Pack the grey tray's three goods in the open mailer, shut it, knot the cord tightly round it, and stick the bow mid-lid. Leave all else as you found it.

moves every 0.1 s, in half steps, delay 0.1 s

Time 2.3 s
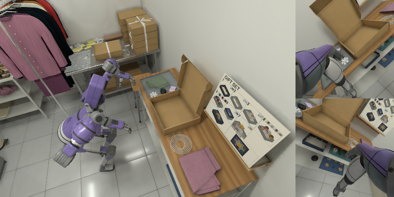C546 R427742410500600500600500510096t515488623i521606624m504606625r487607622e354721357 L433722505500600500400500490096t515512623i521394624m504394625r487393622e396716564

hold
R500498500 L500496500
R498490500e498490500 L498490500e498490500
R498480500e496478499 L498480500e496480499
R498470500e494466499 L496470499e494472499
R498464500e494458499 L498464498e494466499
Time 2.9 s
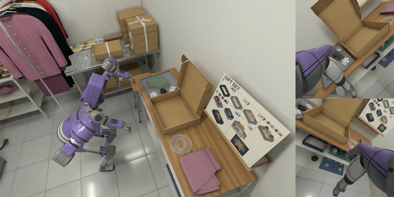C546 R427739410500600500600500510096t515488623i521606624m504606625r487607622e354719357 L432718505500600500400500490096t515512623i521394624m504394625r487393622e395714564

R500454500500500498500e492450501 L498456500500500498500e494460497
R500446500e490444503 L500448500e495456495
R498448500e492446503 L500448500e495456493
R500452498e492446503 L500450500e495456493
R500458498e492450503 L500456500e496458497
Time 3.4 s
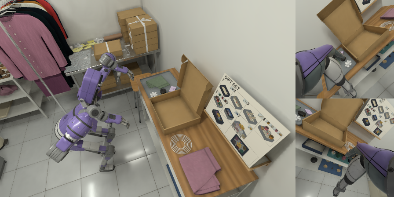C546 R427726410501600500600499510096t515488623i521606624m504606625r487607622e352706358 L432706505501600500400501490096t515512623i521394624m504394625r487393622e394703562

R500458500e494450503 L500458500e496460497
R500456502e496450502 L500458500e496460497
R500454500e494450503 L500456500e496458497
R500460500e494454501 L500460500e496460497
R500460500e496454502 L500458500e496460497
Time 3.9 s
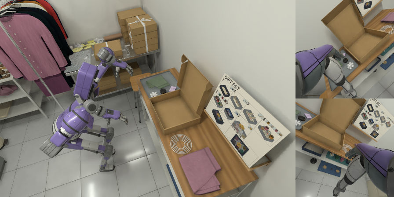C546 R427715410501600500600499510096t515488623i521606624m504606625r487607622e350692358 L432694505501600500400501490096t515512623i521394624m504394625r487393622e392692561

R502458500e496454502 L502458500e496460497
R502458500e496454502 L500460500e496462497
R500458500e496454502 L500458500e496460497
R500454500e494452503 L500452500e496456497
R500456500e496452502 L500456500e496458497
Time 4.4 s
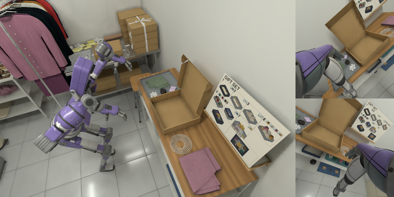C546 R427704410501600500600499510096t515488623i521606624m504606625r487607622e349680359 L432683505501600500400501490096t515512623i521394624m504394625r487393622e391682560

R500458500e496454502 L500458500e496460497
R500456500e496454502 L502456500e496458497
R500454500e496454502 L502456500e496458497
R500454500e496454502 L500454500e496458497
R500458500e496454502 L500456500e496460497
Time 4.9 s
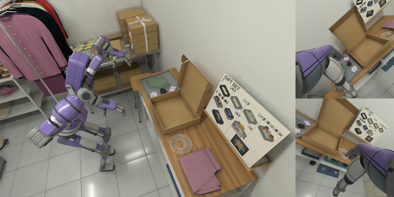C546 R427692410501600500600499510096t515488623i521606624m504606625r487607622e348668360 L432672505501600500400501490096t515512623i521394624m504394625r487393622e390671559

R500458500e496456502 L500458500e498460496
R500454500e496454502 L500456500e496458497
R500456500e496454502 L500456500e496460497
R500460500e496454502 L500458500e498462496
R502458500e498454502 L500458500e498462496
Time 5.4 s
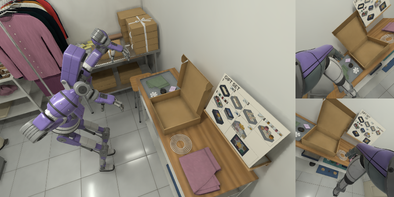C546 R427681410501600500600499510096t515488623i521606624m504606625r487607622e348656360 L432660505501600500400501490096t515512623i521394624m504394625r487393622e389661558

R502462500e498454500 L500462502e496462499
R502468500e498454498 L502468502e496464502
R500478500e498464498 L502480502e496472502
R502488502500500502500e502478500 L502490500500500502500e498486500
R502500500 L502498500
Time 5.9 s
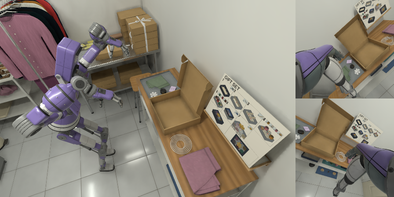C546 R427673410501600500600499510096t515488623i521606624m504606625r487607622e347645361 L432653505501600500400501490096t515512623i521394624m504394625r487393622e388651558

L502498500
hold
R498496500
hold
B502500501
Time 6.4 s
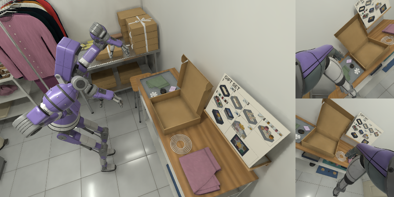C546 R427673410500600500600500510096t515488623i521606624m504606625r487607622e347644361 L433653505500600500400500490096t515512623i521394624m504394625r487393622e388651558

B509497506
B522493513
B536489522
B548485529
B556483534
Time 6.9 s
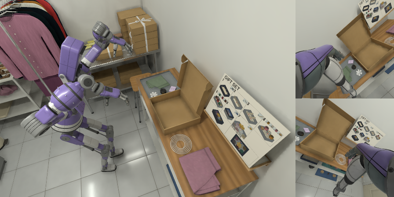C546 R440673413500600500599500514096t515488623i521606624m504606625r487607622e359644360 L441652508500600500401500486096t515512623i521394624m504394625r487393622e393651559

B562482537
B561483537
B559483536
B551485531
B542487526
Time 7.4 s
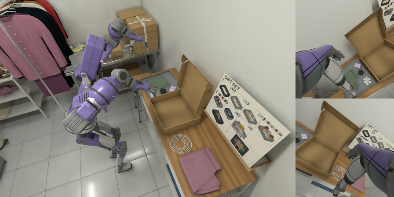C546 R479673424500600500596500527096t515488623i521606624m504606625r487607622e404644361 L468653518500600500404500473096t515512623i521394624m504394625r487393622e413651562

B529491518
B514496509
hold
hold
hold
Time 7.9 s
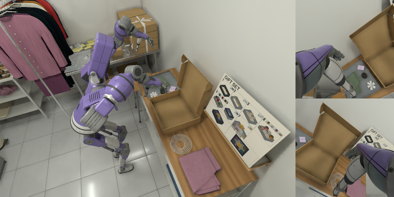C546 R491673429500600500595500531096t515488623i521606624m504606625r487607622e424644363 L476653523500600500405500469096t515512623i521394624m504394625r487393622e421651565

hold
hold
hold
hold
hold
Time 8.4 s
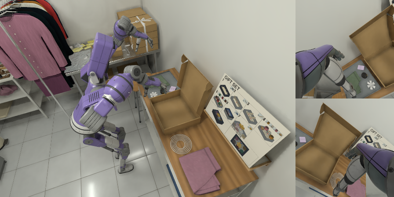C546 R490673429500600500595500531096t515488623i521606624m504606625r487607622e423644363 L475653523500600500405500469096t515512623i521394624m504394625r487393622e421651565

hold
hold
hold
Li501500500r500513502
Li502500500m501500500r500540494
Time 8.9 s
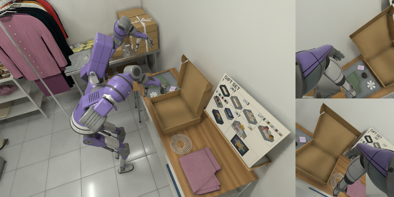C546 R490673429500600500595500531096t515488623i521606624m504606625r487607622e423644363 L475653523500600500405500469096t515512623i521394624m504394625r487394622e421651565

Li502500500m502500500r502561468
Lm502500500r503549450
Lr503522454
hold
Lr500500492
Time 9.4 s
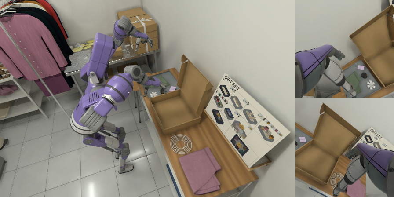C546 R490673429500600500595500531096t515488623i521606624m504606625r487607622e423644363 L475653523500600500405500469096t515512623i523394624m506394625r490460571e421651565

Lr500500498
hold
Ri501500500r500487501
Ri502500500m501500500r500460494
Ri502500500m502500500r502440468
Rm502500500r503451451
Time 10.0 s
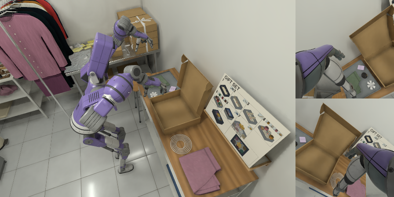C546 R490673429500600500595500531096t515488623i523605624m505606625r487576619e423644363 L475653523500600500405500469096t515512623i523394624m506394625r490460567e421651565

Rr503478454
hold
hold
hold
R502502498
R503504490502504500500
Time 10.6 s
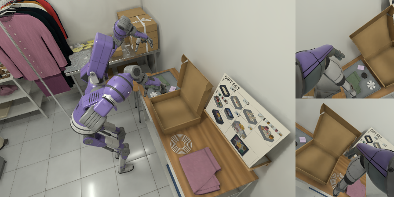C546 R490673429500600500595500531096t515488623i523606624m506606625r490540567e423644363 L475653523500600500405500469096t515512623i523394624m506394625r490460567e421651565

R507510477502508500500
R512516464504512499500
R516524454506516501500
R519534445508518501500e494548469
R521546441510522501500
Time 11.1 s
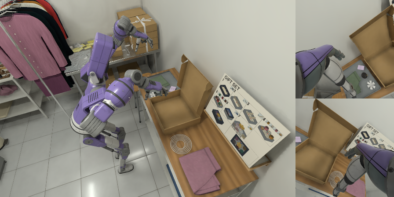C546 R493676422500600503597499523096t515488623i523606624m506606625r490540566e423649359 L475653523500600500405500469096t515512623i523394624m506394625r490460567e421651565

R523558443510522501500
R524568453510520503500
R526578466511518505500e519584475
R526586487509516505500e530590482
R525586509506512503500e542586495
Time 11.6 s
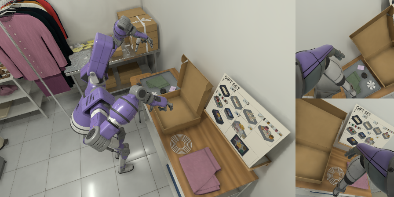C546 R499692409500599513600500505096t515488623i523606624m506606625r490540566e424669350 L475653523500600500405500469096t515512623i523394624m506394625r490460567e421651565

R526588533506508503500e557592503
R527576555504502499500e565588516
R524570580501498496500e579580530
R521558598499494492500e580566540
R516538611498490488500e583548552
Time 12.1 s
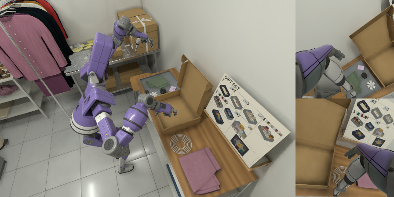C546 R505713420499598519600501500096t515488623i523606624m506606625r490540566e439691353 L475652522500600500405500469096t515512623i523394624m506394625r490460567e421651565

R509526616496486486500e582530560
R501516619493484481500e579516566
R495504618493484477500e573502567
R490496608493484477500e565492568
R485490601493484477500e559484567
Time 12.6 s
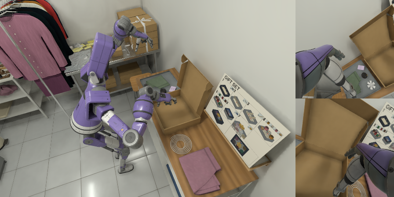C546 R508719449512598515598486512096t515488623i523606624m506606625r490540566e460698368 L475652523500600500405500469096t515512623i523394624m506394625r490460567e421651565

R483486589495486474500e548476562
R483486573495488476500e539478553
R482486561495488480500e530476547
R484488546496490484500e523480535
R488490534498492488500e513482526
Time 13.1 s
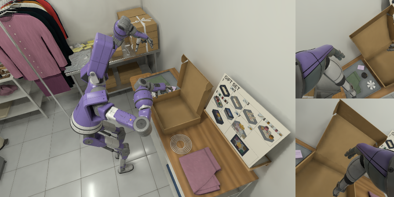C546 R505716470530595512591468525096t515488623i523606624m506606625r490540566e472693384 L475653523500600500405500469096t515512623i523394624m506394625r490460567e421651565

R493498521499496492500e509488519
R497496508499498496500e503494508
hold
hold
hold
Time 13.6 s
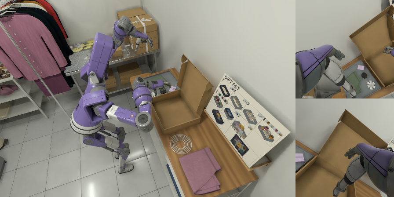C546 R503714475535593512588463529096t515488623i523606624m506606625r490540566e475691388 L475653523500600500405500469096t515512623i523394624m506394625r490460567e421651565

R498508514t500501500i500498501 L499516506e488504514
R494518535500500498500t500507502i500494502m500497501r500500499 L498536516e473508528
R488534564501500496500t500502501i500495501m500498500 L498564533502498498500e456518546
R483546587501498494500t500505501i500493500m500493500 L500586544501498496500e443524556
R483552599501498494500t500505500i501497499m500489499 L502600548e447542559
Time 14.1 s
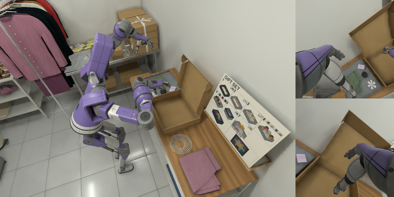C546 R502718482537592512588461529095t515492624i523600626m506604626r490540566e478693395 L475660526500600501405501469096t515512623i523394624m506394625r490460566e416653570

R485550601503498494500t500508501i501495500m500489500 L504604548499500496500e461558553
R487552601503498494500t500510500i500495500m500490500r500500501 L506606546e466562547
R487552601503498494500i500492500 L504604546501498496500
R484548599503498494500i500489500m500495500e496530597 L502602544
R482544595t500503499i500489500m500495500e490526592 L499600542501500496500
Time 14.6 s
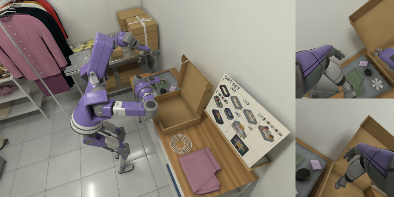C546 R499731508541590514585456529071t515504626i524591625m506589625r490540566e482701422 L476686538504600502405504468096t515512623i523394624m506394625r490460566e405666583

R485536572501498496500t500509500i500495500m500495500e489520570 L502598544
R488526550501498496500t500504500i500497500m500495500 L502600548501498496500
R495512523502498498500t500503500m500496500 L504602546
Rt500503500 L503602542501498496500
L503604542501500496500
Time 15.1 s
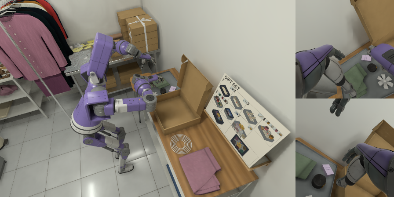C546 R496739525544588516583453530057t515510625i524581625m506582625r490540566e480706438 L477712550507600503406507467096t515512623i523394624m506394625r490460566e395681590

Rt500504500i500497500m500497500r500500499 L506604546501500496500t500499500m500501500e461538511
Rt500510499i499494500m500494499r500500497 L506604550501498496500e469530506
Rt500501500i500499500m500499500r500500499 L507608552501498496500
Rt500498500i500502500m500502500r500500501 L504606548
L502596544501498496500
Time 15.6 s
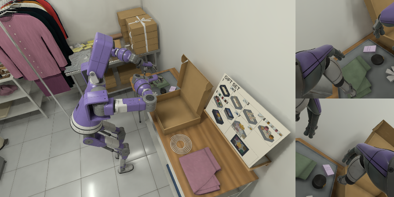C546 R496739525544588516583453530044t515518624i523577626m506577625r490540564e480706438 L479740562510599504406511466096t515511623i523394624m506395625r490460566e387691592

Ri500502500 L500570532
L499548522
L500524512500500498500
hold
hold
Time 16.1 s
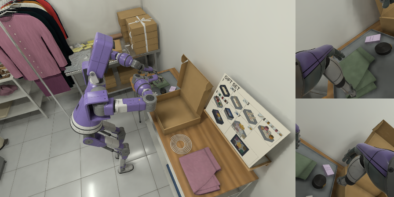C546 R496739525544588516583453530051t515514625i524580626m506580625r490540566e480706438 L479756569512599505407512466096t515511623i523394624m506395625r490460566e384697592

hold
hold
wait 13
L498510500
L496524501
L494548501
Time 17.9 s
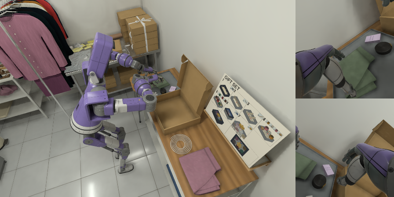C546 R496739525544588516583453530051t515514625i524580626m506580625r490540566e480706438 L479758569512599505407513466096t515511623i523394624m506395625r490460566e383697592

L494562503
L494562501
L494550501
L496534501e506506499
L496520501
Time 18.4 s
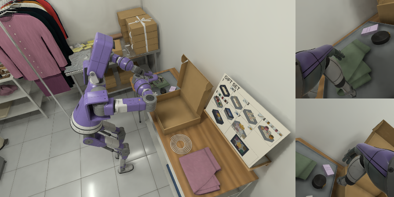C546 R496739525544588516583453530051t515514625i524580626m506580625r490540566e480706438 L477771570512599504407513466096t515511623i523394624m506395625r490460566e384702592

hold
L498502500
hold
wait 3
L502508500
L502516500
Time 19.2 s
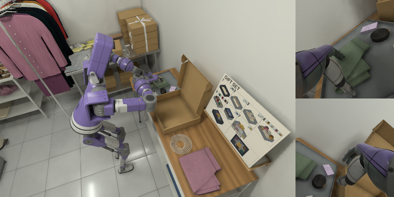C546 R496739525544588516583453530051t515514625i524580626m506580625r490540566e480706438 L477773570512599505407513466096t515511623i523394624m506395625r490460566e385702592

L502518500
L500518502t500495501i500505501m500502500
Lt500490501i500508501m500506500
L498514502i501507501m500507501
L498512500t500492501i501506500m500508501
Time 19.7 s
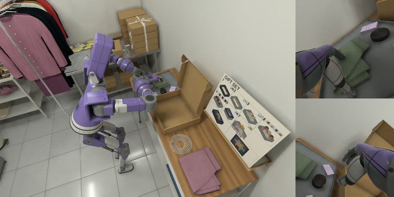C546 R496739525544588516583453530051t515514625i524580626m506580625r490540566e480706438 L478774570513599505407514466096t515510623i523400625m506395624r490460566e385703591

Lt500496501i500506500
Li500507500
Li500508501
Li500508501m500508501
Li500509501
L496514501
Lm500507501
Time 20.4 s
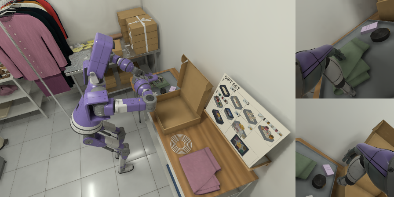C546 R496739525544588516583453530051t515514625i524580626m506580625r490540566e480706438 L478774570514599505407515466094t515511623i524405625m506398624r490460566e385703591

Lm500507501
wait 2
Lm500507501
hold
Li499503501m500502501
Lt500489503i499505501m500505501r500500499
Lt500483503i499508501m500508501r500500497
Lt501479503i499511501m500511501
Lr500500497
Lr500500497
L500512502497500508500r500500497
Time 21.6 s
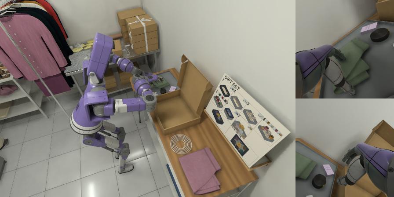C546 R495739525544588516583453530051t515514625i524580626m506580625r490540566e480706438 L477774570514599505407515466089t515508624i524406625m506400625r490460563e385703591

L502508504496500515500
L504506503493498523500r500500497
L504504503490498532500
L505504505487500538500
L505506505485500540500r500499498
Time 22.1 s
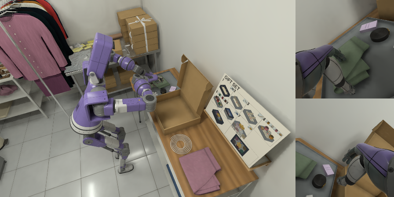C546 R495739525544588516583453530051t515514625i524580626m506580625r490540566e480706438 L478772570503600502406503465086t514506624i524408625m506402625r490460559e388701591

L504510503485500540500
L502512504485500540500
L502512504485498540500r499499499
L500514502485498540500t501484501i500505500m500508502
L498516502486500536500
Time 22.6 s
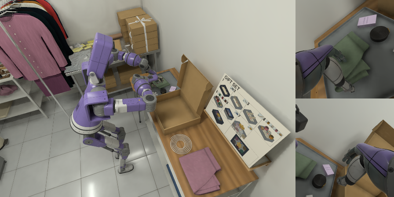C546 R496739525544588516583453530051t515514625i524580626m506580625r490540566e480706438 L479769570474596491410473467076t514501625i523415626m506404623r490458557e400698589

L496516501491500525500t502485500i500504500m500506502r500499499
L496516501494500517500t502485499i500504499m500503501
Lt502484499i500504499m500503500
Li500503499
Li500502500m500500501
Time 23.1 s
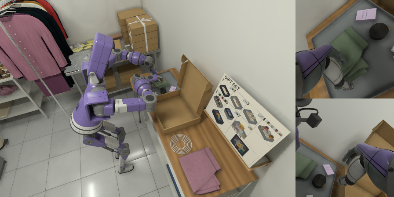C546 R496739525544588516583453530051t515514625i524580626m506580625r490540566e480706438 L479768570458590485416456469060t514495625i523422625m506417624r490457555e407698586

hold
R493506507502498502500
R482512518506496503500
R460522537511494505500
R442530554515492506500e481530541
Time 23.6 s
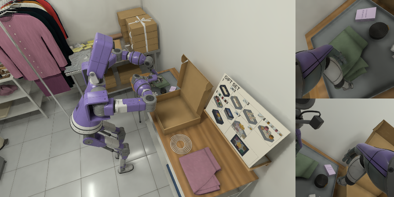C546 R494740526543588519583453530051t515514625i524580626m506580625r490540566e480707439 L479769570458589485416455470058t514494624i523424625m506419624r490457555e407698586

R428536566519490508500e476536547
R428536566521488507500e474538546
R440542564517490506500e471540544
R454548566515492504500e467538545
R476556566508494503500e461548539
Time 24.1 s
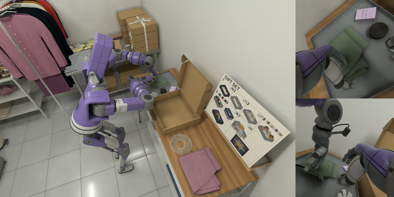C546 R477748542536586535583453530051t515514625i524580626m506580625r490540566e474716450 L479769570458589485416455470057t514494624i523424625m506419624r490457555e407698586

R494560561504496501500e453562530
R509560551e450566521
R515554540e453560514
R518546528e465542511
R515542522e477524511
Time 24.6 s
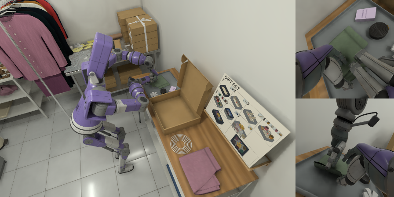C546 R475762557534585540583453531051t515514625i524580626m506580625r490540566e462730458 L479769570458589485416455470057t514494624i523424625m506419624r490457555e407697586

R512534515e487510510
R507524511
R507512505
hold
R502502500
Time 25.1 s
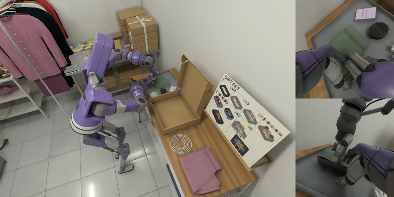C546 R477770560534585540583453531051t515514625i524580626m506580625r490540566e458734460 L479769570458589485416455470057t514494624i523424625m506419624r490457555e407698586

Rt500502500i500498500m500498500
Rt500505500i500495500m500495500
Rt500505500i500495500
Rt500505500i500495500m500495500
Rt500504500i500495500m500495500
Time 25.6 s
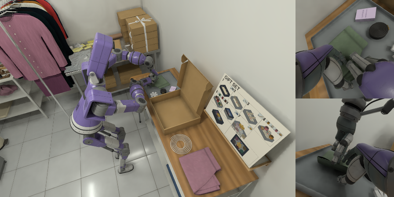C546 R477770560534585540583453531042t515518625i523576626m506575625r490540566e458734460 L479769570458589485416455470057t514494624i523424625m506419624r490457555e407698586

Rt500504500i500495500m500495500
Rt500505500i500494500m500495500
Rt500505500i500494500m500495500
R502502502t500505500i500494500m501500500
Rt500505500i500494500m500501500
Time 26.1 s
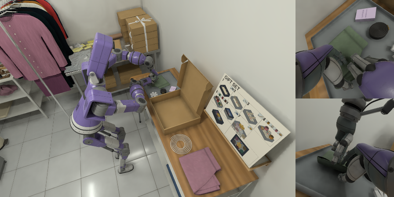C546 R477770560534585540583453530028t515525625i524567626m506569626r490540566e458734460 L479769570458589485416455470057t514494624i523424625m506419624r490457555e407698586

Rt500505500i500499500
Rt500505500
Rt500505500i500500499
Rt500505500
Rt499505500
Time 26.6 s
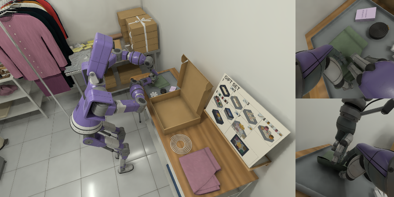C546 R477770560534585540583453530021t516532625i524567626m506570626r490540566e458734460 L479769570458589485416455470057t514494624i523424625m506419624r490457555e407698586

Rt499505500
Rt500505500i500499500
Rt500505500
Rt500505500
Rt501509497i499495499m500495499r500500499
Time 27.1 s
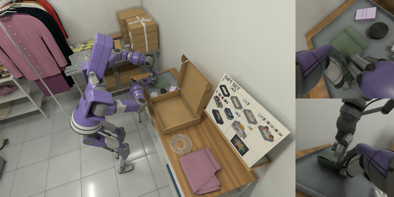C546 R477770560534585540583453531014t515539625i524567626m506571626r490540566e458734460 L479769570458589485416455470057t514494624i523424625m506419624r490457555e407698586

Rt502520490i498488496m500489496r500500497
Rt504530483i498482494m500484493
Rt504530484m499484494r500500497
Rm499485495r500500497
Rr500500497
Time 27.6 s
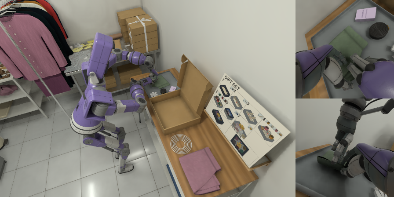C546 R477770560534585540583453530010t515542624i525565625m506568625r490541562e458734460 L479769570458589485416455470057t514494624i523424625m506419624r490457555e407698586

Rr500500497
Rr500500497
hold
Rr500501498
hold
hold
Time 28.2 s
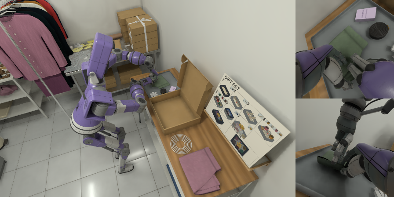C546 R477770560534585540583453530010t515542624i525565625m506568625r490541557e458734460 L479769570457589485416455470057t514494624i523424625m506419624r490457555e407698586

Rr500501499 L502502502500500500500
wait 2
L502504500
L500500500
hold
L502502502t502482499i500506500m500505500
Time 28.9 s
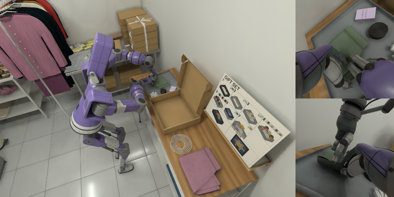C546 R477770561534585540583453530010t515542624i525565625m506568625r490542556e458734460 L479768570457589485416455470055t514491624i523424625m506418625r490457555e407697586

hold
Lm500505499
L502508500t502484498
R500500500500500500500 L500500500500500500500m500501500
hold
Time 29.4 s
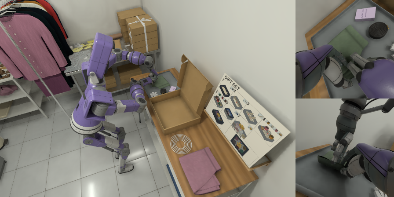C546 R478770560534585540583453530010t515542624i525565625m506568625r490542556e458734460 L478768570457589485416454470047t514489624i523430625m506423624r490457555e407697586

hold
L504504501t502483498i500505499m500505500
hold
Lt502484498
L504502499t502488499i500498500m500499500r500501503
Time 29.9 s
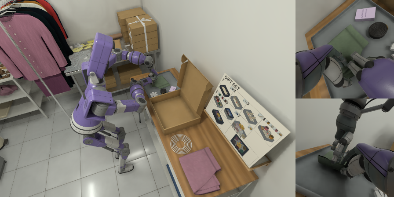C546 R478770561535585540583452530010t515542624i525566625m506568625r490542556e458734460 L478768570457589485416454470041t514486624i523433624m506428624r490457555e407697586

Rt505529485i497482494r499501499 L504500499t501494500i500492501m500495501r500502507
L502496502t501504500i501483501m500488501r500501507
L502492502t502499501i501491501m500495501r500501506
L500490500t502504500i500491500m500493500r500501505
R500502500 L497484504t502501500i500498500m500498500
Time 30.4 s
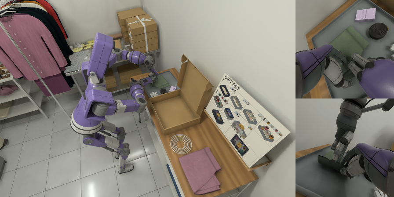C546 R478770561534585540583452530010t516542624i525566625m506568625r489543555e458734460 L479767571457589485416454470054t514488625i524420626m506419625r490459564e407697586

L489466526t501507500i500493500m500493500
R502500502 L480446549t500511500i500489500m500489500
R504490503 L475432570501500496500t499513500i500487500m500487500
R511474507 L474434582503500492500t499501500i500499500m500499500
R517452508 L472444594506502483500t500502500i500498500m500498500
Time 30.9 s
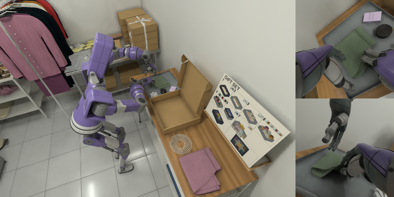C546 R478768561534585540583453530009t516542624i524565625m506567625r489543555e458733460 L475755581459590486415457469081t515501625i524405626m506405625r490460566e401693589

R523434509 L471458603509502475500e424486518
R523424507e523460505 L472470609512502468500e419492514
R523418505e523456507 L476476610514502464500e423498510
R522416501496502499500e528440511 L475480604514502464500
R520412499494504499500t503528485e530424514 L476482596512502466500i500499500
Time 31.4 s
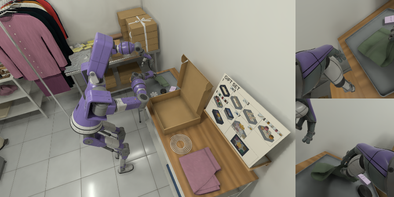C546 R484751563534585540583453530009t516542624i524565625m506567625r489543555e463725462 L469746609483598494407482468081t515501625i524405626m506405625r490460566e383691593

R514400496492508497500e527406519 L479484575509502473500t500496500i500501500m500502500r500500499
R505396493487510496500e519396524 L486490550506500483500t500499500m500501500
R499392492483510494500e510390527 L495496525503500492500t500496500i500502500m500503500
R495394491481512494500e498388529 L499500508t500502500i500500499m500499500
R493394489483512496500e489386526 Lm500499500r500500501
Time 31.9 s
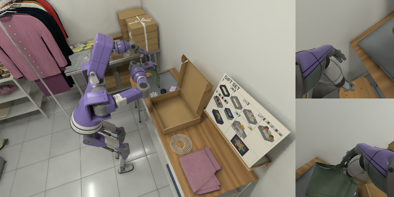C546 R486725561540588528583453529009t516542623i525566625m506567625r489543555e469702467 L466743623500600500405500469077t516498625i524406626m506407625r490460566e373692593

R492402487483512496500e484398518 Li500499500
R495426491487508496500e483420512
R498450496492506497500e483440510
R500476498e489464507
Re496488502
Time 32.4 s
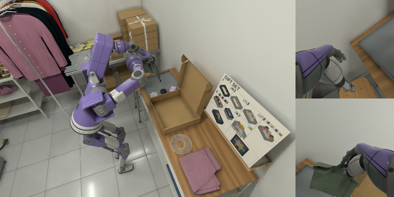C546 R485706558544589515584454528009t516542623i525566625m506568625r489543555e465679471 L466743623500600500405500469080t515501625i524405625m506406625r490460566e373691593

hold
hold
R506498485
R512498466t503527486m500486493
R523498441
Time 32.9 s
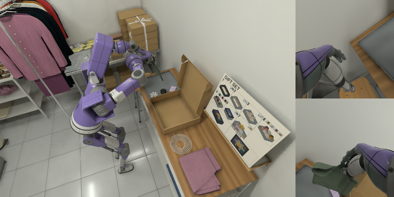C546 R486705556544589515584454528009t516542623i525566625m506568625r489543555e466677470 L466743623500600500405500469080t515501625i524405625m506406625r490460566e373691593

R530498421498500500500
R537496409e546492415
R536498407e541492410
R538500406e535498411
R538502406e530504407
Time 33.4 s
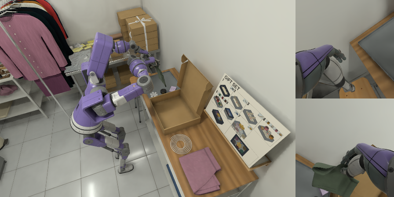C546 R494705535544589515584454528009t516542623i525565625m507568625r489543555e476677452 L466743623500600500405500469080t515501625i524405625m506406625r490460566e373691593

R536498407e524502404
R536496405e517502401
R536496407e511504400
R539502408e505508399
R541504408e499512395
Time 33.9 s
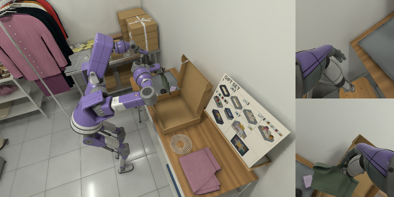C546 R503704511544589515584454528009t516542623i525565625m507568625r489543555e482678426 L466743623500600500405500469080t515501625i524405625m506406625r490460566e373691593

R545502408e491510396
R544504404e483510395
R541506408e477514398
R541520414e474524405
R539536428e474528423
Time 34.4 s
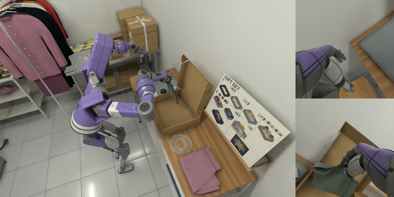C546 R514706487544589514584454528009t516542623i525565625m507567625r489543555e479681399 L466743623500600500405500469080t515501625i524405625m506406625r490460566e373691593

R534560453e481532450
R530572480
R526580495
R520580497t503526487i496482493m498486494
R507580495e498538498
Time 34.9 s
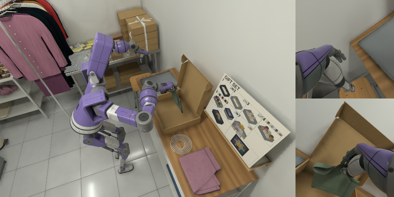C546 R522723478544589514584454528009t516542623i525565625m507567625r489543555e475690388 L466743623500600500405500469080t515501625i524405625m506406625r490460566e373691593

R497578492e497532494
R487572490
R480564484
R475562481500500502500
R473558479499500506500
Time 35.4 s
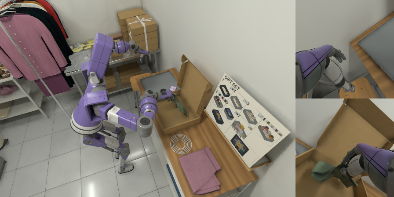C546 R520741475544589514584454528009t516542623i522566625m505566624r489543555e473699387 L466743623500600500405500469080t515501625i524405625m506406625r490460566e372692593

R473560481497500510500
R476560483496500513500i499481493m500488495e493512495
R478558485494500517500
R480556482493500521500
R480558482491500523500
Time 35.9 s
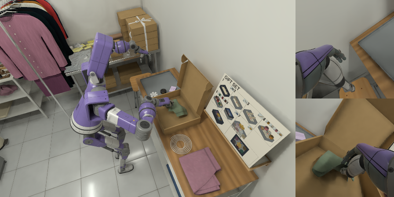C546 R513756471534593511589464529009t516541624i524566625m505566624r489543555e471704384 L466743623500600500405500469080t515501625i524405625m506406625r490460566e372691593

R480554484491500521500t501527487
R482540488494500517500
R489524491496500513500
R495510495
hold
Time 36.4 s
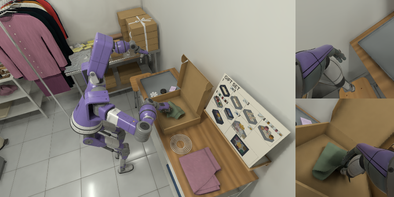C546 R508767467520598506593479530009t515541624i524565624m506566624r489543555e470706383 L466743623500600500405500469080t515501625i524405625m506406625r490460566e373691593

Rt503529486m500489496
hold
L502500498
R496506501 L510502485500504500500
R494506501t502522490i498487496m500492497 L524504465500508500500t500499500i500501500
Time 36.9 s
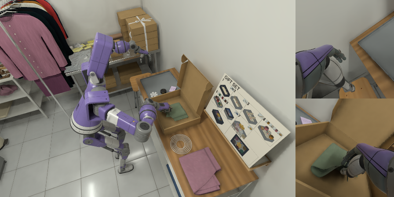C546 R508767467519598506593480530009t515541624i524565624m506566624r489543555e470706383 L466743623500600500405500469080t515501625i524405625m506406625r490460566e373691593

R492508501t500508497i499496499m500497499 L547508440500514500500t500496500i500502500m500502500r500500499
R492508501t500499500i500501500m500501500 L566510421500518500500t500499500i500501500m500501500
R492510499t500499500 L572512416500522500500t500497500i500502500m500502500
R492506497t500501500 L568514417500522500500t500501500i500501500m501500500
R489490493t500501499i501500500m500501500e499488494 L566514415500522500500i500499500r500500501e558502493
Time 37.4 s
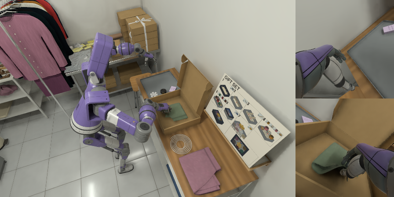C546 R507768467519598506593480531014t515538625i524567624m506567624r489543555e470707383 L480745605500600500401500483076t516498625i524407625m506407625r490460566e381693593

R489472489t500498499i500503500m500505500 L569516412500524500500i500499500e565500490
R488438481t500484499i500511500m500511500r500498504 L573518410500524498500
R486410472t500476499i500516500m500514501r501497506 L571520408500522500500t500501500m499500500
R495402458502498498500t500483500i500511501m500509501r501497507 L565516411500522500500t500496500i500502500m499502500r500500499
R505408447501496496500i500503501m500503501r500499506e456450439 L565514409500524500500t500499500i500501500m500501500
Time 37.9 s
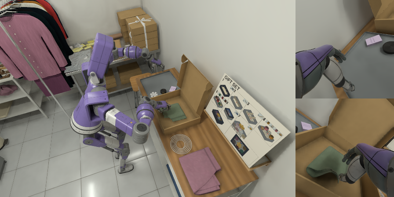C546 R503754462519598506593480531045t515520624i524580625m506580625r490541560e468701378 L498750582500600500400500504078t515500625i524407625m506407625r490460566e398694590

R520420433501492496500i500497500m500498500r500500504e438454427 L567512413500524498500t500498500i500501500m500502500
R528430424503490496500i500495500m500496500 L570514416500522498500t500501500m501500500
R536438417503490494500m500496500r500500501 L568518417500522500500m500500499r500500501
R537440415503490492500r500500501 L566516415500522500500m499500500
R538440417503490492500 L565512413500522498500t500496500i500502500m500503500r500500499e573508444
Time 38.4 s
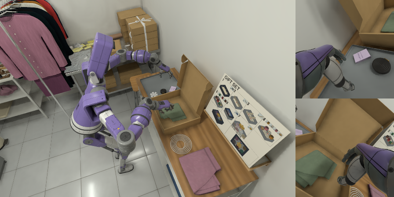C546 R510735443524597510589474537046t515516624i524577625m506577625r490540565e451691360 L515754560500600500403500525075t515498625i524408625m507408625r490460566e418698580

R536442419503490494500 L562510417500520498500t499500500i500501500m500500501r501500500
R536442421503490494500 L552506433502516500500t500498500i500502500m500501500
R535446425503492494500 L537506455502512500500t500502500i500499500m500499500
R527460444503494494500 L520504479i500499500
R516476466501496496500 Lm500499500
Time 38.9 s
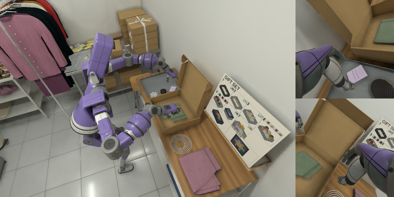C546 R519721423528595515584468543045t515516624i524577625m506577625r490540566e435690351 L528756543500600500408500539073t515497625i524409625m506409625r491460566e433700566

R508488483 Lr499500500
R503496494
R502500498500500500500
hold
hold
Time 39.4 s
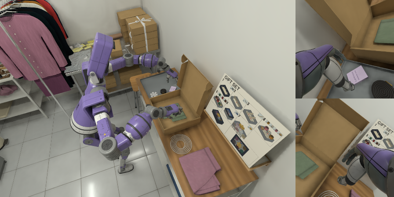C546 R520718420530594516583466544045t515516624i524577625m506577625r490540566e432690350 L528756543500600501408500539074t515498625i524409625m506409625r490460566e434700565

L500514498
L501532496498502500500
L501554494
L503566494
L501566496500502500500
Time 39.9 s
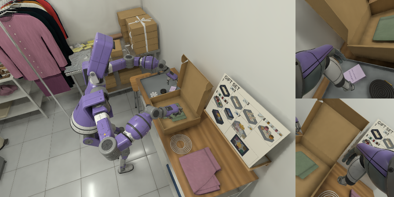C546 R520718420530594516583467544045t515516624i524577625m506577625r490540566e432690350 L529764542500600500408500539074t515498625i524409625m506409625r490460566e435704563

L502554500
L500540502
L500526500
L500512500
hold
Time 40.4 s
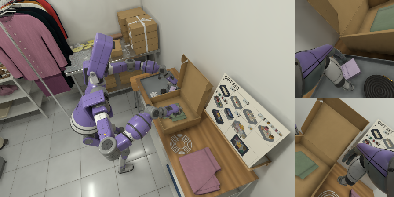C546 R520718420530594516583467544045t515516624i524577625m506577625r490540566e432690350 L529775542500600499408500540074t515498625i524409625m506409625r490460566e436711559

hold
Lt500499500i500502500m500503500
L500500502t500497500i500505500m500505500
Lm500505500
Lt500497500i500505500m500505500
Lt500497500i500505500m500505500
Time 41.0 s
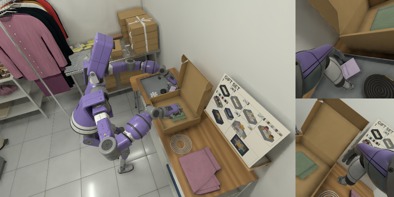C546 R520718420530594516583467544045t515516624i524577625m506577625r490540566e432690350 L529775542500600500408500540067t515496625i524413625m506414625r490460566e436711559

Li500505500m500505500
Lt500497500i500505500m500505500
Lt500497500i500505500m500505500
Lt500497500i500505500m500505500
Lt500497500i500505500m500505500
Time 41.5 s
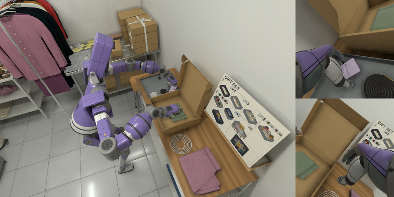C546 R520718420530594516583467544045t515516624i524577625m506577625r490540566e432690350 L529775542500600500408500540055t515491625i524421625m506422625r490460566e436711559

Lt500496500i500505500m500505500
Lt500496500i500505500m500505500
Lt500500499i500505500m500505500
Lt500497499i500502499m500502499
Lt500488499i500503499m500503498r500500498
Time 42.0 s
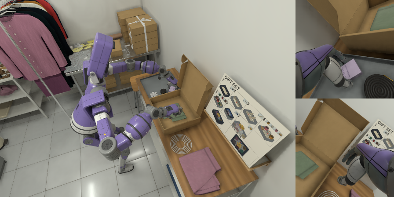C546 R520718420530594516583467544045t515516624i524577625m506577625r490540566e432690350 L529775542500600500408500540047t515490624i524428626m506428626r490460566e436711559

Lt501481498i499505499m500505498r500500497
Lt501481498i499507499m500507498
Lt501482498i499510499m500510498r500500497
Li499511498r500500497
Lt501482498
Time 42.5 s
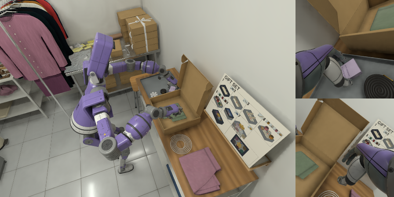C546 R520718420530594516583467544045t515516624i524577625m506577625r490540566e432690350 L529775542500600500408500540044t515487624i524427626m506427625r490460562e436711559

Li499509498r500499497
hold
hold
L496484497r500499497e497484510
L491462495
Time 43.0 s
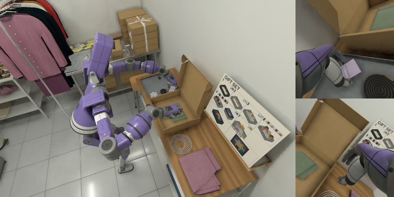C546 R520718420530594516583467544045t515516624i524577625m506577625r490540566e432690350 L529775542500600500408500540044t515487624i524428625m507428625r490459559e436711559

L487430490
L478410485
L467402476
L453410468e471444542
L445424451500498500500
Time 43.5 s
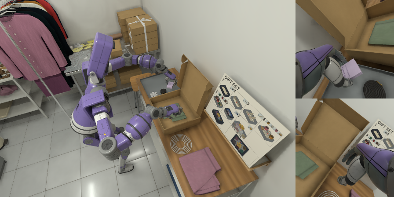C546 R520718420530594516583467544045t515516624i524577625m506577625r490540566e432690350 L523755538501600500408501540044t515487624i524428625m507428625r490458556e431701568

L445442434498496502500r500499500
R500500500 L463462414498492502500
L487478401500488502500
L506492390500484500500e548484453
L513498385500482500500e555486441
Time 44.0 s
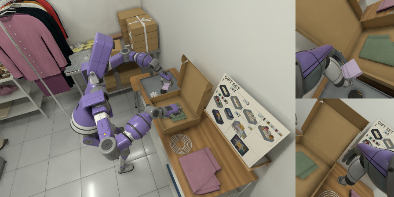C546 R520718420530594516583467544045t515516624i524577625m506577625r490540566e432690350 L514744518500600500406500533044t515487624i524428625m507428625r490457556e429692571

L514502391498482500500e554494435
L514504391498484500500e553498429
L513506394500482500500e552500421
L514506389500482500500e549500413
L518508391500482500500
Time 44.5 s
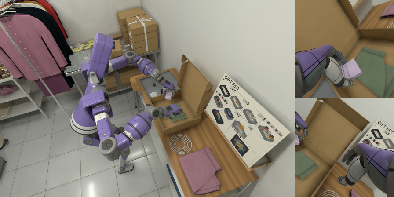C546 R520718420530594516583467544045t515516624i524577625m506577625r490540566e432690350 L517745489500600499402500518044t515487624i524428625m507428625r490457556e443690554

L519518401500484500500
L514540418500488500500
L506566441
L504582467500498498500t502481497m499509497
L504582487e499562478
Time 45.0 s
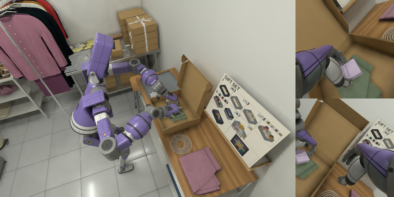C546 R520718420530594516583467544045t515516624i524577625m506577625r490540566e432690350 L520755468499600500400499508044t515487624i524428625m507428625r490457556e451695532

L503574496e492566487
L499560496e492562487
L500542498e493546491
L502526500e493530495
L502512502
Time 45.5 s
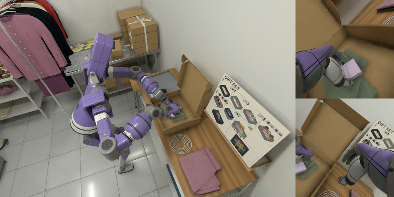C546 R520718420530594516583467544045t515516624i524577625m506577625r490540566e432690350 L521770467500600499400500507044t516487624i524428625m506428625r490457556e450710528

hold
hold
L500500500
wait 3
L500498500
hold
L498498502
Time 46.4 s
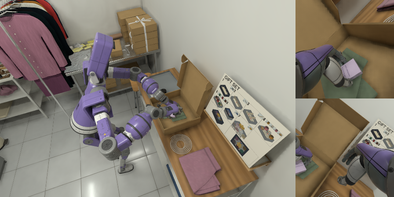C546 R520718420530594516583467544045t515516624i524577625m506577625r490540566e432690350 L521771467500600499400500507044t516487624i524428625m506428625r490457556e449712527

L498498502t500486499i500507499m500507498
L500498502t500495500i500502500m500502500
L500496502t500501500i500499500m500499500
Lt500501500i500499500m500499500
Lt500501500i500498500m500498500
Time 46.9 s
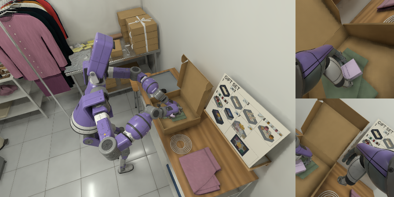C546 R520718420530594516583467544045t515516624i524577625m506577625r490540566e432690350 L521771467500600499400500507048t516489625i524426626m506427626r490457556e449711528

Lt500502500i500498500m500498500
Lt500503500i500497500m500497500
Lt500502500i500497500
L500498500t500500499i500494500m500494500r500502504
L500478498t500501500i500493500m500492500r500501505
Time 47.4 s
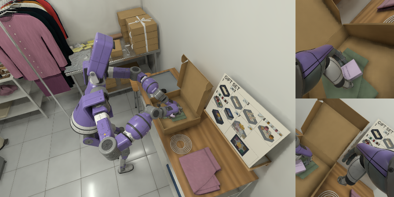C546 R520718420530594516583467544045t515516624i524577625m506577625r490540566e432690350 L521771467500600499400500507054t516492625i524423626m506423626r490457556e449711528

L502452498t500499500r500501505
L498420502r500501505
L493404509r500501505
L490396530e501442540
L485410552
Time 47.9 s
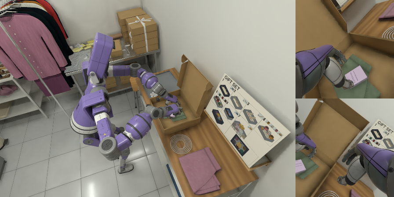C546 R520718420530594516583466544045t515516624i524577625m506577625r490540566e432690350 L520753468500600499400501507060t516491624i524416626m506416626r490460565e450705531

L482440579
L478472596
L473490606e459494592
L469496605e455492586
L469498605
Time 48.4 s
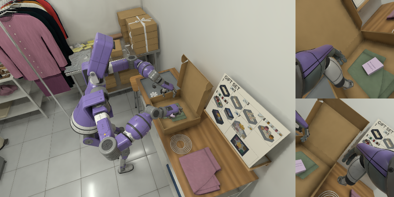C546 R520719420530594516583467544045t515516624i524577625m506577625r490540566e432690350 L515742491501600499400501507060t516491624i524416626m506416626r490459566e444697550

L473498606
L476500608
L476500610t499502500i500497500m500498500
L473508606e437498561
L474524598m500497500
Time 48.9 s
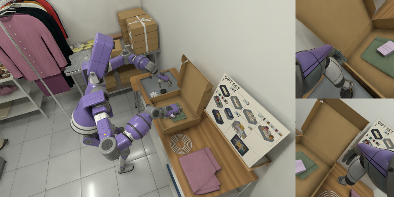C546 R520718420530594516583467544045t515516624i524577625m506577625r490540566e432690350 L508742518500600499400501507062t515492624i524415626m506415626r490459566e429698570

L483546585t500506500i500494500m500494500
L493564571t500503500i500497500m500497500
L500562548t500507500i500494500m500494500
L500548528
L500526512
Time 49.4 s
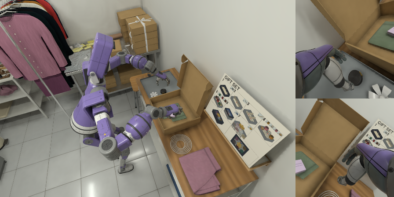C546 R520718420530594516583467544045t515516624i524577625m506577625r490540566e432690350 L505754537500600499400500508075t515498624i524408626m506408626r490459566e417702579

hold
hold
hold
L500514498
L502530498
L501550496e505516493
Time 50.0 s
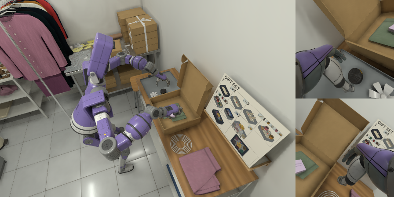C546 R520718420530594516583467544045t515516624i524577625m506577625r490540566e432690350 L505757537500600499400500507080t515501624i524406626m506406626r490459566e417704580

L503560494
L501560494
L501552496
L500536500
L500524500
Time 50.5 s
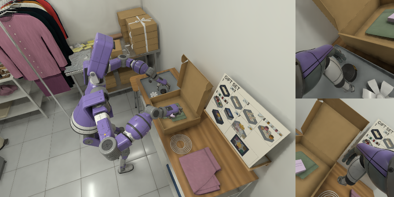C546 R520718420530594516583467544045t515516624i524577625m506577625r490540566e432690350 L506771536500600499400500507080t515501624i524406626m506406626r490459566e418710577

L500510502
hold
hold
Lt500495500i500503500m500504500
hold
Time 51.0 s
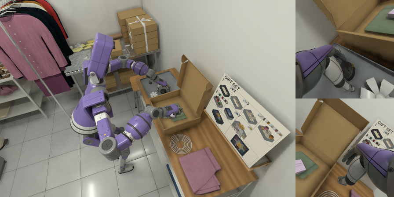C546 R520718420530594516583467544045t515516624i524577625m506577625r490540566e432690350 L506774536500600499400500507079t515501624i524406626m506406626r490459566e418712577

Lt500495500i500503500m500505500
Lt500495500i500503500m500505500
Lt500495500i500503500m500505500
Lt500495500i500503500m500505500
Lt500496500i500503500m500505500
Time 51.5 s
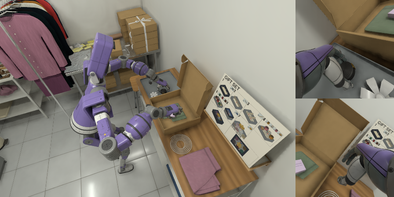C546 R520718420530594516583467544045t515516624i524577625m506577625r490540566e432690350 L506774536500600499400500507064t515493624i524412626m506414626r490459566e418712577

Lt500496500i500504500m500505500
Lt500496500m500505500
Lt500496500i500504500m500506500
Lt500501500i500504500m500500499
Li500504500
Li500505500
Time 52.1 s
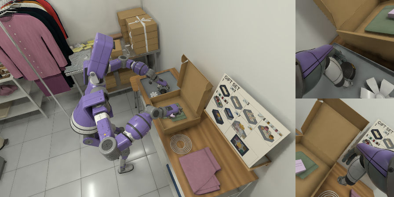C546 R520718420530594516583467544045t515516624i524577625m506577625r490540566e432690350 L506774536500600499400500507055t515489624i524418626m506420626r490459566e418712577

Li500505500
Li500505500
Lt500493500i500502499m500502500
Lt501485499i499504499m500506499r500500497
Lt501480498i499507499m500508499
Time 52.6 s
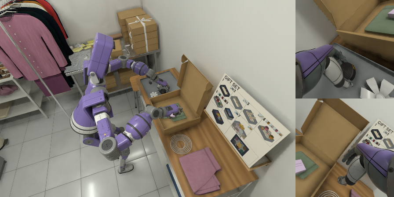C546 R520718420530594516583467544045t515516624i524577625m506577625r490540566e432690350 L506774536500600499400500507055t515491624i524422626m506419625r490459566e418712577

Lt501483498i499509499r500500497
Lt501482498i499511499m500509499r500500497
hold
L500492500m500509498r500499497
L498476502
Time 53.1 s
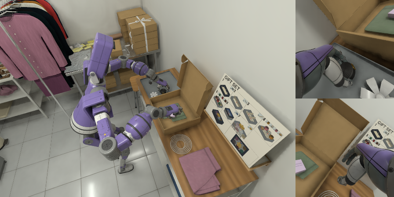C546 R520718420530594516583467544045t515516624i524577625m506577625r490540566e432690350 L506774536500600499400500507051t515488625i524422626m506421625r490459561e418712577

L499448504r500499497
L499416504e498458512
L501396496e503448510
L504390481r500499498e512448502
L513406458500498502500
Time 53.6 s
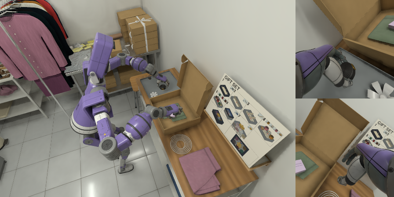C546 R520718420530594516583466544045t515516624i524577625m506577625r490540566e432690350 L505759537500600499400501507051t515488625i524422626m506421625r490458557e417704579

L524430432
L533460413502496500500
L542484400502496500500
L543504396502494500500e573498426
L543512398500494500500e568498421
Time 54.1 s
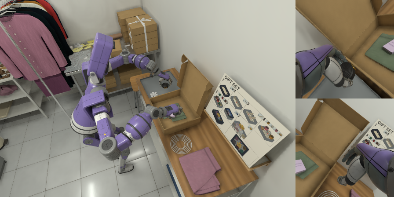C546 R520718420530594516583467544045t515516624i524577625m506577625r490540566e432690350 L512743519500600500400500505051t515488625i524422626m506421625r490457556e430698570

L542514402500494500500e558502420
L542518406e554508414
L534534421502496498500e541516424
L524558438
L513576460
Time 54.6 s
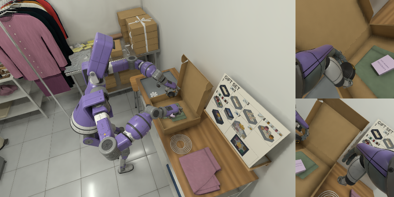C546 R520718420530594516583467544045t515516624i524577625m506577625r490540566e432690350 L522748495499600501400499500051t515488625i524422626m506421625r490457556e445699549

L505582479
L501572494
L498566498
L498548500e498520496
L498532500
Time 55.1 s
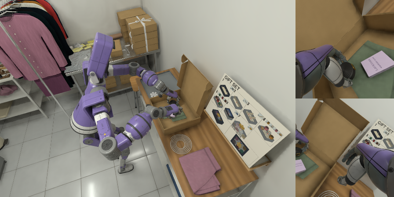C546 R520718420530594516583467544045t515516624i524577625m506577625r490540566e432690350 L524766489500600501400500500051t515488625i524422626m506421625r490457556e446710542

L500514500
L500506500
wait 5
Lt502481497
L502502502
L502500502
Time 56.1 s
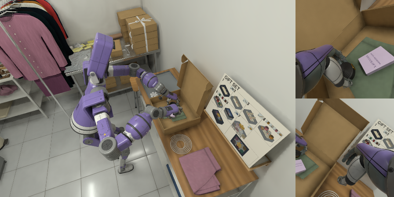C546 R520718420530594516583467544045t515516624i524577625m506577625r490540566e432690350 L524771489500600501400500500051t515488625i524423626m506421625r490457556e446711541

Lt501490499i499505499m500504499
L500498500t499500500i499500500m500500501
Lt500501500i500499500m500499500
L502496500t500501500i500498500m500498500
Lt500501500i500498500m500498499
Lt500502500i500497500m500497500
Lt500506500i500491500m500493500r500501504
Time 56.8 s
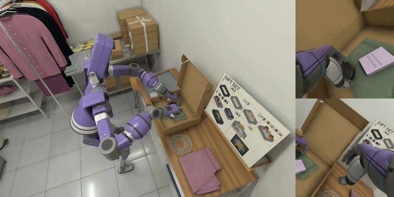C546 R520718420530594516583467544045t515516624i524577625m506577625r490540566e432690350 L524770489500600501400500500056t515490624i524420626m506419625r490457556e446711541

Lt500504500i500492500r500502506
Lr500503507
Li500499500r500501505
L498478500t500501500m500499500r500500504
L498440500
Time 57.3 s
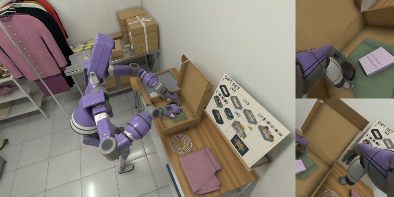C546 R520718420530594516583467544045t515516624i524577625m506577625r490540566e432690350 L524770489500600501400500500068t515495624i524412626m506412625r490460563e446711541

L494406503t500499500
L487394506500498498500t500499500e501444524
L476394515499498494500i500499500m500501500e491444539
L464400533500498486500t500494500i500502500m500503500e477452559
L450410551501498480500t500498500i500501500m500502500
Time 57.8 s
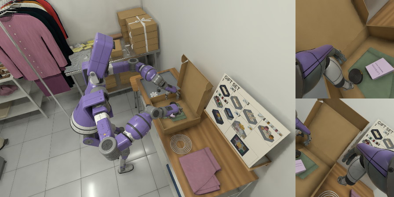C546 R520718420530594516583466544045t515516624i524577625m506577625r490540566e432690350 L521749490503600500400503499068t515495624i524412626m506411625r490460565e445700547

L435426563501496476500t500495500i500504500m500505500
L430438567500496472500t500496500i500508500m500505500
L429444572502496471500t500496500i500504500m500505500
L440454564503496475500t500496500i500504500m500505500e431488571
L460468550502496482500t500496500i500505500m500505500
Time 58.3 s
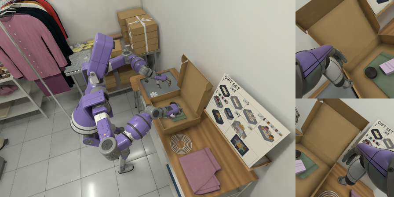C546 R520718420530594516583466544045t515516624i524577625m506577625r490540566e432690350 L507729506525597502403525496055t515488624i524418626m506418625r490460566e431695569

L480484529501498490500t500496500
Lt500497500i500502500
Lt500491499i499504499m500505499r500500498
Lt500499500i500501500m501500500r500500501
Lm500499500
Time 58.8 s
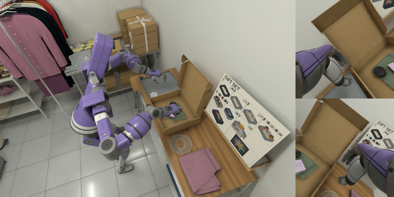C546 R520718420530594516583467544045t515516624i524577625m506577625r490540566e432690350 L502724513534594503406534495043t515482624i524424625m506424625r490460565e424694576

Li500498500 B498498500
Lt500502500i500499500 B493491500
L498500498 B486482501
B481476501
B480475501
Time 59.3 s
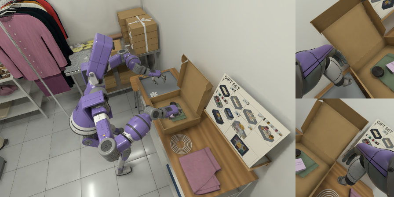C546 R519718417529594515583467545045t515516624i524577625m506577625r490540566e431690346 L500725510534594503406534495045t515483624i524423626m506423625r490460566e422694572

B484481501
B492490501
hold
hold
hold
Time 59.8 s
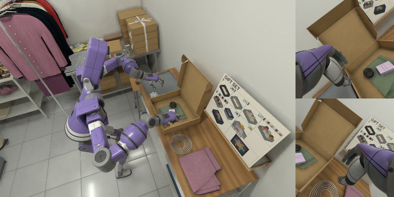C546 R515718407530594516583466545045t515516624i524577625m506577625r490540566e428690336 L496724499534594503406534494045t515483624i524423626m506423625r490460566e418694562

hold
hold
hold
hold
R510504497498500502500 L514486498500500498500
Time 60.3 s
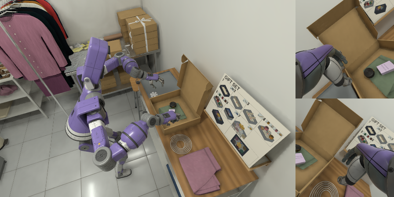C546 R516718407530594516583467545045t515516624i524577625m506577625r490540566e428690337 L496725500534594503406534494045t515483624i524423626m506423625r490460566e418694563

R519510491499500504500 L528468494501500494500
R534518484497500506500 L545446492500500488500
R544524478495500509500 L559430490502500484500
R538522481495500507500 L567420487502498482500e532468470
R526516487497500504500 L569418485501498480500e532464468
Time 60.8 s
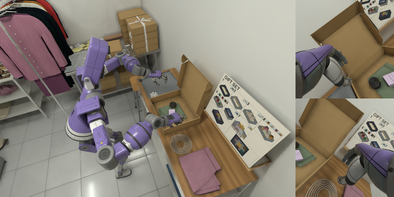C546 R522722404525596514584471545045t515516624i524577625m506577625r490540566e432690339 L505714499541591503409541494045t515483624i524423626m506423625r490460566e422691559

R513508492 L567416487501498480500
L567418489501500480500
L573414489499500480500
R500500500 L573416489499500480500
L577414488501498480500e530466452
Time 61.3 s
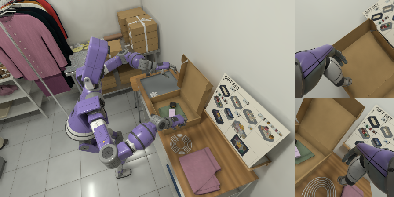C546 R525724402523597512585474546045t515516624i524577625m506577625r490540566e434690340 L524693495555583505417555494045t515483624i524423626m506423625r490460566e431683550

L579414488501498480500
L579414488501498480500
L571420491501500480500
L553438491502500484500
L533456492500500488500
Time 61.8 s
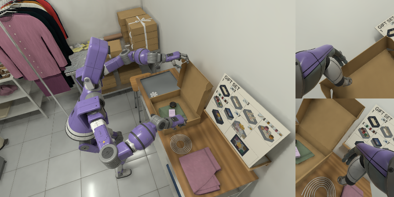C546 R525724402523596512585474546045t515516624i524577625m506577625r490540566e434690340 L544671492568573506427568494045t515483624i524423626m506423625r490460566e439675535

L516478496
hold
L500500500
hold
hold
Rt516508501i500511500m500505501r500500501
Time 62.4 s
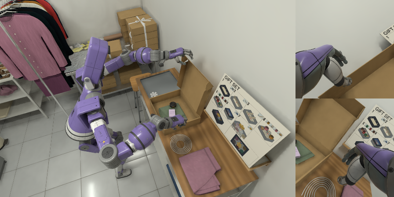C546 R525724402523596512585474546045t515516624i524577625m506577625r490540566e434690340 L548664491572569506431572494045t515483624i524423626m506423625r490460566e440673531

Rt540527494i502533495m500521503r500499516
Rt551548478i502553481m500544498r497525547
Rt536562462i502547477m499559484r493577547
Rt500563455m498546480r493597516
Rt484542470m499525485r496577481
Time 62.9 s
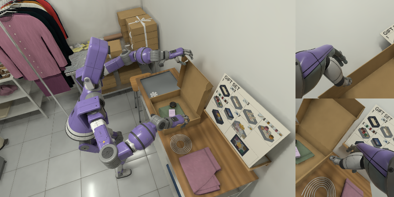C546 R525724402523596512585474546048t571562604i526629610m506623623r487567616e434690340 L548665491572569506431572494045t515483624i524423626m506423625r490460566e440673531

Rt490517486i500506494m499510491r500525486
Rt497501499i496493506m499499501r500505496
Rt499486509i491464523m499463517r501480512
Rt490472514i491429527m500414505r504431511
Rt478460509i495427515m502408469r506407477
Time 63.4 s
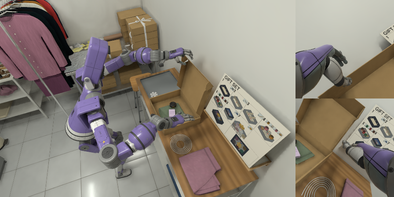C546 R525724402523596512585474546019t558598579i522627612m504637616r483634608e434690340 L548665491572569506431572494045t515483624i524423626m506423625r490460566e440673531

Rt468458496i500445500m503441453r506431451
Rt476470492i501475496m502481467r503473458
Rt487485496
Rt493496497i500497499m500499494r500499494
Rt497498499i500498499r500500495
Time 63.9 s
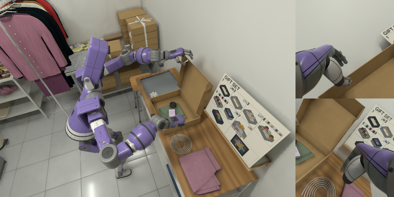C546 R525724402523596512585474546000t525546582i517550625m506544579r490540571e434690340 L548665491572569506431572494045t515483624i524423626m506423625r490460566e440673531

Rr500501496 L506506501
Rt499499499 L514514502
Rt499500499 L527528503
Ri500502501 L535538504
Ri500502501 L541542507e515514474
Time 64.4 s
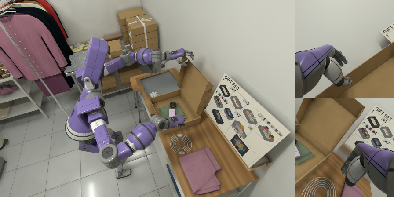C546 R525724402523596512585474546000t522544580i518546624m506543575r490540566e434690340 L551667491572570506431572494045t515483624i524423626m506423625r490460566e441675529

L541538505
L531528504
L520522501
L510510501
hold
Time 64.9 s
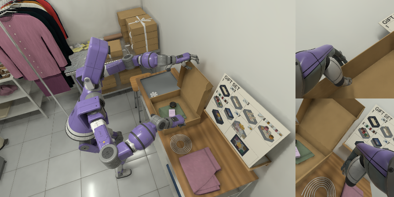C546 R525724402523596512585474546000t521544580i518548624m506543575r490540566e434690340 L560676492572570506431572494045t515483624i524423626m506423625r490460566e444679523

hold
Lt500497500i500503500m500502500
L500500502t500491500i500509500m500508500
Lt500488500i500513500m500511500
Lt500489500i500513500m500512500
Lt500491500i500506500m500510500
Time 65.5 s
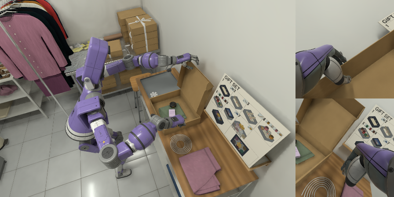C546 R525724402523596512585474546000t521544580i518548624m506543575r490540566e434690340 L560676492572569506431572494030t515476624i524431626m506430625r490460566e444679523

Lt500497500i500504500m500505500
Lt500497500i500502500m500503500
Lt500498499i500504499r500500499
L498500498t501492497i499505498m500504498r500500497
L483502496t500499500i499500500m501500500r501500500
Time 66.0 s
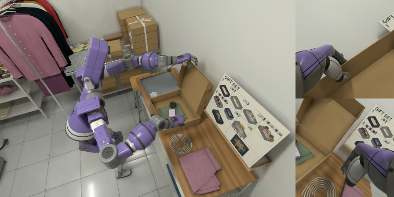C546 R525724402523596512585474546000t521544580i518548624m506543575r490540566e434690340 L560676492572569506431572494011t515466624i524441625m506440625r490459566e444679523

L464506490i500498501m500499501
L437510480500500502500
L416512473e477506557
L403516468500500502500e479504553
L403522468e478508547
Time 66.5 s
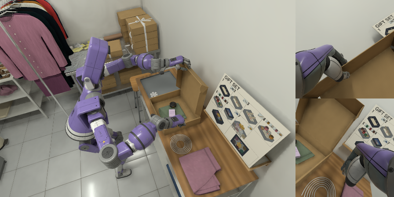C546 R525724402523596512585474546000t521544580i518548624m506543575r490540566e434690340 L546678488572569506431572494011t515466624i524440626m506440626r491460566e441681532

L403528464501500504500e483512537
L405528464e485512528
L407540466e489516522
L411544469e492518515
L413550469e494520513
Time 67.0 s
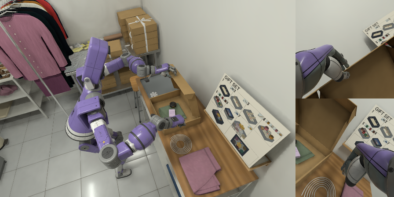C546 R525724402523596512585474546000t521544580i518548624m506543575r490540566e434690340 L521686480571570506430571494011t515466624i524440626m506440626r491460566e436684542

L417554468e500526502
L422556472500500500500e500526502
L424562473500500498500i500501499e503532494
L428566477m501502499e505536489
L428576477502500500500t500496499e506542487
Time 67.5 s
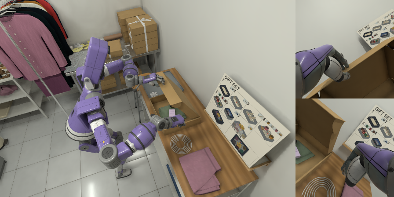C546 R525724402523596512585474546000t521544580i518548624m506543575r490540566e434690340 L500699473573568506432573494015t515469625i524440625m506438626r491460566e436691543

L439576478502500498500m500503499e508542481
L449574478501500496500m500502500e507544479
L459572479499500496500t500492498i500502500m499503499r499500499e507546475
L461574479501500496500t501488497i499504499m499505498r499500497e507548473
L461568481501500496500t501486496i499505498m499506497e505544473
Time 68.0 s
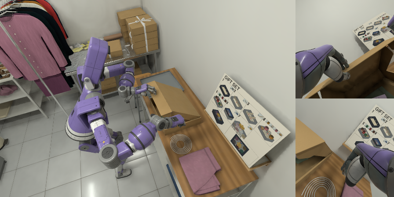C546 R525724402523596512585474546000t521544580i518548624m506543575r490540566e434690340 L485717467576565506435576494013t515467624i524440625m506438625r490459566e437702539

L461566483501500496500t501490497m500506498r500500497
L462566485501500494500t500495498i499505498r500500497e491564479
L464568486501500494500m500502500e478586483
L468568488501500492500t500498500r500500497e466594488
L472566489501500490500t500498500i500503500e459590491
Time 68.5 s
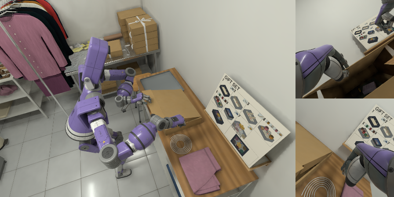C546 R525724402523597512585474546000t521544580i518548624m506543575r490540566e434690340 L476734464579560507440580494003t516461622i523443624m506443624r490459561e436717534

L477560493501500490500t499499500i500502500m500499500r500499497e457576495
L479556495501500490500i500501500e457566497
L485552496501500492500t499501500r500499499e460556499
L490550497501500494500i501500500m500500501r500500501e460548499
L494548499501500494500t500502501m500500501r500500503e458544501
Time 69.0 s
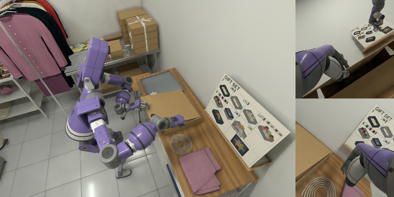C546 R525724402523596512585474546000t521544580i518548624m506543575r490540566e434690340 L471748462584553508447585495005t515462623i523443625m506442624r490458558e425736532

L494544499r500501503e460540501
L496534501499500496500i499500500m500499500r500501503e466530502
L498522500r500501503e476520501
L500512500t501499500e488510502
Lr500500502
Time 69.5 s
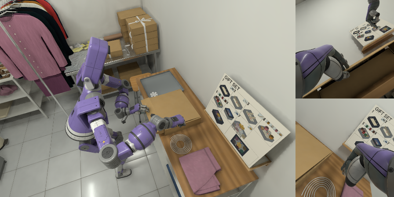C546 R525724402523596512585474546000t521544580i518548624m506543575r490540566e434690340 L470757462586550508450587495009t515465624i523442625m506441625r490460562e416745532

Lt501499500
Li500499500
R502500502
R508504513500502500500 L496504501501500506500t500499500i500501500e492506501
R516510530 L492510499500500512500t500501500i500501500m500499500e484514500
R530516559500504500500 L487524496497498523500t500502500i500499500m500499500e481518494
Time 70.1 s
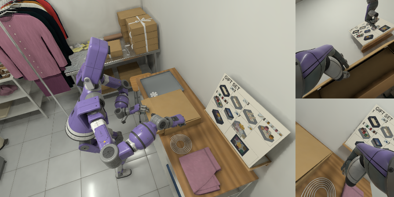C546 R526724404523596512585474545000t521544580i518548624m506543575r490540566e435690340 L470758462585552508448585495010t515465625i523441625m506440625r490460564e415746532

R543522581500506500500 L485536494497496527500t500500499i500500499m500501500e485516490
R548526591500506500500 L496544499498498518500t500500499i500499500m500500499e489510493
R550530594500506500500 L510550503t500499500i500501500m500501500e492506499
R551530596500508500500 L529542508t500501500e498500502
R549530599500508498500 L544526511498500502500t500498500m500501500r500500502e507492505
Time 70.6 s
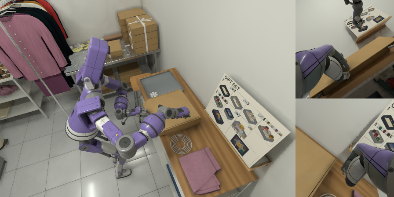C546 R537731425523597511587474541000t521544580i518548625m506543575r490540566e452691352 L469769462576564509436577493011t515466624i523441625m506440625r490460564e412749531

R549530597500506498500 L550504514499500506500t500497499i500499500e515484510
R546532595500506498500 L546490516500500512500t501488497i500503499m500504499r501500500e518478514
R548530593500506498500 L534482514498500514500t502480493i499508497m500508497r500500497e516480514
R548528591500506498500 L521486509498500512500t503472487i498514495m499511494r500500497
R548530591500508500500 L509492505499500508500m499509495r500500497
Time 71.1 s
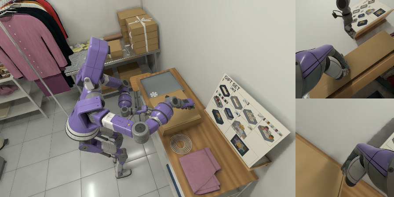C546 R550739449524597510590474536000t521544580i518548625m506543575r490540566e469694374 L479769465571570508430571492000t516454621i523445624m506447622r490460563e415746534

R548528591500508500500 Lt502484492m500507497r500500497
R548526593500506498500 Lt502487494i498509497m500506498
R546526591500506498500e518512621 Lt502489495i498508497m500505498r500499497
R538538574e508516606 Lt499510504i500498501m500496503r500500506
R525552551500504498500e498524581 Lt499510504r500501506
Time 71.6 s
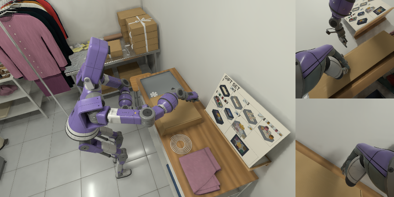C546 R562746473524597508592475531000t521544580i518548625m506543575r490540566e477698402 L480768465569572508429570492000t516453621i524446624m506448622r490459559e415745534

R511564525 Lm501496503
R504562512 Lr500500502
R502548502 L502500500m501497501
R502532500 Lm500497501
R498518496
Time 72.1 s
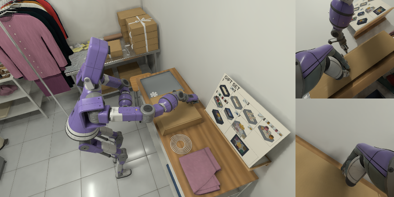C546 R564760478524597508592475530000t521544580i518548625m506543575r490540566e477705416 L480768465569572508429570492002t515462624i524444625m506445625r490460566e415745534

R491506495 L502498500
R485500492 L506498501m500497501
R479500491 L508498501
R481500490 L506500503
R485502494 L506500501
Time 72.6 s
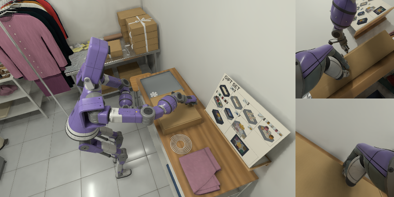C546 R561761476525597508592474530000t521544580i517553626m506543575r490540566e476707411 L481768465569572508429570492002t515462624i524444625m506445624r490460566e416745534

Ri500495498 Lm501496502
Ri501491497 Lm501495503
Ri501489497 Lm501493504
Ri501491498
R492504499i501490497 L502502502m501492503
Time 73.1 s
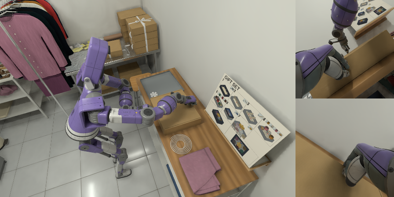C546 R560761476525597508592474530000t521544580i516554626m506543575r490540566e476707409 L481768465569571508429570492001t515462624i524444625m506447625r490460566e416745534

R485504496500498500500i502487496 L495502505500502502500m501491503
R478504489500496500500i502485495 L485502506501504504500
R465504478500494500500i503484495e498494450 L469502508501506504500m500491503
R452504468500492502500i503483494 L455500512499508504500m500491503
R442504457500490502500i503483494 L447500513499508506500m500490503e480494531
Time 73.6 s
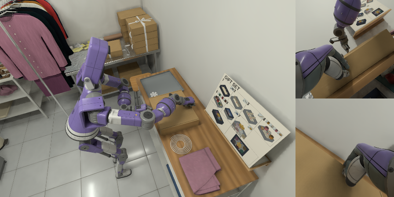C546 R556761472525596508591473532000t521544580i516554626m506543575r490540566e476706404 L476768466568573506428569494001t515462624i524444625m506447625r490460566e414745537

R438506456500490502500 L451500510499508506500
R438506458500490502500i502486495 L453500512501508506500m501488504
R436504460499488504500i503485494 L453500514501508506500
R435502466499488504500i503485494 L454500522501510508500m501487505e475486540
R434500472500488502500i502484493 L455500530501510508500m501486505e472478550
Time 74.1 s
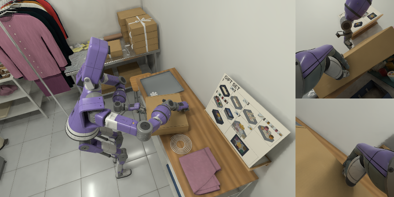C546 R542761461524597510588474539000t521544580i521551626m506543575r490540566e472706384 L461767469565576500424565499001t515462624i524444625m506448624r490460566e407744544

R429500481500488502500 L458502538501510508500m501485505e467472555
R430500487501488504500i497484493 L463502539499510506500m501484505e462470553
R433500480501486504500i502484493 L466502531499510506500m501484505e466470547
R437502468501486504500 L472502520501510508500m501483505
R444504453500486502500i504482492 L483502510501512508500
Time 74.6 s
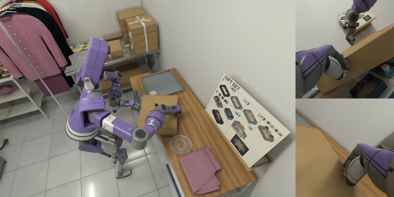C546 R527761454523597512584475547000t521544580i517550625m506543575r490540566e466705371 L450767478561579495421561506001t515462624i524444625m506447624r490460566e398738556

R457506447499486504500 L501502506501512508500m502483505
R470506441499484504500i504482492 L518502502501514508500
R482506442501484504500i504482492e466476456 L532502498501514508500m502482505
R486506439501484504500i504482492 L538502497501514510500
R484506442501484504500 L540502499504514512500m502482506
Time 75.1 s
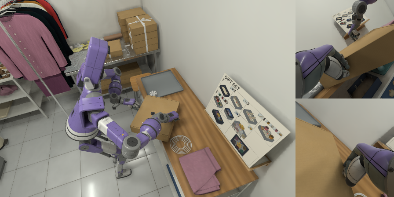C546 R521761438520597513579476556000t521544580i517548624m506543575r490540566e456700357 L450767479556582490419557515002t515462624i524444625m506446624r490460566e396732562

R474506443500482502500i504484493 L545502506504518512500m502482506
R465506448500478502500 L551502518504520514500m502482505e516436528
R452506460501476504500i504487493 L553502534504522514500i500500501e506426531
R448508472499476504500t500501500i504487493 L556502543504522514500
R450506490498478502500i503489495 L556502547504522514500
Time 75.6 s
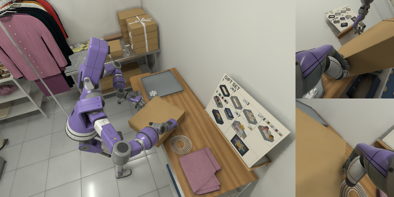C546 R515762423517597515569477568000t521543581i519538621m506543575r490540566e445695346 L460767484546587484418549528003t515462624i523445625m506443626r490460566e398719569

R460504503500480502500i502495498 L558502545506520513500m502486503
R469504510500482502500 L556502543505518511500i500499500
R473504512498484502500i502494497 L556504541505518511500m502489502e521448503
R472502514498484502500i501495498 L557504537505516511500m502491502e532446498
R474502515498484502500i501497498 L559502535505516509500m501494502e539448493
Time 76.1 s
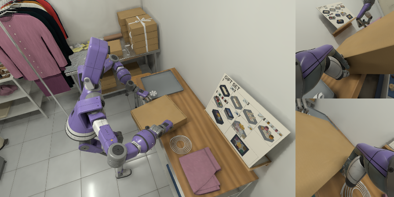C546 R507761422513598517558478578000t521542581i519538620m506543575r490540566e440694343 L473767497536591481419541542006t515462624i523444626m507437628r490460566e396705574

R480502515500488502500i500498499 L545500522503514508500m501497501
R483502512500490500500i500498499 L530500512503510506500m501498500
Ri500499500 L514502502i501498500m501500500
R495502507i499500500 Lm500501500
Ri499502501 Lm500502500
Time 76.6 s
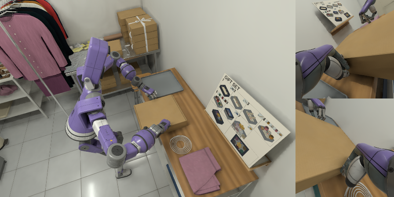C546 R503761423512598518552479583000t521542581i519538621m506543575r490540566e440694343 L482767502531593480421537548005t515462624i523447624m507438628r490460566e402697572

Li501495502m500503499
Ri498504502 Li502494502m499504498
Ri498505502 Li502493502m499504498
Ri498506502 Li502493502m499503499
R499502508i497507503 L500504498i502492503
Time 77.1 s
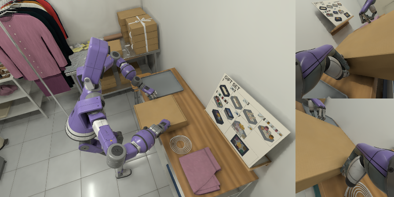C546 R503761423512598518552479583000t521542581i519540621m506543575r490540566e439694342 L482767502531593480421537548002t515462624i523448624m506443626r490460566e402697572

R498502516i497508503 L499504504i502491503m500501500
R497502525i497508503 L495504511i502492502
R495504527i496511504 L496502513
R495502521i496512504 L496502513502502502500
R497502508i496513504 L496498513503500506500i502493501
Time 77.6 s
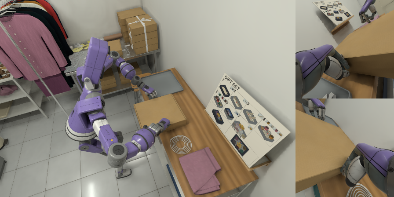C546 R502761426512598517552479583000t521543581i518541622m506543575r490540566e441694343 L481767506531593481421537549003t515462624i524445626m506444625r490460566e400696573

R503502494i495514504 L493492521505496509500
R511500474i495513503 L486482534508492515500
R519504459i496511502 L484474550510488519500i500499500
R528516452502500498500i499500500 L491462558510486519500i499504499
R532528452504500498500i501496499 L500454561508484517500i499505499
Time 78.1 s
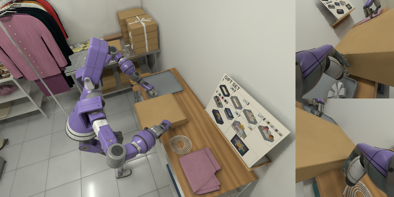C546 R504762421512598518551479583000t521544581i516554626m506543575r490540566e439694342 L478763515522597487414525545006t515462624i525439626m506444625r490460566e400684573

R535528455506500497500i501495499 L507446558508484513500i499504499e495412480
R533526461 L513444553505484511500e483438490
R528520468504500498500 L517440552504484512500e479458495
R521516473 L520434558504482512500i500501500e479464495
R516510480502502498500i500501500 L520426560504480512500e474474499
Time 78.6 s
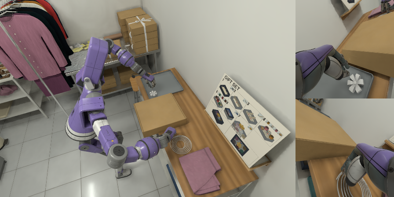C546 R512768411513597522551475582000t521544580i517547624m506543575r490540566e440696343 L481748529513599495407514533003t515462624i524444625m506444625r490460566e397666571

L522420562504480512500e473496508
L520422562504482514500e479516513
L518424560504482512500e485520512
Ri499502501 L515436555501482510500e495520509
L513456541503488508500e501518506
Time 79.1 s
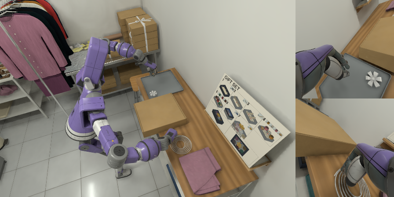C546 R514769409514597522551474582000t521544580i518546624m506543575r490540566e440697343 L485729545503600499402503517003t515462624i524444625m506444625r490460566e391665572

L510474527503492506500e502514504
L504492512e502502500
hold
hold
hold
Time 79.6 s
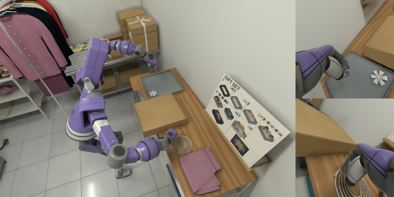C546 R514769409514597522551474582000t521544580i517548625m506543575r490540566e440697343 L487724550500600500401500512003t515462624i524444625m506444625r490460566e391667573

R502510500
R502520502
R502528504
R504532503
R502526502
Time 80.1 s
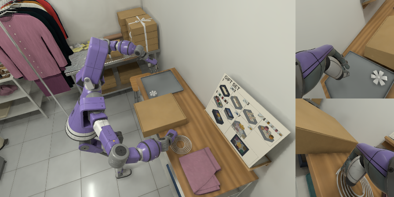C546 R514773409514597522551474582000t521544580i517548625m506543575r490540566e441698344 L487724550500600500401500512003t515462624i524444625m506444625r490460566e391667573

R500514500
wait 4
R500502500
hold
R500504500
hold
hold
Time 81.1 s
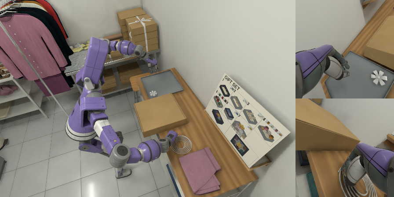C546 R514776409514597522551474582000t521544580i517548625m506543575r490540566e442700345 L487724550500600500401500512003t515462624i524444625m506444625r490460566e391667573

hold
R498502502
R495502505
R493502507
R491502509
R491504511
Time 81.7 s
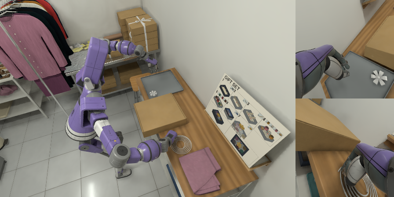C546 R514776410514597522551474582000t521544580i517548625m506543575r490540566e442700345 L487724550500600500401500512003t515462624i524444625m506444625r490460566e391667573

R492504513
R490504513
R490504513
R489504511i500501500
R489504511
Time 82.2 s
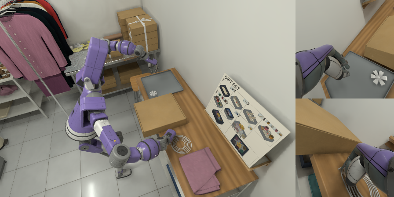C546 R512776413514597522551474582000t521544580i517547624m506543575r490540566e442700345 L487724550500600500401500512003t515462624i524444625m506444625r490460566e391667573

R489504511
R491504511
R493504509
hold
hold
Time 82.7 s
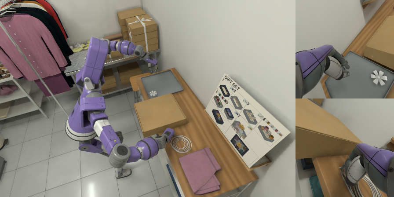C546 R510776415514597522551474582000t521544580i517547624m506543575r490540566e442699345 L487724550500600500401500512003t515462624i524444625m506444625r490460566e391667573

Ri500499499
Ri500498499
Ri501497499
R498500500i501495498
R498494498i501494498
R503478496498498500500i501494498
R511458493496496502500i500501501
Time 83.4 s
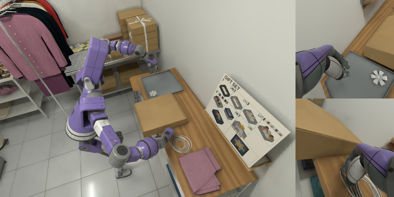C546 R509776416514597522551474582000t521544580i518543622m506543575r490540566e442699345 L487724550500600500401500512003t515462624i524444625m506444625r490460566e391667573

R520440485493492505500i499505502
R533428474489486507500i499506502
R538418465485482508500
R536418465483480508500i500501501
R528430470485484508500i500499500
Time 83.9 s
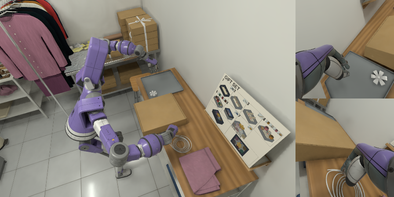C546 R515760410508598515544483588000t521544580i518547624m506543575r490540566e443695345 L487724550500600500401500512003t515462624i524444625m506444625r490460566e391667573

R520450481489488507500i500499500
R511474491i500501500
R504490498
R502498500498498500500
R500500500i499502501
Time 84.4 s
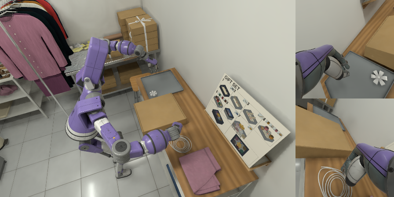C546 R519749405502600508537492592000t521544580i518546624m506543575r490540566e446693347 L487724550500600500401500512003t515462624i524444625m506444625r490460566e391667573

R500500500500500500500i499502501
R496506501502502500500
R491516505504504498500
R481532510506506497500
R472550516509510495500
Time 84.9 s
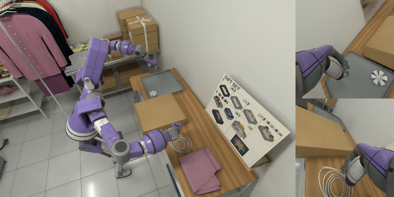C546 R519750406503600509537491592000t521544580i517547624m506543575r490540566e446693347 L487724550500600500401500512003t515462624i524444625m506444625r490460566e391667573

R464562519511514495500
R460568519513516494500
R460566519513516492500
R458566521513514492500
R468554516511510495500
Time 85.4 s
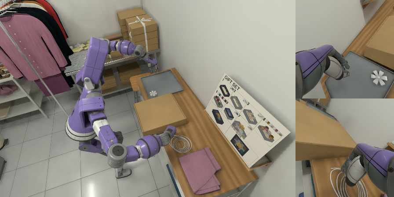C546 R510766411509598517547480586000t521544580i517547624m506543575r490540566e440696343 L487724550500600500401500512003t515462624i524444625m506444625r490460566e391667573

R483544506e502504502
R496526501
R502514500
R500510500
hold
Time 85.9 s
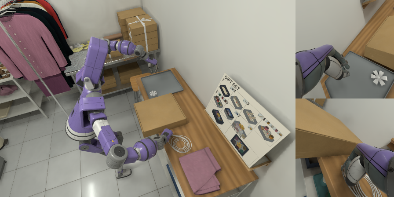C546 R506775413513597522550475583000t521544580i517547624m506543575r490540566e439697343 L487724550500600500401500512003t515462624i524444625m506444625r490460566e391667573

L500498500
hold
hold
hold
R500502500
hold
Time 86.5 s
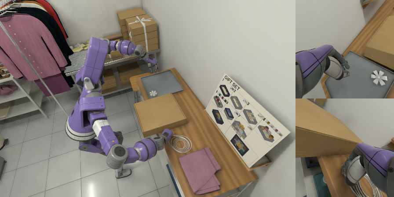C546 R506776413513597522550475583000t521544580i517547624m506543575r490540566e440698343 L487724550500600500401500512003t515462624i524444625m506444625r490460566e391667573

R500502500
R500502498
R500504498
hold
R502502498
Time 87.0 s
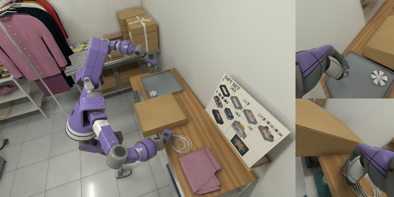C546 R506776413513597522550475583000t521544580i517547624m506543575r490540566e440698343 L487724550500600500401500512003t515462624i524444625m506444625r490460566e391667573

R503502494
R505504491
R507504489
R506504487
R506502485
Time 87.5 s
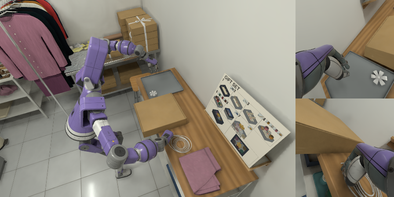C546 R507777411513597522550475583000t521544580i517547624m506543575r490540566e440698343 L487724550500600500401500512003t515462624i524444625m506444625r490460566e391667573

R506502485
R506502487i500501500
R506500487
R506500487
R507500489
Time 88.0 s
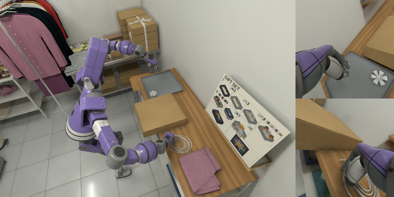C546 R509777407513597522550475583000t521544580i518546624m506543575r490540566e439698343 L487724550500600500401500512003t515462624i524444625m506444625r490460566e391667573

R507502491
R505502493i499503501
R501502494
Ri499504501
hold
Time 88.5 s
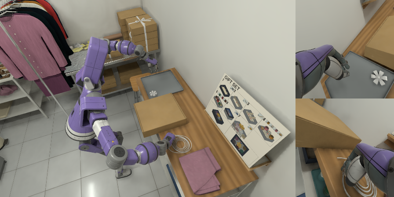C546 R510777406513597522550475583000t521544580i517548624m506543575r490540566e439699343 L487724550500600500401500512003t515462624i524444625m506444625r490460566e391667573

R502502500
Ri499504501
R500496502
R500488502
R507470505498498500500
R513448508494492503500i500501501
R520432514490482503500
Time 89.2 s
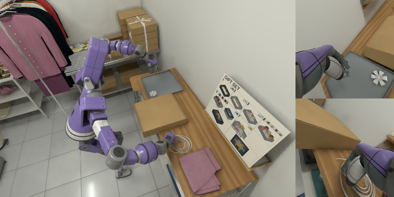C546 R510774406513597521550475583000t521544580i517548625m506543575r490540566e439698342 L487724550500600500401500512003t515462624i524444625m506444625r490460566e391667573

R529426519487474506500i500499500
R533424520483468506500i500499500
R533426520481468507500
R528436517483472506500
R520456514487480506500
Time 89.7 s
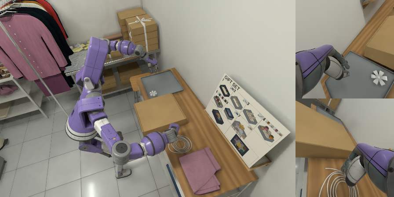C546 R517756410505599511531488594000t521544580i517548625m506543575r490540566e447695347 L487724550500600500401500512003t515462624i524444625m506444625r490460566e391667573

R511474509492488503500
hold
hold
hold
B499498500
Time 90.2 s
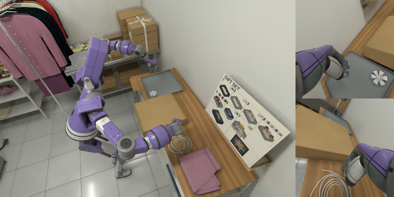C546 R520749411501600505521495598000t521544580i517548625m506543575r490540566e452693352 L487724550500600500401500512003t515462624i524444625m506444625r490460566e391667573

B495493500
B490485499
R499500496 B485477499
B481471499
B478468499
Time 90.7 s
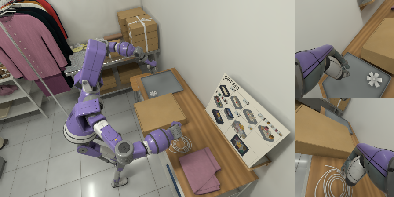C546 R518749403501600505522495597000t521544580i517548625m506543575r490540566e450693345 L485724542500600500401500512003t515462624i524444625m506444625r490460566e390667567

B477466499
B478467498
R500500500 B479470499
B483476499
B488482499
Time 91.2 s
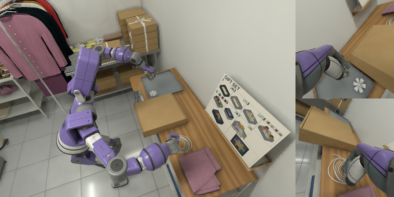C546 R512749383501600505522495597000t521544580i517548625m506543575r490540566e444693326 L480724521500600500401500513003t515462624i524444625m506444625r490460566e385667547

B494490499
hold
hold
hold
hold
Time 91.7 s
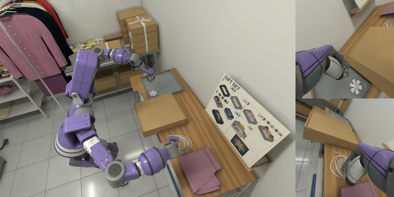C546 R511749379501600505522495597000t521544580i517548625m506543575r490540566e442693320 L479724518500600500401500513003t515462624i524444625m506444625r490460566e383667542

hold
hold
hold
hold
Rt500500502i500503501
Rt499498518i498517504
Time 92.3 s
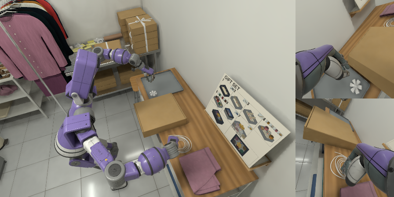C546 R511749379501600505522495597000t521544580i517548625m506543575r490540566e442693320 L479724518500600500401500513003t515462624i524444625m506444625r490460566e383667542

Rt496481538i497537504
Rt495458539i498543500
Rt496449523i500540495
Rt498464506
Rt499482498
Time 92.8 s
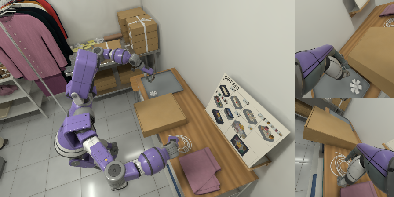C546 R511749379501600505522495597047t516506625i515595627m506543575r490540566e442693320 L479724518500600500401500513003t515462624i524444625m506444625r490460566e383667542

hold
Rt500497499
hold
Lt500504501i500494502m500502498
Lt500519503i500478504m499511487
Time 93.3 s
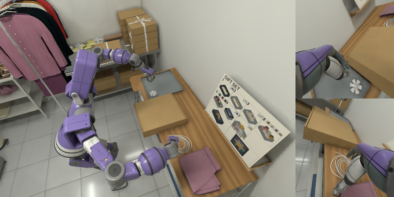C546 R511749379501600505522495597071t515488623i515606624m506543575r490540566e442693320 L479724518500600500401500513003t515462624i524444625m506444625r490460566e383667542

Lt500536502i496463502m499516468
Lt500542498i492460497m499510458
Lt501531495i493473494m501502468
Lt500517496i495487496
hold
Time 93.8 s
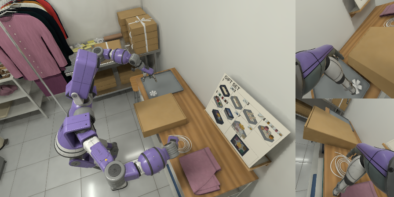C546 R511749379501600505522495597071t515488623i515606624m506543575r490540566e442693320 L479724518500600500401500513066t515509624i517397624m506459579r490460566e383667542

Lm500498497
Lm500498497
Rt500503501i500495502
R501504508500498500500t500502501i500497501
R500508518500496500500t500503501i500496501
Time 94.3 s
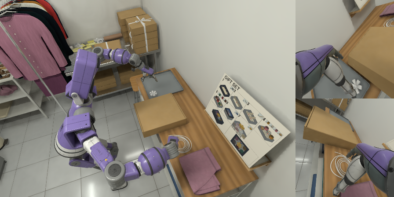C546 R511749379501600505522495597069t515489623i515604624m506543575r490540566e442693320 L479724518500600500401500513072t515512623i515395624m506456574r490460566e383667542

R501516536498492500500t500507501i500494501
R504524550498486500500t500506501i500493501
R506530562498482500500t500509500i500490500
R506532560498482500500t500509498i500493498
R506530564498484498500t500510493i500493494
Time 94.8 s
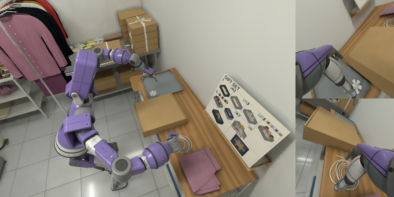C546 R511755390500600504511496599053t515500625i515592626m506543575r490540566e449696326 L479724518500600500401500513072t515512623i515395624m506456574r490460566e383667542

R509530569496482499500t500511487i500494492
R507530574496482501500t500511484i500491485e540510561
R507530568498482500500t501510488i501489487e536510562
R508528565498484500500t501512494i501490492
R508530563498484500500t501510498i501490498
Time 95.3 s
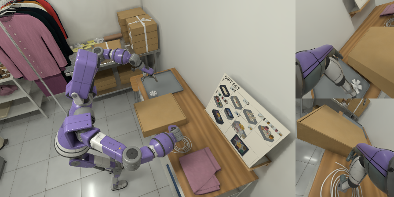C546 R514763408500600501496499600027t516518607i516576608m506543575r490540566e458699340 L479724518500600500401500513072t515512623i515395624m506456574r490460566e383667542

R507526558498486498500t501510500i501489500
R503518542498488498500i501495500
R501508524i501495500
R501504508t500502500i500499500
Rt500498498i501494498m500500499r500500499
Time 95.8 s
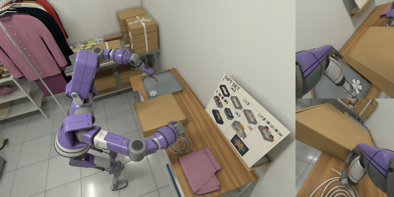C546 R515767419500600500486500599009t517530607i518565608m506543575r490540566e464703353 L479724518500600500401500513072t515512623i515395624m506456574r490460566e383667542

Rt500506496i502487495m500500497r500500497
Rt501513493i503483491m500500497
Rt501513495i502489494m500500497r500500497
Rt500496503i498510505m500500502r500500503
Rm500500502
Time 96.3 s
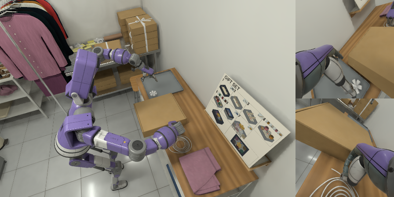C546 R515768419500600500486500599000t518539602i520552602m506543571r490541562e464703354 L479724518500600500401500513072t515512623i515395624m506456574r490460566e383667542

Rm500500502
Rm500500501
Rt500499501
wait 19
R500508502t500501500i500499500
R501520504i500499500
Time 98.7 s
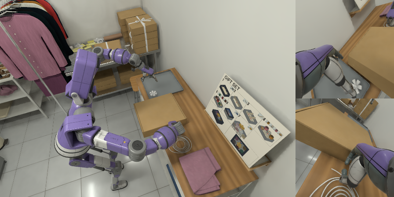C546 R515768419500600500486500599006t518531607i518563608m506543574r490541566e464703354 L479724518500600500401500513072t515512623i515395624m506456574r490460566e383667542

R499538506t500503499i500498499r500500499
R499548506t501505498i501496498m500500497r500500497
R499546504t501506498i501495498
R498540502t500499501i500501501m500501501r500500501
R500526500i499504502m500500502e501506508
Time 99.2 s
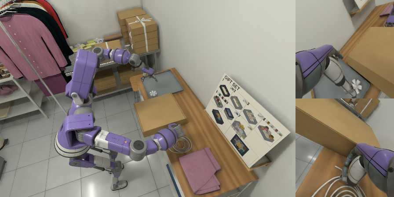C546 R515777420500600500486500599000t518537605i519557606m506543571r490541564e464708357 L479724518500600500401500513072t515512623i515395624m506456574r490460566e383667542

R500514500t499496501i499505502m500500502
R500504502m500500501
hold
R500502500i500501501
hold
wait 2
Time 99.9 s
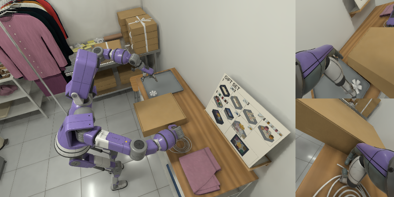C546 R515780420500600500486500599005t517533606i518562609m506543574r490541566e464709358 L479724518500600500401500513072t515512623i515395624m506456574r490460566e383667542

hold
R500502500i500499499
hold
R500504500
hold
R500504500t500504500i500495500
hold
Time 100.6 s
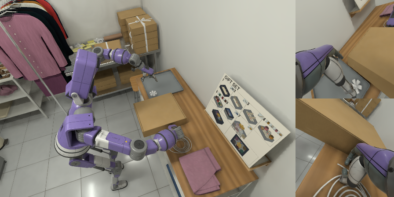C546 R515781420500600500486500599004t517533606i518561608m506543574r490541566e464710358 L479724518500600500401500513072t515512623i515395624m506456574r490460566e383667542

Rt500504500i500495500
Ri500495500
Ri500495500
Rt500502500i501495500
Rt500502500i501495499
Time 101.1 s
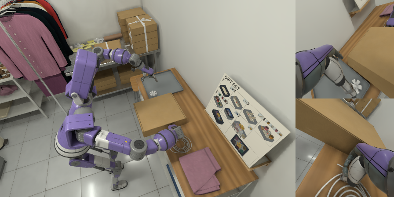C546 R515781420500600500486500599000t517537606i519553608m506543574r490541566e464710358 L479724518500600500401500513072t515512623i515395624m506456574r490460566e383667542

Rt500503500i501496499
Rt500504500i500496499
hold
Rt500502499i500498499
Rt501506496i501494496m500500498r500500498
R500502500t501509495i502492495m500500497r500500497
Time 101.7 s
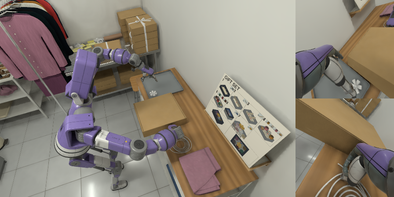C546 R515781420500600500486500599000t517539607i519551608m506543574r490541566e464710358 L479724518500600500401500513072t515512623i515395624m506456574r490460566e383667542

Rm500500497r500500497
Rm500500497r500500497
Rm500500497r500500497
Rm500500497r500500497
Rm500500497r500500497
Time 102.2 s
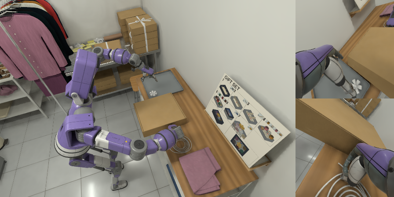C546 R515781420500600500486500599000t517539607i519551608m507544569r490541561e464710358 L479724518500600500401500513072t515512623i515395624m506456574r490460566e383667542

Rm500500497r500501497
R500498500m500500497
R500492500m500500497r500501498
R498482500m500501498r500501498
R500470498502502500500m500501498
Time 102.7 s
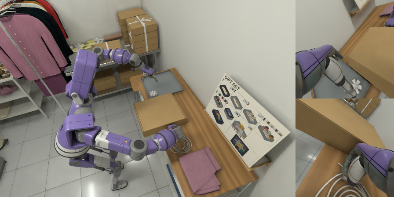C546 R515780420500600500486500599000t517539607i519551608m507544564r490542557e464709358 L479724518500600500401500513072t515512623i515395624m506456574r490460566e383667542

R501458494504510499500r500501499
R505448489506520501500
R508442487506528501500
R508440485508530501500
R506442485508530499500e484466452
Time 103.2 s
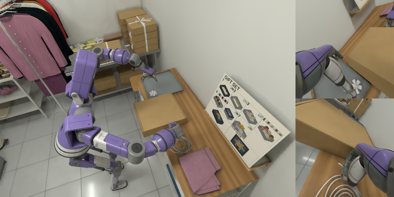C546 R515769418500600503499497600000t517539607i519551608m507545563r490543555e462704350 L479724518500600500401500513072t515512623i515395624m506456574r490460566e383667542

R504446487508528499500e484468458
R503458492506520501500e488476471
R503476496504512501500
R504490498
R502496500
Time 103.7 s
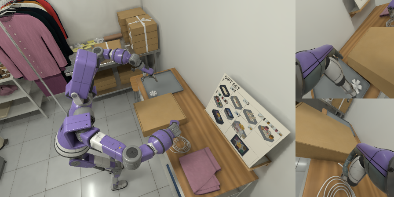C546 R517757415502600508519491598000t517539607i519551608m507545563r490543555e459698341 L479724518500600500401500513072t515512623i515395624m506456574r490460566e383667542

hold
hold
hold
R500500500500502500500
hold
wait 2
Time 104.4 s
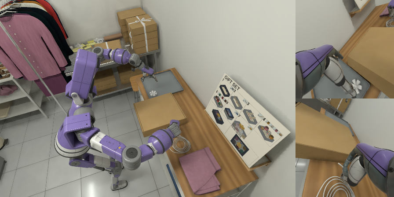C546 R517757415502600509521491597000t517539607i519551608m507545563r490543555e459697341 L479724518500600500401500513072t515512623i515395624m506456574r490460566e383667542

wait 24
R500498500
R501484496502500500500
R503464492504502499500
R508434487508504497500
R514408484510506497500
R518398482512506498500e492466483
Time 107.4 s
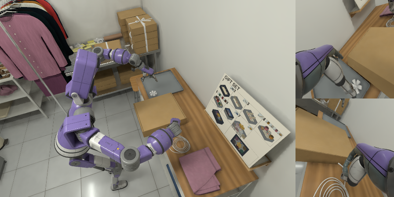C546 R518747413503599512522487597000t517539607i519551608m507545563r490543555e458695338 L479724518500600500401500513072t515512623i515395624m506456574r490460566e383667542

R519398477512506498500e492466485
R519402475512506496500e492470487
R515404478512506496500e490476487
R512400480514504496500e493474489
R508394485514504496500e495474493
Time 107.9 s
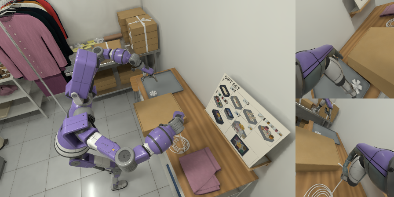C546 R523721408507597523527476593000t517539607i519551608m507545563r490543555e455688334 L479724518500600500401500513072t515512623i515395624m506456574r490460566e383667542

R501388492516504496500e493472493
R494380497518506496500e491468491
R492388501518504496500e489472493
R492392503517504494500e496476499
R493384505519504493500e494470501
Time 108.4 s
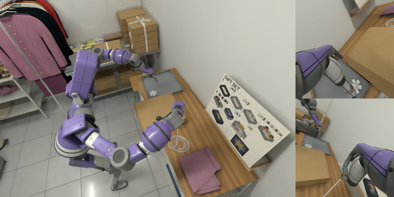C546 R522692407512593536529462588000t517539607i519551608m507545563r490543555e453681332 L479724518500600500401500513072t515512623i515395624m506456574r490460566e383667542

R488388502519504493500
R486386502517504494500
R484388504517504494500
R483392510517504494500
R480392515519504493500e495468507
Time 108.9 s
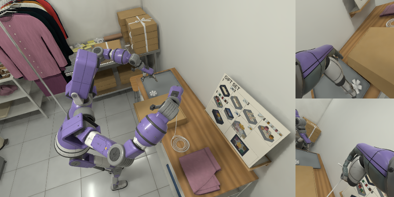C546 R519662409519585550529447579000t517539607i519551608m507545563r490543555e452673333 L479724518500600500401500513072t515512623i515395624m506456574r490460566e383667542

R473390524519504493500e493464509
R465390529519504493500e493466509
R460398535519504491500e493468509
R455404540519504491500
R453412542517506494500
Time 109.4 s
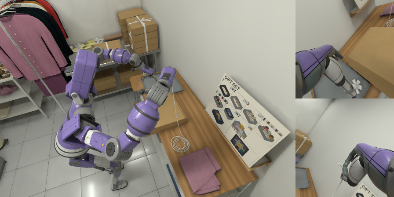C546 R511634416526574562528432568000t517539607i519551608m507545563r490543555e451664335 L479724518500600500401500513072t515512623i515395624m506456574r490460566e383667542

R451412543517504492500
R448412547519504491500
R448412549519504491500
R444410552517504492500
R444414554517504492500e498464533
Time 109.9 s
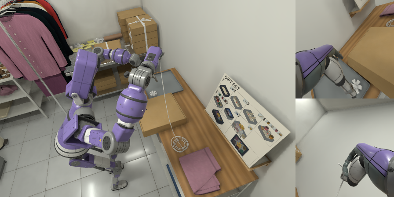C546 R499611429533561572526421556000t517539607i519551608m507545563r490543555e449656339 L479724518500600500401500513072t515512623i515395624m506456574r490460566e383667542

R443418560517504492500e508470543
R448424565517506492500e508472549
R450426569515506492500e507468558
R449426575515504492500e505464568
R447434577515504494500e501466568
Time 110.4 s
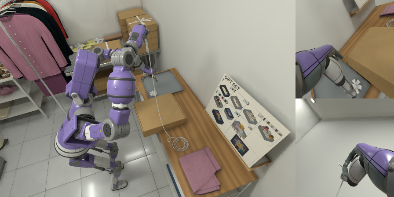C546 R485589445540548578522413543000t517539607i519551608m507545563r490543555e450647351 L479724518500600500401500513072t515512623i515395624m506456574r490460566e383667542

R448442579515504494500e499470573
R446442582515506492500e496470581
R446444584513506492500e491470586
R444444586513504492500e484472593
R446444584513504492500e473470588
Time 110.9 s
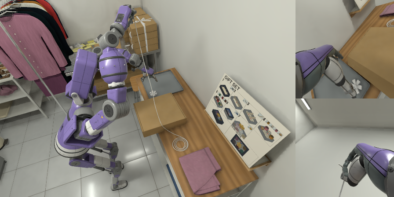C546 R471574467546537581518407532000t517539607i519551608m507545563r490543555e449639371 L479724518500600500401500513072t515512623i515395624m506456574r490460566e383667542

R448446579513506492500
R447444573513506492500
R459458558511504495500
R473474540507502495500
R490490519
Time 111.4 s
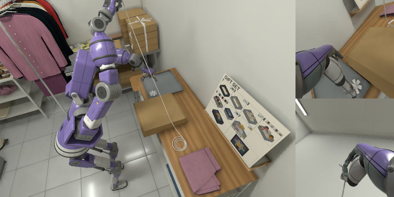C546 R459560485550526583514403522000t517539607i519551608m507545563r490543555e439630392 L479724518500600500401500513072t515512623i515395624m506456574r490460566e383667542

hold
R502498500502502500500
hold
R498500500
hold
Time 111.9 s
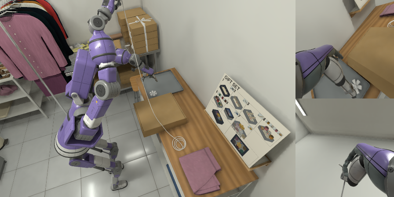C546 R458559487551524582513403520000t517539607i519551608m507545563r490543555e438629394 L479724518500600500401500513072t515512623i515395624m506456574r490460566e383667542

hold
hold
R513510508498500500500 L502500504t500497501i499502501
R530524516496500502500 L505500509i499508502e502508502
R552542532493500505500 L509502519t500492501i500509501e504510501
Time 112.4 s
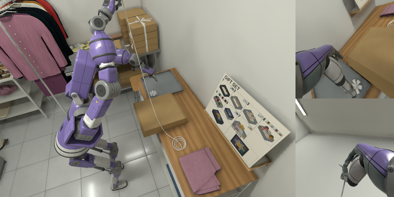C546 R460561488551525582513403521000t517539607i519551608m507545563r490543555e438630394 L479724518500600500401500513070t515511623i515396624m506456574r490460566e384667542

R568558542491500505500 L512502527i500505500e504510501
R574566543489500505500 L512500529t500490500i500506499
R580568538489500505500 L512500529t500490498i500510493
R578570538489500507500 L512502529500498500500t500489492i500512488
R574570541487500508500 L514502530t501487484i501512484
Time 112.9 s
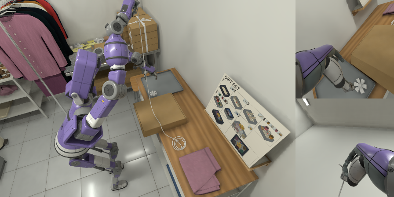C546 R478576497550535580518406530000t517539607i519551608m507545563r490543555e444637400 L482724525500600500401500513046t515496623i515414622m506456574r490460566e385669542

R564572540485500510500e506518528 L514504530t501490485i502510489
R551576540483500510500e499508520 L516504528t501490490i502510494
R538578531479500511500e497502508 L515502526t501489496i501509498
R527586525477500513500e501500504 L513502526t501490499i501507500
R517586520476500515500e502504502 L509500521t501490499i500505500
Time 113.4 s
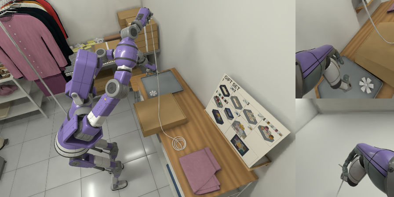C546 R492597506545551573526414543000t517539607i519551608m507545563r490543555e445641406 L486725532500600500401500512020t517478607i517430607m506456574r490460566e388671541

R510590515474500517500i502492495e504508501 L504502514t500494500i500505500
R497588506472500516500e511508493 Lt500496500i500505500
R487592494470498516500e518510480 L500500502t499504499i500503499
R477588481472498516500e522508467 Lt500497498i501508497m500500498r500500498
R470586472472496516500e521506461 Lt500499500i500501500m500500501r500500499
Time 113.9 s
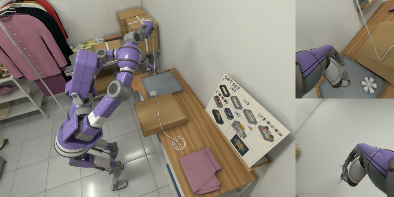C546 R491621508536572559537431562000t517538607i519550608m507545563r490543555e448643404 L487725535500600500401500512010t517472606i518437607m506457574r490460566e389672541

R457576465474496515500 Lt501498501m500500501r500500501
R451572462474496515500 Lt501499500i500501500m500500501r500500501
R446572457474496515500 Lt500499500i500499500
R448572454474494515500
R451572450475494513500e512504456
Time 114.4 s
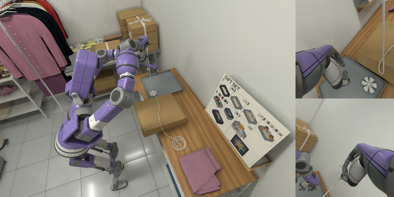C546 R479642497524588541543452577000t517538607i519550608m507545563r490543555e452644392 L487725535500600500401500512006t518469606i518438607m506457574r490460566e389672541

R457572447475494513500e511506456
R462574442475492513500e512510454
R466574442477490511500
R473570435479490509500
R481570430481490509500
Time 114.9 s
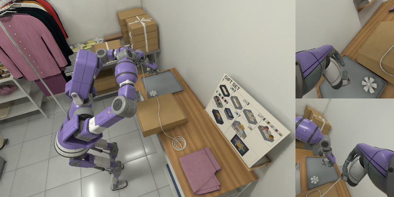C546 R468661482513596524541473587000t517538607i519550608m507545563r490543555e456647380 L487725535500600500401500512006t517469606i518437607m506457574r490460566e389672541

R490562423485488508500
R494560420485488508500
R495556418487488506500e505532433
R494554422486486504500e500528434
R495556418487486506500
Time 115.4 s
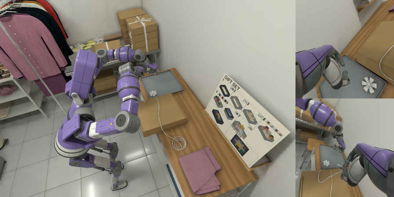C546 R466677462506599513533486593000t517538607i519550608m507545562r490543555e459655364 L487725535500600500401500512006t517469606i518437607m506457574r490460566e389672541

R497556418487486506500
R500556419487488506500
R502556423488488504500
R506556421490488503500
R510556418492488503500e475540431
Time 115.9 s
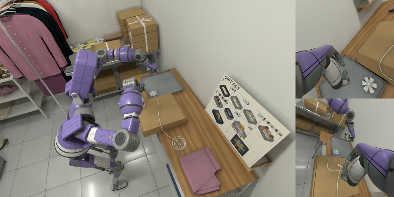C546 R465692441502600503522497597000t517538607i519550608m507545562r490543555e458666346 L487725535500600500401500512006t517469606i518437607m506457574r490460566e389672541

R515556415494490503500
R520552419496490501500
R524552418498490500500
R526550418500490500500
R525550416500490500500
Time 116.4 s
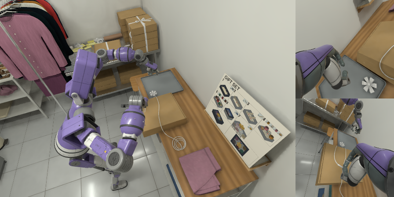C546 R469706419501600500513500599000t517538607i519550608m507545562r490543555e450678329 L487725535500600500401500512006t517469606i518437607m506457574r490460566e389672541

R524550418498490500500
R522550421498490502500
R521548425498492500500
R516540439500494500500
R511528458500496500500
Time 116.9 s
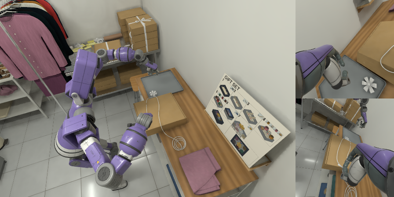C546 R475718399500600500505500600000t517538607i519550608m507545562r490543555e437686316 L487725535500600500401500512006t517469606i518437607m506457574r490460566e389672541

R505514479
hold
R500500500498500500500
hold
hold
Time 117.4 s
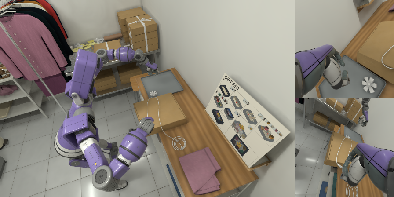C546 R476721395500600500503500600000t517538607i519550608m507545562r490543555e434688313 L487725535500600500401500512006t517469606i518437607m506457574r490460566e389672541

L500500486
L502502467500498500500
L502508437
L503512415500498500500e515478488
L504512403500498500500
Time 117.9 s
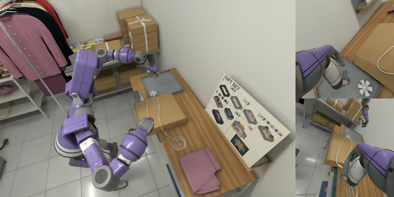C546 R476721395500600499504501600000t517538607i519550608m507545562r490543555e434688313 L487726526500600500401500511006t517469606i518437607m506457574r490460566e389671541

L503510399500498500500
L505514397500498500500
L507516396500496500500e540496479
L505514395e545496474
L503512395500496500500e546488468
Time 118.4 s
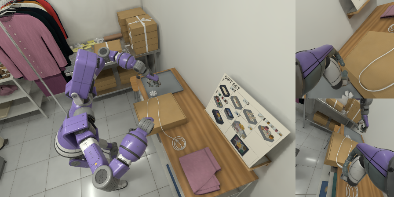C546 R476721395500600499504501600000t517538607i519550608m507545562r490543555e434688313 L488729500500600501400500508006t517469606i518437607m506457574r490460566e397666536

L504514393500496500500e551482459
L506518392498494500500e558488452
L511526398498492500500e562496448
L516532403500490500500e563504443
L516540407500488500500e566510435
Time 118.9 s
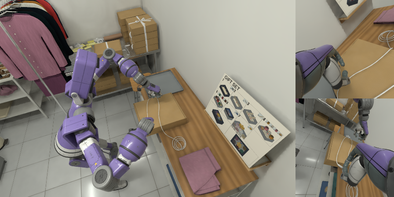C546 R476721395500600499504501600000t517538607i519550608m507545562r490543555e434687313 L490734473500600500400500503006t517469606i518437607m506457574r490460566e411663525

L514544405500486500500e566518431
L513544410500486498500e560520430
L511546412500486498500e554524431
L510536436500490500500e539518443
L507522459500494500500
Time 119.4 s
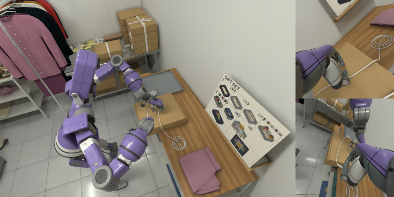C546 R476721395500600499504501600000t517538607i519550608m507545562r490543555e434688313 L493746449500600500400500491006t517469606i518437607m506457574r490460566e427668506

L504510481
hold
hold
hold
L500510500
Re500498500 L502522500e505528505
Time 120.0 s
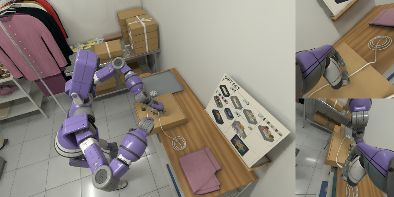C546 R476721395500600500504500600000t517538607i519550608m507545562r490543555e434688313 L493748446500600500401500489006t517469606i518437607m506457574r490460566e430669501

L504538499e507546509
L504546499
L500546500
L498538498
L498526498
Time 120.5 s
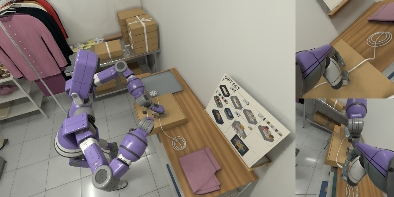C546 R476721395500600499504501600000t517538607i519550608m507545562r490543555e434688313 L494757446500600501401500490006t517469606i518437607m506457574r490460566e432678502

L498516500
L500506502
hold
hold
hold
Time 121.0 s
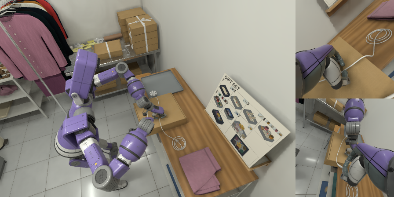C546 R476721395500600500504500600000t517538607i519550608m507545562r490543555e434688313 L494761446500600500401500490006t517469606i518437607m506457574r490460566e432681502

hold
L500502500
hold
L500504500
hold
L500504498i500500501
Lt500495500i500504501
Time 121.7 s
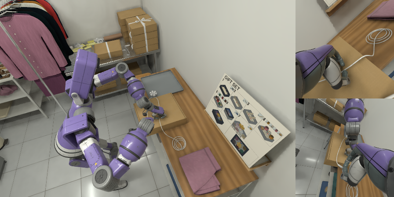C546 R476721395500600500504500600000t517538607i519550608m507545562r490543555e434688313 L494761446500600500401500490006t517469606i518437607m506457574r490460566e432681502

hold
L498504500i500505500
Li500505500
hold
Lt500499500i500504500
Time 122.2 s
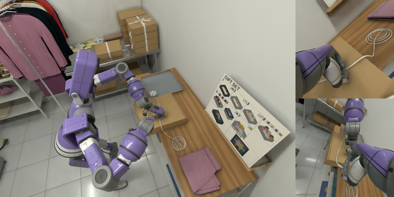C546 R476721395500600500504500600000t517538607i519550608m507545562r490543555e434688313 L494761446500600500401500490000t517464606i518443607m506457574r490460566e432681502

Lt500498500i500504500
Lt500498500i500504500
Lt500497500i500504500
Lt500496500i500504500
Lt500496500i500504500
L498500500t500496500
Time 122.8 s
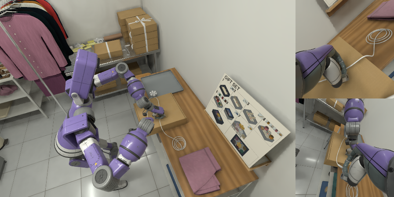C546 R476721395500600500504500600000t517538607i519550608m507545562r490543555e434688313 L494761446500600500401500490000t517461606i519447608m506457574r490460566e432681502

L498496500t500501500i501505499
L500486502t501497498i501503498
L501472508t501493496i501506496m500500497r500500497
L495464527500502500500t501489494i501508494
L489464552500506500500m500500497r500500497
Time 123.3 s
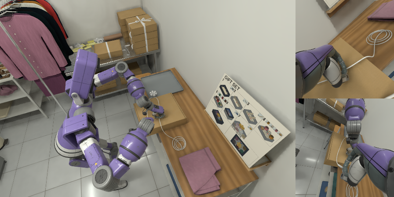C546 R476721395500600500504500600000t517538607i519550608m507545562r490543555e434688313 L494758446500600500401500490000t517461607i519448608m506457573r490460565e432680503

L483466571500510500500m500500497r500500497e458468562
R500500502 L482466577500512500500i497507495m500500497r500500497
L484468577500512500500m500500497r500500497
L484470579500510502500i496506496m500500497r500499497
L489474570498508502500m500500497e450482549
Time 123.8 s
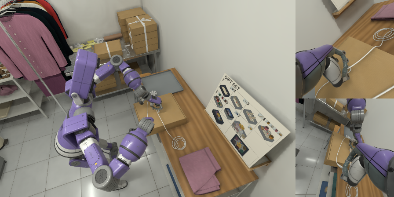C546 R476721395500600500504500600000t517538607i519550608m507545562r490543555e434688313 L490749463500600500400500498000t520460607i525450608m506457568r490460560e421673517

L492480551500506500500m500500497r500499498
L496486529500504500500r500499498
L500494512i499508495m500499498
Lr500499499
Lm500499499r500499499
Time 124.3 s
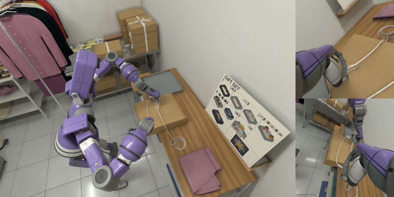C546 R476721395500600500504500600000t517538607i519550608m507545562r490543555e434688313 L488744474500600500400500503000t518460607i521449608m506456564r490458557e413670525

Lm500499499
hold
hold
R500490498 L489488511500504500500
R499476494 L479476525500508500500
R497458494 L464458547500512500500
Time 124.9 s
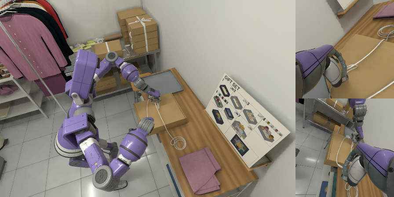C546 R476720394500600499504501600000t517538607i519550608m507545562r490543555e434688314 L488744475500600500400500504000t517460607i521448608m506455562r490457556e412670526

R495446495e502482504 L452446563500516500500e420478549
R497436492 L444438570500520500500e408480550
R497430492 L442436570500522500500e405492546
R495430495 L442436570500522502500e403500543
R496432497 L442436570500520502500
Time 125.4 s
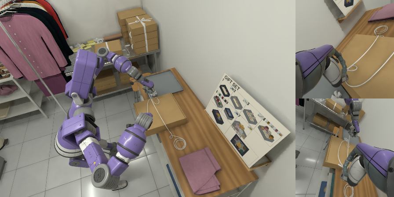C546 R475706393500600500504500600000t517538607i519550608m507545562r490543555e435683314 L476730490501600500402501518000t517460607i521448608m506455562r490457556e392666538

R494432497500498500500 L440434570500520502500e412528534
R493436495 L438434568500520502500
R491438495 L436432567500522502500
R487442494 L432432563500524502500
R477452493500498500500 L424448554500524502500
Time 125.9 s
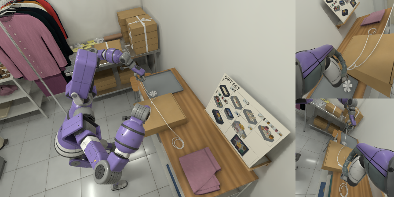C546 R473689391500600500503500600000t517538607i519550608m507545562r490543555e438679317 L460713508501600500407500536000t517460607i521448608m506455562r490457556e370672546

R467464492500496500500 L415464547500524502500
R455480494500494500500 L405484526500524502500e430546505
R445492493500494500500 L397496511500524502500e428552501
R438504492500492500500 L391508500500524502500
R440520492500492502500 L396518493500522502500
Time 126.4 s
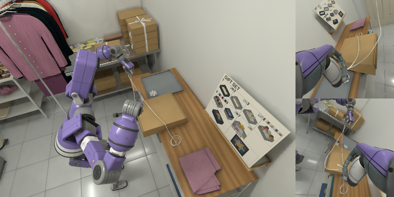C546 R464681390501600500499500600000t517538607i519550608m507545562r490543555e436677316 L438705518501600500416501555000t517460607i521448608m506455562r490457556e351682547

R455552496500494502500 L418538490498518502500
R469580498498496502500 L443556493499514504500
R486596500 L471564496
R500598502 L494564499
R504602503 L502564498
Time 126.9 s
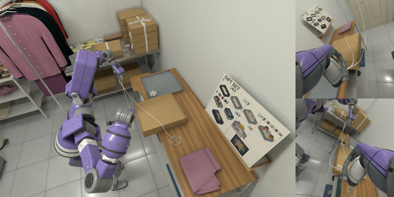C546 R453696389500600499495501600000t517538607i519550608m507545562r490543555e427683309 L419716516500600500425500566000t517460607i521448608m506455562r490457556e335693544

R504606503 L503566496
R500606498 L507566495e495512495
R497606494 L513568492
R497602494 L515564494
R498602498 L513566492
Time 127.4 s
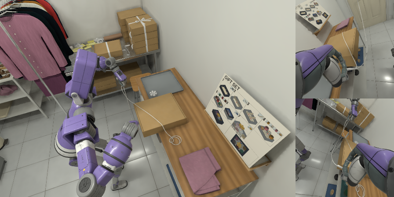C546 R454723389500600499494501600000t517539607i519550608m507545562r490543555e418688305 L421733515500600500425500566000t517460607i521448608m506455562r490457556e333695543

R500602500 L511564493
R500604502 L511566493
R502600504 L509564493
R502602504 L509566493
R504600503 L507564493
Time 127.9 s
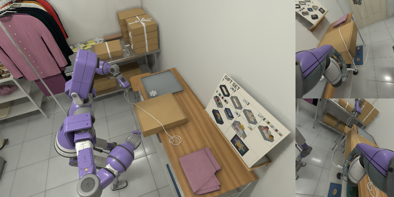C546 R454750389500600499494501600000t517539607i519550608m507545562r490543555e418691305 L424750513499600500425500566000t517460607i521448608m506455562r490457556e336694544

R506596501 L505562495
R506574501t501510494 L503548496
R502552500 L503534496
R502526500 L502516498
hold
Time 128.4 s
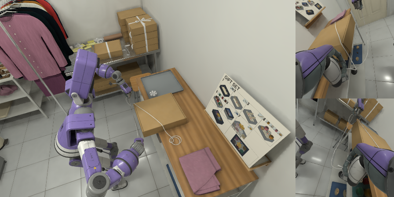C546 R455771390500600499494501600000t517539607i519550608m507545562r490543555e424695308 L425764512499600500425500566000t517460607i521448608m506455562r490457556e341693546

hold
hold
hold
hold
hold
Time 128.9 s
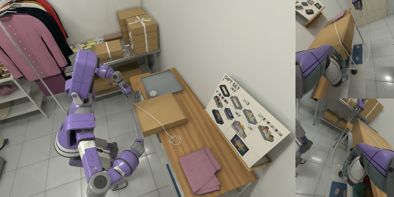C546 R455772389500600499494501600000t517539607i519550608m507545562r490543555e424695308 L425764512500600500425500566000t517460607i521448608m506455562r490457556e341693546

hold
hold
hold
hold
hold
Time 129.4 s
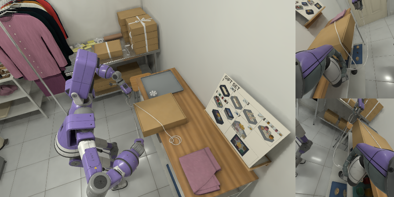C546 R455772389500600499494501600000t517539607i519550608m507545562r490543555e424695308 L425764512500600500425500566000t517460607i521448608m506455562r490457556e341693546

hold
hold
hold
hold
hold
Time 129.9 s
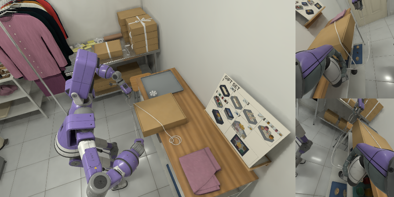C546 R455772389500600499494501600000t517539607i519550608m507545562r490543555e424695308 L425764512500600500425500566000t517460607i521448608m506455562r490457556e341693546

hold
hold
hold
hold
hold
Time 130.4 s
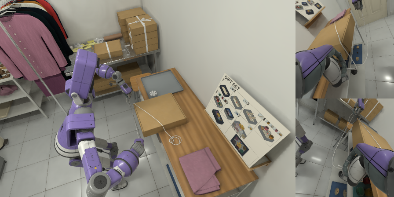C546 R455772389500600499494501600000t517539607i519550608m507545562r490543555e424695308 L425764512500600500425500566000t517460607i521448608m506455562r490457556e341693546

hold
hold
hold
hold
hold
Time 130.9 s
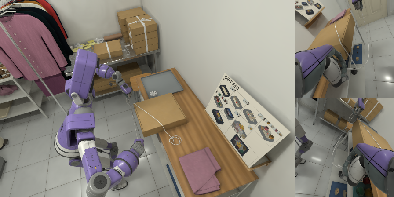C546 R455772389500600499494501600000t517539607i519550608m507545562r490543555e424695308 L425764512500600500425500566000t517460607i521448608m506455562r490457556e341693546

hold
hold
hold
hold
hold
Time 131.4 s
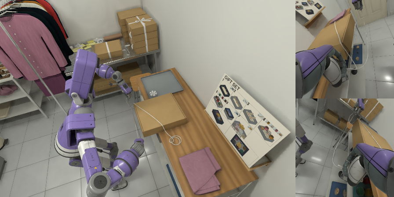C546 R455772389500600499494501600000t517539607i519550608m507545562r490543555e424695308 L425764512500600500425500566000t517460607i521448608m506455562r490457556e341693546

hold
hold
hold
hold
hold
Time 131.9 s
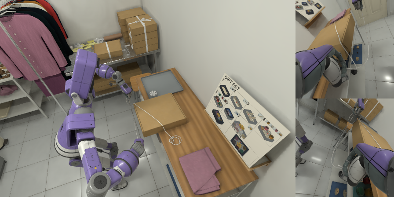C546 R455772389500600499494501600000t517539607i519550608m507545562r490543555e424695308 L425764512500600500425500566000t517460607i521448608m506455562r490457556e341693546

hold
hold
hold
hold
hold
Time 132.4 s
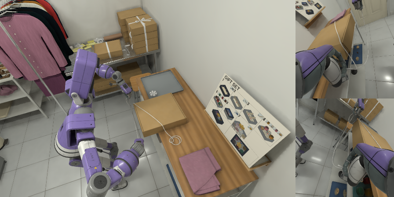C546 R455772389500600499494501600000t517539607i519550608m507545562r490543555e424695308 L425764512500600500425500566000t517460607i521448608m506455562r490457556e341693546

hold
hold
hold
hold
hold
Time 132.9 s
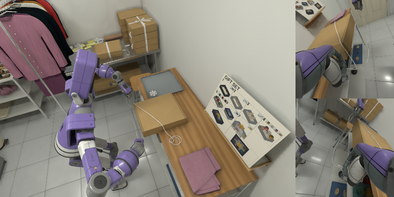C546 R455772389500600499494501600000t517539607i519550608m507545562r490543555e424695308 L425764512500600500425500566000t517460607i521448608m506455562r490457556e341693546

hold
hold
hold
hold
hold
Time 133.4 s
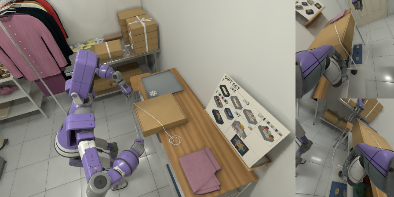C546 R455772389500600499494501600000t517539607i519550608m507545562r490543555e424695308 L425764512500600500425500566000t517460607i521448608m506455562r490457556e341693546

hold
hold
hold
hold
hold
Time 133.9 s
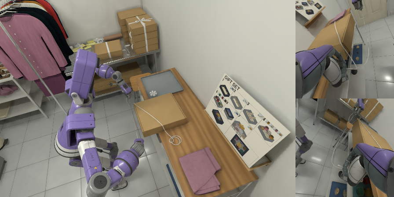C546 R455772389500600499494501600000t517539607i519550608m507545562r490543555e424695308 L425764512500600500425500566000t517460607i521448608m506455562r490457556e341693546

hold
hold
R506500503 L501490506
R515500508 L504476516
R526502513 L508456531
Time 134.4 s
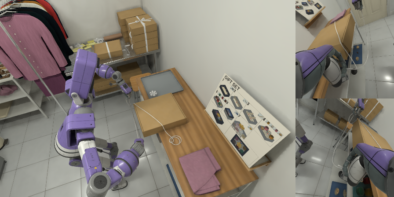C546 R455772390500600499495501600000t517539607i519550608m507545562r490543555e424695308 L425763512500600500425500566000t517460607i521448608m506455562r490457556e341693546

R534502516 L511444541
R540500517 L516434546
R545498518 L521434542
R555496523 L534442532
R566498528 L547458520
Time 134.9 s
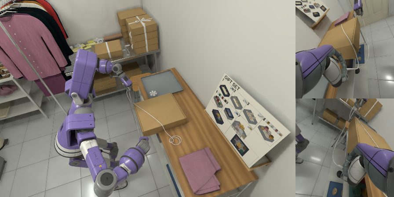C546 R464772394500600499494501600000t517539607i519550608m507545562r490543555e431698312 L429749522500600500425500566000t517460607i521448608m506455562r490457556e340692546

R572500529 L562476508
R572502529 L569488501
R570500529e546510543 L568494497
R566494528e542504541 L566492498
R556474525e532496532 L557490491
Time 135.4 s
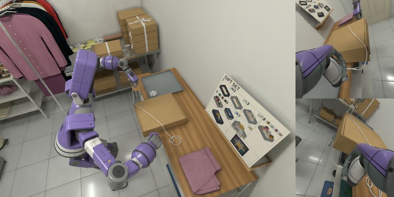C546 R482772401499600500494500600000t517539607i519550608m507545562r490543555e443702322 L444743524499600500425500566000t517460607i521448608m506455562r490457556e355687548

R545454520500500498500e523490523 L546488482e548480498
R526436517e516482514 L533484474
R512428515e506476503 L522478471
R502426514500502500500e504476499 L515478472500498498500
R500424514500504500500e502474498 L513476472500494498500
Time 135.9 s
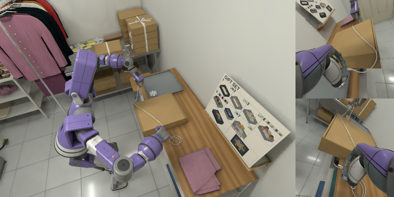C546 R492760406500600499494501600000t517539607i519550608m507545562r490543555e449698327 L455739519499600500425499566000t517460607i521448608m506455562r490457556e367683548

R498428514500508500500 L513476472500490500500
R496426517500510500500 L513472474500484500500
R494430519500512500500 L513470474500482500500
R495430523500512500500 L515466472500480500500
R495430523500514500500 L514468470500480500500
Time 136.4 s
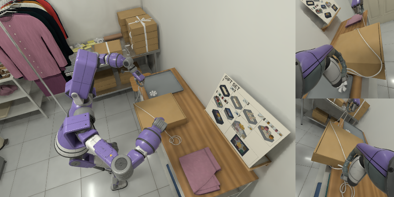C546 R491740410501600499502501600000t517539607i519550608m507545562r490543555e450692327 L458732512500600500418500558000t517460607i521448608m506455562r490457556e369680547

R494432519500512500500 L513470472500482500500
R496448513500510502500 L509476479500486500500
R497466506500506502500e500484500 L506484487500490500500
R499482504e500486500 L505492493e506486497
L502496498
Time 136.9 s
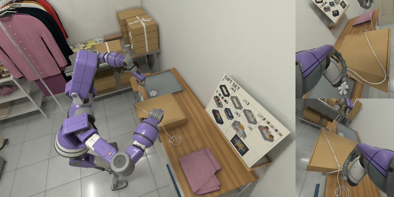C546 R490726414500600499511501599000t517539607i519550608m507545562r490543555e451687329 L461725506499600500411500545000t517460607i521448608m506455562r490457556e372677547

hold
hold
hold
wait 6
R500496502500502500500 L500496502500498500500
R501492506 L501492504
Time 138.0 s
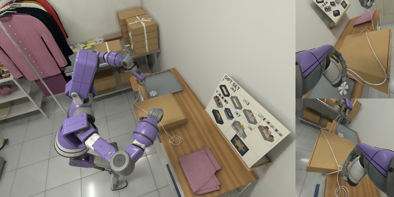C546 R490725414500600499511501599000t517539607i519550608m507545562r490543555e451686329 L461725505500600500411500545000t517460607i521448608m506455562r490457556e372675546

R503484510500504498500 L501484506502496500500
R506478513500506498500 L503478508500494500500
R506472515500506500500 L503472508500494500500
R506472517500506500500 L503470508500494500500
R506472517500508500500 L505472507500494500500
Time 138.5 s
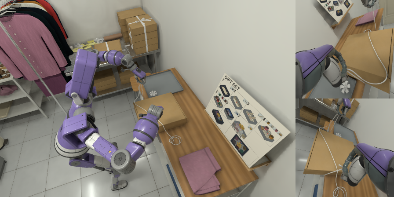C546 R491721417500600499515501599000t517539607i519550608m507545562r490543555e452685331 L462721507499600500409500541000t517460607i521448608m506455562r490457556e372674546

R506474515502508500500 L505476507500494500500
R504482512 L505482505500494500500
R503490508500502500500 L502488502
R502494504
hold
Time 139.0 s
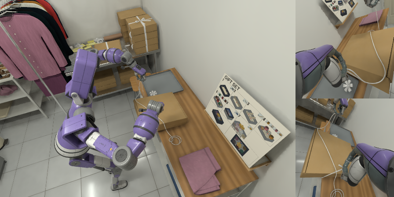C546 R492715420500600500520500598000t517539607i519550608m507545562r490543555e454683334 L463715509499600500407500537000t517460607i521448608m506455562r490457556e372673546

L500498500
hold
hold
hold
hold
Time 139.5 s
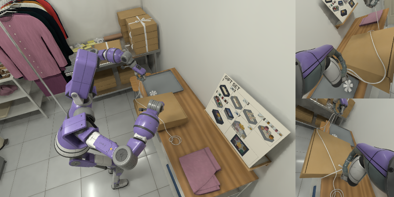C546 R493715421500600500520500598000t517539607i519550608m507545562r490543555e454682334 L463715509499600500407500537000t517460607i521448608m506455562r490457556e372672546

hold
B507500500
B521500501
B537500502
B549501502
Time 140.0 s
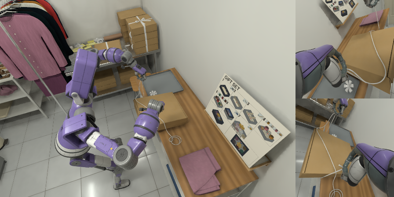C546 R494714421501600500520500598000t517539607i519550608m507545562r490543555e458682335 L465714509500600500407500537000t517460607i521448608m506455562r490457556e375672547

L509504505500500500500 B555501502
Ri502492495 B554500503
B546500503
L498498496 B531500501
B514500500
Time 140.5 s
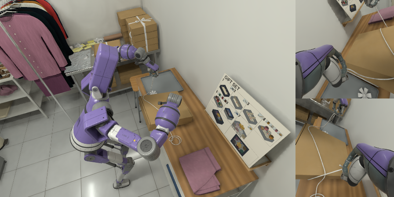C546 R521716431500600500519500598000t517539607i519550608m507545562r490543555e483682344 L490716519500600500407500536000t517460607i521448608m506455562r490457556e398673555

hold
hold
hold
hold
hold
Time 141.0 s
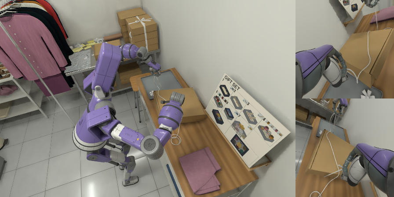C546 R523715432500600500519500598000t517539607i519550608m507545562r490543555e486682345 L492715520500600500407500536000t517460607i521448608m506455562r490457556e402673556

hold
hold
hold
hold
hold
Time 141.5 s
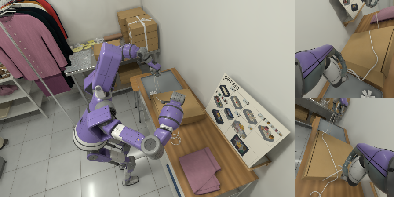C546 R523715432500600500519500598000t517539607i519550608m507545562r490543555e486682345 L493715520500600500407500536000t517460607i521448608m506455562r490457556e402673556

hold
R504500501 L504502501
R513502506 L513506506
R524508511 L524510511
R530516512 L530512512
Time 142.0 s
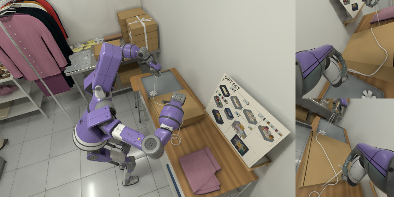C546 R525715433500600500519500598000t517539607i519550608m507545562r490543555e487682346 L494716520500600500407500536000t517460607i521448608m506455562r490457556e403673556

R521526509500506500500 L521520507500496500500
R507532505500512500500 L504530501500490500500
R490534501500516500500 L489536495500486500500
R480534499502516500500 L481534492500486498500
R476536499502516500500 L479536493500486500500
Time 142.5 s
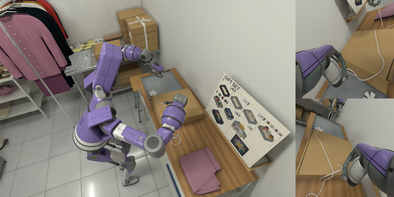C546 R528722435500600500526501597000t517539607i519550608m507545562r490543555e488685347 L497722522500600500405500531000t517460607i521448608m506455562r490457556e405674556

R478536499500514500500 L481534492500488500500
R484528500500512500500 L485528494500490500500
R490518499500508500500 L491518495500494500500
R494510499 L496510497
hold
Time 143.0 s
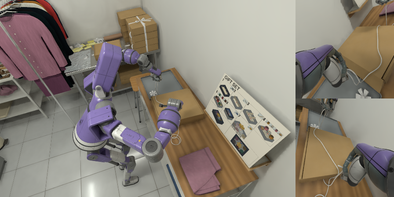C546 R523730435500600500537500593000t517539607i519550608m507545562r490543555e486687344 L493730520500600500402500521000t517460607i521448608m506455562r490457556e402677557

hold
L500500500
hold
hold
hold
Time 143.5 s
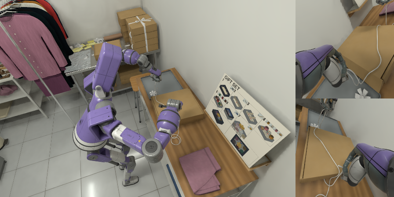C546 R523730434500600500537500593000t517539607i519550608m507545562r490543555e486688344 L493730520500600500402500521000t517460607i521448608m506455562r490457556e402677557

hold
hold
hold
hold
hold
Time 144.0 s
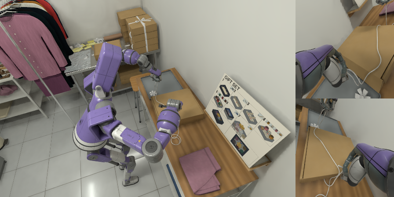C546 R523730434500600500537500593000t517539607i519550608m507545562r490543555e486687344 L493730520500600500402500521000t517460607i521448608m506455562r490457556e402677557

hold
hold
hold
hold
hold
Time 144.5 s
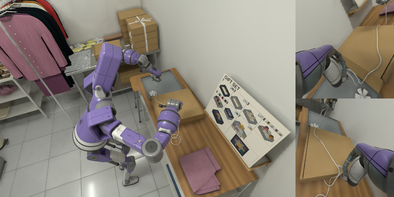C546 R523730434500600500537500593000t517539607i519550608m507545562r490543555e486687344 L493730520500600500402500521000t517460607i521448608m506455562r490457556e402677557

hold
hold
hold
L502512504500498500500e500496500
L507524509500494500500
L514544514502490500500
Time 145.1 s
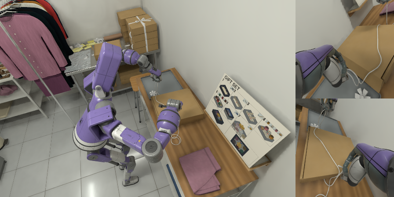C546 R523730434500600500537500593000t517539607i519550608m507545562r490543555e486687344 L493731520500600500402500520000t517460607i521448608m506455562r490457556e402677557

L520560518500486500500
L523566521500486500500
L521566525500484500500
L520568528500484498500e526516497
L520572528500484498500
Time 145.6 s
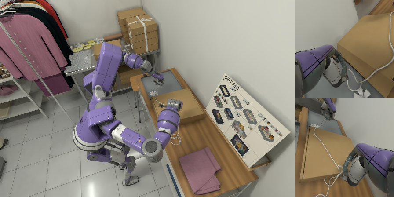C546 R523730434500600500537500593000t517539607i519550608m507545562r490543555e486687344 L498747526499600500400499508000t517460607i521448608m506455562r490457556e407680557

L523568525502484500500
L523562521502486500500
L516548516500490500500
L510532513500492498500
L505514507t502494496i500505496m500501503r500501502
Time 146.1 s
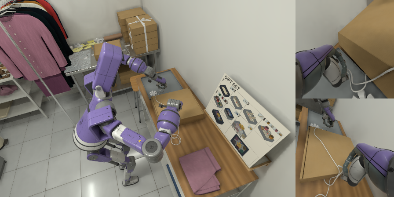C546 R523730434500600500537500593000t517539607i519550608m507545562r490543555e486688344 L504762531499600500400499496000t517460607i521448608m506455562r490457556e414686555

Lt501500498i499499498m500502507r500502506
Lt500503499i498495499m500501506r500502506
Lt501504500i498494500m500501508r500501506
Lm500500506r500501505
Lt500503500i499497500m500500502
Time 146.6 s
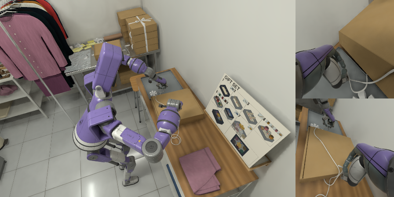C546 R523730434500600500537500593000t517539607i519550608m507545562r490543555e486688344 L504764532500600500400500495000t517463606i519443608m506457572r490460563e414687555

Lt500507500i499493500m500499501r500500502
L500498500t500508501i499493500
hold
Lt500502500m500500501
hold
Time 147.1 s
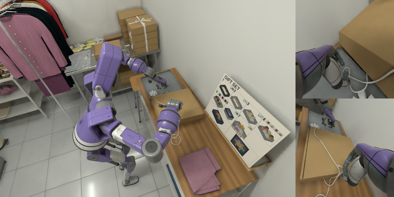C546 R523730434500600500537500593000t517539607i519550608m507545562r490543555e486688344 L504763532500600500400500495010t517471607i517435608m506456574r490460566e414687555

L500496500t500501499
L500478500
R500498500 L500458500t500501500
R500492500e500490500 L496440499500502500500t500499500e488472500
R500482500502502500500 L487430496500506502500t500499500
R500470500504502498500 L471416494500514500500t500497499i500503499m500500499r500500499
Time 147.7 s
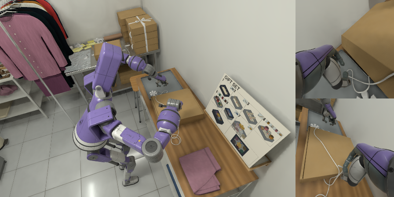C546 R523729434500600500537500593000t517539607i519550608m507545562r490543555e486687344 L503754532500600500400500496011t518472606i517435608m506456574r490460566e412684556

R498462498504502498500 L455408492500520500500t500498500i500502500m499500500r500500499
R496454497506502497500 L446404491500524500500t500499500i500502500m500500499
R496452497506504497500 L448410491500524502500t500496499i500503499m500500498r500500498
R498454496506504497500 L461432491500518502500t500501500i500501500m500500501r500500501
R500452498506502497500 L473452493498512502500t500498499i500503499m500500501r500500501
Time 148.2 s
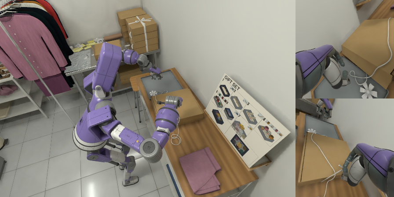C546 R522719434502600505539495592000t517539607i519550608m507545562r490543555e484684342 L492731530501600501401501513006t518468606i518438607m506457573r490460564e398679558

R498454496506502499500 L485476496t500501501i500499501
R496452497506502499500
R495452495506502497500e493482495 L500500500
R497450494506502497500e493478493
R497450494506502497500 Le502492498
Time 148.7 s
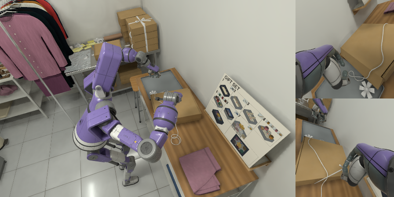C546 R522707433504599510541489591000t517539607i519550608m507545562r490543555e483681340 L489727529500600500401500517007t518469606i518437608m506457574r490460566e395679558

R499450496506504497500
R499450496506502497500
R499454496506502497500
R500466498
R500476502504502499500
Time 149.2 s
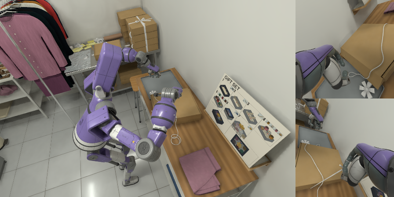C546 R521695432507599515543484589000t517539607i519550608m507545562r490543555e481678339 L489727529500600500401500517007t518469606i518437608m506457574r490460566e395678558

R500488502
hold
hold
hold
hold
R501506510
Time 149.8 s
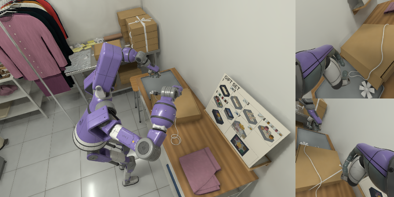C546 R522693433507598516543482589000t517539607i519550608m507545562r490543555e481677340 L489727529500600500401500517007t518469606i518437608m506457574r490460566e395678558

R503512522
R503522538500502500500
R502532550
R503540556
R507540556e525500537
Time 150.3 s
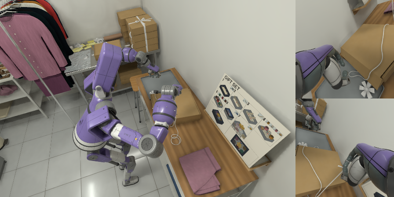C546 R522698441507598516544483588000t517539607i519550608m507545562r490543555e485677344 L489727529500600500401500517007t518469606i518437608m506457574r490460566e395678558

R515544551500498500500
R522546544500496500500
R527552539500492500500 L500500500
R527546535500490498500
R526546533500490498500
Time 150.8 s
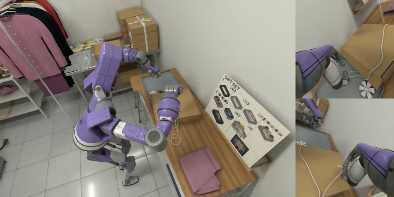C546 R527710453506599516540483590000t517539607i519550608m507545562r490543555e491680353 L489727529500600500401500517007t518469606i518437608m506457574r490460566e395677558

R524544533500492500500
R525544535500492500500
R523540537500490500500
R519538538498490500500
R517540538498492500500e514512543
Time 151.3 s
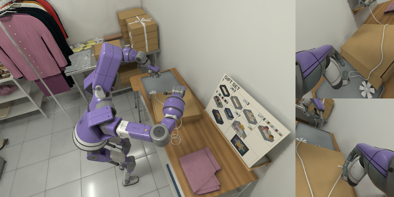C546 R534721462505599515532484593000t517539607i519550608m507545562r490543555e496686363 L489727529500600500401500517007t518469606i518437608m506457574r490460566e395677558

R511542539498492500500
R507542537498492500500
R505540536498492500500
R503536536498492498500
R496534535498492498500
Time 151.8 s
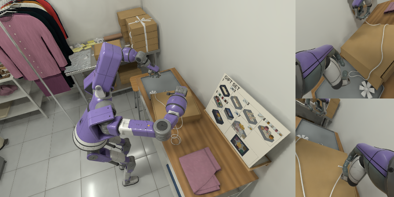C546 R536731471503599513525486596000t517539607i519550608m507545562r490543555e499690374 L489727529500600500401500517007t518469606i518437608m506457574r490460566e395677558

R488536534498492500500
R484538530498494500500
R479536527498494500500
R473536522498492500500
R472536516496492501500e502508514
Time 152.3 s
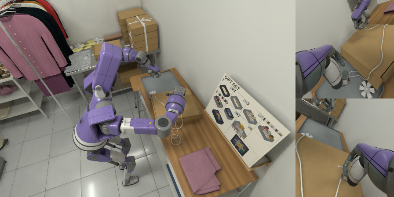C546 R532740479502599512519488597000t517539607i519550608m507545562r490543555e500695381 L489727529500600500401500517007t518469606i518437608m506457574r490460566e395677558

R469536512496492501500e501506510
R471532508496494501500
R471530506496494501500
R472530504496494501500
R470528504496492501500
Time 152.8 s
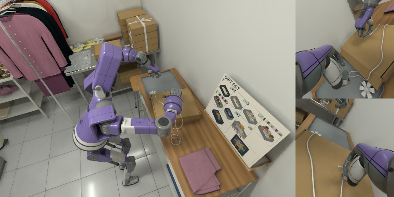C546 R525749482501600508513492599000t517539607i519550608m507545562r490543555e500697384 L489727529500600500401500517007t518469606i518437608m506457574r490460566e395677558

R470524502496492501500
R468522502494494501500
R466520500494494501500
R466518500494492501500
R467514498494492501500
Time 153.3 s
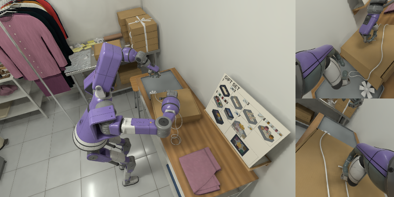C546 R516755482500600504507496600000t517539607i519550608m507545562r490543555e500699385 L489727529500600500401500517007t518469606i518437608m506457574r490460566e395677558

R472510500494494501500
R482506498496496501500
Rt501507496i501496497m500500502r500499502
Rt501502498i500503499m500499507r500499505
Rt501498499i499508500m500497508r500498509
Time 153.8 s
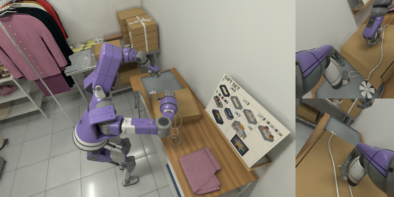C546 R511757482500600500503500600000t517539607i519550608m507544564r490542557e500700385 L489727529500600500401500517007t518469606i518437608m506457574r490460566e395677558

Rt501497499i499508500m499499508r500498508
Ri499506501
Rt500497500m500501503
R500498500t500493500i499506500
Rt500492502i499507500
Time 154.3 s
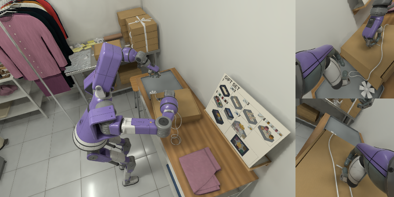C546 R511757482500600500503500600001t518535606i518559608m506543573r490540566e500700385 L489727529500600500401500517007t518469606i518437608m506457574r490460566e395677558

hold
Rt500498500
hold
R500496500
R498476500e502480500
R496456499500502500500
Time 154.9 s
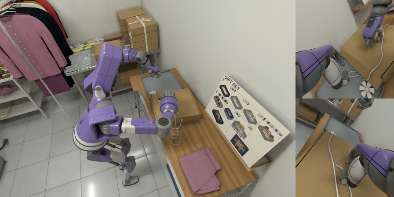C546 R511756482500600500503500600010t518529607i517566608m507543574r490540566e500700385 L489727529500600500401500517007t518469606i518437608m506457574r490460566e395677558

R496448484500508500500
R498454466500518500500i500499500
R501466447500528500500
R503476433500536500500t500501500
R503480429500538500500
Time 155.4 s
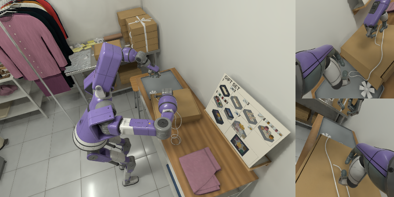C546 R511745474500600500518500598010t518529607i517565608m507543574r490540566e499692378 L489727529500600500401500517007t518469606i518437608m506457574r490460566e395677558

R501478429498540500500e484476436
R501478433498540502500i500499500e482478442
R503478431500540502500e480482442
R503482431500540502500t500502499i501497499m500500499r500500499
R501480431498538500500t499500500i500499500m500500501r500500501
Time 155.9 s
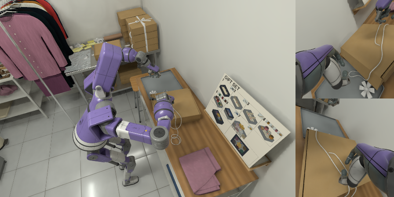C546 R511740456500600501551499586009t518530607i518564608m507543574r490540566e495687360 L489727529500600500401500517007t518469606i518437608m506457574r490460566e395677558

R501478429498540500500r500500501
R499480430498540500500t500499500
R499482430500538500500t500501500
R497480428500540500500t500501500
R499482428498538500500t500503499i500497499m500500499r500500499
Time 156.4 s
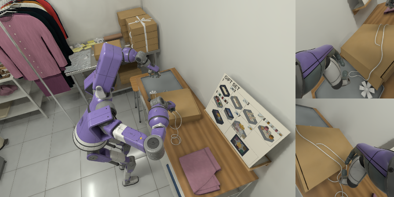C546 R511735437500600501578499563008t517530606i518564608m507543575r490540566e488686347 L489727529500600500401500517007t518469606i518437608m506457574r490460566e395678558

R501482429498536500500t500501500i500499500m500501500e466488458
R501488443498530500500 Le500498500
R501492462498522500500
R500502482498510502500r500500501
hold
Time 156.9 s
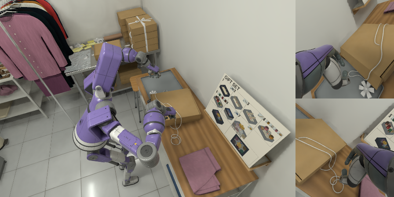C546 R511731423500600500592500540006t517532606i518563608m507544575r490540566e481685337 L489727529500600500401500517007t518469606i518437608m506457574r490460566e395678558

hold
hold
R508512501500504500500 L502506488500494500500
R517530504500510500500 L506514469500488500500
R525558505500516500500e517514520 L511528444500476500500
R533578502500522500500 L513538426500468500500
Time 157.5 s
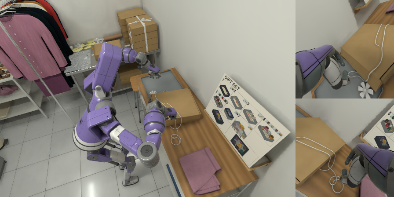C546 R513734423500600500593500537006t517532606i518563608m507544575r490540566e481686338 L490728526500600500401500513007t518469606i518437608m506457574r490460566e397677558

R540594499500526500500 L517542413502462500500
R542598499500526500500 L521538411500460500500
R540598501500526500500 L521536413500460498500e605480466
R537592503500524498500 L519538415500460498500
R527572503500518498500e513532526 L520540417500460500500
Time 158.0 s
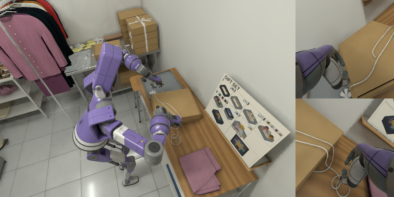C546 R522757423499600500599501516006t517532606i518563608m507544575r490540566e487695345 L494738505500600501402500481007t518469606i518437608m506457574r490460566e417673553

R518550500500514498500e508520517 L520538417498462500500
R510522499e505506509 L516528433500470498500
L508522453500480498500
R500498502 L503510477500490500500
hold
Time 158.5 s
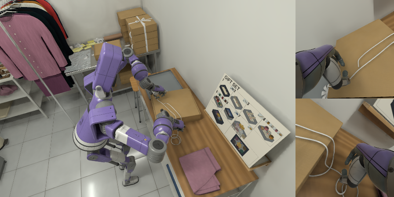C546 R527768423500600500600500506006t517532606i518563608m507544575r490540566e489700350 L498746487500600500411500454007t518469606i518437608m506457574r490460566e441674539

hold
hold
L502510502
L502522502
L500538502
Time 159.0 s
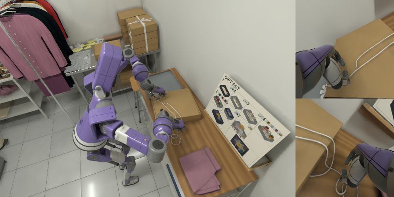C546 R526768423500600500600500506006t517532606i518563608m507544575r490540566e489700350 L498748486500600500412500452007t518469606i518437608m506457574r490460566e443674538

L498544500
L498546500e508522499
L500538502e506516499
L502526502e504512499
L500516500
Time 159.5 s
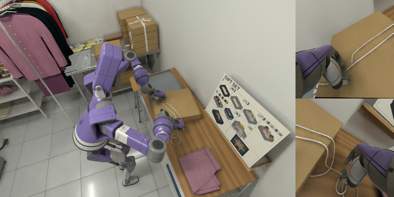C546 R527768423500600500600500506006t517532606i518563608m507544575r490540566e489700350 L498758487500600500412500452007t518469606i518437608m506457574r490460566e445680537

hold
hold
hold
L500502500
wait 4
Li499501500
Lt500495500i500505500
hold
L500504500i501505500
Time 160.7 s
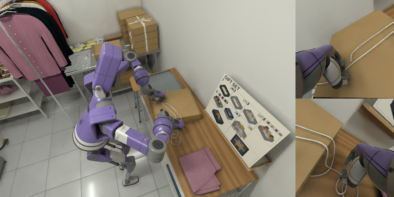C546 R526768423500600500600500506006t517532606i518563608m507544575r490540566e489700350 L498759487500600500412500452003t518466606i518440608m506457574r490460566e445681537

L500502500i501505500
Lt500499500
Lt500499500i500505500
L500502500t500498500i500505500
Lt500497500
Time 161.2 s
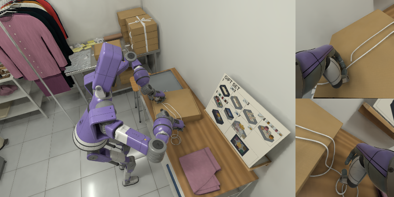C546 R527768423500600500600500506006t517532606i518563608m507544575r490540566e489700350 L498759487500600500412500452000t518463606i519446608m506457574r490460566e445682537

Lt500496500i501504499
Lt500496500i501504499
Lt500495500
Lt500498498i500503498
L500500500t501494496i501506496m500500498r500500498
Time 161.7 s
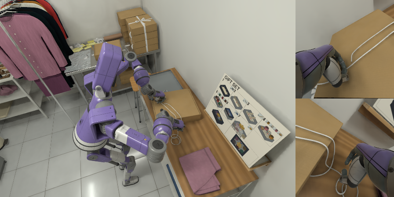C546 R526768423500600500600500506006t517532606i518563608m507544575r490540566e489700350 L498759486500600500412500452000t518461608i520448609m506457574r490460566e445682537

L500494500t501491494i502509494m500500497r500500497
L500482500m500500497r500500497
L498472500m500500497r500500497
L500464500m500500497r500500497
L508462501500502500500m500500497r500500497
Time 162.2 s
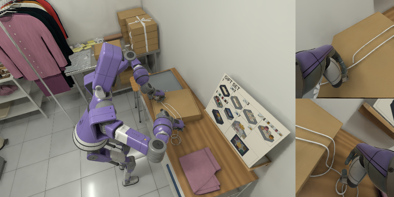C546 R527768423500600500600500506006t517532606i518563608m507544575r490540566e489700350 L498755486500600500412500452000t517461607i519449608m506456570r490460562e444680537

L521466503500506500500m500500497r500499497
L537482505500514500500m500500497r500499497e498486498
L551494506500518500500m500500497e503494496
L557500505500520500500m500500497r500499498e507498493
L557500507500520500500m500499498
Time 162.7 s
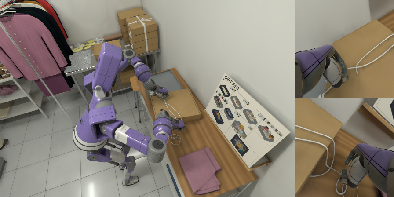C546 R526768423500600500600500506006t517532606i518563608m507544575r490540566e489699350 L507750487500600501408500462000t518461607i519449608m506456565r490459557e444676537

L557498505498520498500m500499498r500499499
L557500505498520498500r500499499
L557500503500520498500
L553504501500518500500
L547512502500514500500e518508484
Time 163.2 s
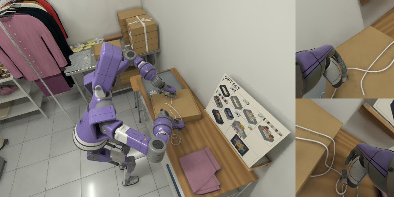C546 R526768423500600500600500506006t517532606i518563608m507544575r490540566e489699350 L521750488500600500402500479000t518461607i519449608m506455563r490457556e446678535

L534522502500512498500e516512486
L518532502e509514493
L504534499e506520497
L500528500
L500518500i502508495
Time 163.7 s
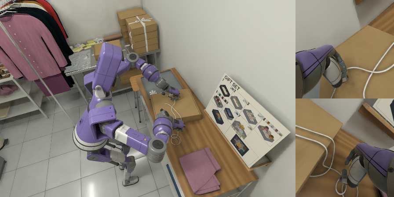C546 R527768423500600500600500506006t517532606i518563608m507544575r490540566e489699350 L527757488500600500401500485000t518461607i519449608m506455563r490457555e450681532

R500500500 L502506500t501494496i501504496m500500502r500501503
Lt500499498i500498498m500501507r500501506
Lt500502499i499494499r500502509
Lt500503500i499495500m500501508r500502507
hold
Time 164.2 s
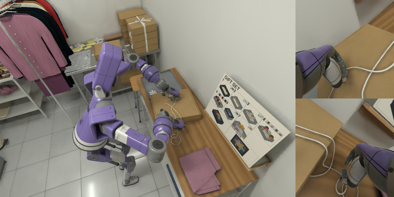C546 R527768423500600500600500506006t517532606i518563608m507544575r490540566e489699350 L528758488500600500401500485000t518461606i519444607m507456569r490459563e450683532

Lt500504501i499496501r500500502
L498498500t500508501i499493500m500499502
Lt500507501
Lt500504500
hold
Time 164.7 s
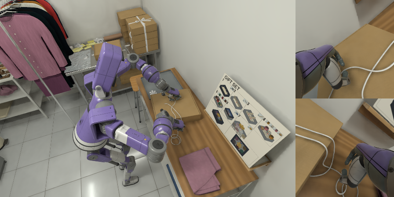C546 R526768423500600500600500506006t517532606i518563608m507544575r490540566e489699350 L527758488500600500401500485009t517470607i518436608m507456574r490460566e450683532

hold
L500494500t500502499i500499500
L500480500
L496466501500502500500t500501500
L480458505500512500500
L463458509500522500500i500501500
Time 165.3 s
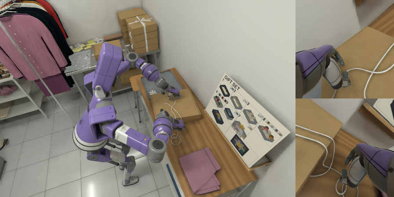C546 R527768423500600500600500506006t517532606i518563608m507544575r490540566e489699350 L527753488500600500401500486011t518472606i518435608m507456574r490460566e449681533

L449460515500530500500t500497499i500503499m500500499r500500499
L444466519500534502500t500499500i499500500m500501500r500501500e441472544
L442470520500536502500t500497499i500502499m500500499r500500499e439476542
L442470520498536502500t500500501i500500501m500500501r500500501e437484540
Re500498502 L442472520498536500500t500498499i500502499m499500500r500500499e434488537
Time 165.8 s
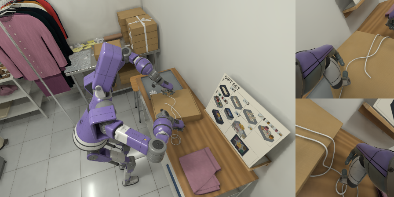C546 R527768423500600500600500506006t517532606i518563608m507544575r490540566e489700350 L513744493500600500401500515008t518469606i518436607m507456574r490460566e436674543

L446474517500532500500t500501500i500499500r500500501
L455484514500524502500t500498499i500502499r500500499
L473488508500516502500t500501501i500499501r500500501
Lt500498500i500502500r500500499
L498500500t501495498i501505498m501500497r500500497
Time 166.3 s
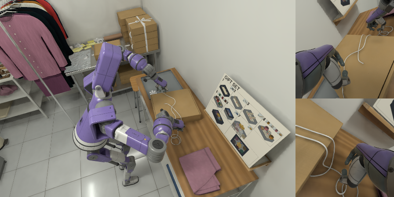C546 R526768423500600500600500506006t517532606i518563608m507544575r490540566e489699350 L502739496501600500407500536007t518469606i518437607m506457574r490460566e422673550

L500500500498500500500t500500501i500501500m500500501r500500501
Lt500502501i500499501r500500501
Lm500500502r500500502
R500502500
R500510502
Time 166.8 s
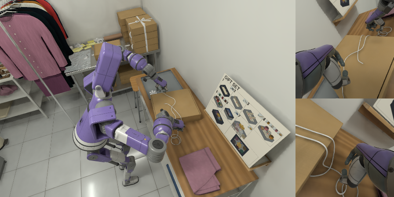C546 R526768423500600500600500506006t517532606i518563608m507544575r490540566e489699350 L502739496501600499407501537006t518469606i518438608m506457574r490460566e422673551

R501522504
R501538504
R501546504
R499544504
R500536502502500500500
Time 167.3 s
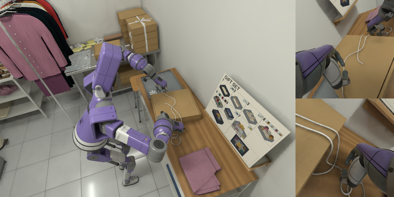C546 R527776424500600499600500506006t517532606i518563608m507544575r490540566e489703352 L502739496500600499407501537006t518469606i518438608m506457574r490460566e422673551

R500522500
R502512498
hold
R500502500
hold
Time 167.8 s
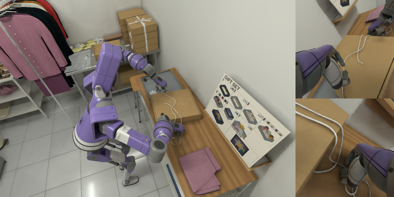C546 R527780424500600500600500506006t517532606i518563608m507544575r490540566e489706352 L502739496500600499407501537006t518469606i518438608m506457574r490460566e422673551

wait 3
R500502500
R500504500
hold
R500502500
R500504500t500504500i500496500
Rt500505500i501495500
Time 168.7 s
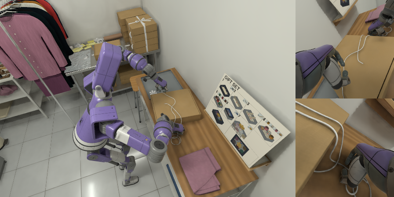C546 R527781424500600500600500506006t517532606i518562608m507544575r490540566e489706353 L502739496500600499407501537006t518469606i518438608m506457574r490460566e422673551

hold
Ri500496500
Ri500496501
Rt500501500i500496501
Rt500502500i500496500
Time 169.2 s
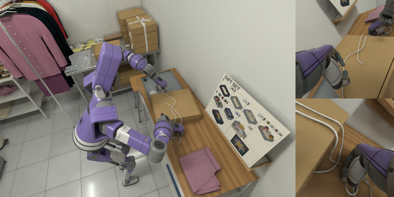C546 R527781424500600500600500506000t517537606i519556608m507544575r490540566e489706353 L502739496500600499407501537006t518469606i518438608m506457574r490460566e422673551

Rt500503500i500496500
R498502500t500504500i501495500
Rt500504500i501496500
Rt500505500i501495499
Rt500501499i500498499
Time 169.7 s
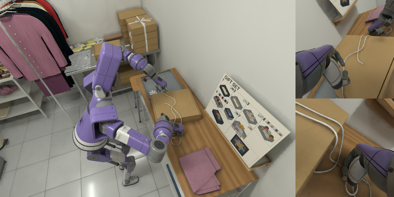C546 R527781424500600500600500506000t517540608i520552609m507544575r490540566e489706353 L502739496500600499407501537006t518469606i518438608m506457574r490460566e422673551

Rt500505497i500495497m500500498r500500499
Rt501508495i501492495m500500497r500500497 L502500500500502500500
Rt501510494i502491494m500500497 L502502498500508500500
Rm500500497r500500497 L503504494500516500500
Rm500500497r500500497 L508508487500526500500
Rm500500497r500500497 L512510480500534500500
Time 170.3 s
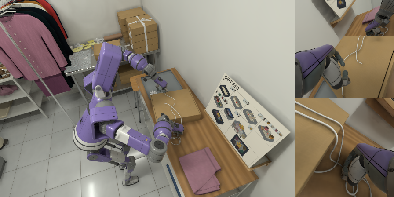C546 R527781425500600500600500506000t517539607i519551608m507544571r490540563e489706353 L503739495500600499410501544006t518469606i518438608m506457574r490460566e422673550

Rm500500497r500500497 L513512476500538500500
Rm500500497r500500497 L513512476500540500500
Rm500500497 L511514478500540500500
Rm500500497r500501498 L511514478500540500500
Rm500500497r500501498 L513514478500540500500e534522484
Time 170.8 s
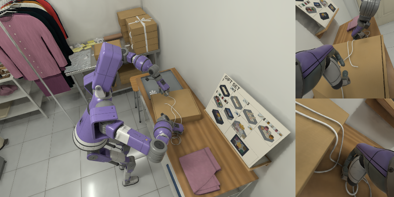C546 R527781425500600500600500506000t517539607i519551608m507544566r490540558e489706353 L506742490500600500430500571006t518469606i518438608m506457574r490460566e429678548

L515514478500540500500
Rm500501498r500501499 L513512478500540500500
L513510478500538500500
Rr500502499 L514512480500540498500
L514512480500536498500
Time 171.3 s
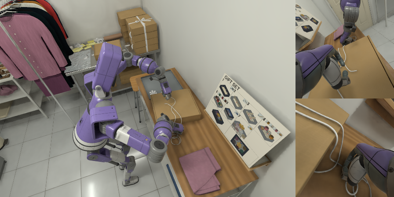C546 R527781425500600500600500506000t517539607i519551608m507545562r490542556e489706353 L509745484500600500459500591006t518469606i518438608m506457574r490460566e438685543

L508510485500528500500
L505504489500518500500
hold
L502502500
hold
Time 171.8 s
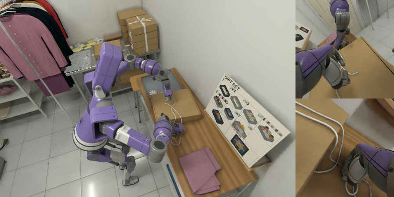C546 R527781425500600500600500506000t517539607i519551608m507545562r490543556e489706353 L511747481500600499476501597006t518469606i518438608m506457574r490460566e443689539

hold
L502510498
L502522498e507502495
L502538498
L504544499
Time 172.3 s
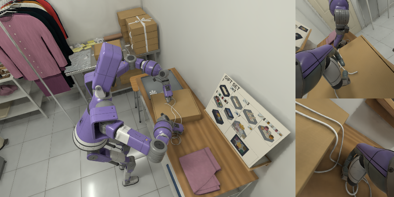C546 R527781425500600500600500506000t517539607i519551608m507545562r490543556e489706353 L511750481500600499476501597006t518469606i518438608m506457574r490460566e444690539

L502546500
L500538500
L500526500
L500516500
hold
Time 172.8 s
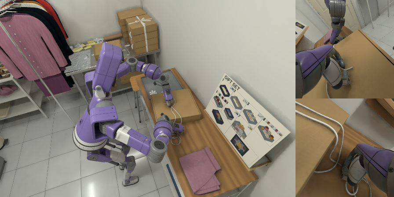C546 R527781425500600500600500506000t517539607i519551608m507545562r490543556e489706353 L511759481500600499476501597006t518469606i518438608m506457574r490460566e445695538

L500502500
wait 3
L500502500
L500504500
hold
L500504500
Li499499500
Lt500495500i500504500
hold
hold
Li501504500
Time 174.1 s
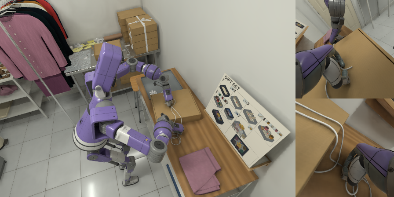C546 R527781425500600500600500506000t517539607i519551608m507545562r490543556e489706353 L511760481500600499476501597002t518465606i518440607m506457574r490460566e445695537

Lt500499500i501504501
Lt500499500i501504501
Lt500498500i500504500
Lt500497500i500505500
Li500505500
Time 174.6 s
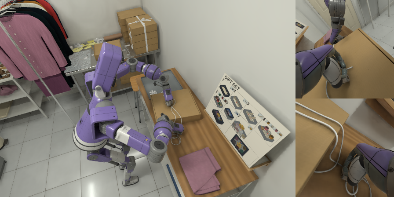C546 R527781425500600500600500506000t517539607i519551608m507545562r490543556e489706353 L511760480500600499476501597000t518463606i519445608m506457574r490460566e445695537

Lt500496500
Lt500496500i501504499
Lt500495500i501505499
Lt500498498i501503498
Rt501511494i502490494m500500501 Lt500494496i501506496m500500498r500500498
R500498498t502515490i503486490 Lt500491494i501509494m500500497r500500497
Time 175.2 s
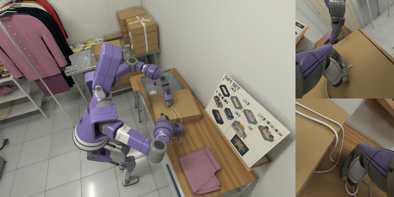C546 R527781425500600500600500506000t517539607i519551608m507545562r490543556e489706353 L511760481500600499476501597000t518461607i520448608m506457574r490460566e445695537

R499490496t502517489i503485489 Lm500500497r500500497
R501476492 Lt500491495m500500497r500500497
R498462486 Lm500500497r500500497
R496454470500496500500 Lm500500497r500500497
R492450455498494500500i503485489m500500499 Lm500500497r500500497
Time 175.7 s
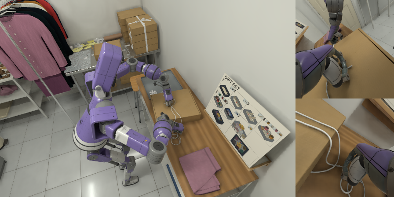C546 R526775422500600500600500506000t517540607i519551608m507545563r490543556e488704350 L511760481500600499476501597000t519461607i522449608m506457569r490460561e445695537

R491448447498494500500 Lm500500497r500499497
R489446445500494502500 Lm500500497
R487446447500492502500 Lm500500497r500499498
R483448450500492500500 Lm500499498r500499498
R489460461 Lm500499498
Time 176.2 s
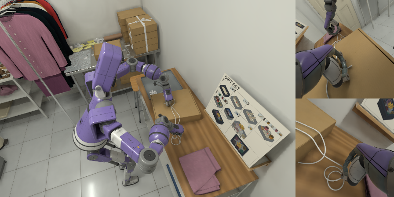C546 R523761409500600500599500513000t517540607i519551608m507545562r490543556e479697336 L511760481500600499476501597000t519461607i522449608m506457564r490459557e445695537

R495470474498498500500 Lm500499499r500499499
R498486488498498502500 Lm500499499
Lr500499500
hold
R502500500
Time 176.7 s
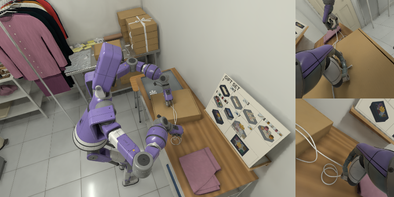C546 R522756404499600499599501515000t517540607i519551608m507545562r490543556e473694330 L511760481500600499476501597000t519461607i522449608m506455563r490457556e445695537

Lt500489494i500509494
L500506500t501485490i501514490m500500501
Lt501484489i502515489
L502506498
L501508496t502483489m500500499
L503508490
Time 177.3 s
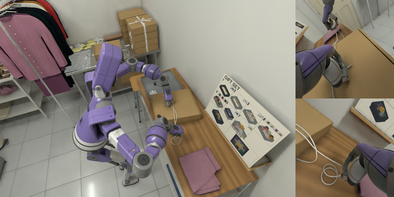C546 R522756404499600499599501515000t517540607i519551608m507545562r490543556e473694330 L511760480500600499476501597000t518461607i519449608m506455563r490457556e445695537

L504508483
L503506477
L503506475
L503508475
L503506475
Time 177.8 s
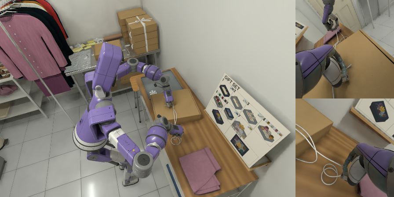C546 R522756404499600499599501515000t517540607i519551608m507545562r490543556e473694330 L512760476500600499476501597000t518461607i519449608m506455562r490457556e447695536

L501506478
L501508478
L502506482
L500506486
hold
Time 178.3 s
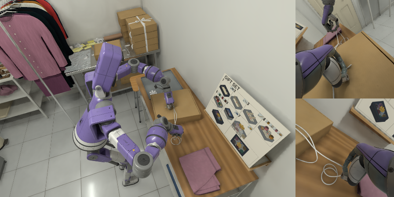C546 R522756404499600499599501515000t517540607i519551608m507545562r490543556e473694330 L513760472500600499476501597000t518461607i519449608m506455562r490457556e449695534

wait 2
L498502498
L496496501
L491490511
L485484526502502500500
L481486541
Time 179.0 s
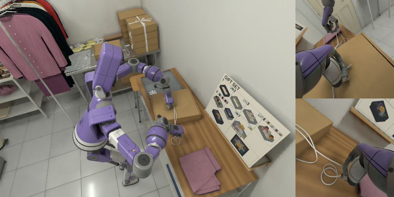C546 R522756404499600499599501515000t517540607i519551608m507545562r490543556e473694330 L512759473500600500476500597000t518461607i519449608m506455562r490457556e448695534

L480490547
L476496551e466494531
L474500552e465494529
L476500549500500502500
L476500547
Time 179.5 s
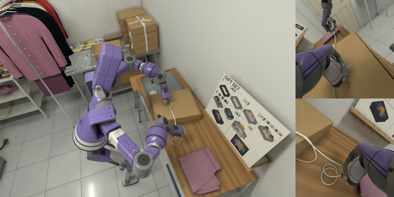C546 R522756404499600499599501515000t517540607i519551608m507545562r490543556e473694330 L506757485501600500477500597000t518461607i519449608m506455562r490457556e440693542

L484506532
L492512515
hold
L500504502
hold
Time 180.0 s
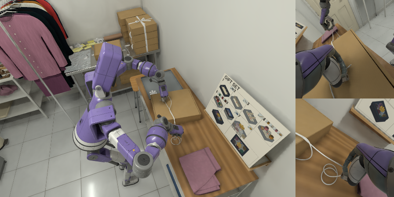C546 R522756404499600499599501515000t517540607i519551608m507545562r490543556e473694330 L503758491500600500477500597000t518461607i519449608m506455562r490457556e436694545

hold
hold
L500500498t502485490i503514490m500500501
L498500498t501491494i501507494m500500502r500501504
L498500498t500499498i500498499m500500506r500501506
Lt499503499i498494500m500500508r500502509
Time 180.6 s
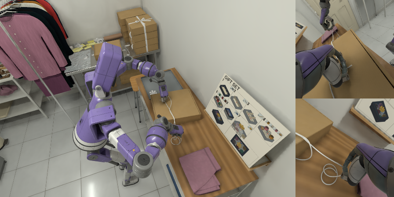C546 R522756404499600499599501515000t517540607i519551608m507545562r490543556e473694330 L503758491500600500477500597000t520461607i523449608m506455564r490458558e436694545

Li495493500
Lm500500505r500501504
Lm500501504
Lm500500502
Lt500505500i499496500m500501501
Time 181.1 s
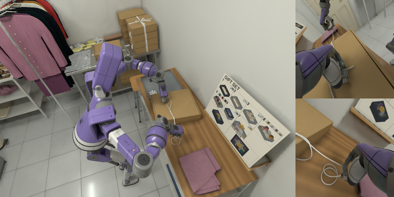C546 R522756404499600499599501515000t517540607i519551608m507545562r490543556e473694330 L503758491500600500477500597000t518464606i518442608m506456574r490460566e436694545

Lt500508500i499493500
L498500500
hold
hold
hold
L500488500
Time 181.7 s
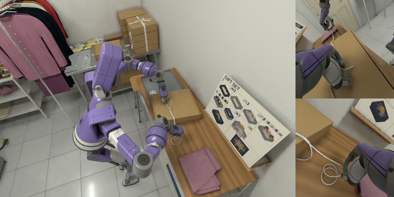C546 R522756404499600499599501515000t517540607i519551608m507545562r490543556e473694330 L502758491500600500477500597011t518471606i517435608m507457574r490460566e435694545

L502468502
L498456512t500499500i500501500
L484466534t500497499i501504499m500500499r500500499e474480517
Re500494500 L473482558t500497500i501503500m499500500r500501500e461486525
L467494573t500496499i501504498r500500499
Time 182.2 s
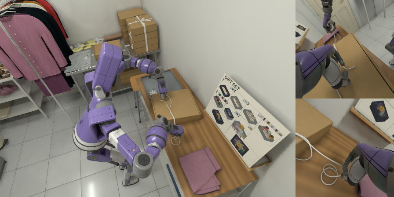C546 R522756404499600499599501515000t517540607i519551608m507545562r490543556e473694330 L501751495500600500477500597008t518470606i518437607m506457573r490460566e433691547

L466496579t500500501i500501501m500500501r500500501
L464500579t500499500i499500500
L466500577t500498499i500504499m500500499r500500499
L468502577t500499500i500501500m500499500r500500499e460498515
L473510570t500496501i501504501r499500500e467498510
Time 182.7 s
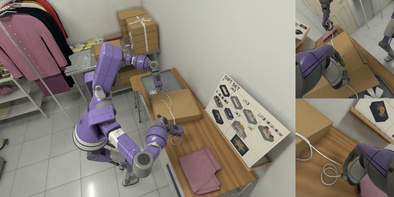C546 R522756404499600499599501515000t517540607i519551608m507545562r490543556e473693330 L492751515500600500477500597003t518467605i518440607m506457573r490460566e420692553

L477526559i500503501m500500501r500500501e475506507
L483542539
L489552522t500498498i500503498m500500499r500500499
R500498500 L498546500t500501500i500501500m500500501r501500500
L504540485t500501499i500502499m500500501r501500500
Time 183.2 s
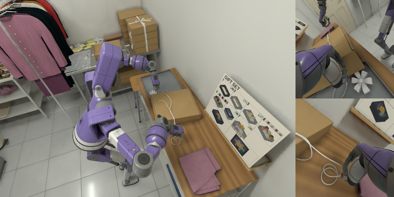C546 R522756404499600499599501515000t517540607i519551608m507545562r490543556e473693330 L487759527500600500477500597000t518463606i519444607m506456574r490460566e414694555

L507528475t500497498i501505498m500500498r500500498
L506514471t500501500i500501500m500499500r499500500
L504504469t500500501i500498501m500500501
L504498469i499496502
L502500469
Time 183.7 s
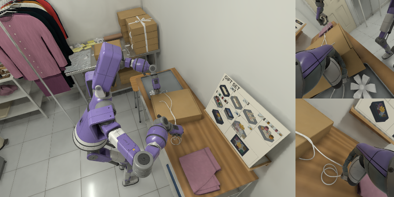C546 R522756404499600499599501515000t517540607i519551608m507545562r490543556e473693330 L488764520500600500477500597000t518463606i519445607m506456574r490460566e417697554

L504500471i499497501e506492499
L502500471
L502500471
L503500475
L504500483
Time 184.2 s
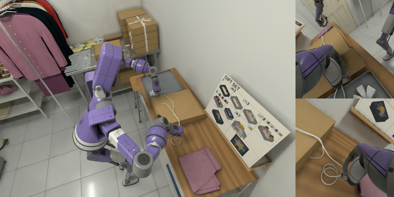C546 R522756404499600499599501515000t517540607i519551608m507545562r490543556e473693330 L489764513500600500477500597000t518463606i518443608m506457575r490460566e418696554

L505500489
hold
hold
hold
L500490502t500501500i500498501
L501476504t500503500i499495500
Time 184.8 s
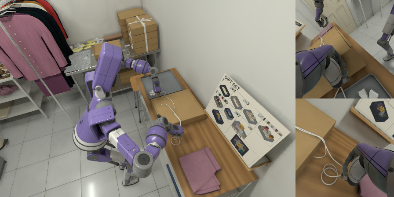C546 R522756404499600499599501515000t517540607i519551608m507545562r490543556e473693330 L490764511500600500477500597000t518463606i518443608m506457575r490460566e420696553

L499452506t500504500
L499436504i500498499
L512438480500498500500t500503501i500498500e510470497
L526452452500496500500t500502500i500499500
L543468424500494500500
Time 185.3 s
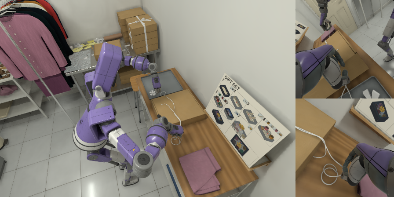C546 R522756404499600499599501515000t517540607i519551608m507545562r490543556e473693330 L490752511500600500476500597005t518467606i518438608m506457575r490460566e419692554

L549486409500492500500
L554492404500492500500e570490465
L551494409500492500500e568486461
L541494426500494500500e556492465
L526494452500496498500e531494478
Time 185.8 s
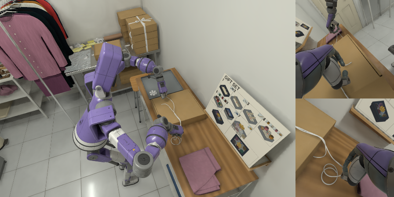C546 R522756404499600499599501515000t517540607i519551608m507545562r490543556e473693330 L502748488499600501470499596006t518468606i518438608m506457575r490460566e435688546

L509500477
hold
hold
L500500500
L500502500
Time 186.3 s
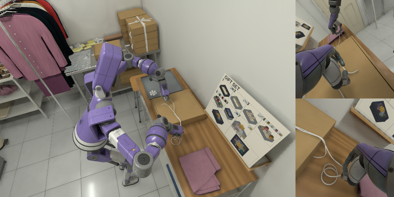C546 R522756404499600499599501515000t517540607i519551608m507545562r490543556e473693330 L505747482500600501469499595006t518468606i518438608m506457575r490460566e439687543

L500510498
L502520498
L501536496
L501548496
L500550498
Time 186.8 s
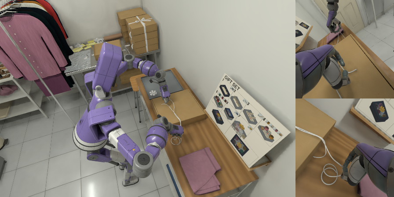C546 R522756404499600499599501515000t517540607i519551608m507545562r490543556e473693330 L506752481500600501469499595006t518468606i518438608m506457575r490460566e439690542

L498540500
L498526500
L498516498e502500498
hold
hold
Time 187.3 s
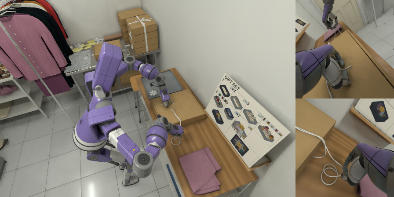C546 R522756404499600499599501515000t517540607i519551608m507545562r490543556e473693330 L505760481500600501469499595006t518468606i518438607m506457575r490460566e440694542

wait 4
L500502500
hold
hold
Li499499501
Lt500498500i500502501
Lt500495501i501504501
L500504500t500496500i501504500
Lt500497500i501505500
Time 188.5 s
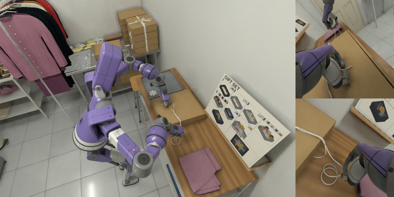C546 R522756404499600499599501515000t517540607i519551608m507545562r490543556e473693330 L505760481500600500469500595002t518465607i519440608m506457575r490460566e440694542

L500502502i500505500
Lt500499500
Lt500498500i500504500
Lt500497500i501504500
hold
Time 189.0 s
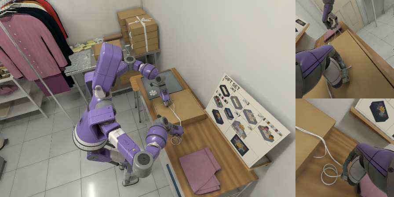C546 R522756404499600499599501515000t517540607i519551608m507545562r490543556e473693330 L506760481500600500469500595000t518462606i519446607m506457575r490460566e440694542

Lt499496500i500504500
Lt500496500i500504500
Lt500495499i500504499
Lt501496497i501503498m500500499
Lt501493495i502506496m500500497r500500497
Lt501490494i502509495
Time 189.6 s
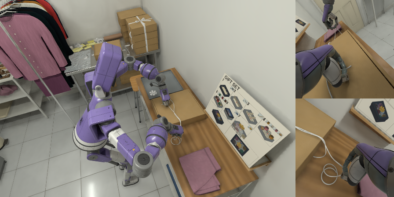C546 R522756404499600499599501515000t517540607i519551608m507545562r490543556e473693330 L505760481500600500469500595000t518461608i519448608m506457574r490460566e440693542

Lm500500497r500500497
L498502500m500500497r500500497
Lm500500497
Lm500500497r500499497
Lt501489493i502510494m500500497r500499497
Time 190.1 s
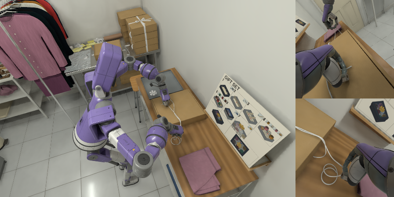C546 R522756404499600499599501515000t517540607i519551608m507545562r490543556e473693330 L505760481500600501469499595000t517461607i519448608m506457569r490460561e440693542

R500496498 L498500500t502484489i503514490m500500497
R502490498 L496496501500498500500t502483489i503515490m500500497r500499498
R503480494 L492488503m500500497r500499498
R507474491500498500500 L490482503500494500500i503515489m500499498
R514482486500494500500 L493482505500482500500m500499498r500499499
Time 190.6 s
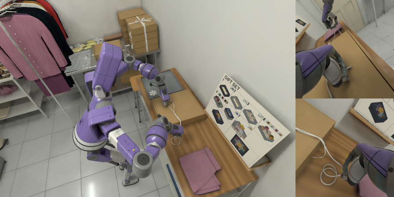C546 R522754403499600499599501515000t517540607i519551608m507545562r490543556e473692329 L505759481500600501468499595000t518461608i519449608m507456565r490458557e439693542

R524494483500490500500 L497486508500470500500m500499499
R527504478500488500500 L501490510500462500500
R525506477502486500500 L501492508500460500500
R525506477502486500500 L499494508500462500500e487470508
R527504476500488500500 L497492508500462500500e489468505
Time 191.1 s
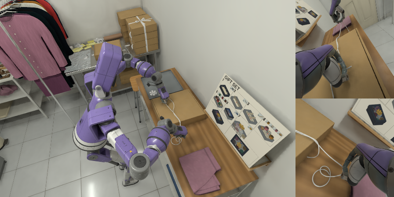C546 R528753399499600500597501524000t517540607i519551608m507545562r490543556e469692327 L504756483500600501445499583000t518461608i519449608m507455563r490457556e435688546

R527504478500488498500 L497492508500462500500e487468506
R527504478500488498500 L499492508498462498500
R527506474500490500500 L502494512498462498500
R526508468500492500500 L504498514500462500500
R525508460500498500500 L512502519500462500500
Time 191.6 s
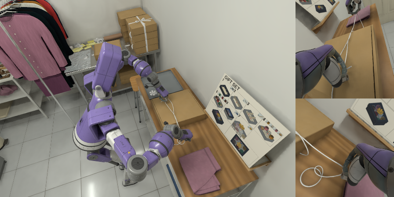C546 R535754393500600499594501534000t517540607i519551608m507545562r490543556e467692325 L504754485500600500420500560000t517461608i519449608m507455563r490457556e432681547

R522508453500504500500 L521508523500462500500
R518506451500508500500 L526510527500462500500e509506495
R516504450500510500500 L523510525500464500500
R511502458500508500500 L519506520500472500500
R506500471 L512506515500482500500
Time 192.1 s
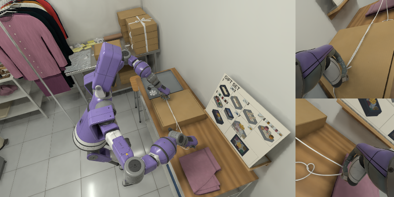C546 R540755381499600500595501531000t517540607i519551608m507545562r490543556e463692323 L508755491500600500405500531000t517461608i519449608m507455563r490457556e433682547

R502500486500502500500
L502502502500496500500
R500500500 L500500500
hold
hold
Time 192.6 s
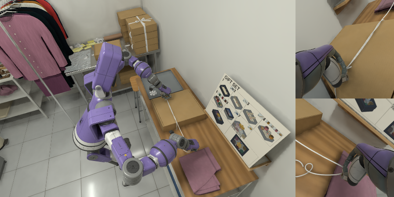C546 R541756377499600500596501529000t517540607i519551608m507545562r490543556e462692322 L510756493500600500402500522000t517461608i519449608m507455563r490457556e433683546

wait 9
R503500492500502500500
R506500483500504500500
R510500466500508500500
R514498454500510500500
R515498448500512500500
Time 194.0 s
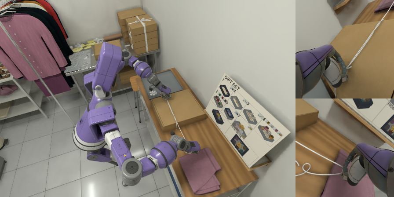C546 R542755372499600500597501525000t517540607i519551608m507545562r490543556e461692321 L510756493500600500402500522000t517461608i519449608m507455563r490457556e433683546

R516496450500514500500
R516496450500514498500
R517498447498514498500
R515500448498512500500
R515500448500512500500
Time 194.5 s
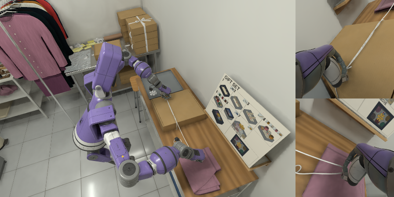C546 R546755359500600499599500514000t517540607i519551608m507545562r490543556e458692320 L510756493500600500402500522000t517461608i519449608m507455563r490457556e433683546

R515500448500512500500
R514500452500512500500
R511500462500510500500
R509500475500506500500
hold
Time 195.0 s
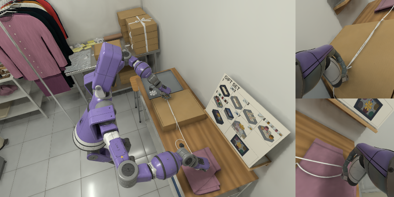C546 R550755347499600500600501504000t517540607i519551608m507545562r490543556e457692319 L510756493500600500402500522000t517461608i519449608m507455563r490457556e433683546

R504498498
hold
R500500500
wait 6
R500500498
L500498502
R501500494
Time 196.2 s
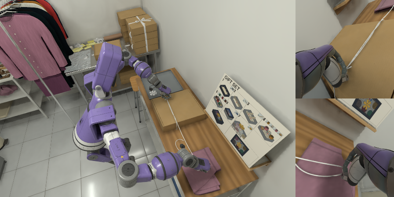C546 R550755346499600500600501504000t517540607i519551608m507545562r490543556e457692319 L510756493500600500402500522000t517461608i519449608m507455563r490457556e433683546

R503500492 L499498504
R502500488 L499500504
R502500488 L499502504
R504500487 L499502504
R505502489
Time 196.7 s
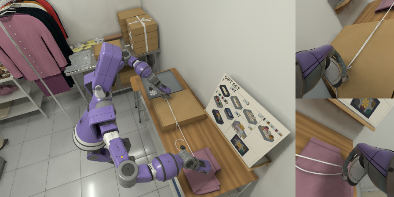C546 R550755344499600500600501503000t517540607i519551608m507545562r490543556e457692319 L510756494500600500402500522000t517461608i519449608m507455563r490457556e432683547

R505502489 L498500502
R502502488 L500500502
R502500488 L501498504
R502500488 L499498504
R505500489
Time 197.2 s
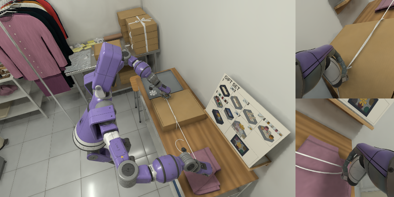C546 R551755341499600500600501503000t517540607i519551608m507545562r490543556e457692319 L510756495500600500402500522000t517461608i519449608m507455563r490457556e432683547

R504500487 L498500502
R504500487 L501500504
R502502488 L499500504
R505502489 L499500504
R504500487 L499500504
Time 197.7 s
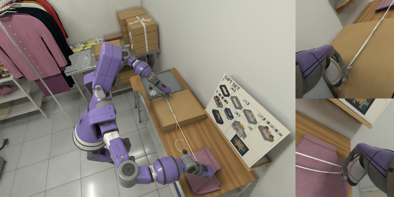C546 R552755338499600500600501504000t517540607i519551608m507545562r490543556e457692319 L509756496500600500402500522000t517461608i519449608m507455563r490457556e431683548

R504498487 L499500504
R503498490 L497500504
R502498488 L497500504
R502498488 L499500504
R504500487 L501500504
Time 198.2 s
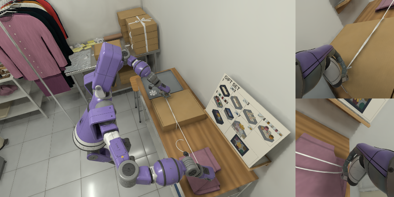C546 R553755335499600500600501504000t517540607i519551608m507545562r490543556e458692319 L509756497500600500402500522000t517461608i519449608m507455563r490457556e430683548

R505500489 L501500506
R503500490 L499500506
R503500490
R504500487 L499500504
R504500485 L499500504
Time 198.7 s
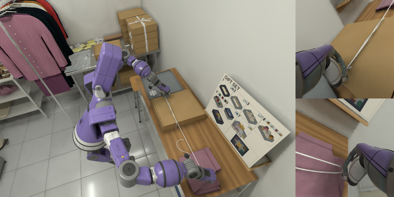C546 R554755332499600500600501504000t517540607i519551608m507545562r490543556e458692320 L509756498500600500402500522000t517461608i519449608m507455563r490457556e429683549

R504500487 L499500504
R504500487 L499500504t503483488
R505500489 L501500504
R504500487 L501500506
R498500502 L500500500
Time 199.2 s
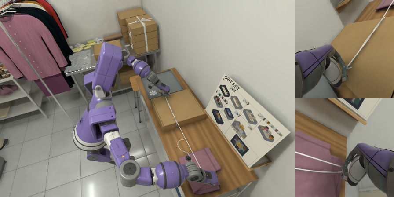C546 R555755329499600500600501504000t517540607i519551608m507545562r490543556e459692320 L508756498500600500403500522000t517460607i519450607m507455563r490457556e429683549

hold
hold
hold
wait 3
R500500498
R501500494
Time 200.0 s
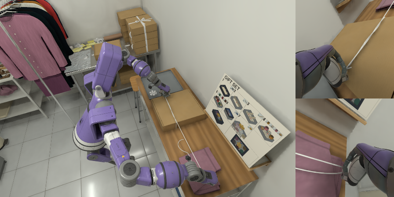C546 R555755330499600500600501503000t517540607i519551608m507545562r490543556e459692320 L509756498500600500402500522000t517460607i519450607m507455563r490457556e429683549

R503500490 L498500502
R503500490
R501500492 L499500504
hold
hold
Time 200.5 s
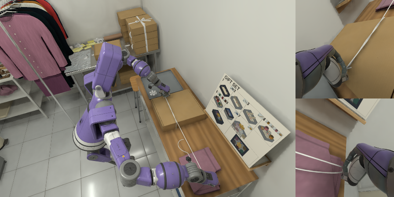C546 R555755328499600500600501504000t517540607i519551608m507545562r490543556e459692320 L508756498500600500403500522000t517460607i519450607m507455563r490457556e429683549

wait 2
L510500503500502500500
L521502503500502498500
L537504505499504496500
L549504506499506492500
L559502504499508492500
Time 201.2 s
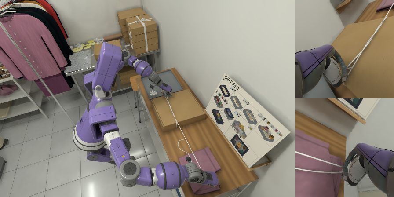C546 R555755328499600500600501504000t517540607i519551608m507545562r490543556e459692320 L514756499502600499403502525000t517460607i519450607m507455563r490457556e431684548

L561502502499508492500
L558502499499506492500e533504478
L556502497499506490500e531506478
L554502495497504490500e529510478
L555500491496502488500e529512476
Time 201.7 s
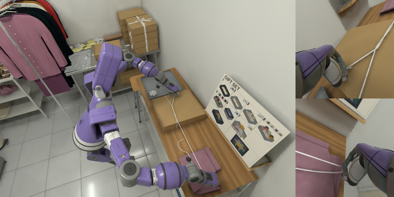C546 R555755328499600500600501504000t517540607i519551608m507545562r490543556e459692320 L529757498508600498405509531000t517460607i519450607m507455563r490457556e439686542

L557500487496502488500
R500500498 L558500482496502488500
L556502479497500490500
L553498475499500490500
L551500471499500490500
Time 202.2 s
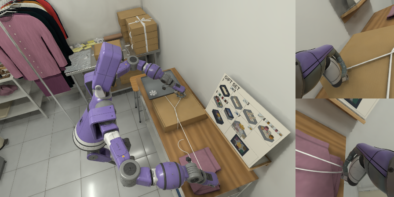C546 R555755328499600500600501503000t517540607i519551608m507545562r490543556e459692320 L543757494517598494407518531000t517460607i519450607m507455563r490457556e448690535

L549502470497500490500
L546504468497498490500
L546502468497498490500
L544500466497500490500
L544500466499500490500e527512458
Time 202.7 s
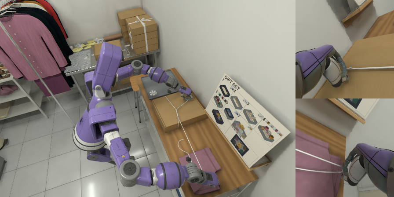C546 R555755328499600500600501503000t517540607i519551608m507545562r490543556e459692320 L555757485524597492408526530000t517460607i519450607m507455563r490457556e455695525

L544500462499500490500e528512452
L543500458497500490500e526516450
L541498456497500490500e524518449
L539500455497500490500e523518447
L538498453496500488500
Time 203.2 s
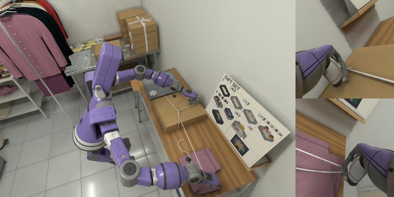C546 R555755328499600500600501503000t517540607i519551608m507545562r490543556e459692320 L566757474532594489411534530000t517460607i519450607m507455563r490457556e462699513

L534502451497500490500
L530500450499500492500
L526498450499498492500
L524500449499498492500
L519504447499500494500
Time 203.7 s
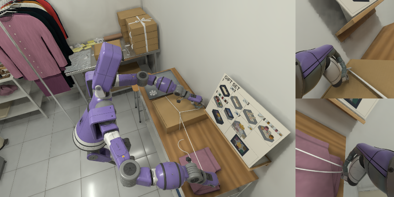C546 R555755328499600500600501503000t517540607i519551608m507545562r490543556e459692320 L574757462539591487413541529000t517460607i519450607m507455563r490457556e466703499

L515502460499500496500
L509498475e502516471
R499502504 L504500487500500498500e500512486
R497506508 L502500498
R496510517
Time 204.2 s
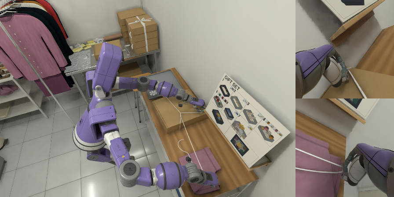C546 R555755328499600500600501504000t517540607i519551608m507545562r490543556e459692320 L577757454541590487415543529000t517460607i519450607m507455563r490457556e467707489

R493516521
R491518525
R489520526
R491520527
R494520529
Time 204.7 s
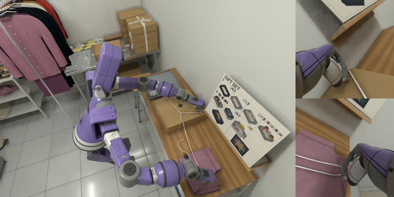C546 R553759334499600500600501503000t517540607i519551608m507545562r490543556e458693320 L577757454542590487415544529000t517460607i519450607m507455563r490457556e467707489

R494518529
R491516525
R492514517
R496510513
hold
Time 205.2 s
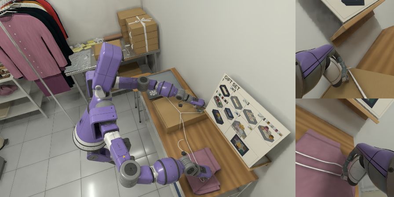C546 R551764340499600500600501503000t517540607i519551608m507545562r490543556e458693320 L577757454541590487415544529000t517460607i519450607m507455563r490457556e467707489

hold
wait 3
R502498500
hold
hold
hold
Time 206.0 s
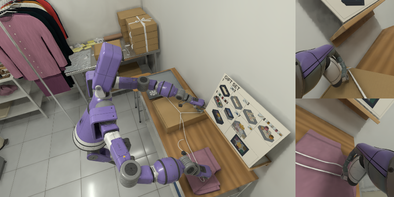C546 R552764341499600500600501503000t517540607i519551608m507545562r490543556e459693320 L577757454541590487415544529000t517460607i519450607m507455563r490457556e467707489

Rt502514490i503487490m500500501r500499501 Lt502485490i502512491m500500501
Rt501504496i501498495m500499505r500498504 Lt501495495i500501497m500502503r500502504
Rt500492499i499511499m500497507r499500507 Lt500507499i498489499m500501509r500503507
Rt500488500i498515500m499499509r500498508 Lt500512499i498485500m500500507r500501506
Rt500486501i498514501m499500507r500498506 Lt500513501i498486502m500500506r500500506
Rt500493501i499506501 Lt500507500i499494501r500500504
Rt500498500 Lt500502500m500500503
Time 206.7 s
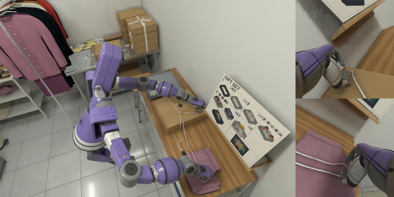C546 R552764341499600500600501503010t518529606i518565607m506543572r490540565e459693320 L577757454541590487415544529009t517470606i518436607m507456571r490459563e467707489

Rm500500501
R500496500 L500498500
R502488500 L500492500
R502472502 L497482504
R500454502 L488470514e494486549
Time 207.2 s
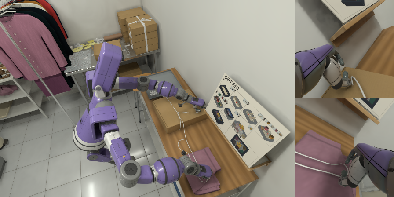C546 R552763341499600500600501503013t518527606i517567608m506543574r490540566e459693320 L577756454541590487415543529012t517472606i517434608m507457574r490460566e467706489

R495438507 L474468530e486484580
R488432518500496500500 L457476546
R477436537500488500500 L443482558498500502500
R461444559500482500500 L435480561
R453452575500478500500 L431478559501498506500
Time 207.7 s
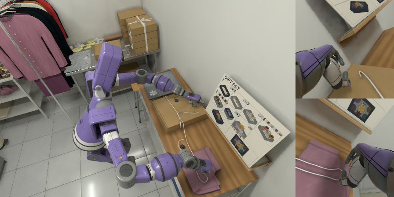C546 R549748344500600500600500507013t518527606i517567608m506543574r490540566e455691318 L569750463541590487414543528012t517472606i517434608m507457574r490460566e463704510

R452454581500476500500 L427472556502494512500
R450458583500474502500 L421464557502490518500e453458577
R452462579500474502500 L419462557503488522500
R450460581502472502500 L415460559505488526500
R444458586502472502500 L413460558506488528500
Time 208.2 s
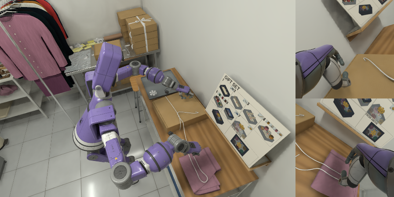C546 R537736365500600499596500528013t518527606i517567608m506543574r490540566e451689316 L550742478533594491409535523012t517472606i517434608m507457574r490460566e450697531

R444456586500474500500 L410460556506488528500
R450460581500476500500 L410464552504486528500e449454543
R462468567500480502500 L412466552504486528500e447454539
R472476550500484502500 L414466551506488528500e448456533
R482484533502490502500 L425468546505490524500
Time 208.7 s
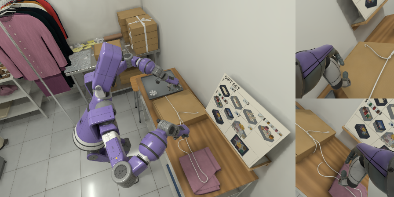C546 R525726385500600499588500548013t518527606i517567608m506543574r490540566e454689318 L526732493513599497402513512012t517472606i517434608m507457574r490460566e437686544

L446478533502492518500
L470488518502496512500
R500500500500500500500 L489496505501498508500
R500500500
L500500500
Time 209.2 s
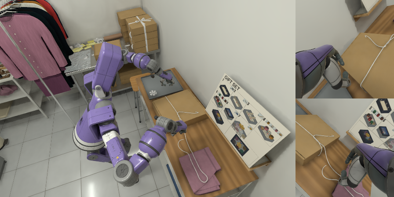C546 R522724389500600500585500552013t518527606i517567608m506543574r490540566e456688318 L514727500500600500400500506012t517472606i517434608m507457574r490460566e430681548

hold
R504508501 L503502496500504500500
R511522505500504500500 L508504487500510500500
R519544510500510500500t500501499i500498499 L515512472500518500500t500498500i500501500
R531568518500514500500t500504498i501496498m500500498r500501499 L525518458500528500500t500496499i500504499m500500497r500500498
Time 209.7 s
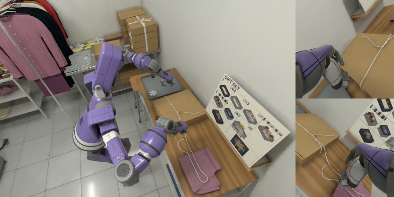C546 R524727390500600500586500550013t518527606i517567608m506543574r490540566e456688319 L515728499500600500401500510012t517472606i517434608m507457574r490460566e431681548

R537584523500516500500t500501500i500499500m501500500r500500501 L532524450500534500500t500499500i500501500m499500500r501500500
R542592527500518500500t500503499i500497499m500500499r500500499e546512526 L534528449500536500500t500497499i500503499m500500499r500500499
R542596529500520498500t500499501i500500501m500500501r500500501e548516532 L534530447500538500500t500501501i500499501m500500502r500500501
R540592529500520498500t500502500i500497499m500500499r500500499 L532528448498538500500
R538596527500520500500t500500501i500499501m500500501r500500501 L531526446498538498500i500499501
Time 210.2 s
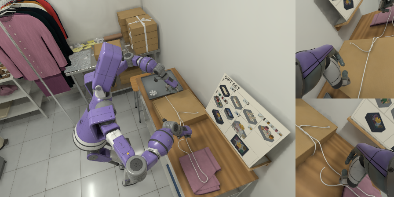C546 R533749396500600500593501537008t518530606i518564607m506543573r490540565e467692325 L523734486499600501408499540008t517469606i518436608m506457574r490460565e440685542

R539590523500520498500t500502500i500498500 L529528446500538498500e542518462
R535572518500516498500t501504499i501496499m500500498r500501498 L528528448500538500500t500499500i500501500
R524550511500510498500t500501500i500500501m500500501r500500501 L526526450500538500500
R515530506500506498500t500499501i500501501r500500501 L526526450500538500500
L528524448500538498500
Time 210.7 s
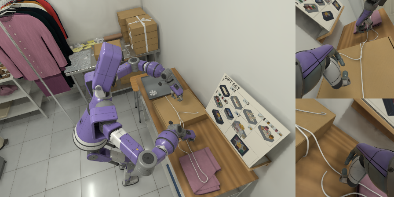C546 R541768401499600499597501524004t518533606i518561608m506543573r490540566e477699334 L530741472499600500427499569008t517469607i518436608m506457574r490460566e451691531

L529524446500538498500i500501500
R500500500 L531526446500538500500
L528522452500532500500
L520516465500522500500
L512508480500512498500
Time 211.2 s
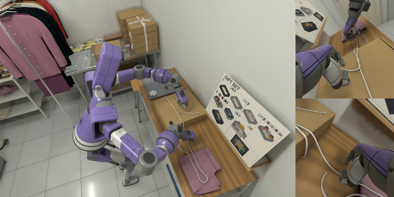C546 R542768401500600499597500523006t518531607i518563608m506543575r490540566e477700335 L537747459499600500452499588007t517469607i518437608m506457574r490460566e461698514

L505502491
hold
hold
R500510500
R498520500
R498536500
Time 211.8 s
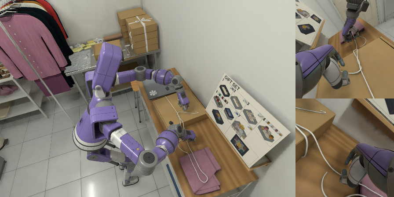C546 R542769401500600499597500523006t518531607i518563608m506543575r490540566e477700335 L538748457500600500455500589007t517469607i518437608m506457574r490460566e463699510

R498544500
R498546500
R500538500
R500526502
R498516502
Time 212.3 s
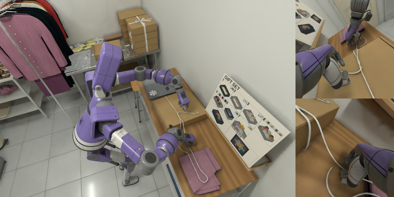C546 R542779401500600499597500523006t518531607i518563608m506543575r490540566e478705337 L538748457500600500455500589007t517469607i518437608m506457574r490460566e463699510

hold
R498504500
hold
hold
Ri499500500
hold
hold
R500502500
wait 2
Rt500505500i501496501
hold
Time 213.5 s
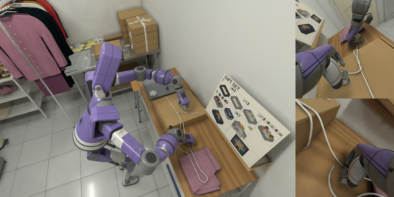C546 R541781402500600499597500523006t518531606i518562607m506543575r490540566e478706337 L538748457500600500455500589007t517469607i518437608m506457574r490460566e463699510

Ri501495500
Rt500502500i500495500
Ri500495500
Rt500501500i500496501
Rt500502500i501496500
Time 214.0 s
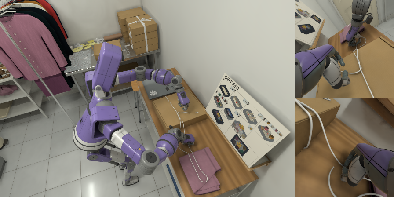C546 R542781402500600499597500523000t518537607i519555608m506543575r490540566e478706337 L538748457500600500455500589007t517469607i518437608m506457574r490460566e463699510

Rt500503500
Rt500504500i500496500
Rt500505500i500496500
Ri501495499
Rt500503498i500497498m500501499
Rt501506496i501494496m500500498r500500498 L502504500500504500500
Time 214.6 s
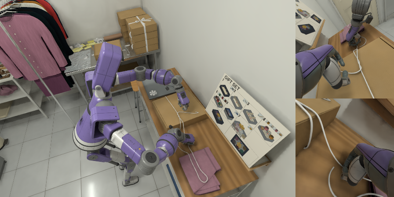C546 R541780402500600500597500523000t517539608i519552609m506543575r490540566e478705337 L538748457500600500455500589007t517469607i518437608m506457574r490460566e463699510

Rt501509494i502491494m500500497r500500497 L506508499500508500500
Rt501510494m500500497r500500497 L512518498500514500500
Rm500500497r500500497 L520530497502522500500
R500504498m500500497r500500497 L522542497502524500500
Rm500500497r500500497 L514544496500518500500
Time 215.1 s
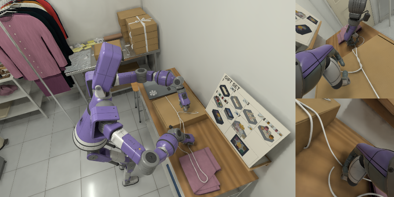C546 R541781402500600499597500523000t517539607i519552608m507544571r490540563e478705337 L540751457500600500464500593007t517469607i518437608m506457574r490460566e465701504

Rm500500497r500500497 L506538499500508500500
Rm500500497r500501497 L502528502
Rm500500497r500501497 L502514500
Rm500500497 L502506500
Rr500501498
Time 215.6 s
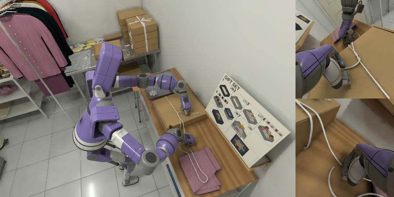C546 R541781402500600499597500523000t518539607i519552608m507544566r490541558e478705337 L542760457500600500472500596007t517469607i518437608m506457574r490460566e467704494

Rm500501498
Rr500501499
hold
Rr500501500
L500502500
L500504500
hold
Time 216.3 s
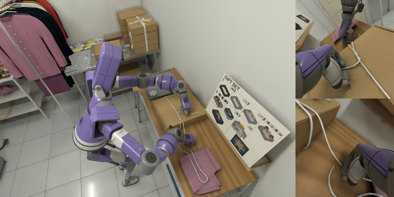C546 R541781402500600500597500523000t518539607i519552608m507545563r490543556e478705337 L542760457500600501472499596007t517469607i518437608m506457574r490460566e467704494

L502504500
Lt500496500i500505500
L500504500
Li500505500
Lt500498499i501505500
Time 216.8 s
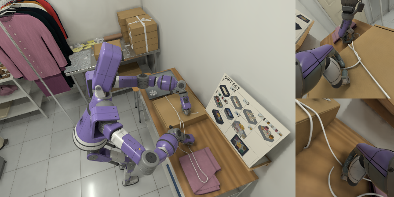C546 R541781402500600500597500523000t518539607i519552608m507545563r490543556e478705337 L542760457500600500472500596002t517466607i518441608m506457574r490460566e467704493

Lt500498499i501505500
Lt500498500i500505500
Lt500498500i500504500
Lt500497500i500504500
Lt500497500i500504500
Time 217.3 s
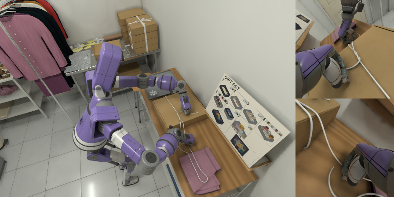C546 R541781402500600500597500523000t518539607i519552608m507545563r490543556e478705337 L542760457500600500472500596000t517463606i519447607m506457574r490460566e467704493

Lt500496500i501504500
Lt500495500i501504499
L500504502
L500504500t500497498i500503498m500500499
L500504500t501494496i501506496m500500497r500500498
Lt501491494i502509494r500500497
Lm500500497r500500497
L500502500m500500497r500500497
Lm500500497r500500497
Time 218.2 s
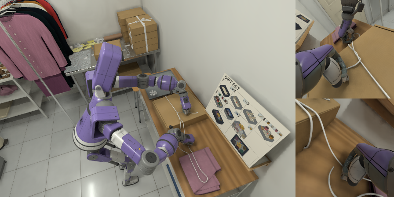C546 R541781402500600500597500523000t518539607i519552608m507545563r490543556e478705337 L542760457500600500472500596000t517461607i519449608m507456571r490459563e467704493

Lm500500497r500500497
R500502498t501513493i502489493 L500500500t502488493i503511493m500500497r500499497
R500498498t502517490i503485490 L500498502t502483489i503515489m500500497r500499497
R500488498t502517489 L500490502m500500497
R500474500 L498482500500498500500m500500497r500499498
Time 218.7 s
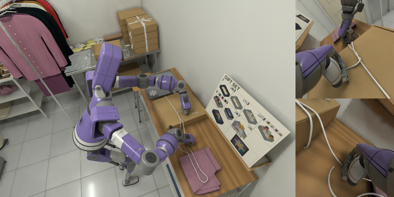C546 R541781402500600499597500523000t518540607i520552608m507545563r490543556e478705337 L542760457500600501472499596000t518461607i519449608m507456566r490459558e467704494

R500466500i503485489 L494478503500492500500i503515489m500499498
R502464498 L487484508500478500500m500499498r500499499
R505466495 L479492511500468500500r500499499
R509468495 L474496513500462500500
R507470495 L474494513498460500500
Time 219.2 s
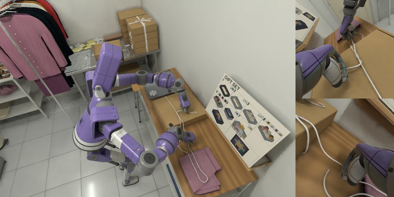C546 R542773401500600499597500523000t518540607i519552608m507545563r490543556e477703335 L540756458500600501459499591000t518461607i519449608m507455563r490457556e464704506

R507472493 L475494513498460500500
R507472493 L477496513498460500500e476480551
R507470493 L477496511498460500500
R505470493 L477496509498462500500
R507470493502502500500 L476498503500460500500
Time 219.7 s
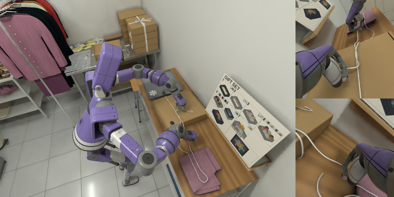C546 R544765399500600499597500523000t518540607i519552608m507545563r490543556e477700334 L534755462500600501430500571000t517461607i519449608m507455563r490457556e457700521

R505476493 L476500501500460500500
R505476493500504500500 L474502499500460500500
R505474493 L472502500500460502500
R505472493500502502500 L472502500500462502500
R503476494500502502500 L475502497500466500500
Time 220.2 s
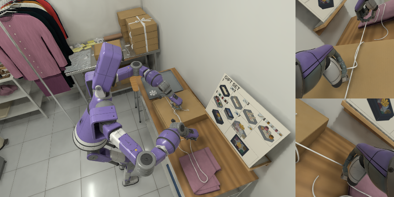C546 R545758398500600500598500521000t518540607i519552608m507545563r490543556e476698333 L527755462500600501410500543000t517461607i519449608m507455563r490457556e454698527

R503482496 L484504498500474500500
R504490498500502500500 L490502499500482500500e500496500
hold
hold
R500500500
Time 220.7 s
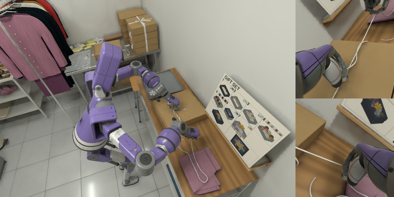C546 R546754397499600500598501520000t518540607i519552608m507545563r490543556e476697333 L523755462500600501403500524000t517461607i519449608m507455563r490457556e453697528

hold
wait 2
L500500500500498500500
R500502498 L498502502
R501500496 L497502504500496500500
R503500492 L495502509500494500500
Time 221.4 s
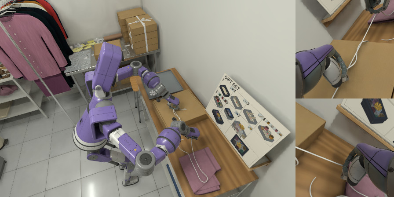C546 R546754397499600500598501520000t518540607i519552608m507545563r490543556e476697333 L523755462500600501403500523000t517461607i519449608m507455563r490457556e454698527

R503498490 L495500511500492500500
R503500490 L495500511500492500500
R503500492 L495500511500494500500
R503500492 L495502511500494500500
R503500492 L495502511500492500500
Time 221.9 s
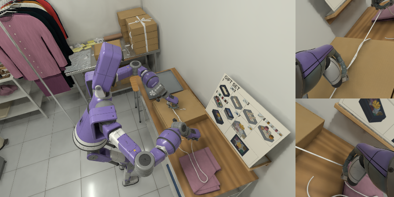C546 R547754395499600500598501520000t518540607i519552608m507545563r490543556e475696332 L522755465500600501401500517000t517461607i519449608m507455563r490457556e452698529

R501500490 L493500511500492500500
R501500490 L494500513500494500500
R503500490 L496500513500494500500
R503500490 L496500513500492500500
R503498490 L495500511500492502500
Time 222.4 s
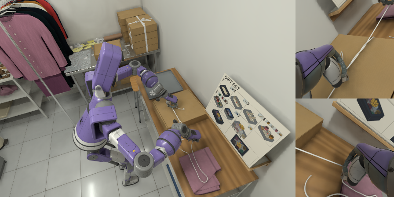C546 R547754392499600500598501520000t518540607i519552608m507545563r490543556e474696331 L520756468500600500401500510000t517461607i519449608m507455563r490457556e451698531

R500500500 L500500500500500500500
R500500502 L502500498500500500500
hold
hold
hold
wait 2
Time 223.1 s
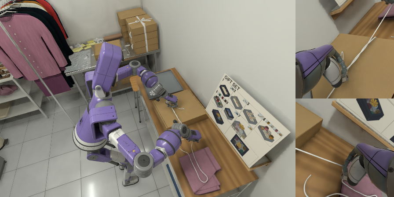C546 R547754392499600500598501520000t518540607i519552608m507545563r490543556e474696331 L520756468500600500400500508000t517461607i519449608m507455563r490457556e451699531

R502498498 L500500502500498500500
R501498496 L499500504
R503500496 L499500504
R503500494 L499500506
L499500506
hold
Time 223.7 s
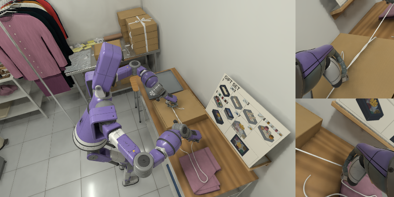C546 R547754392499600500598501520000t518540607i519552608m507545563r490543556e474696331 L520756468500600500400500508000t517461607i519449608m507455563r490457556e451699531

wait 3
R495498495498500502500 L501500506500502500500
R483494494499502504500 L503502508
R467488492497502508500 L505502507500504500500
R455486494498502512500 L507504505500506500500
R449488494498500516500 L511504505500510500500
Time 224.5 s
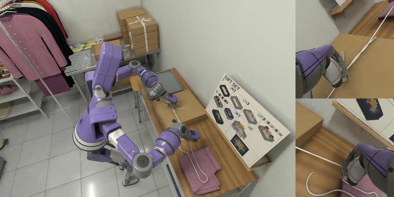C546 R544753391496600499598504519000t518540607i519552608m507545563r490543556e472695330 L521756469500600500400500509000t517461607i519449608m507455563r490457556e450699531

R449492494496500517500 L512504502500512500500
R447496497496500515500 L514504500500512500500
R448498501498500512500 L516504500500512500500
R444500503498500514500 L516502498500514500500
R444502505498502512500 L518502496500516500500
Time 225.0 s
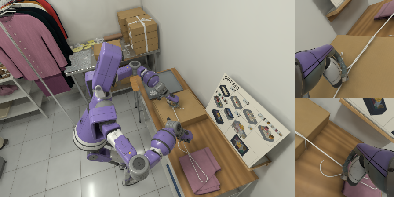C546 R530751390484599497597516519000t518540607i519552608m507545563r490543556e469694326 L524757469500600500402500519000t517461607i519449608m507455563r490457556e451699531

R444508507498502512500 L518502496498516500500
R447510509498500512500 L518502498498516500500
R445510513498500512500 L516502498500516500500
R444510517498500512500 L516502496500516498500
R444510519498500512500 L515502494500516498500
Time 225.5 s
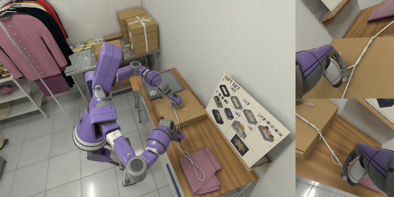C546 R515752392474596495595527517000t518540607i519552608m507545563r490543556e467694325 L528757468499600500406499533000t517461607i519449608m507455563r490457556e452699529

R446508521499500510500 L515504494500516500500
R449508525499500510500 L517502494500514500500e510494487
R451510526498500512500 L517502492500514500500
R453512528498502512500 L517502492500514498500
R453514530498502512500e525502521 L517504490500516500500
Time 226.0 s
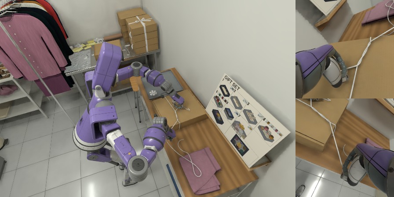C546 R501754398465593494592536517000t518540607i519552608m507545563r490543556e468695326 L532758466500600500411500545000t517461607i519449608m507455563r490457556e455699526

R456512532498500512500 L515502488500516500500
R460508533498500512500 L515502488500514500500
R458506536498500512500 L515502488500512500500
R457504540500500512500 L514500486500512500500
R459506542498500512500 L512498486500512500500
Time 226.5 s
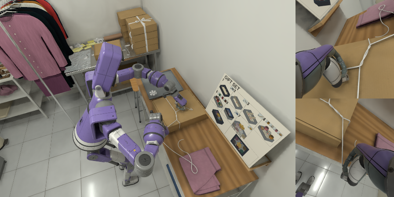C546 R490757407455589492588546515000t518540607i519552608m507545563r490543556e475696332 L536759463500600500418500557000t517461607i519449608m507455563r490457556e457700521

R465506539498500512500 L512500486500512500500
R474506530499500510500 L511500491500510500500
R480506519499500506500 L509500493
R489504507501500504500 L506500497500502498500
R494502501500500502500 L502500500
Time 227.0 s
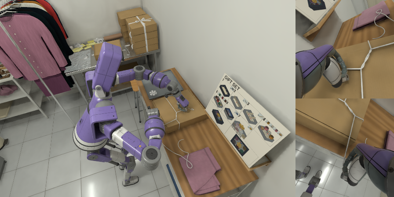C546 R481758415447584491583554514000t518540607i519552608m507545563r490543556e482699340 L539759460500600500423499564000t517461607i519449608m507455563r490457556e460702517

hold
L500498502500500500500
L502500502
hold
hold
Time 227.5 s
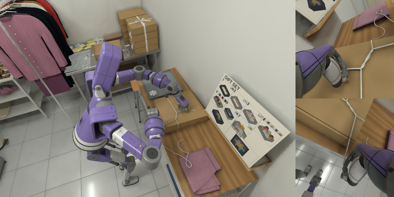C546 R481758416446584491583554514000t518540607i519552608m507545563r490543556e483700341 L539759460500600500424500564000t517461607i519449608m507455563r490457556e460702516

hold
R502500498 L498498498
L498498496
R506500499 L495500493
R508500501 L491500489
R510500501 L488498487
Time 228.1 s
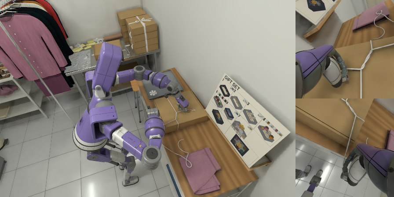C546 R481758416446584491583554514000t518540607i519552608m507545563r490543556e482700340 L539759459500600500424500564000t517461607i519449608m507455563r490457556e460702517

R510498501 L488496485
R508498501 L490498485
R506500503 L490500485
R506500501 L493500489e502492500
R504500501 L497500492
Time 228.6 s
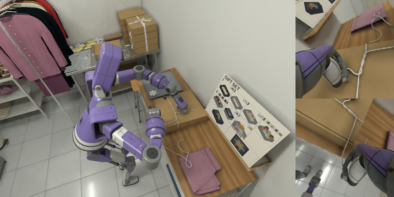C546 R483758416446584491583554514000t518540607i519552608m507545563r490543556e483700341 L536758456500600500423500564000t517461607i519449608m507455563r490457556e460701517

Lt502489492i502508493m500500503r500501502
Lt501501497i500496498m500501506r500503506
Lt500510499i498487499m500501509r500502506
Lt500512501i498486501m500500505r500501506
Lr500500505
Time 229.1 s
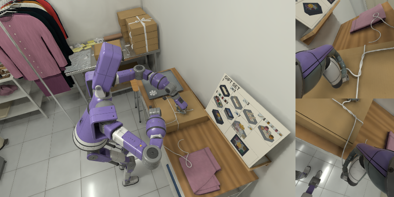C546 R484758416446584491583554514000t518540607i519552608m507545563r490543556e483700341 L536758455500600500423500564000t518463605i519444606m507456569r490459561e460700517

Lt500503500m499500502
Li500499500m499500504
L500498500i500501500
L500494500
L500486498
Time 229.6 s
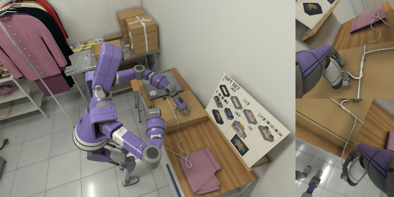C546 R484758416446584491583554514000t518540607i519552608m507545563r490543556e483700341 L536758455500600500423500564011t518472606i517434608m506456574r490459566e460700517

R505502495501498496500 L498472502
R513502492501496492500 L493460509
R524504485502492486500 L477456527
R532504480504490481500 L463460545
R537504477505488477500 L457460560500498500500e460474562
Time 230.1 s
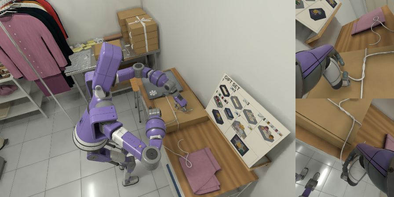C546 R487759414451587490585550517000t518540607i519552608m507545563r490543556e482699339 L534751457500600500423500564011t518472606i517434608m506456574r490459566e458697520

R540504479507488477500 L458458566500494502500e455472560
R540512479507486477500 L461456570500486502500e451470559
R540522479507484479500 L461456576500478502500e447472557
R540528481507484479500 L465460573500470500500e448474551
R538530481508486481500 L472462568498464500500e451474543
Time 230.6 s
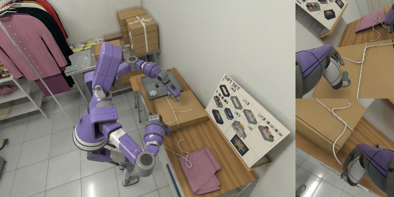C546 R498762409470595491590531530000t518540607i519552608m507545563r490543556e475699332 L523740474500600500418500557011t518472606i517434608m506456574r490459566e447690536

R536530481506486483500 L476468564500464502500
R534528482506486483500 L476464566500464502500
R526522485506488487500 L474466564500464502500
R515514490505492491500 L476468562500466500500
R507508495t501510492i502492493m500500502r500499502 L484476550500474500500
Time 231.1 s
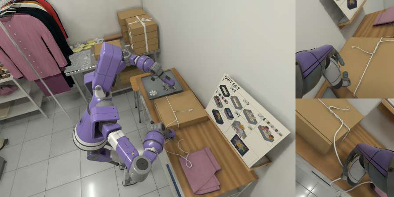C546 R507769404485599493589516543000t518540607i519552608m507545563r490543556e469699327 L516731491500600500404500528011t518472606i517434608m506456574r490459566e434684546

R502502500t500498497i499505498m500500504r500497506 L490486536500482502500
R502492500t500489500i499514500m499499510r500499507 L496494519
R500478500t500487502i498514501r500499506
R500460498r500499505
R501446496500500498500t500496500m500500502
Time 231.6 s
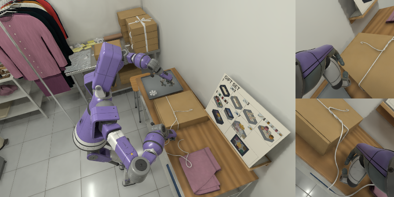C546 R508768404487599494589514544007t518531607i518564608m506543572r490541563e468699326 L514727499500600500401500514011t518472606i517434608m506456574r490459566e430683548

R507432489502498498500
R514424480502494498500m500500501
R524416467503492496500i500499500
R529416458505488493500
R534416453505488491500
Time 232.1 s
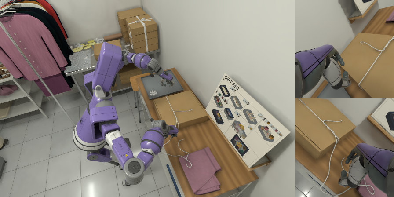C546 R511750400490599495587511547013t518527607i517567608m506543574r490540566e462693322 L514727499500600500401500514011t518472606i517434608m506456574r490459566e430683548

R538416451505488491500
R538418451505488491500
R535424455505488493500
R528438464503490494500
R517458476501494496500
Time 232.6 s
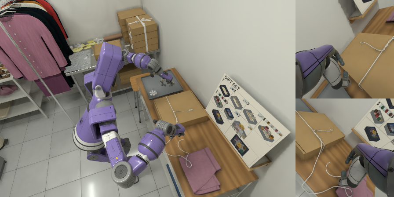C546 R520729388498600499582502557013t518527607i517567608m506543574r490540566e453689317 L514727499500600500401500514011t518472606i517434608m506456574r490459566e430683548

R508478487502498498500
hold
R502500500
hold
hold
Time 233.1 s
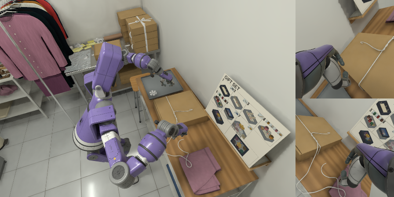C546 R522723384500600500580499559013t518527607i517567608m506543574r490540566e452688317 L514727499500600500401500514011t518472606i517434608m506456574r490459566e430683548

R497504504500506500500 L505502493500504500500
R491510509500514500500t500501500 L512506484500512500500
R485520512500524500500 L519516473500522500500
R482526514500532500500 L524522465500530500500e526508485
R482528518500536500500t500502499i501497499m500500499r500500499 L529524460500534498500t500499500e532506480
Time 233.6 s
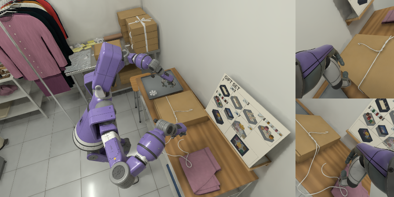C546 R521725386500600500586500551012t518527607i517567608m506543574r490540566e452688317 L516728496500600500403500523011t518472606i517434608m506456574r490459566e432684547

R480528521500538500500t500501500i500498500m500500501r500501500 L533520457500538498500t499500500e537512475
R482530520500538500500t500502499i500498499m501500500 L532522453500538500500t500498499i501503498m500500499
R484530520500538500500t500501500i500499500m500500501r500500501 L528522454500538500500t500499500i500502499m501500500
R484530520500538502500i501498499m500501500r500499500 L528524452500538500500t500498500i500502499
R484528520500538502500i500499500 L530526454500536498500t500500501i500500501m500500501
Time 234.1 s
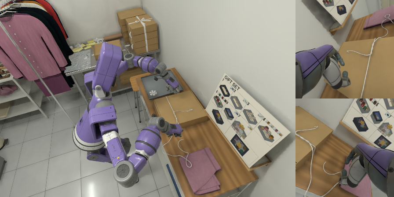C546 R516733391501600500598499521009t518530606i518564607m507543574r490541566e456690319 L524734485500600500415500553009t517470606i518436607m506456574r490459566e442687540

R484528520500538500500t500501500i500498500r500500499e546506526 L531524456500536498500t500499500i500501500m499500500
R484530520500538500500t499500500i500501500 L529524458500538500500
R484528520500538500500t500501500i500500501 L529522458500538500500
R482530520500538500500t500500501r500500501 L531520458500536500500
R482530520500538500500t500502499i500497499m500500499r500500499 L533522457500536500500
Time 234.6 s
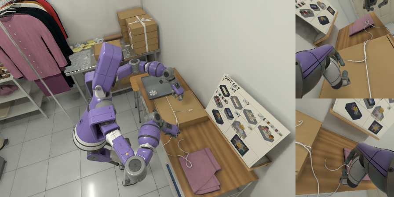C546 R512740396500600501599500486008t517530606i518564608m506544574r490540565e467692325 L531740473500600500437500578007t517469606i518437607m506456574r490459566e453694528

R484536520498538500500t500501500i500499500m500499500r500500501 L533522457500536498500
R486552520498538500500 L529522456500536498500t500498499i500502499m500500499r500500499
R487568522500538500500m500500501r500500501 L527520456500534498500t500501500i500499500m501500500r500501500
R489584522500538500500 L522516465500528500500t500498500i500502500
R492588519500536500500e531548554 L515512478502518500500t500501501i500500501m500500501r500500501
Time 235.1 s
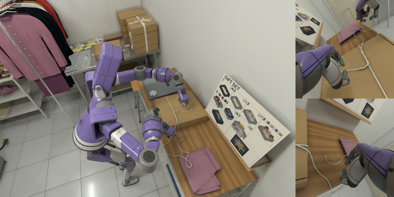C546 R508752401500600500589500454006t517531606i518563608m506543574r490540566e480700338 L539746462500600499465500594006t517468605i518437607m506457573r490460565e464699509

R494574517500528500500 L509506489502510500500
R496546515500518500500
R495526509500510500500
hold
hold
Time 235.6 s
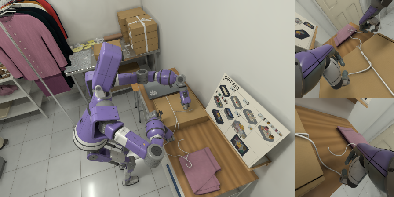C546 R507768405500600500577500436006t517531606i518563608m506544574r490540566e485709347 L541747459500600500474500596007t517469606i518437608m506457574r490460566e467698499

hold
R500508498
R500520498
R498534496
R496544497
R498544496
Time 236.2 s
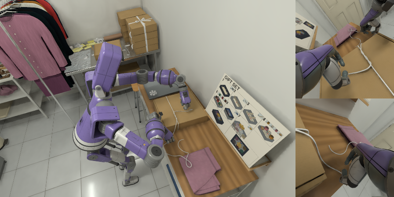C546 R507772405500600500577500436006t517531606i518563608m506544574r490540566e485711347 L541747459500600500474500596007t517469606i518437608m506457574r490460566e467698500

R500538498
R500526500
R498516502
hold
R500502500
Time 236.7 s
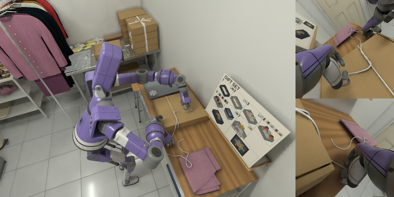C546 R506780404500600500577500436006t517531606i518563608m506544574r490540566e484714348 L541747459500600500474500596007t517469606i518437608m506457574r490460566e467698500

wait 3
R500502500
hold
R500502500
R500502500
R500504500
Rt500505500i500495500
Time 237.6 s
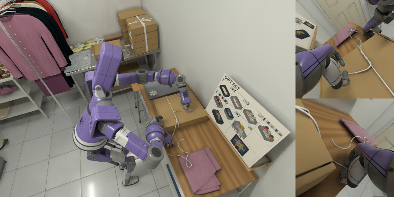C546 R506781404501600500577500436006t517531606i518563608m506544574r490540566e484715348 L541747459500600500474500596007t517469606i518437608m506457574r490460566e467698500

hold
Ri500495500
Ri500495500
Rt500501500
Rt500501500i500495500
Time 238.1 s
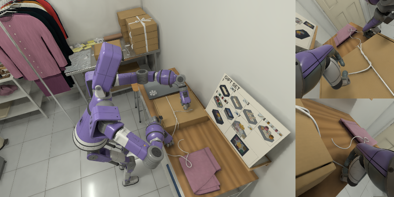C546 R506781404501600500576499436000t517537606i519556608m506544574r490540566e484715348 L541747459500600500474500596007t517469606i518437608m506457574r490460566e467698500

Rt500502500i500496500
Rt500503500i500496500
Rt500504500i500496500
Rt500504500
R500502500t500505500i501495499
Rt500502499i500498499
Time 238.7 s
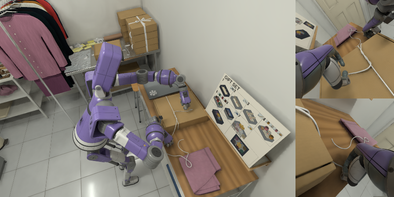C546 R506781404501600500577500436000t517539607i519552608m506544574r490540566e484715348 L541747459500600500474500596007t517469606i518437608m506457574r490460566e467698500

Rt501505497i501495497m500500498r500500498
Rt501509494i502492494m500500497r500500497
Ri502491494m500500497r500500497 L500502500
Rm500500497r500500497 L500512498
Rm500500497r500500497 L500524498
Rm500500497r500500497 L500538498
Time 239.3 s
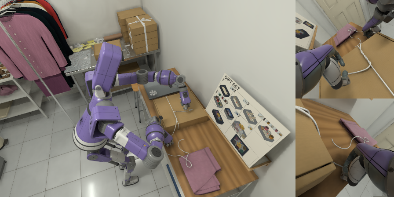C546 R506781404501600500577500436000t517539607i519552608m507544570r490540562e484715348 L541749459500600500474500596007t517469606i518437608m506457574r490460566e467699500

Rm500500497r500500497 L500542498
Rm500500497r500501497 L498544496
Rm500500497r500501497 L498534498
Rm500500497 L498526500
Rm500500497r500501498 L500514502
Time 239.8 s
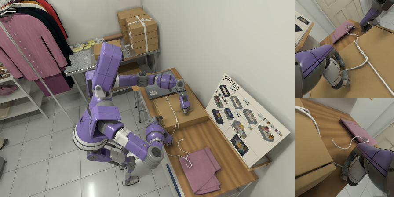C546 R506781404501600500577500436000t517539607i519552608m507544566r490541557e484715348 L540759459500600500474500596007t517469606i518437608m506457574r490460566e466704498

Rm500501498 L500506500
Rr500501499
Rr500501500
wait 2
L500502500
hold
L500504500
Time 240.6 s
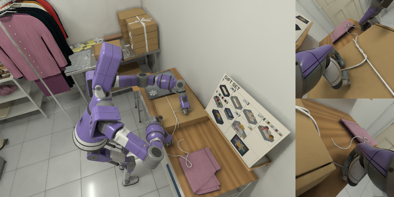C546 R506781404501600500577500436000t517539607i519552608m507545563r490543556e484715348 L540760459500600500474500596007t517469606i518437608m506457574r490460566e466705498

hold
L500504500
Lt500496500i500503500
Lt500495500i500504501
Li500504501
Li500505500
Lt500499500i500505500
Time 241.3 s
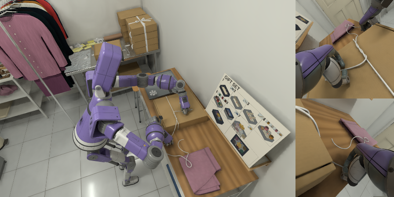C546 R506781404501600500577500436000t517539607i519552608m507545563r490543556e484715348 L540760458500600500474500596001t517465606i518440608m506457574r490460566e466705497

Lt500499500i500505500
Lt500498500i500505500
Lt500497500
Lt500497500i500504500
Lt500496500i500503500
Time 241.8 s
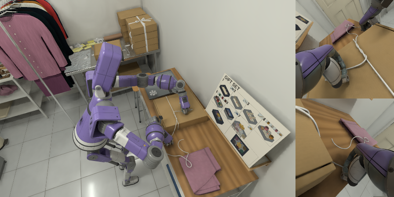C546 R506781404501600500577500436000t517539607i519552608m507545563r490543556e484715348 L540760458500600500474500596000t517462607i519447608m506457574r490460566e466705497

Lt500496500i500504500
Lt500495499i501504499
R500500500t502513492i503488492 L500502502t500497499i501505498
R498494498t502516490i503485490 L501500504t501495496i501505497m500500499r500500499
R499482496t502517489 L497496508500496500500t502489493i502510494m500500497r500500497
R503468496 L494490515500486500500t502484489i503514490
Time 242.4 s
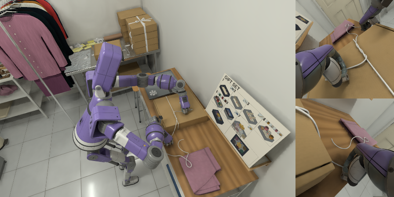C546 R506780404500600500577500436000t517539607i519551608m507545563r490543556e484715348 L540760459500600500473500596000t517460607i519448608m506457573r490460566e466705498

R515460490500492500500i503485489 L490488519500478500500t502483488i503515489m500500497r500500497
R532458484500478502500 L489494522500470500500m500500497r500500497
R548458478500468502500 L489498522500466500500m500500497
R557458474500462502500 L489500522500466500500m500500497r500500497
R559460476500460500500 L489500522498468498500m500500497
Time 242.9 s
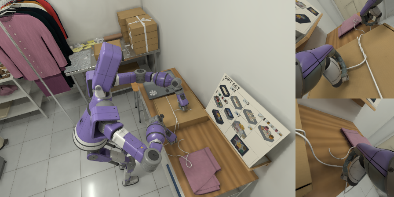C546 R513770400499600500586501449000t518539607i519551608m507545563r490543556e481708341 L538758464500600501451499587000t518460607i520449608m506457568r490460561e461706512

R560464478500460500500 L487502522498470500500m500500497r500499497
R554470483500462500500 L488506516498476500500m500500497r500499497e484494532
R551474487500462500500 L495506507500488500500
R549478492502460500500 L498506500m500499498r500499498
R548482494502460500500 L500504498
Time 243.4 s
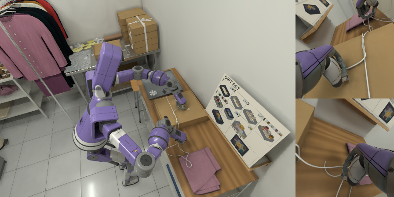C546 R528761396499600499598501482000t518540607i519551608m507545563r490543556e475700332 L536759468500600500435500576000t518460607i520449608m506456564r490459557e456705521

R540484495502466498500 Lm500499499r500498499
R528488496500476498500
R518492498500486500500
hold
hold
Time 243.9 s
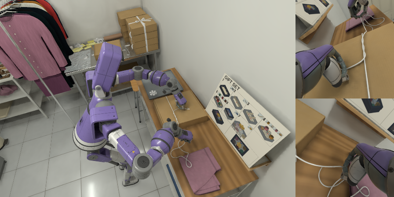C546 R536758395499600500600501505000t518540607i519551608m507545563r490543556e472697330 L535759468500600500436500577000t518460607i520449608m506455563r490456555e457705521

hold
hold
hold
R500502500
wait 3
L500502500
L500506500
L500510500
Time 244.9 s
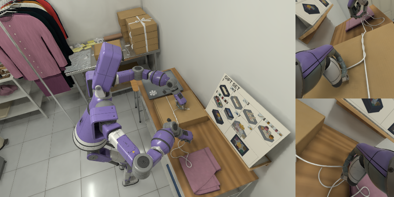C546 R536758395499600500600501505000t518540607i519551608m507545563r490543556e472697330 L536760467500600500436500577000t518460607i520449608m506455563r490456555e457705521

L500510500
L500512500
Lt502483489
L500512500i503514490
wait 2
R500500500
R500502498
R501502494
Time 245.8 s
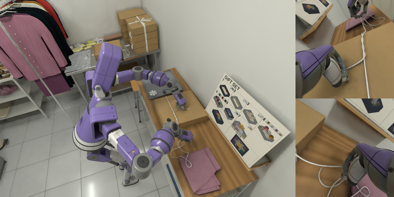C546 R535758395499600500600501505000t518540607i519551608m507545563r490543556e472697330 L536760467501600500436501576000t517460607i519449608m506455563r490456555e456706521

R503502490
R504500487
R505500489
R505500489
R504502487
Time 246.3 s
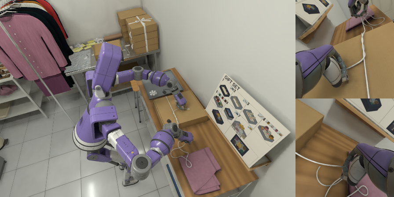C546 R536758392499600500600501505000t518540607i519551608m507545563r490543556e471697328 L536760467501600500436501576000t517460607i519449608m506455563r490456555e456706521

R504502485
R504502487
R505500489
R505500489
R505500489
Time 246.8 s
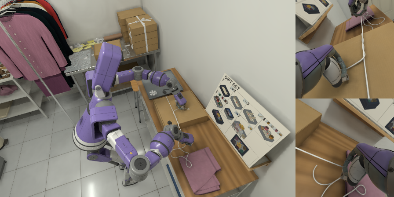C546 R536759389499600500600501505000t518540607i519551608m507545563r490543556e469697327 L536760467501600500436501576000t517460607i519449608m506455563r490456555e456706521

R506502487
R508502485
R506502487
hold
R501502496
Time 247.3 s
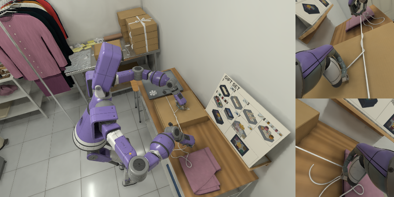C546 R537759386499600500600501505000t518540607i519551608m507545563r490543556e468696326 L536760467501600500436501576000t517460607i519449608m506455563r490456555e456706521

hold
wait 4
R504500499
hold
R504502499
hold
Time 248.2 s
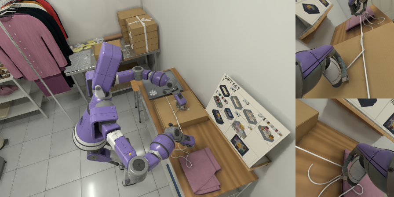C546 R538759386499600500600501505000t518540607i519551608m507545563r490543556e468696326 L536760467501600500436501576000t517460607i519449608m506455563r490456555e456706521

R502502500
hold
R504500498
R503502494
R503502492
R503502494
R503500496
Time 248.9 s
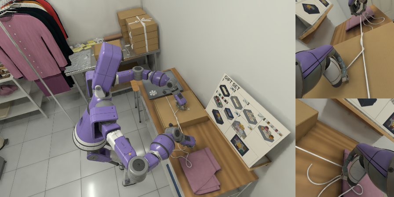C546 R538759385499600500600501505000t518540607i519551608m507545563r490543556e467696326 L536760467501600500436501576000t517460607i519449608m506455563r490456555e456706521

hold
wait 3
R501502496
R503500492
R503500490
R505500489
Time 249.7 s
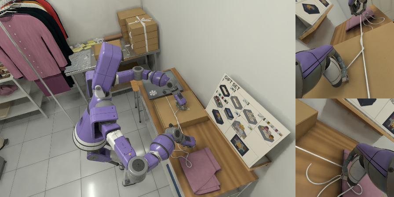C546 R538759384499600500600501505000t518540607i519551608m507545563r490543556e467696325 L536760467501600500436501577000t517460607i519449608m506455563r490456555e457706521

hold
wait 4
L501512504
L501512506
L503512510
L504512514
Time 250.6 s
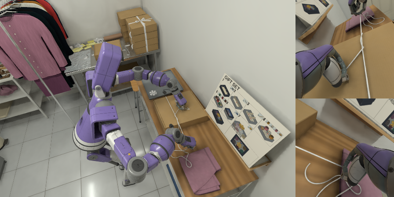C546 R538759384499600500600501505000t518540607i519551608m507545563r490543556e467696325 L536760467501600499436501577000t517460607i519449608m506455563r490456555e457706521

L506512515
L506512515
L506512515
L506512515
L506512515
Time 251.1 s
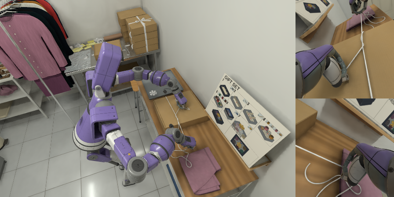C546 R538759384499600500600501505000t518540607i519551608m507545563r490543556e467696325 L537760469501600499436501577000t517460607i519449608m506455563r490456555e457706520

hold
L503510510
hold
hold
hold
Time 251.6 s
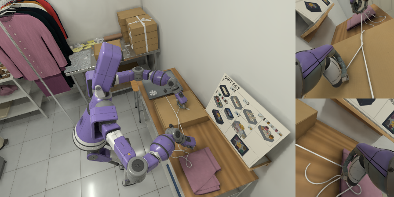C546 R538759384499600500600501505000t518540607i519551608m507545563r490543556e467696325 L538760470500600499436501577000t517460607i519449608m506455563r490456555e457706520

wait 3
L501510508
hold
L503512510
L504512514
L504512516
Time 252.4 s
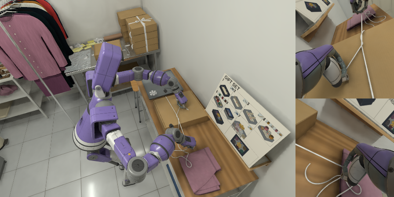C546 R538759384499600500600501505000t518540607i519551608m507545563r490543556e467696325 L538760471500600499436501577000t517460607i519448608m506455563r490456555e457706520

L504510516
L504510514
hold
hold
L501512510
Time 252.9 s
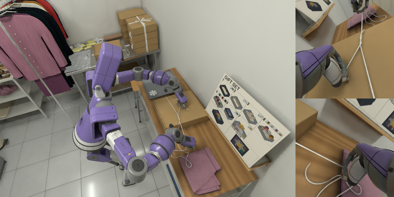C546 R538759384499600500600501505000t518540607i519551608m507545563r490543556e467696325 L538760472501600499436501577000t517460607i519448608m506455563r490456555e457706520

L501510510
L503508508
L506504503502498500500
R503502492 L513500494500494500500
L521498487500488500500
R501500492 L528496482498484498500
R501500494 L529496478498480496500
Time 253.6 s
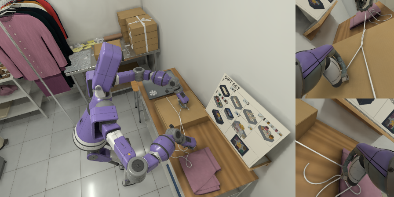C546 R539759383499600500600501505000t518540607i519551608m507545563r490543556e466696325 L541760470500600500431501573000t517460607i519448608m506455563r490456555e458706518

R501500494 L529498478498480496500
R501502496 L531498476498480496500
R501502494 L529500472497480494500
R503502494 L526498470497482494500
L524498469497484494500
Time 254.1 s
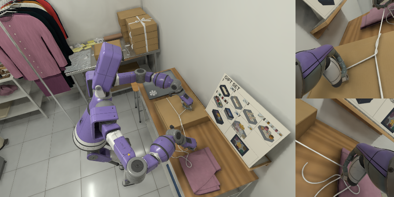C546 R539759381499600500600501505000t518540607i519551608m507545563r490543556e466696324 L549759464504600497420505560000t517460607i519448608m506455563r490456555e462705512

R501500496 L522496469497484492500
R501500496 L520496465497484492500
R501500494 L518496465497484492500e509490479
L515498464495486495500e509492477
R501500494 L515500464495488493500e509496479
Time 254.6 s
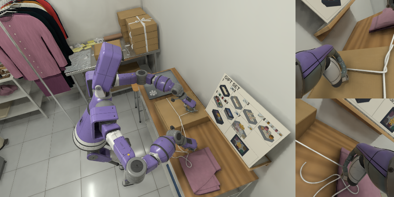C546 R540759380499600500600501505000t518540607i519551608m507545563r490543556e465695324 L555758455510599495413511547000t517460607i519448608m506455563r490456555e464704505

R501500496e500494498 L512502466497488494500e507500477
R503498496 L510498470499488494500
R501498496 L507498475499492494500
R499502496500500500500 L504504483498496496500
hold
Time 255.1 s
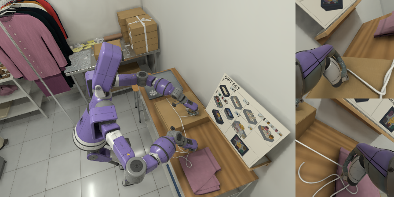C546 R540759379499600500600501505000t518540607i519551608m507545563r490543556e465694324 L557758447516599494409517539000t517460607i519448608m506455563r490456555e466703500

L500500498500498500500
hold
hold
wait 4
R498500498
hold
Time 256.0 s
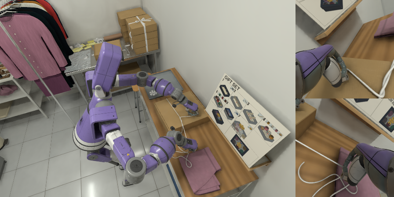C546 R540759379499600500600501505000t518540607i519551608m507545563r490543556e465694324 L557758447516599494409517538000t517460607i519448608m506455563r490456555e466704500

hold
hold
R500504502
R499506504
R497512506
R495518511
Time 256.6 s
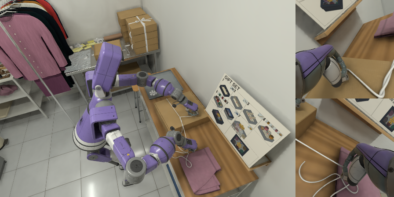C546 R539760380499600500600501505000t518540607i519551608m507545563r490543556e465695324 L557758447516599494409517538000t517460607i519448608m506455563r490456555e466704500

R494520515
R492522519
R489522524
R487522526
R485520526
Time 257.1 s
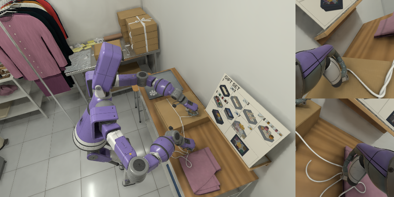C546 R537765384499600500600501505000t518540607i519551608m507545563r490543556e467697325 L557758447516599494409517538000t517460607i519448608m506455563r490456555e466704500

R485520528
R487520526
R487520524
R488516520
R492510513t502516489
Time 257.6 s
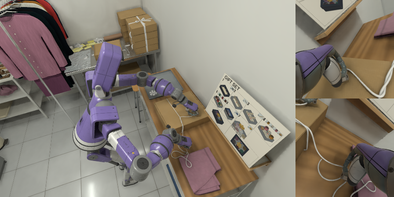C546 R534770391499600500600501505000t518540607i519551608m507545563r490543556e470699328 L557758447516599494409517538000t517460607i519448608m506455563r490456555e466704500

R497504506t501510493i501492493m500500502r500499502 Lt502490492i502508493m500500502r500501503
R498502502t500498499i499505498m500499507r500498506 Lt501502497i500496498m500500504r500501505
Rt499489499i498514500m500500508r500499507 Lt500510499i498487500m500502508r500503508
Rt498487500i496515500r500499506 Lt500512501i498486501m500501509r500501506
Rm499500505r500499505 Lr500501505
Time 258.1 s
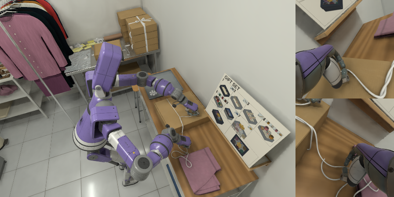C546 R533771392499600500600501505003t518534606i519560607m507544570r490541562e471700329 L557758447516599494409517538002t518466605i518440607m506457569r490459562e466704500

Ri499504500r500499503 Li500497500m500500502r500501503
Rt500499500m500499502 Lt500501500m500500501
R500498500i500499500
R500492500 L500494500
R500482500 L498484502
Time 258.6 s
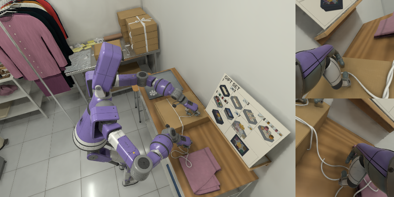C546 R533771392499600500600501505013t517527606i517567607m506544574r490540566e471700329 L557758447516599494409517538011t517472607i518434608m506457574r490460566e466704500

R498464502 L495470507
R498446502 L486460516
R498434500500496500500 L470464534
R495426495500490500500 L456472550
R488418487500480500500 L447476561e465480585
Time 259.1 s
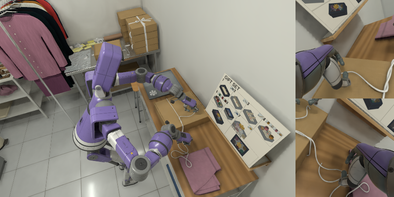C546 R533759392500600500600500507013t517527606i517566607m506543574r490540566e469697327 L553751452516599494409517538011t517472607i518434608m506457574r490460566e464700506

R483414478500470500500 L446474565500500502500e460476582
R477412475500464500500 L440470570501498506500e454474581
R475416477500464502500 L439466572501496508500e453474573
R475416475500464502500 L439458576503494510500e450468567
R477422475500466500500 L443452578504492512500e451464559
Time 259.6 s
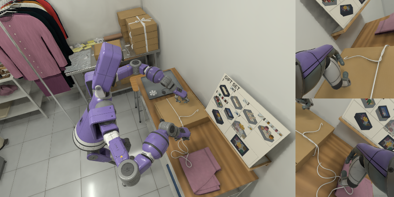C546 R528737387500600500594500534013t517527606i517566607m506543574r490540566e459690320 L539743469514599495408515536011t517472607i518434608m506457574r490460566e454695528

R481436478500472500500 L446450584504492514500e450464553
R488460485500482502500 L448454585504492514500e448468549
R497478492 L448450585504490512500e445468545
L448456579504490512500e443470542
R500500500500500500500 L458464564501494510500e455478530
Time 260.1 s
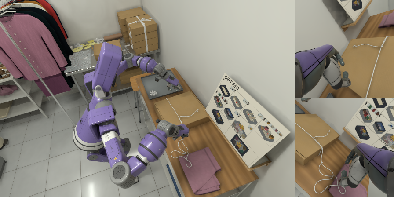C546 R524725383499600500587501550013t517527606i517566607m506543574r490540566e452688317 L524730491505600499404505528011t517472607i518434608m506457574r490460566e440686542

L469478544501496508500
R500502500 L485490522501498506500
hold
hold
hold
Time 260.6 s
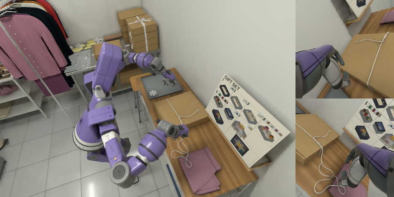C546 R524725383499600500587500550013t517527606i517566607m506543574r490540566e452688317 L519726499500600500403500526011t517472607i518434608m506457574r490460566e433683547

hold
Lt500502504i499496506m500500504
Lt501513514i500484516m499498521
Lt501524517i502470516m498478542
Lt500532512i505469509m499445544
Lt498527503i506479501m501447527
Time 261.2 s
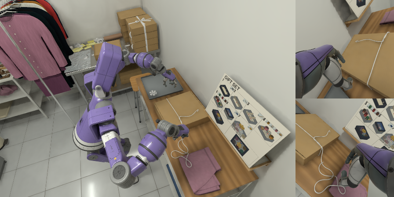C546 R524725383499600500587500550013t517527606i517566607m506543574r490540566e452688317 L519726499500600500403500526048t518491623i518409625m505446609r490460566e433683546

Lt497515498m502464508
Lt498506498i502497499m501483500
hold
hold
L491506509t499499501i500502501m500501500
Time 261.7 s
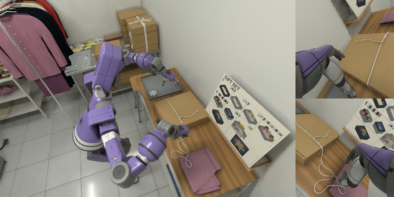C546 R524725383499600500587500550013t517527606i517566607m506543574r490540566e452688317 L519726499500600500403500526096t516512623i523394624m506394626r490460566e433683546

L480514521i500502501
L462530537
L448542549500498500500t500499500i500501500m500501499
L437548557t500496501i500502501m500501500
L435552561500498500500t500498501m500501500
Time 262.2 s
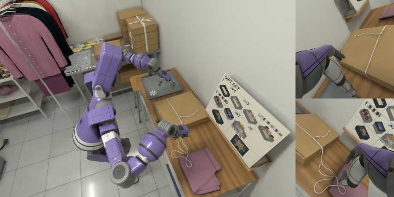C546 R524725383499600500587500550013t517527606i517566607m506543574r490540566e452688317 L510733507500600500403500525096t515510624i523397625m506396625r490460566e425686551

L435552563m500502500
L434552565500498502500t500499500i500502500
L432550563500498502500t500496501i500501500m500501500
L431550559t500491502i500503501m500503501r500499498
L433548557500498500500t500498500i501500500m500501500r500499500
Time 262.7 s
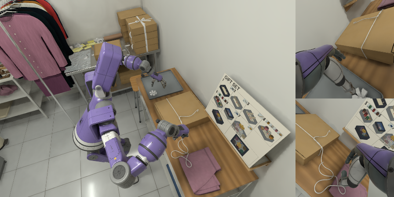C546 R524725383499600500587500550013t517527606i517566607m506543574r490540566e452688317 L493746524500600501403500524092t515506625i523399626m506398625r490460566e403692558

L436544555t500496501i500503501m500503500r500500499
L453534542500498500500t500503499i500498499m500500499r500501501
L473520526t500496500i500501500m500503500r500500499
L489510511t500503499i500499499m501500500r500500501
L497504504i500500499
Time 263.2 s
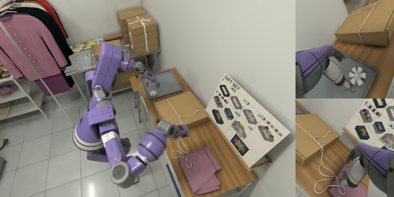C546 R524725383499600500587500550013t517527606i517566607m506543574r490540566e452688317 L481755534500600501403500523085t515501625i524401626m506401625r490460565e387693559

Lm500499500
hold
L502502500i500501500
L503514496t500496501i500504501m500502500r500500499
L505530493t500499500r500501500
L505552491t500498500m500501500r500500499e518508500
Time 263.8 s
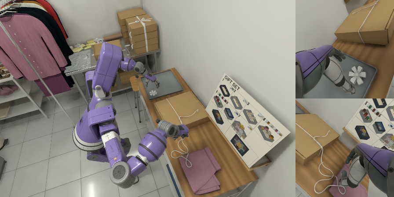C546 R524725383499600500587500550013t517527606i517566607m506543574r490540566e452688317 L481756534500600501403500522088t515504625i524402625m506401625r490460566e387694559

L505566491498498500500t500496500i500502500m500502500r500499498e522512499
L505564495t500500499i500500499r500499500e522514499
L502554498t500499500i500499500r500500501e516512500
L502532500t500502500
L502522500t500501500
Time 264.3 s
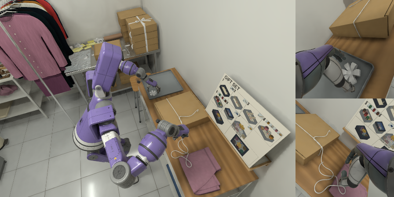C546 R524725383499600500587501550013t517527606i517566607m506543574r490540566e452688317 L482770533500600500402500522082t515501625i524404625m506404625r490459565e392696558

hold
hold
hold
L500500500t500496500i500503500m500505500
hold
Lt500496500i500503500m500505500
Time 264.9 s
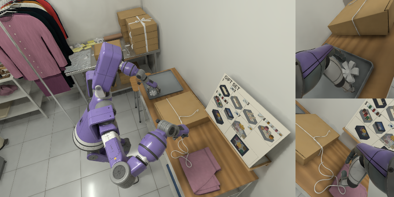C546 R524725383499600500587500550013t517527606i517566607m506543574r490540566e452688317 L483773533500600500402500522081t515501625i524405626m506405625r490460566e393697558

Lt500496500i500503500m500505500
Lm500505500
Lt500501500i500503500m500505500
Li500503500m500505500
Lm500505500
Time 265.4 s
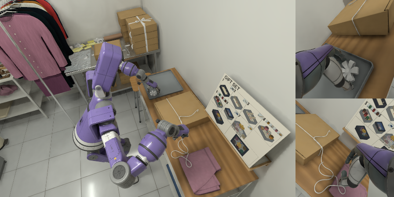C546 R524725383499600500587500550013t517527606i517566607m506543574r490540566e452688317 L483773533500600500402500522070t515496625i523409626m506414625r490460566e393697558

Li500503500m500505500
Lt500501500m500505500
Li500503500m500505500
Li500503500m500505500
Lt500501500m500501500
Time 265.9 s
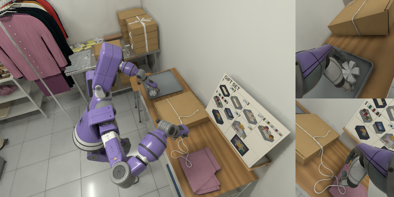C546 R524725383499600500587500550013t517527606i517566607m506543574r490540566e452688317 L483773533500600500402500522067t515499625i523414626m506421626r490460566e393697558

Li500503500m500499500
Li500504500
Lt500501500
Li500504500
Li500505500
Li500505500
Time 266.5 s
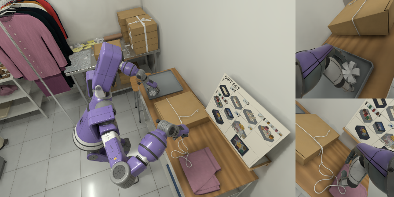C546 R524725383499600500587500550013t517527606i517566607m506543574r490540566e452688317 L483773533500600500402500522066t515501625i523420626m506421626r490460566e393697558

Lt501499500i500501499m500502499
Lt501493501i500501499m500504499r500500498
L500492500r500500497
L502480500i500503500r500500497
L502458500t500495500i500504500r500500497
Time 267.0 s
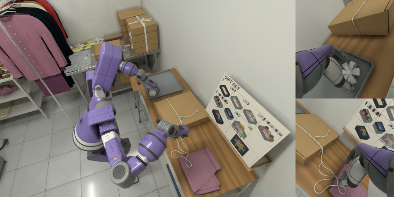C546 R524725383499600500587501550013t517527606i517566607m506543574r490540566e452688317 L483773533500600500402500522063t515500625i524421625m506424625r490460564e393697558

L502438498r500500497
L500424498
L502418500
L509418491500502500500r500499499
L523426473500504502500
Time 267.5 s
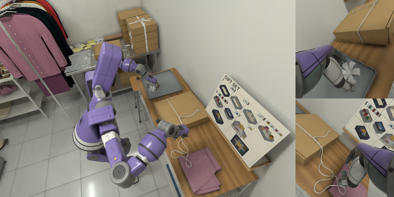C546 R524725383499600500587500550013t517527606i517566607m506543574r490540566e452688317 L483757532500600500402500522062t515500624i524421625m506424625r490460560e390693559

L542444450500506502500
L562470432500506500500e580492496
L573488422500506500500e595494490
L576494418500508500500e603496483
L576494416500508500500e604500475
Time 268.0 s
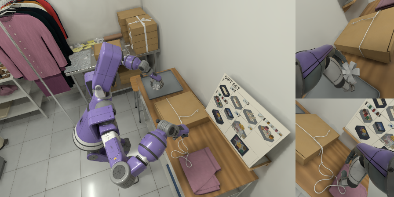C546 R524725383499600500587501550013t517527606i517566607m506543574r490540566e452688317 L495745519500600500403500526062t515500624i524421625m506424625r490459559e404691558

L576494414500508498500e603500467
L575494410500508498500e600500459
L573502410500508498500e599502451
L571502412500508498500e592502446
L570500414500508500500
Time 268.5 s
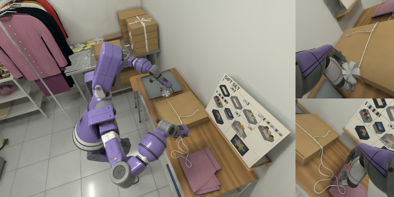C546 R524725383500600500587500550013t517527606i517566607m506543574r490540566e452688317 L514744496499600500406499533062t515500624i524421625m506424625r490459559e431691548

L571496412500508500500
L571496410500508498500
L568504415500506498500
L561512424500506498500e561504426
L545524444
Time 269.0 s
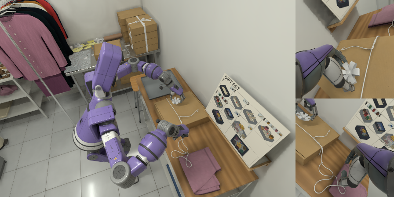C546 R524725383499600500587501550013t517527606i517566607m506543574r490540566e452688317 L532744473499600500408499540062t515500624i524421625m506424625r490459559e452692530

L524534471500502498500
L507540493
L500530502
L498516502
hold
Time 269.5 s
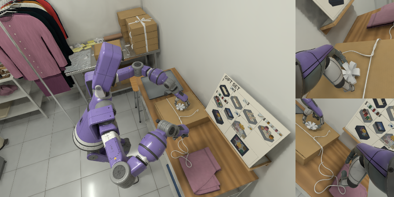C546 R524725383499600500587501550013t517527606i517566607m506543574r490540566e452688317 L538751466499600500409499541062t515500624i524421625m506424625r490459559e458696522

hold
L500500502
hold
L501502504
L501502506
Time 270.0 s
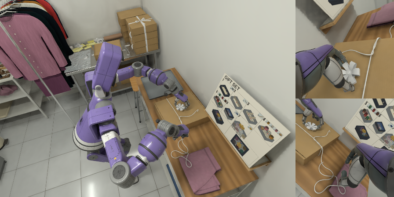C546 R524725383499600500587500550013t517527606i517566607m506543574r490540566e452688317 L538752466500600500409500541062t515500624i524421625m506424625r490459559e457696522

L503504508
L502506504
L500506500t500498500i500502500m500501500
L500504500t501500500i500501500m500501500
Lt500501500i500499500m500499500
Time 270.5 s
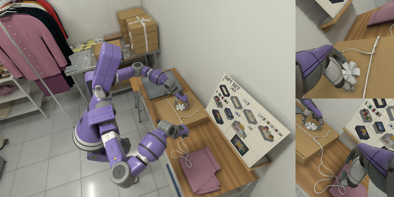C546 R524725383499600500587500550013t517527606i517566607m506543574r490540566e452688317 L539753467499600500409500541063t515501624i524421625m506424625r490459559e457697522

Lt500501500i500498500m500498500
Lt500502500i500497500m500497500
Lt500503500i500497500m500496500
Lt500508500i500488500m500487500r500501502
Lt500509499i499484500m500479500r500501504
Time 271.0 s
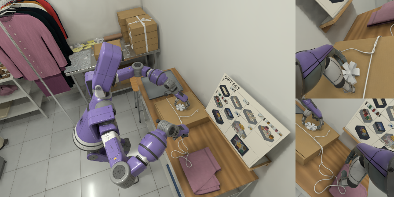C546 R524725383499600500587500550013t517527606i517566607m506543574r490540566e452688317 L539753467499600500409500541071t515504624i524418626m506419625r490459559e457697522

Lr500501505
Lt500502500i500491500r500500504
Lt500499501m500497500
Lt500497501
Lt500496501r500500501
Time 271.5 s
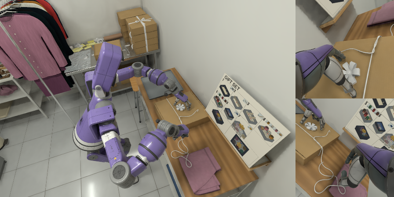C546 R524725383499600500587500550013t517527606i517566607m506543574r490540566e452688317 L539753467500600500409500541096t515511623i524399626m506400625r490460565e457697522

Lt500496501
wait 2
L500496500
L500490500
L498478502
L498468502
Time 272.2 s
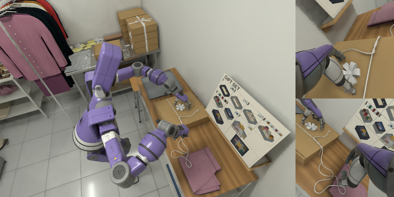C546 R524725383499600500587500550013t517527606i517566607m506543574r490540566e452688317 L539752467500600500409500541093t515507624i524399626m506399625r490460566e457697522

L500464502
L500472500
L500484498
L500494498
hold
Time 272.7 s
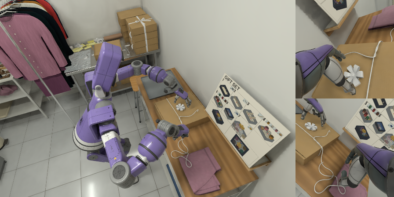C546 R524725383499600500587500550013t517527606i517566607m506543574r490540566e452688317 L538745467500600500409500541093t515507624i524399626m506399625r490460566e457693523

hold
Lt500498500i500502500
Lt500495501i500501500m500502500r500500499
Lt500498500r500501500
Lt500499500m500501500r500501500
Lt500496500i500502500m500502500r500500498
Lt500501500i500500499m500501500r500499500
Lt500497500i500501500m500503500r500499499
L498500500t500500499i500501500r500500501
L496498499t500494499i500507500m500507500
L496498501t500490500i500511500m500512500
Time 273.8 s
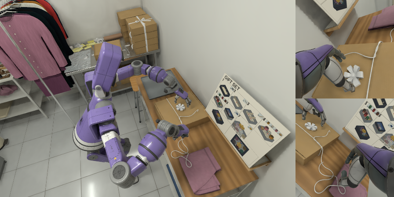C546 R524725383499600500587500550013t517527606i517566607m506543574r490540566e452688317 L538745467500600500409500541083t515501625i524402626m506403625r490459565e457693523

L496498501t500487500i500511500m500512500
L496500501t500488500i500511500m500512500
L496500499t500490500i500511500m500512500
L496500501t500490500i500511500m500512500
L496500501t500491500i500512500m500512500
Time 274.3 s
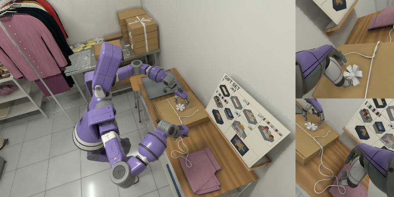C546 R524725383499600500587500550013t517527606i517566607m506543574r490540566e452688317 L537745467500600500409500541050t515485624i524419626m506421625r490460566e457693524

L496500501t500491500i500513500m500512500
L496508499t500497500i500506500m500505500
L496520499t500497500i500507500m500505500e498502502
L498526498t500496500i500506500m500505500
L500518500i500507500m500505500
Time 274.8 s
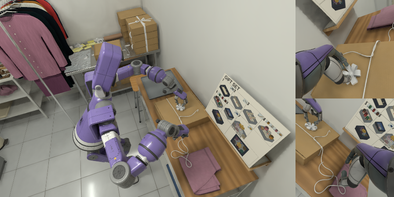C546 R524725383499600500587501550013t517527606i517566607m506543574r490540566e452688317 L536747467499600500409500541025t515475625i524434626m506436626r490460566e456694524

L500512500t500495500i500507500m500506500
Lt500495500i500507500m500506500
Lt500495500i500507500m500506500
Lt500495500i500507500m500506500
Lt500495500
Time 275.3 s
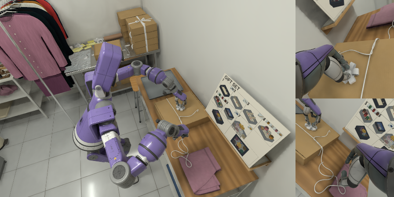C546 R524725383499600500587500550013t517527606i517566607m506543574r490540566e452688317 L536749467500600500409500541008t515468625i524445626m506445626r490460566e456695524

Lt499494500
L500504500t500494500
Lt500494499
L500506500i500499500m500502499
L502508500t500493497i499501499m500503498r500500498
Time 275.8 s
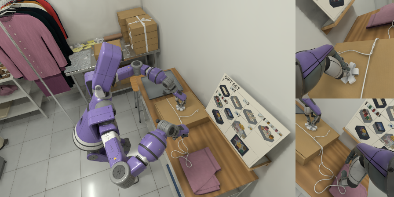C546 R524725383499600500587500550013t517527606i517566607m506543574r490540566e452688317 L536749467499600500409500541000t515461625i524451625m506449626r490460566e456695524

L502508500r500500497
Lt501493498r500500497
Lr500500497
L500508500r500500497
Lt501493498r500499498
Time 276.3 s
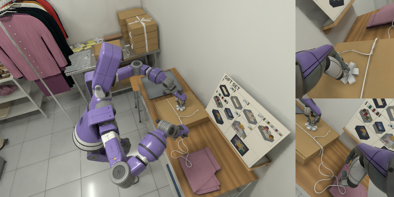C546 R524725383499600500587500550013t517527606i517566607m506543574r490540566e452688317 L536749467499600500409500541000t515461624i522453624m506451624r490460561e456695524

Lr500499498
Lr500499499
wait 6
L500502502
L500494502
L500478500
L496462501i501497501
L487450508500498500500t501496499m500499500r500500501
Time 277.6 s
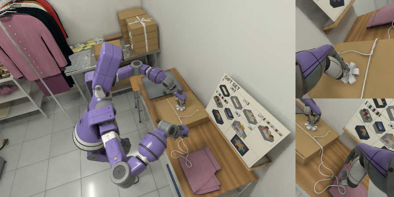C546 R524725383499600500587501550013t517527606i517566607m506543574r490540566e452688317 L536748467499600500409500541000t514461624i522453624m506451624r490459559e456694524

L478446521500494500500t501498500i501495501m500497501r500501504
L459450542500488500500t501505500i501491501m500491501r500501506
L441460560502482500500t501501500i500499499m500496501r500501505e449470559
L432466569500480500500t500506500i501494499m500493500e434472567
L431464573500478500500t500501500i500496499m500499500
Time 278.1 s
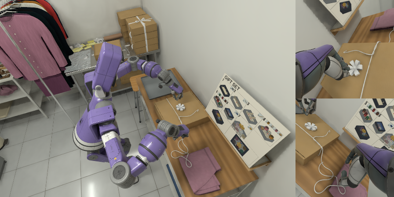C546 R524725383499600500587500550013t517527606i517566607m506543574r490540566e452688317 L528736475500600500406500534001t515463624i523450625m506444626r490460565e449687533

L427466576500478502500t500505500i501488500m500494500
L425466576500478502500t500501500i501493501m500499500
L427470576500480502500t500506500i501491501m500494500
L431472573500480502500t500502500i500497500m500498500
L431472571500480502500t500507500i500493500m500493500e416486537
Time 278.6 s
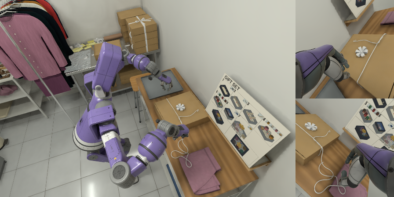C546 R524725383499600500587500550013t517527606i517566607m506543574r490540566e452688317 L509727494501600500401501515013t515467624i524440626m506439625r490460566e429683549

L434470567500480502500t500501500i500498500m500499500
L450476549500484502500t500506500i500494500m500494500
L466484533500490502500t500509500i500491500m500491500
L484492516
L495498507500498500500
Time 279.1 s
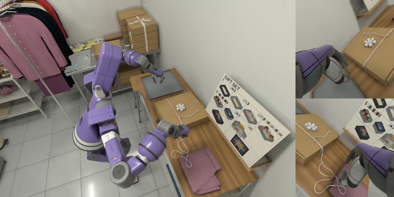C546 R524725383499600500587500550013t517527606i517566607m506543574r490540566e452688317 L495720508500600500400500501030t515475624i524431626m506430625r490460566e412681556

hold
hold
hold
hold
hold
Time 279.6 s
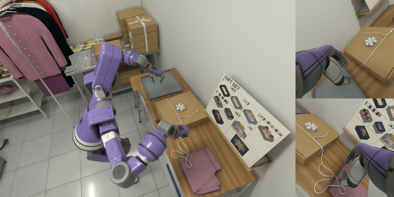C546 R524725383499600500587500550013t517527606i517566607m506543574r490540566e452688317 L494720509500600500400500500040t515481624i524426626m506425625r490460566e411682556

hold
hold
hold
hold
hold
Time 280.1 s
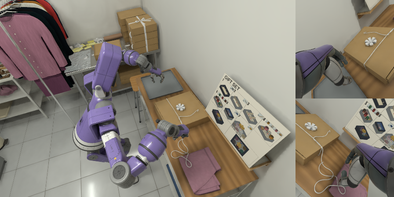C546 R524725383499600500587500550013t517527606i517566607m506543574r490540566e452688317 L494720509500600500400500500040t515481624i524426626m506425625r490460566e411682556

done
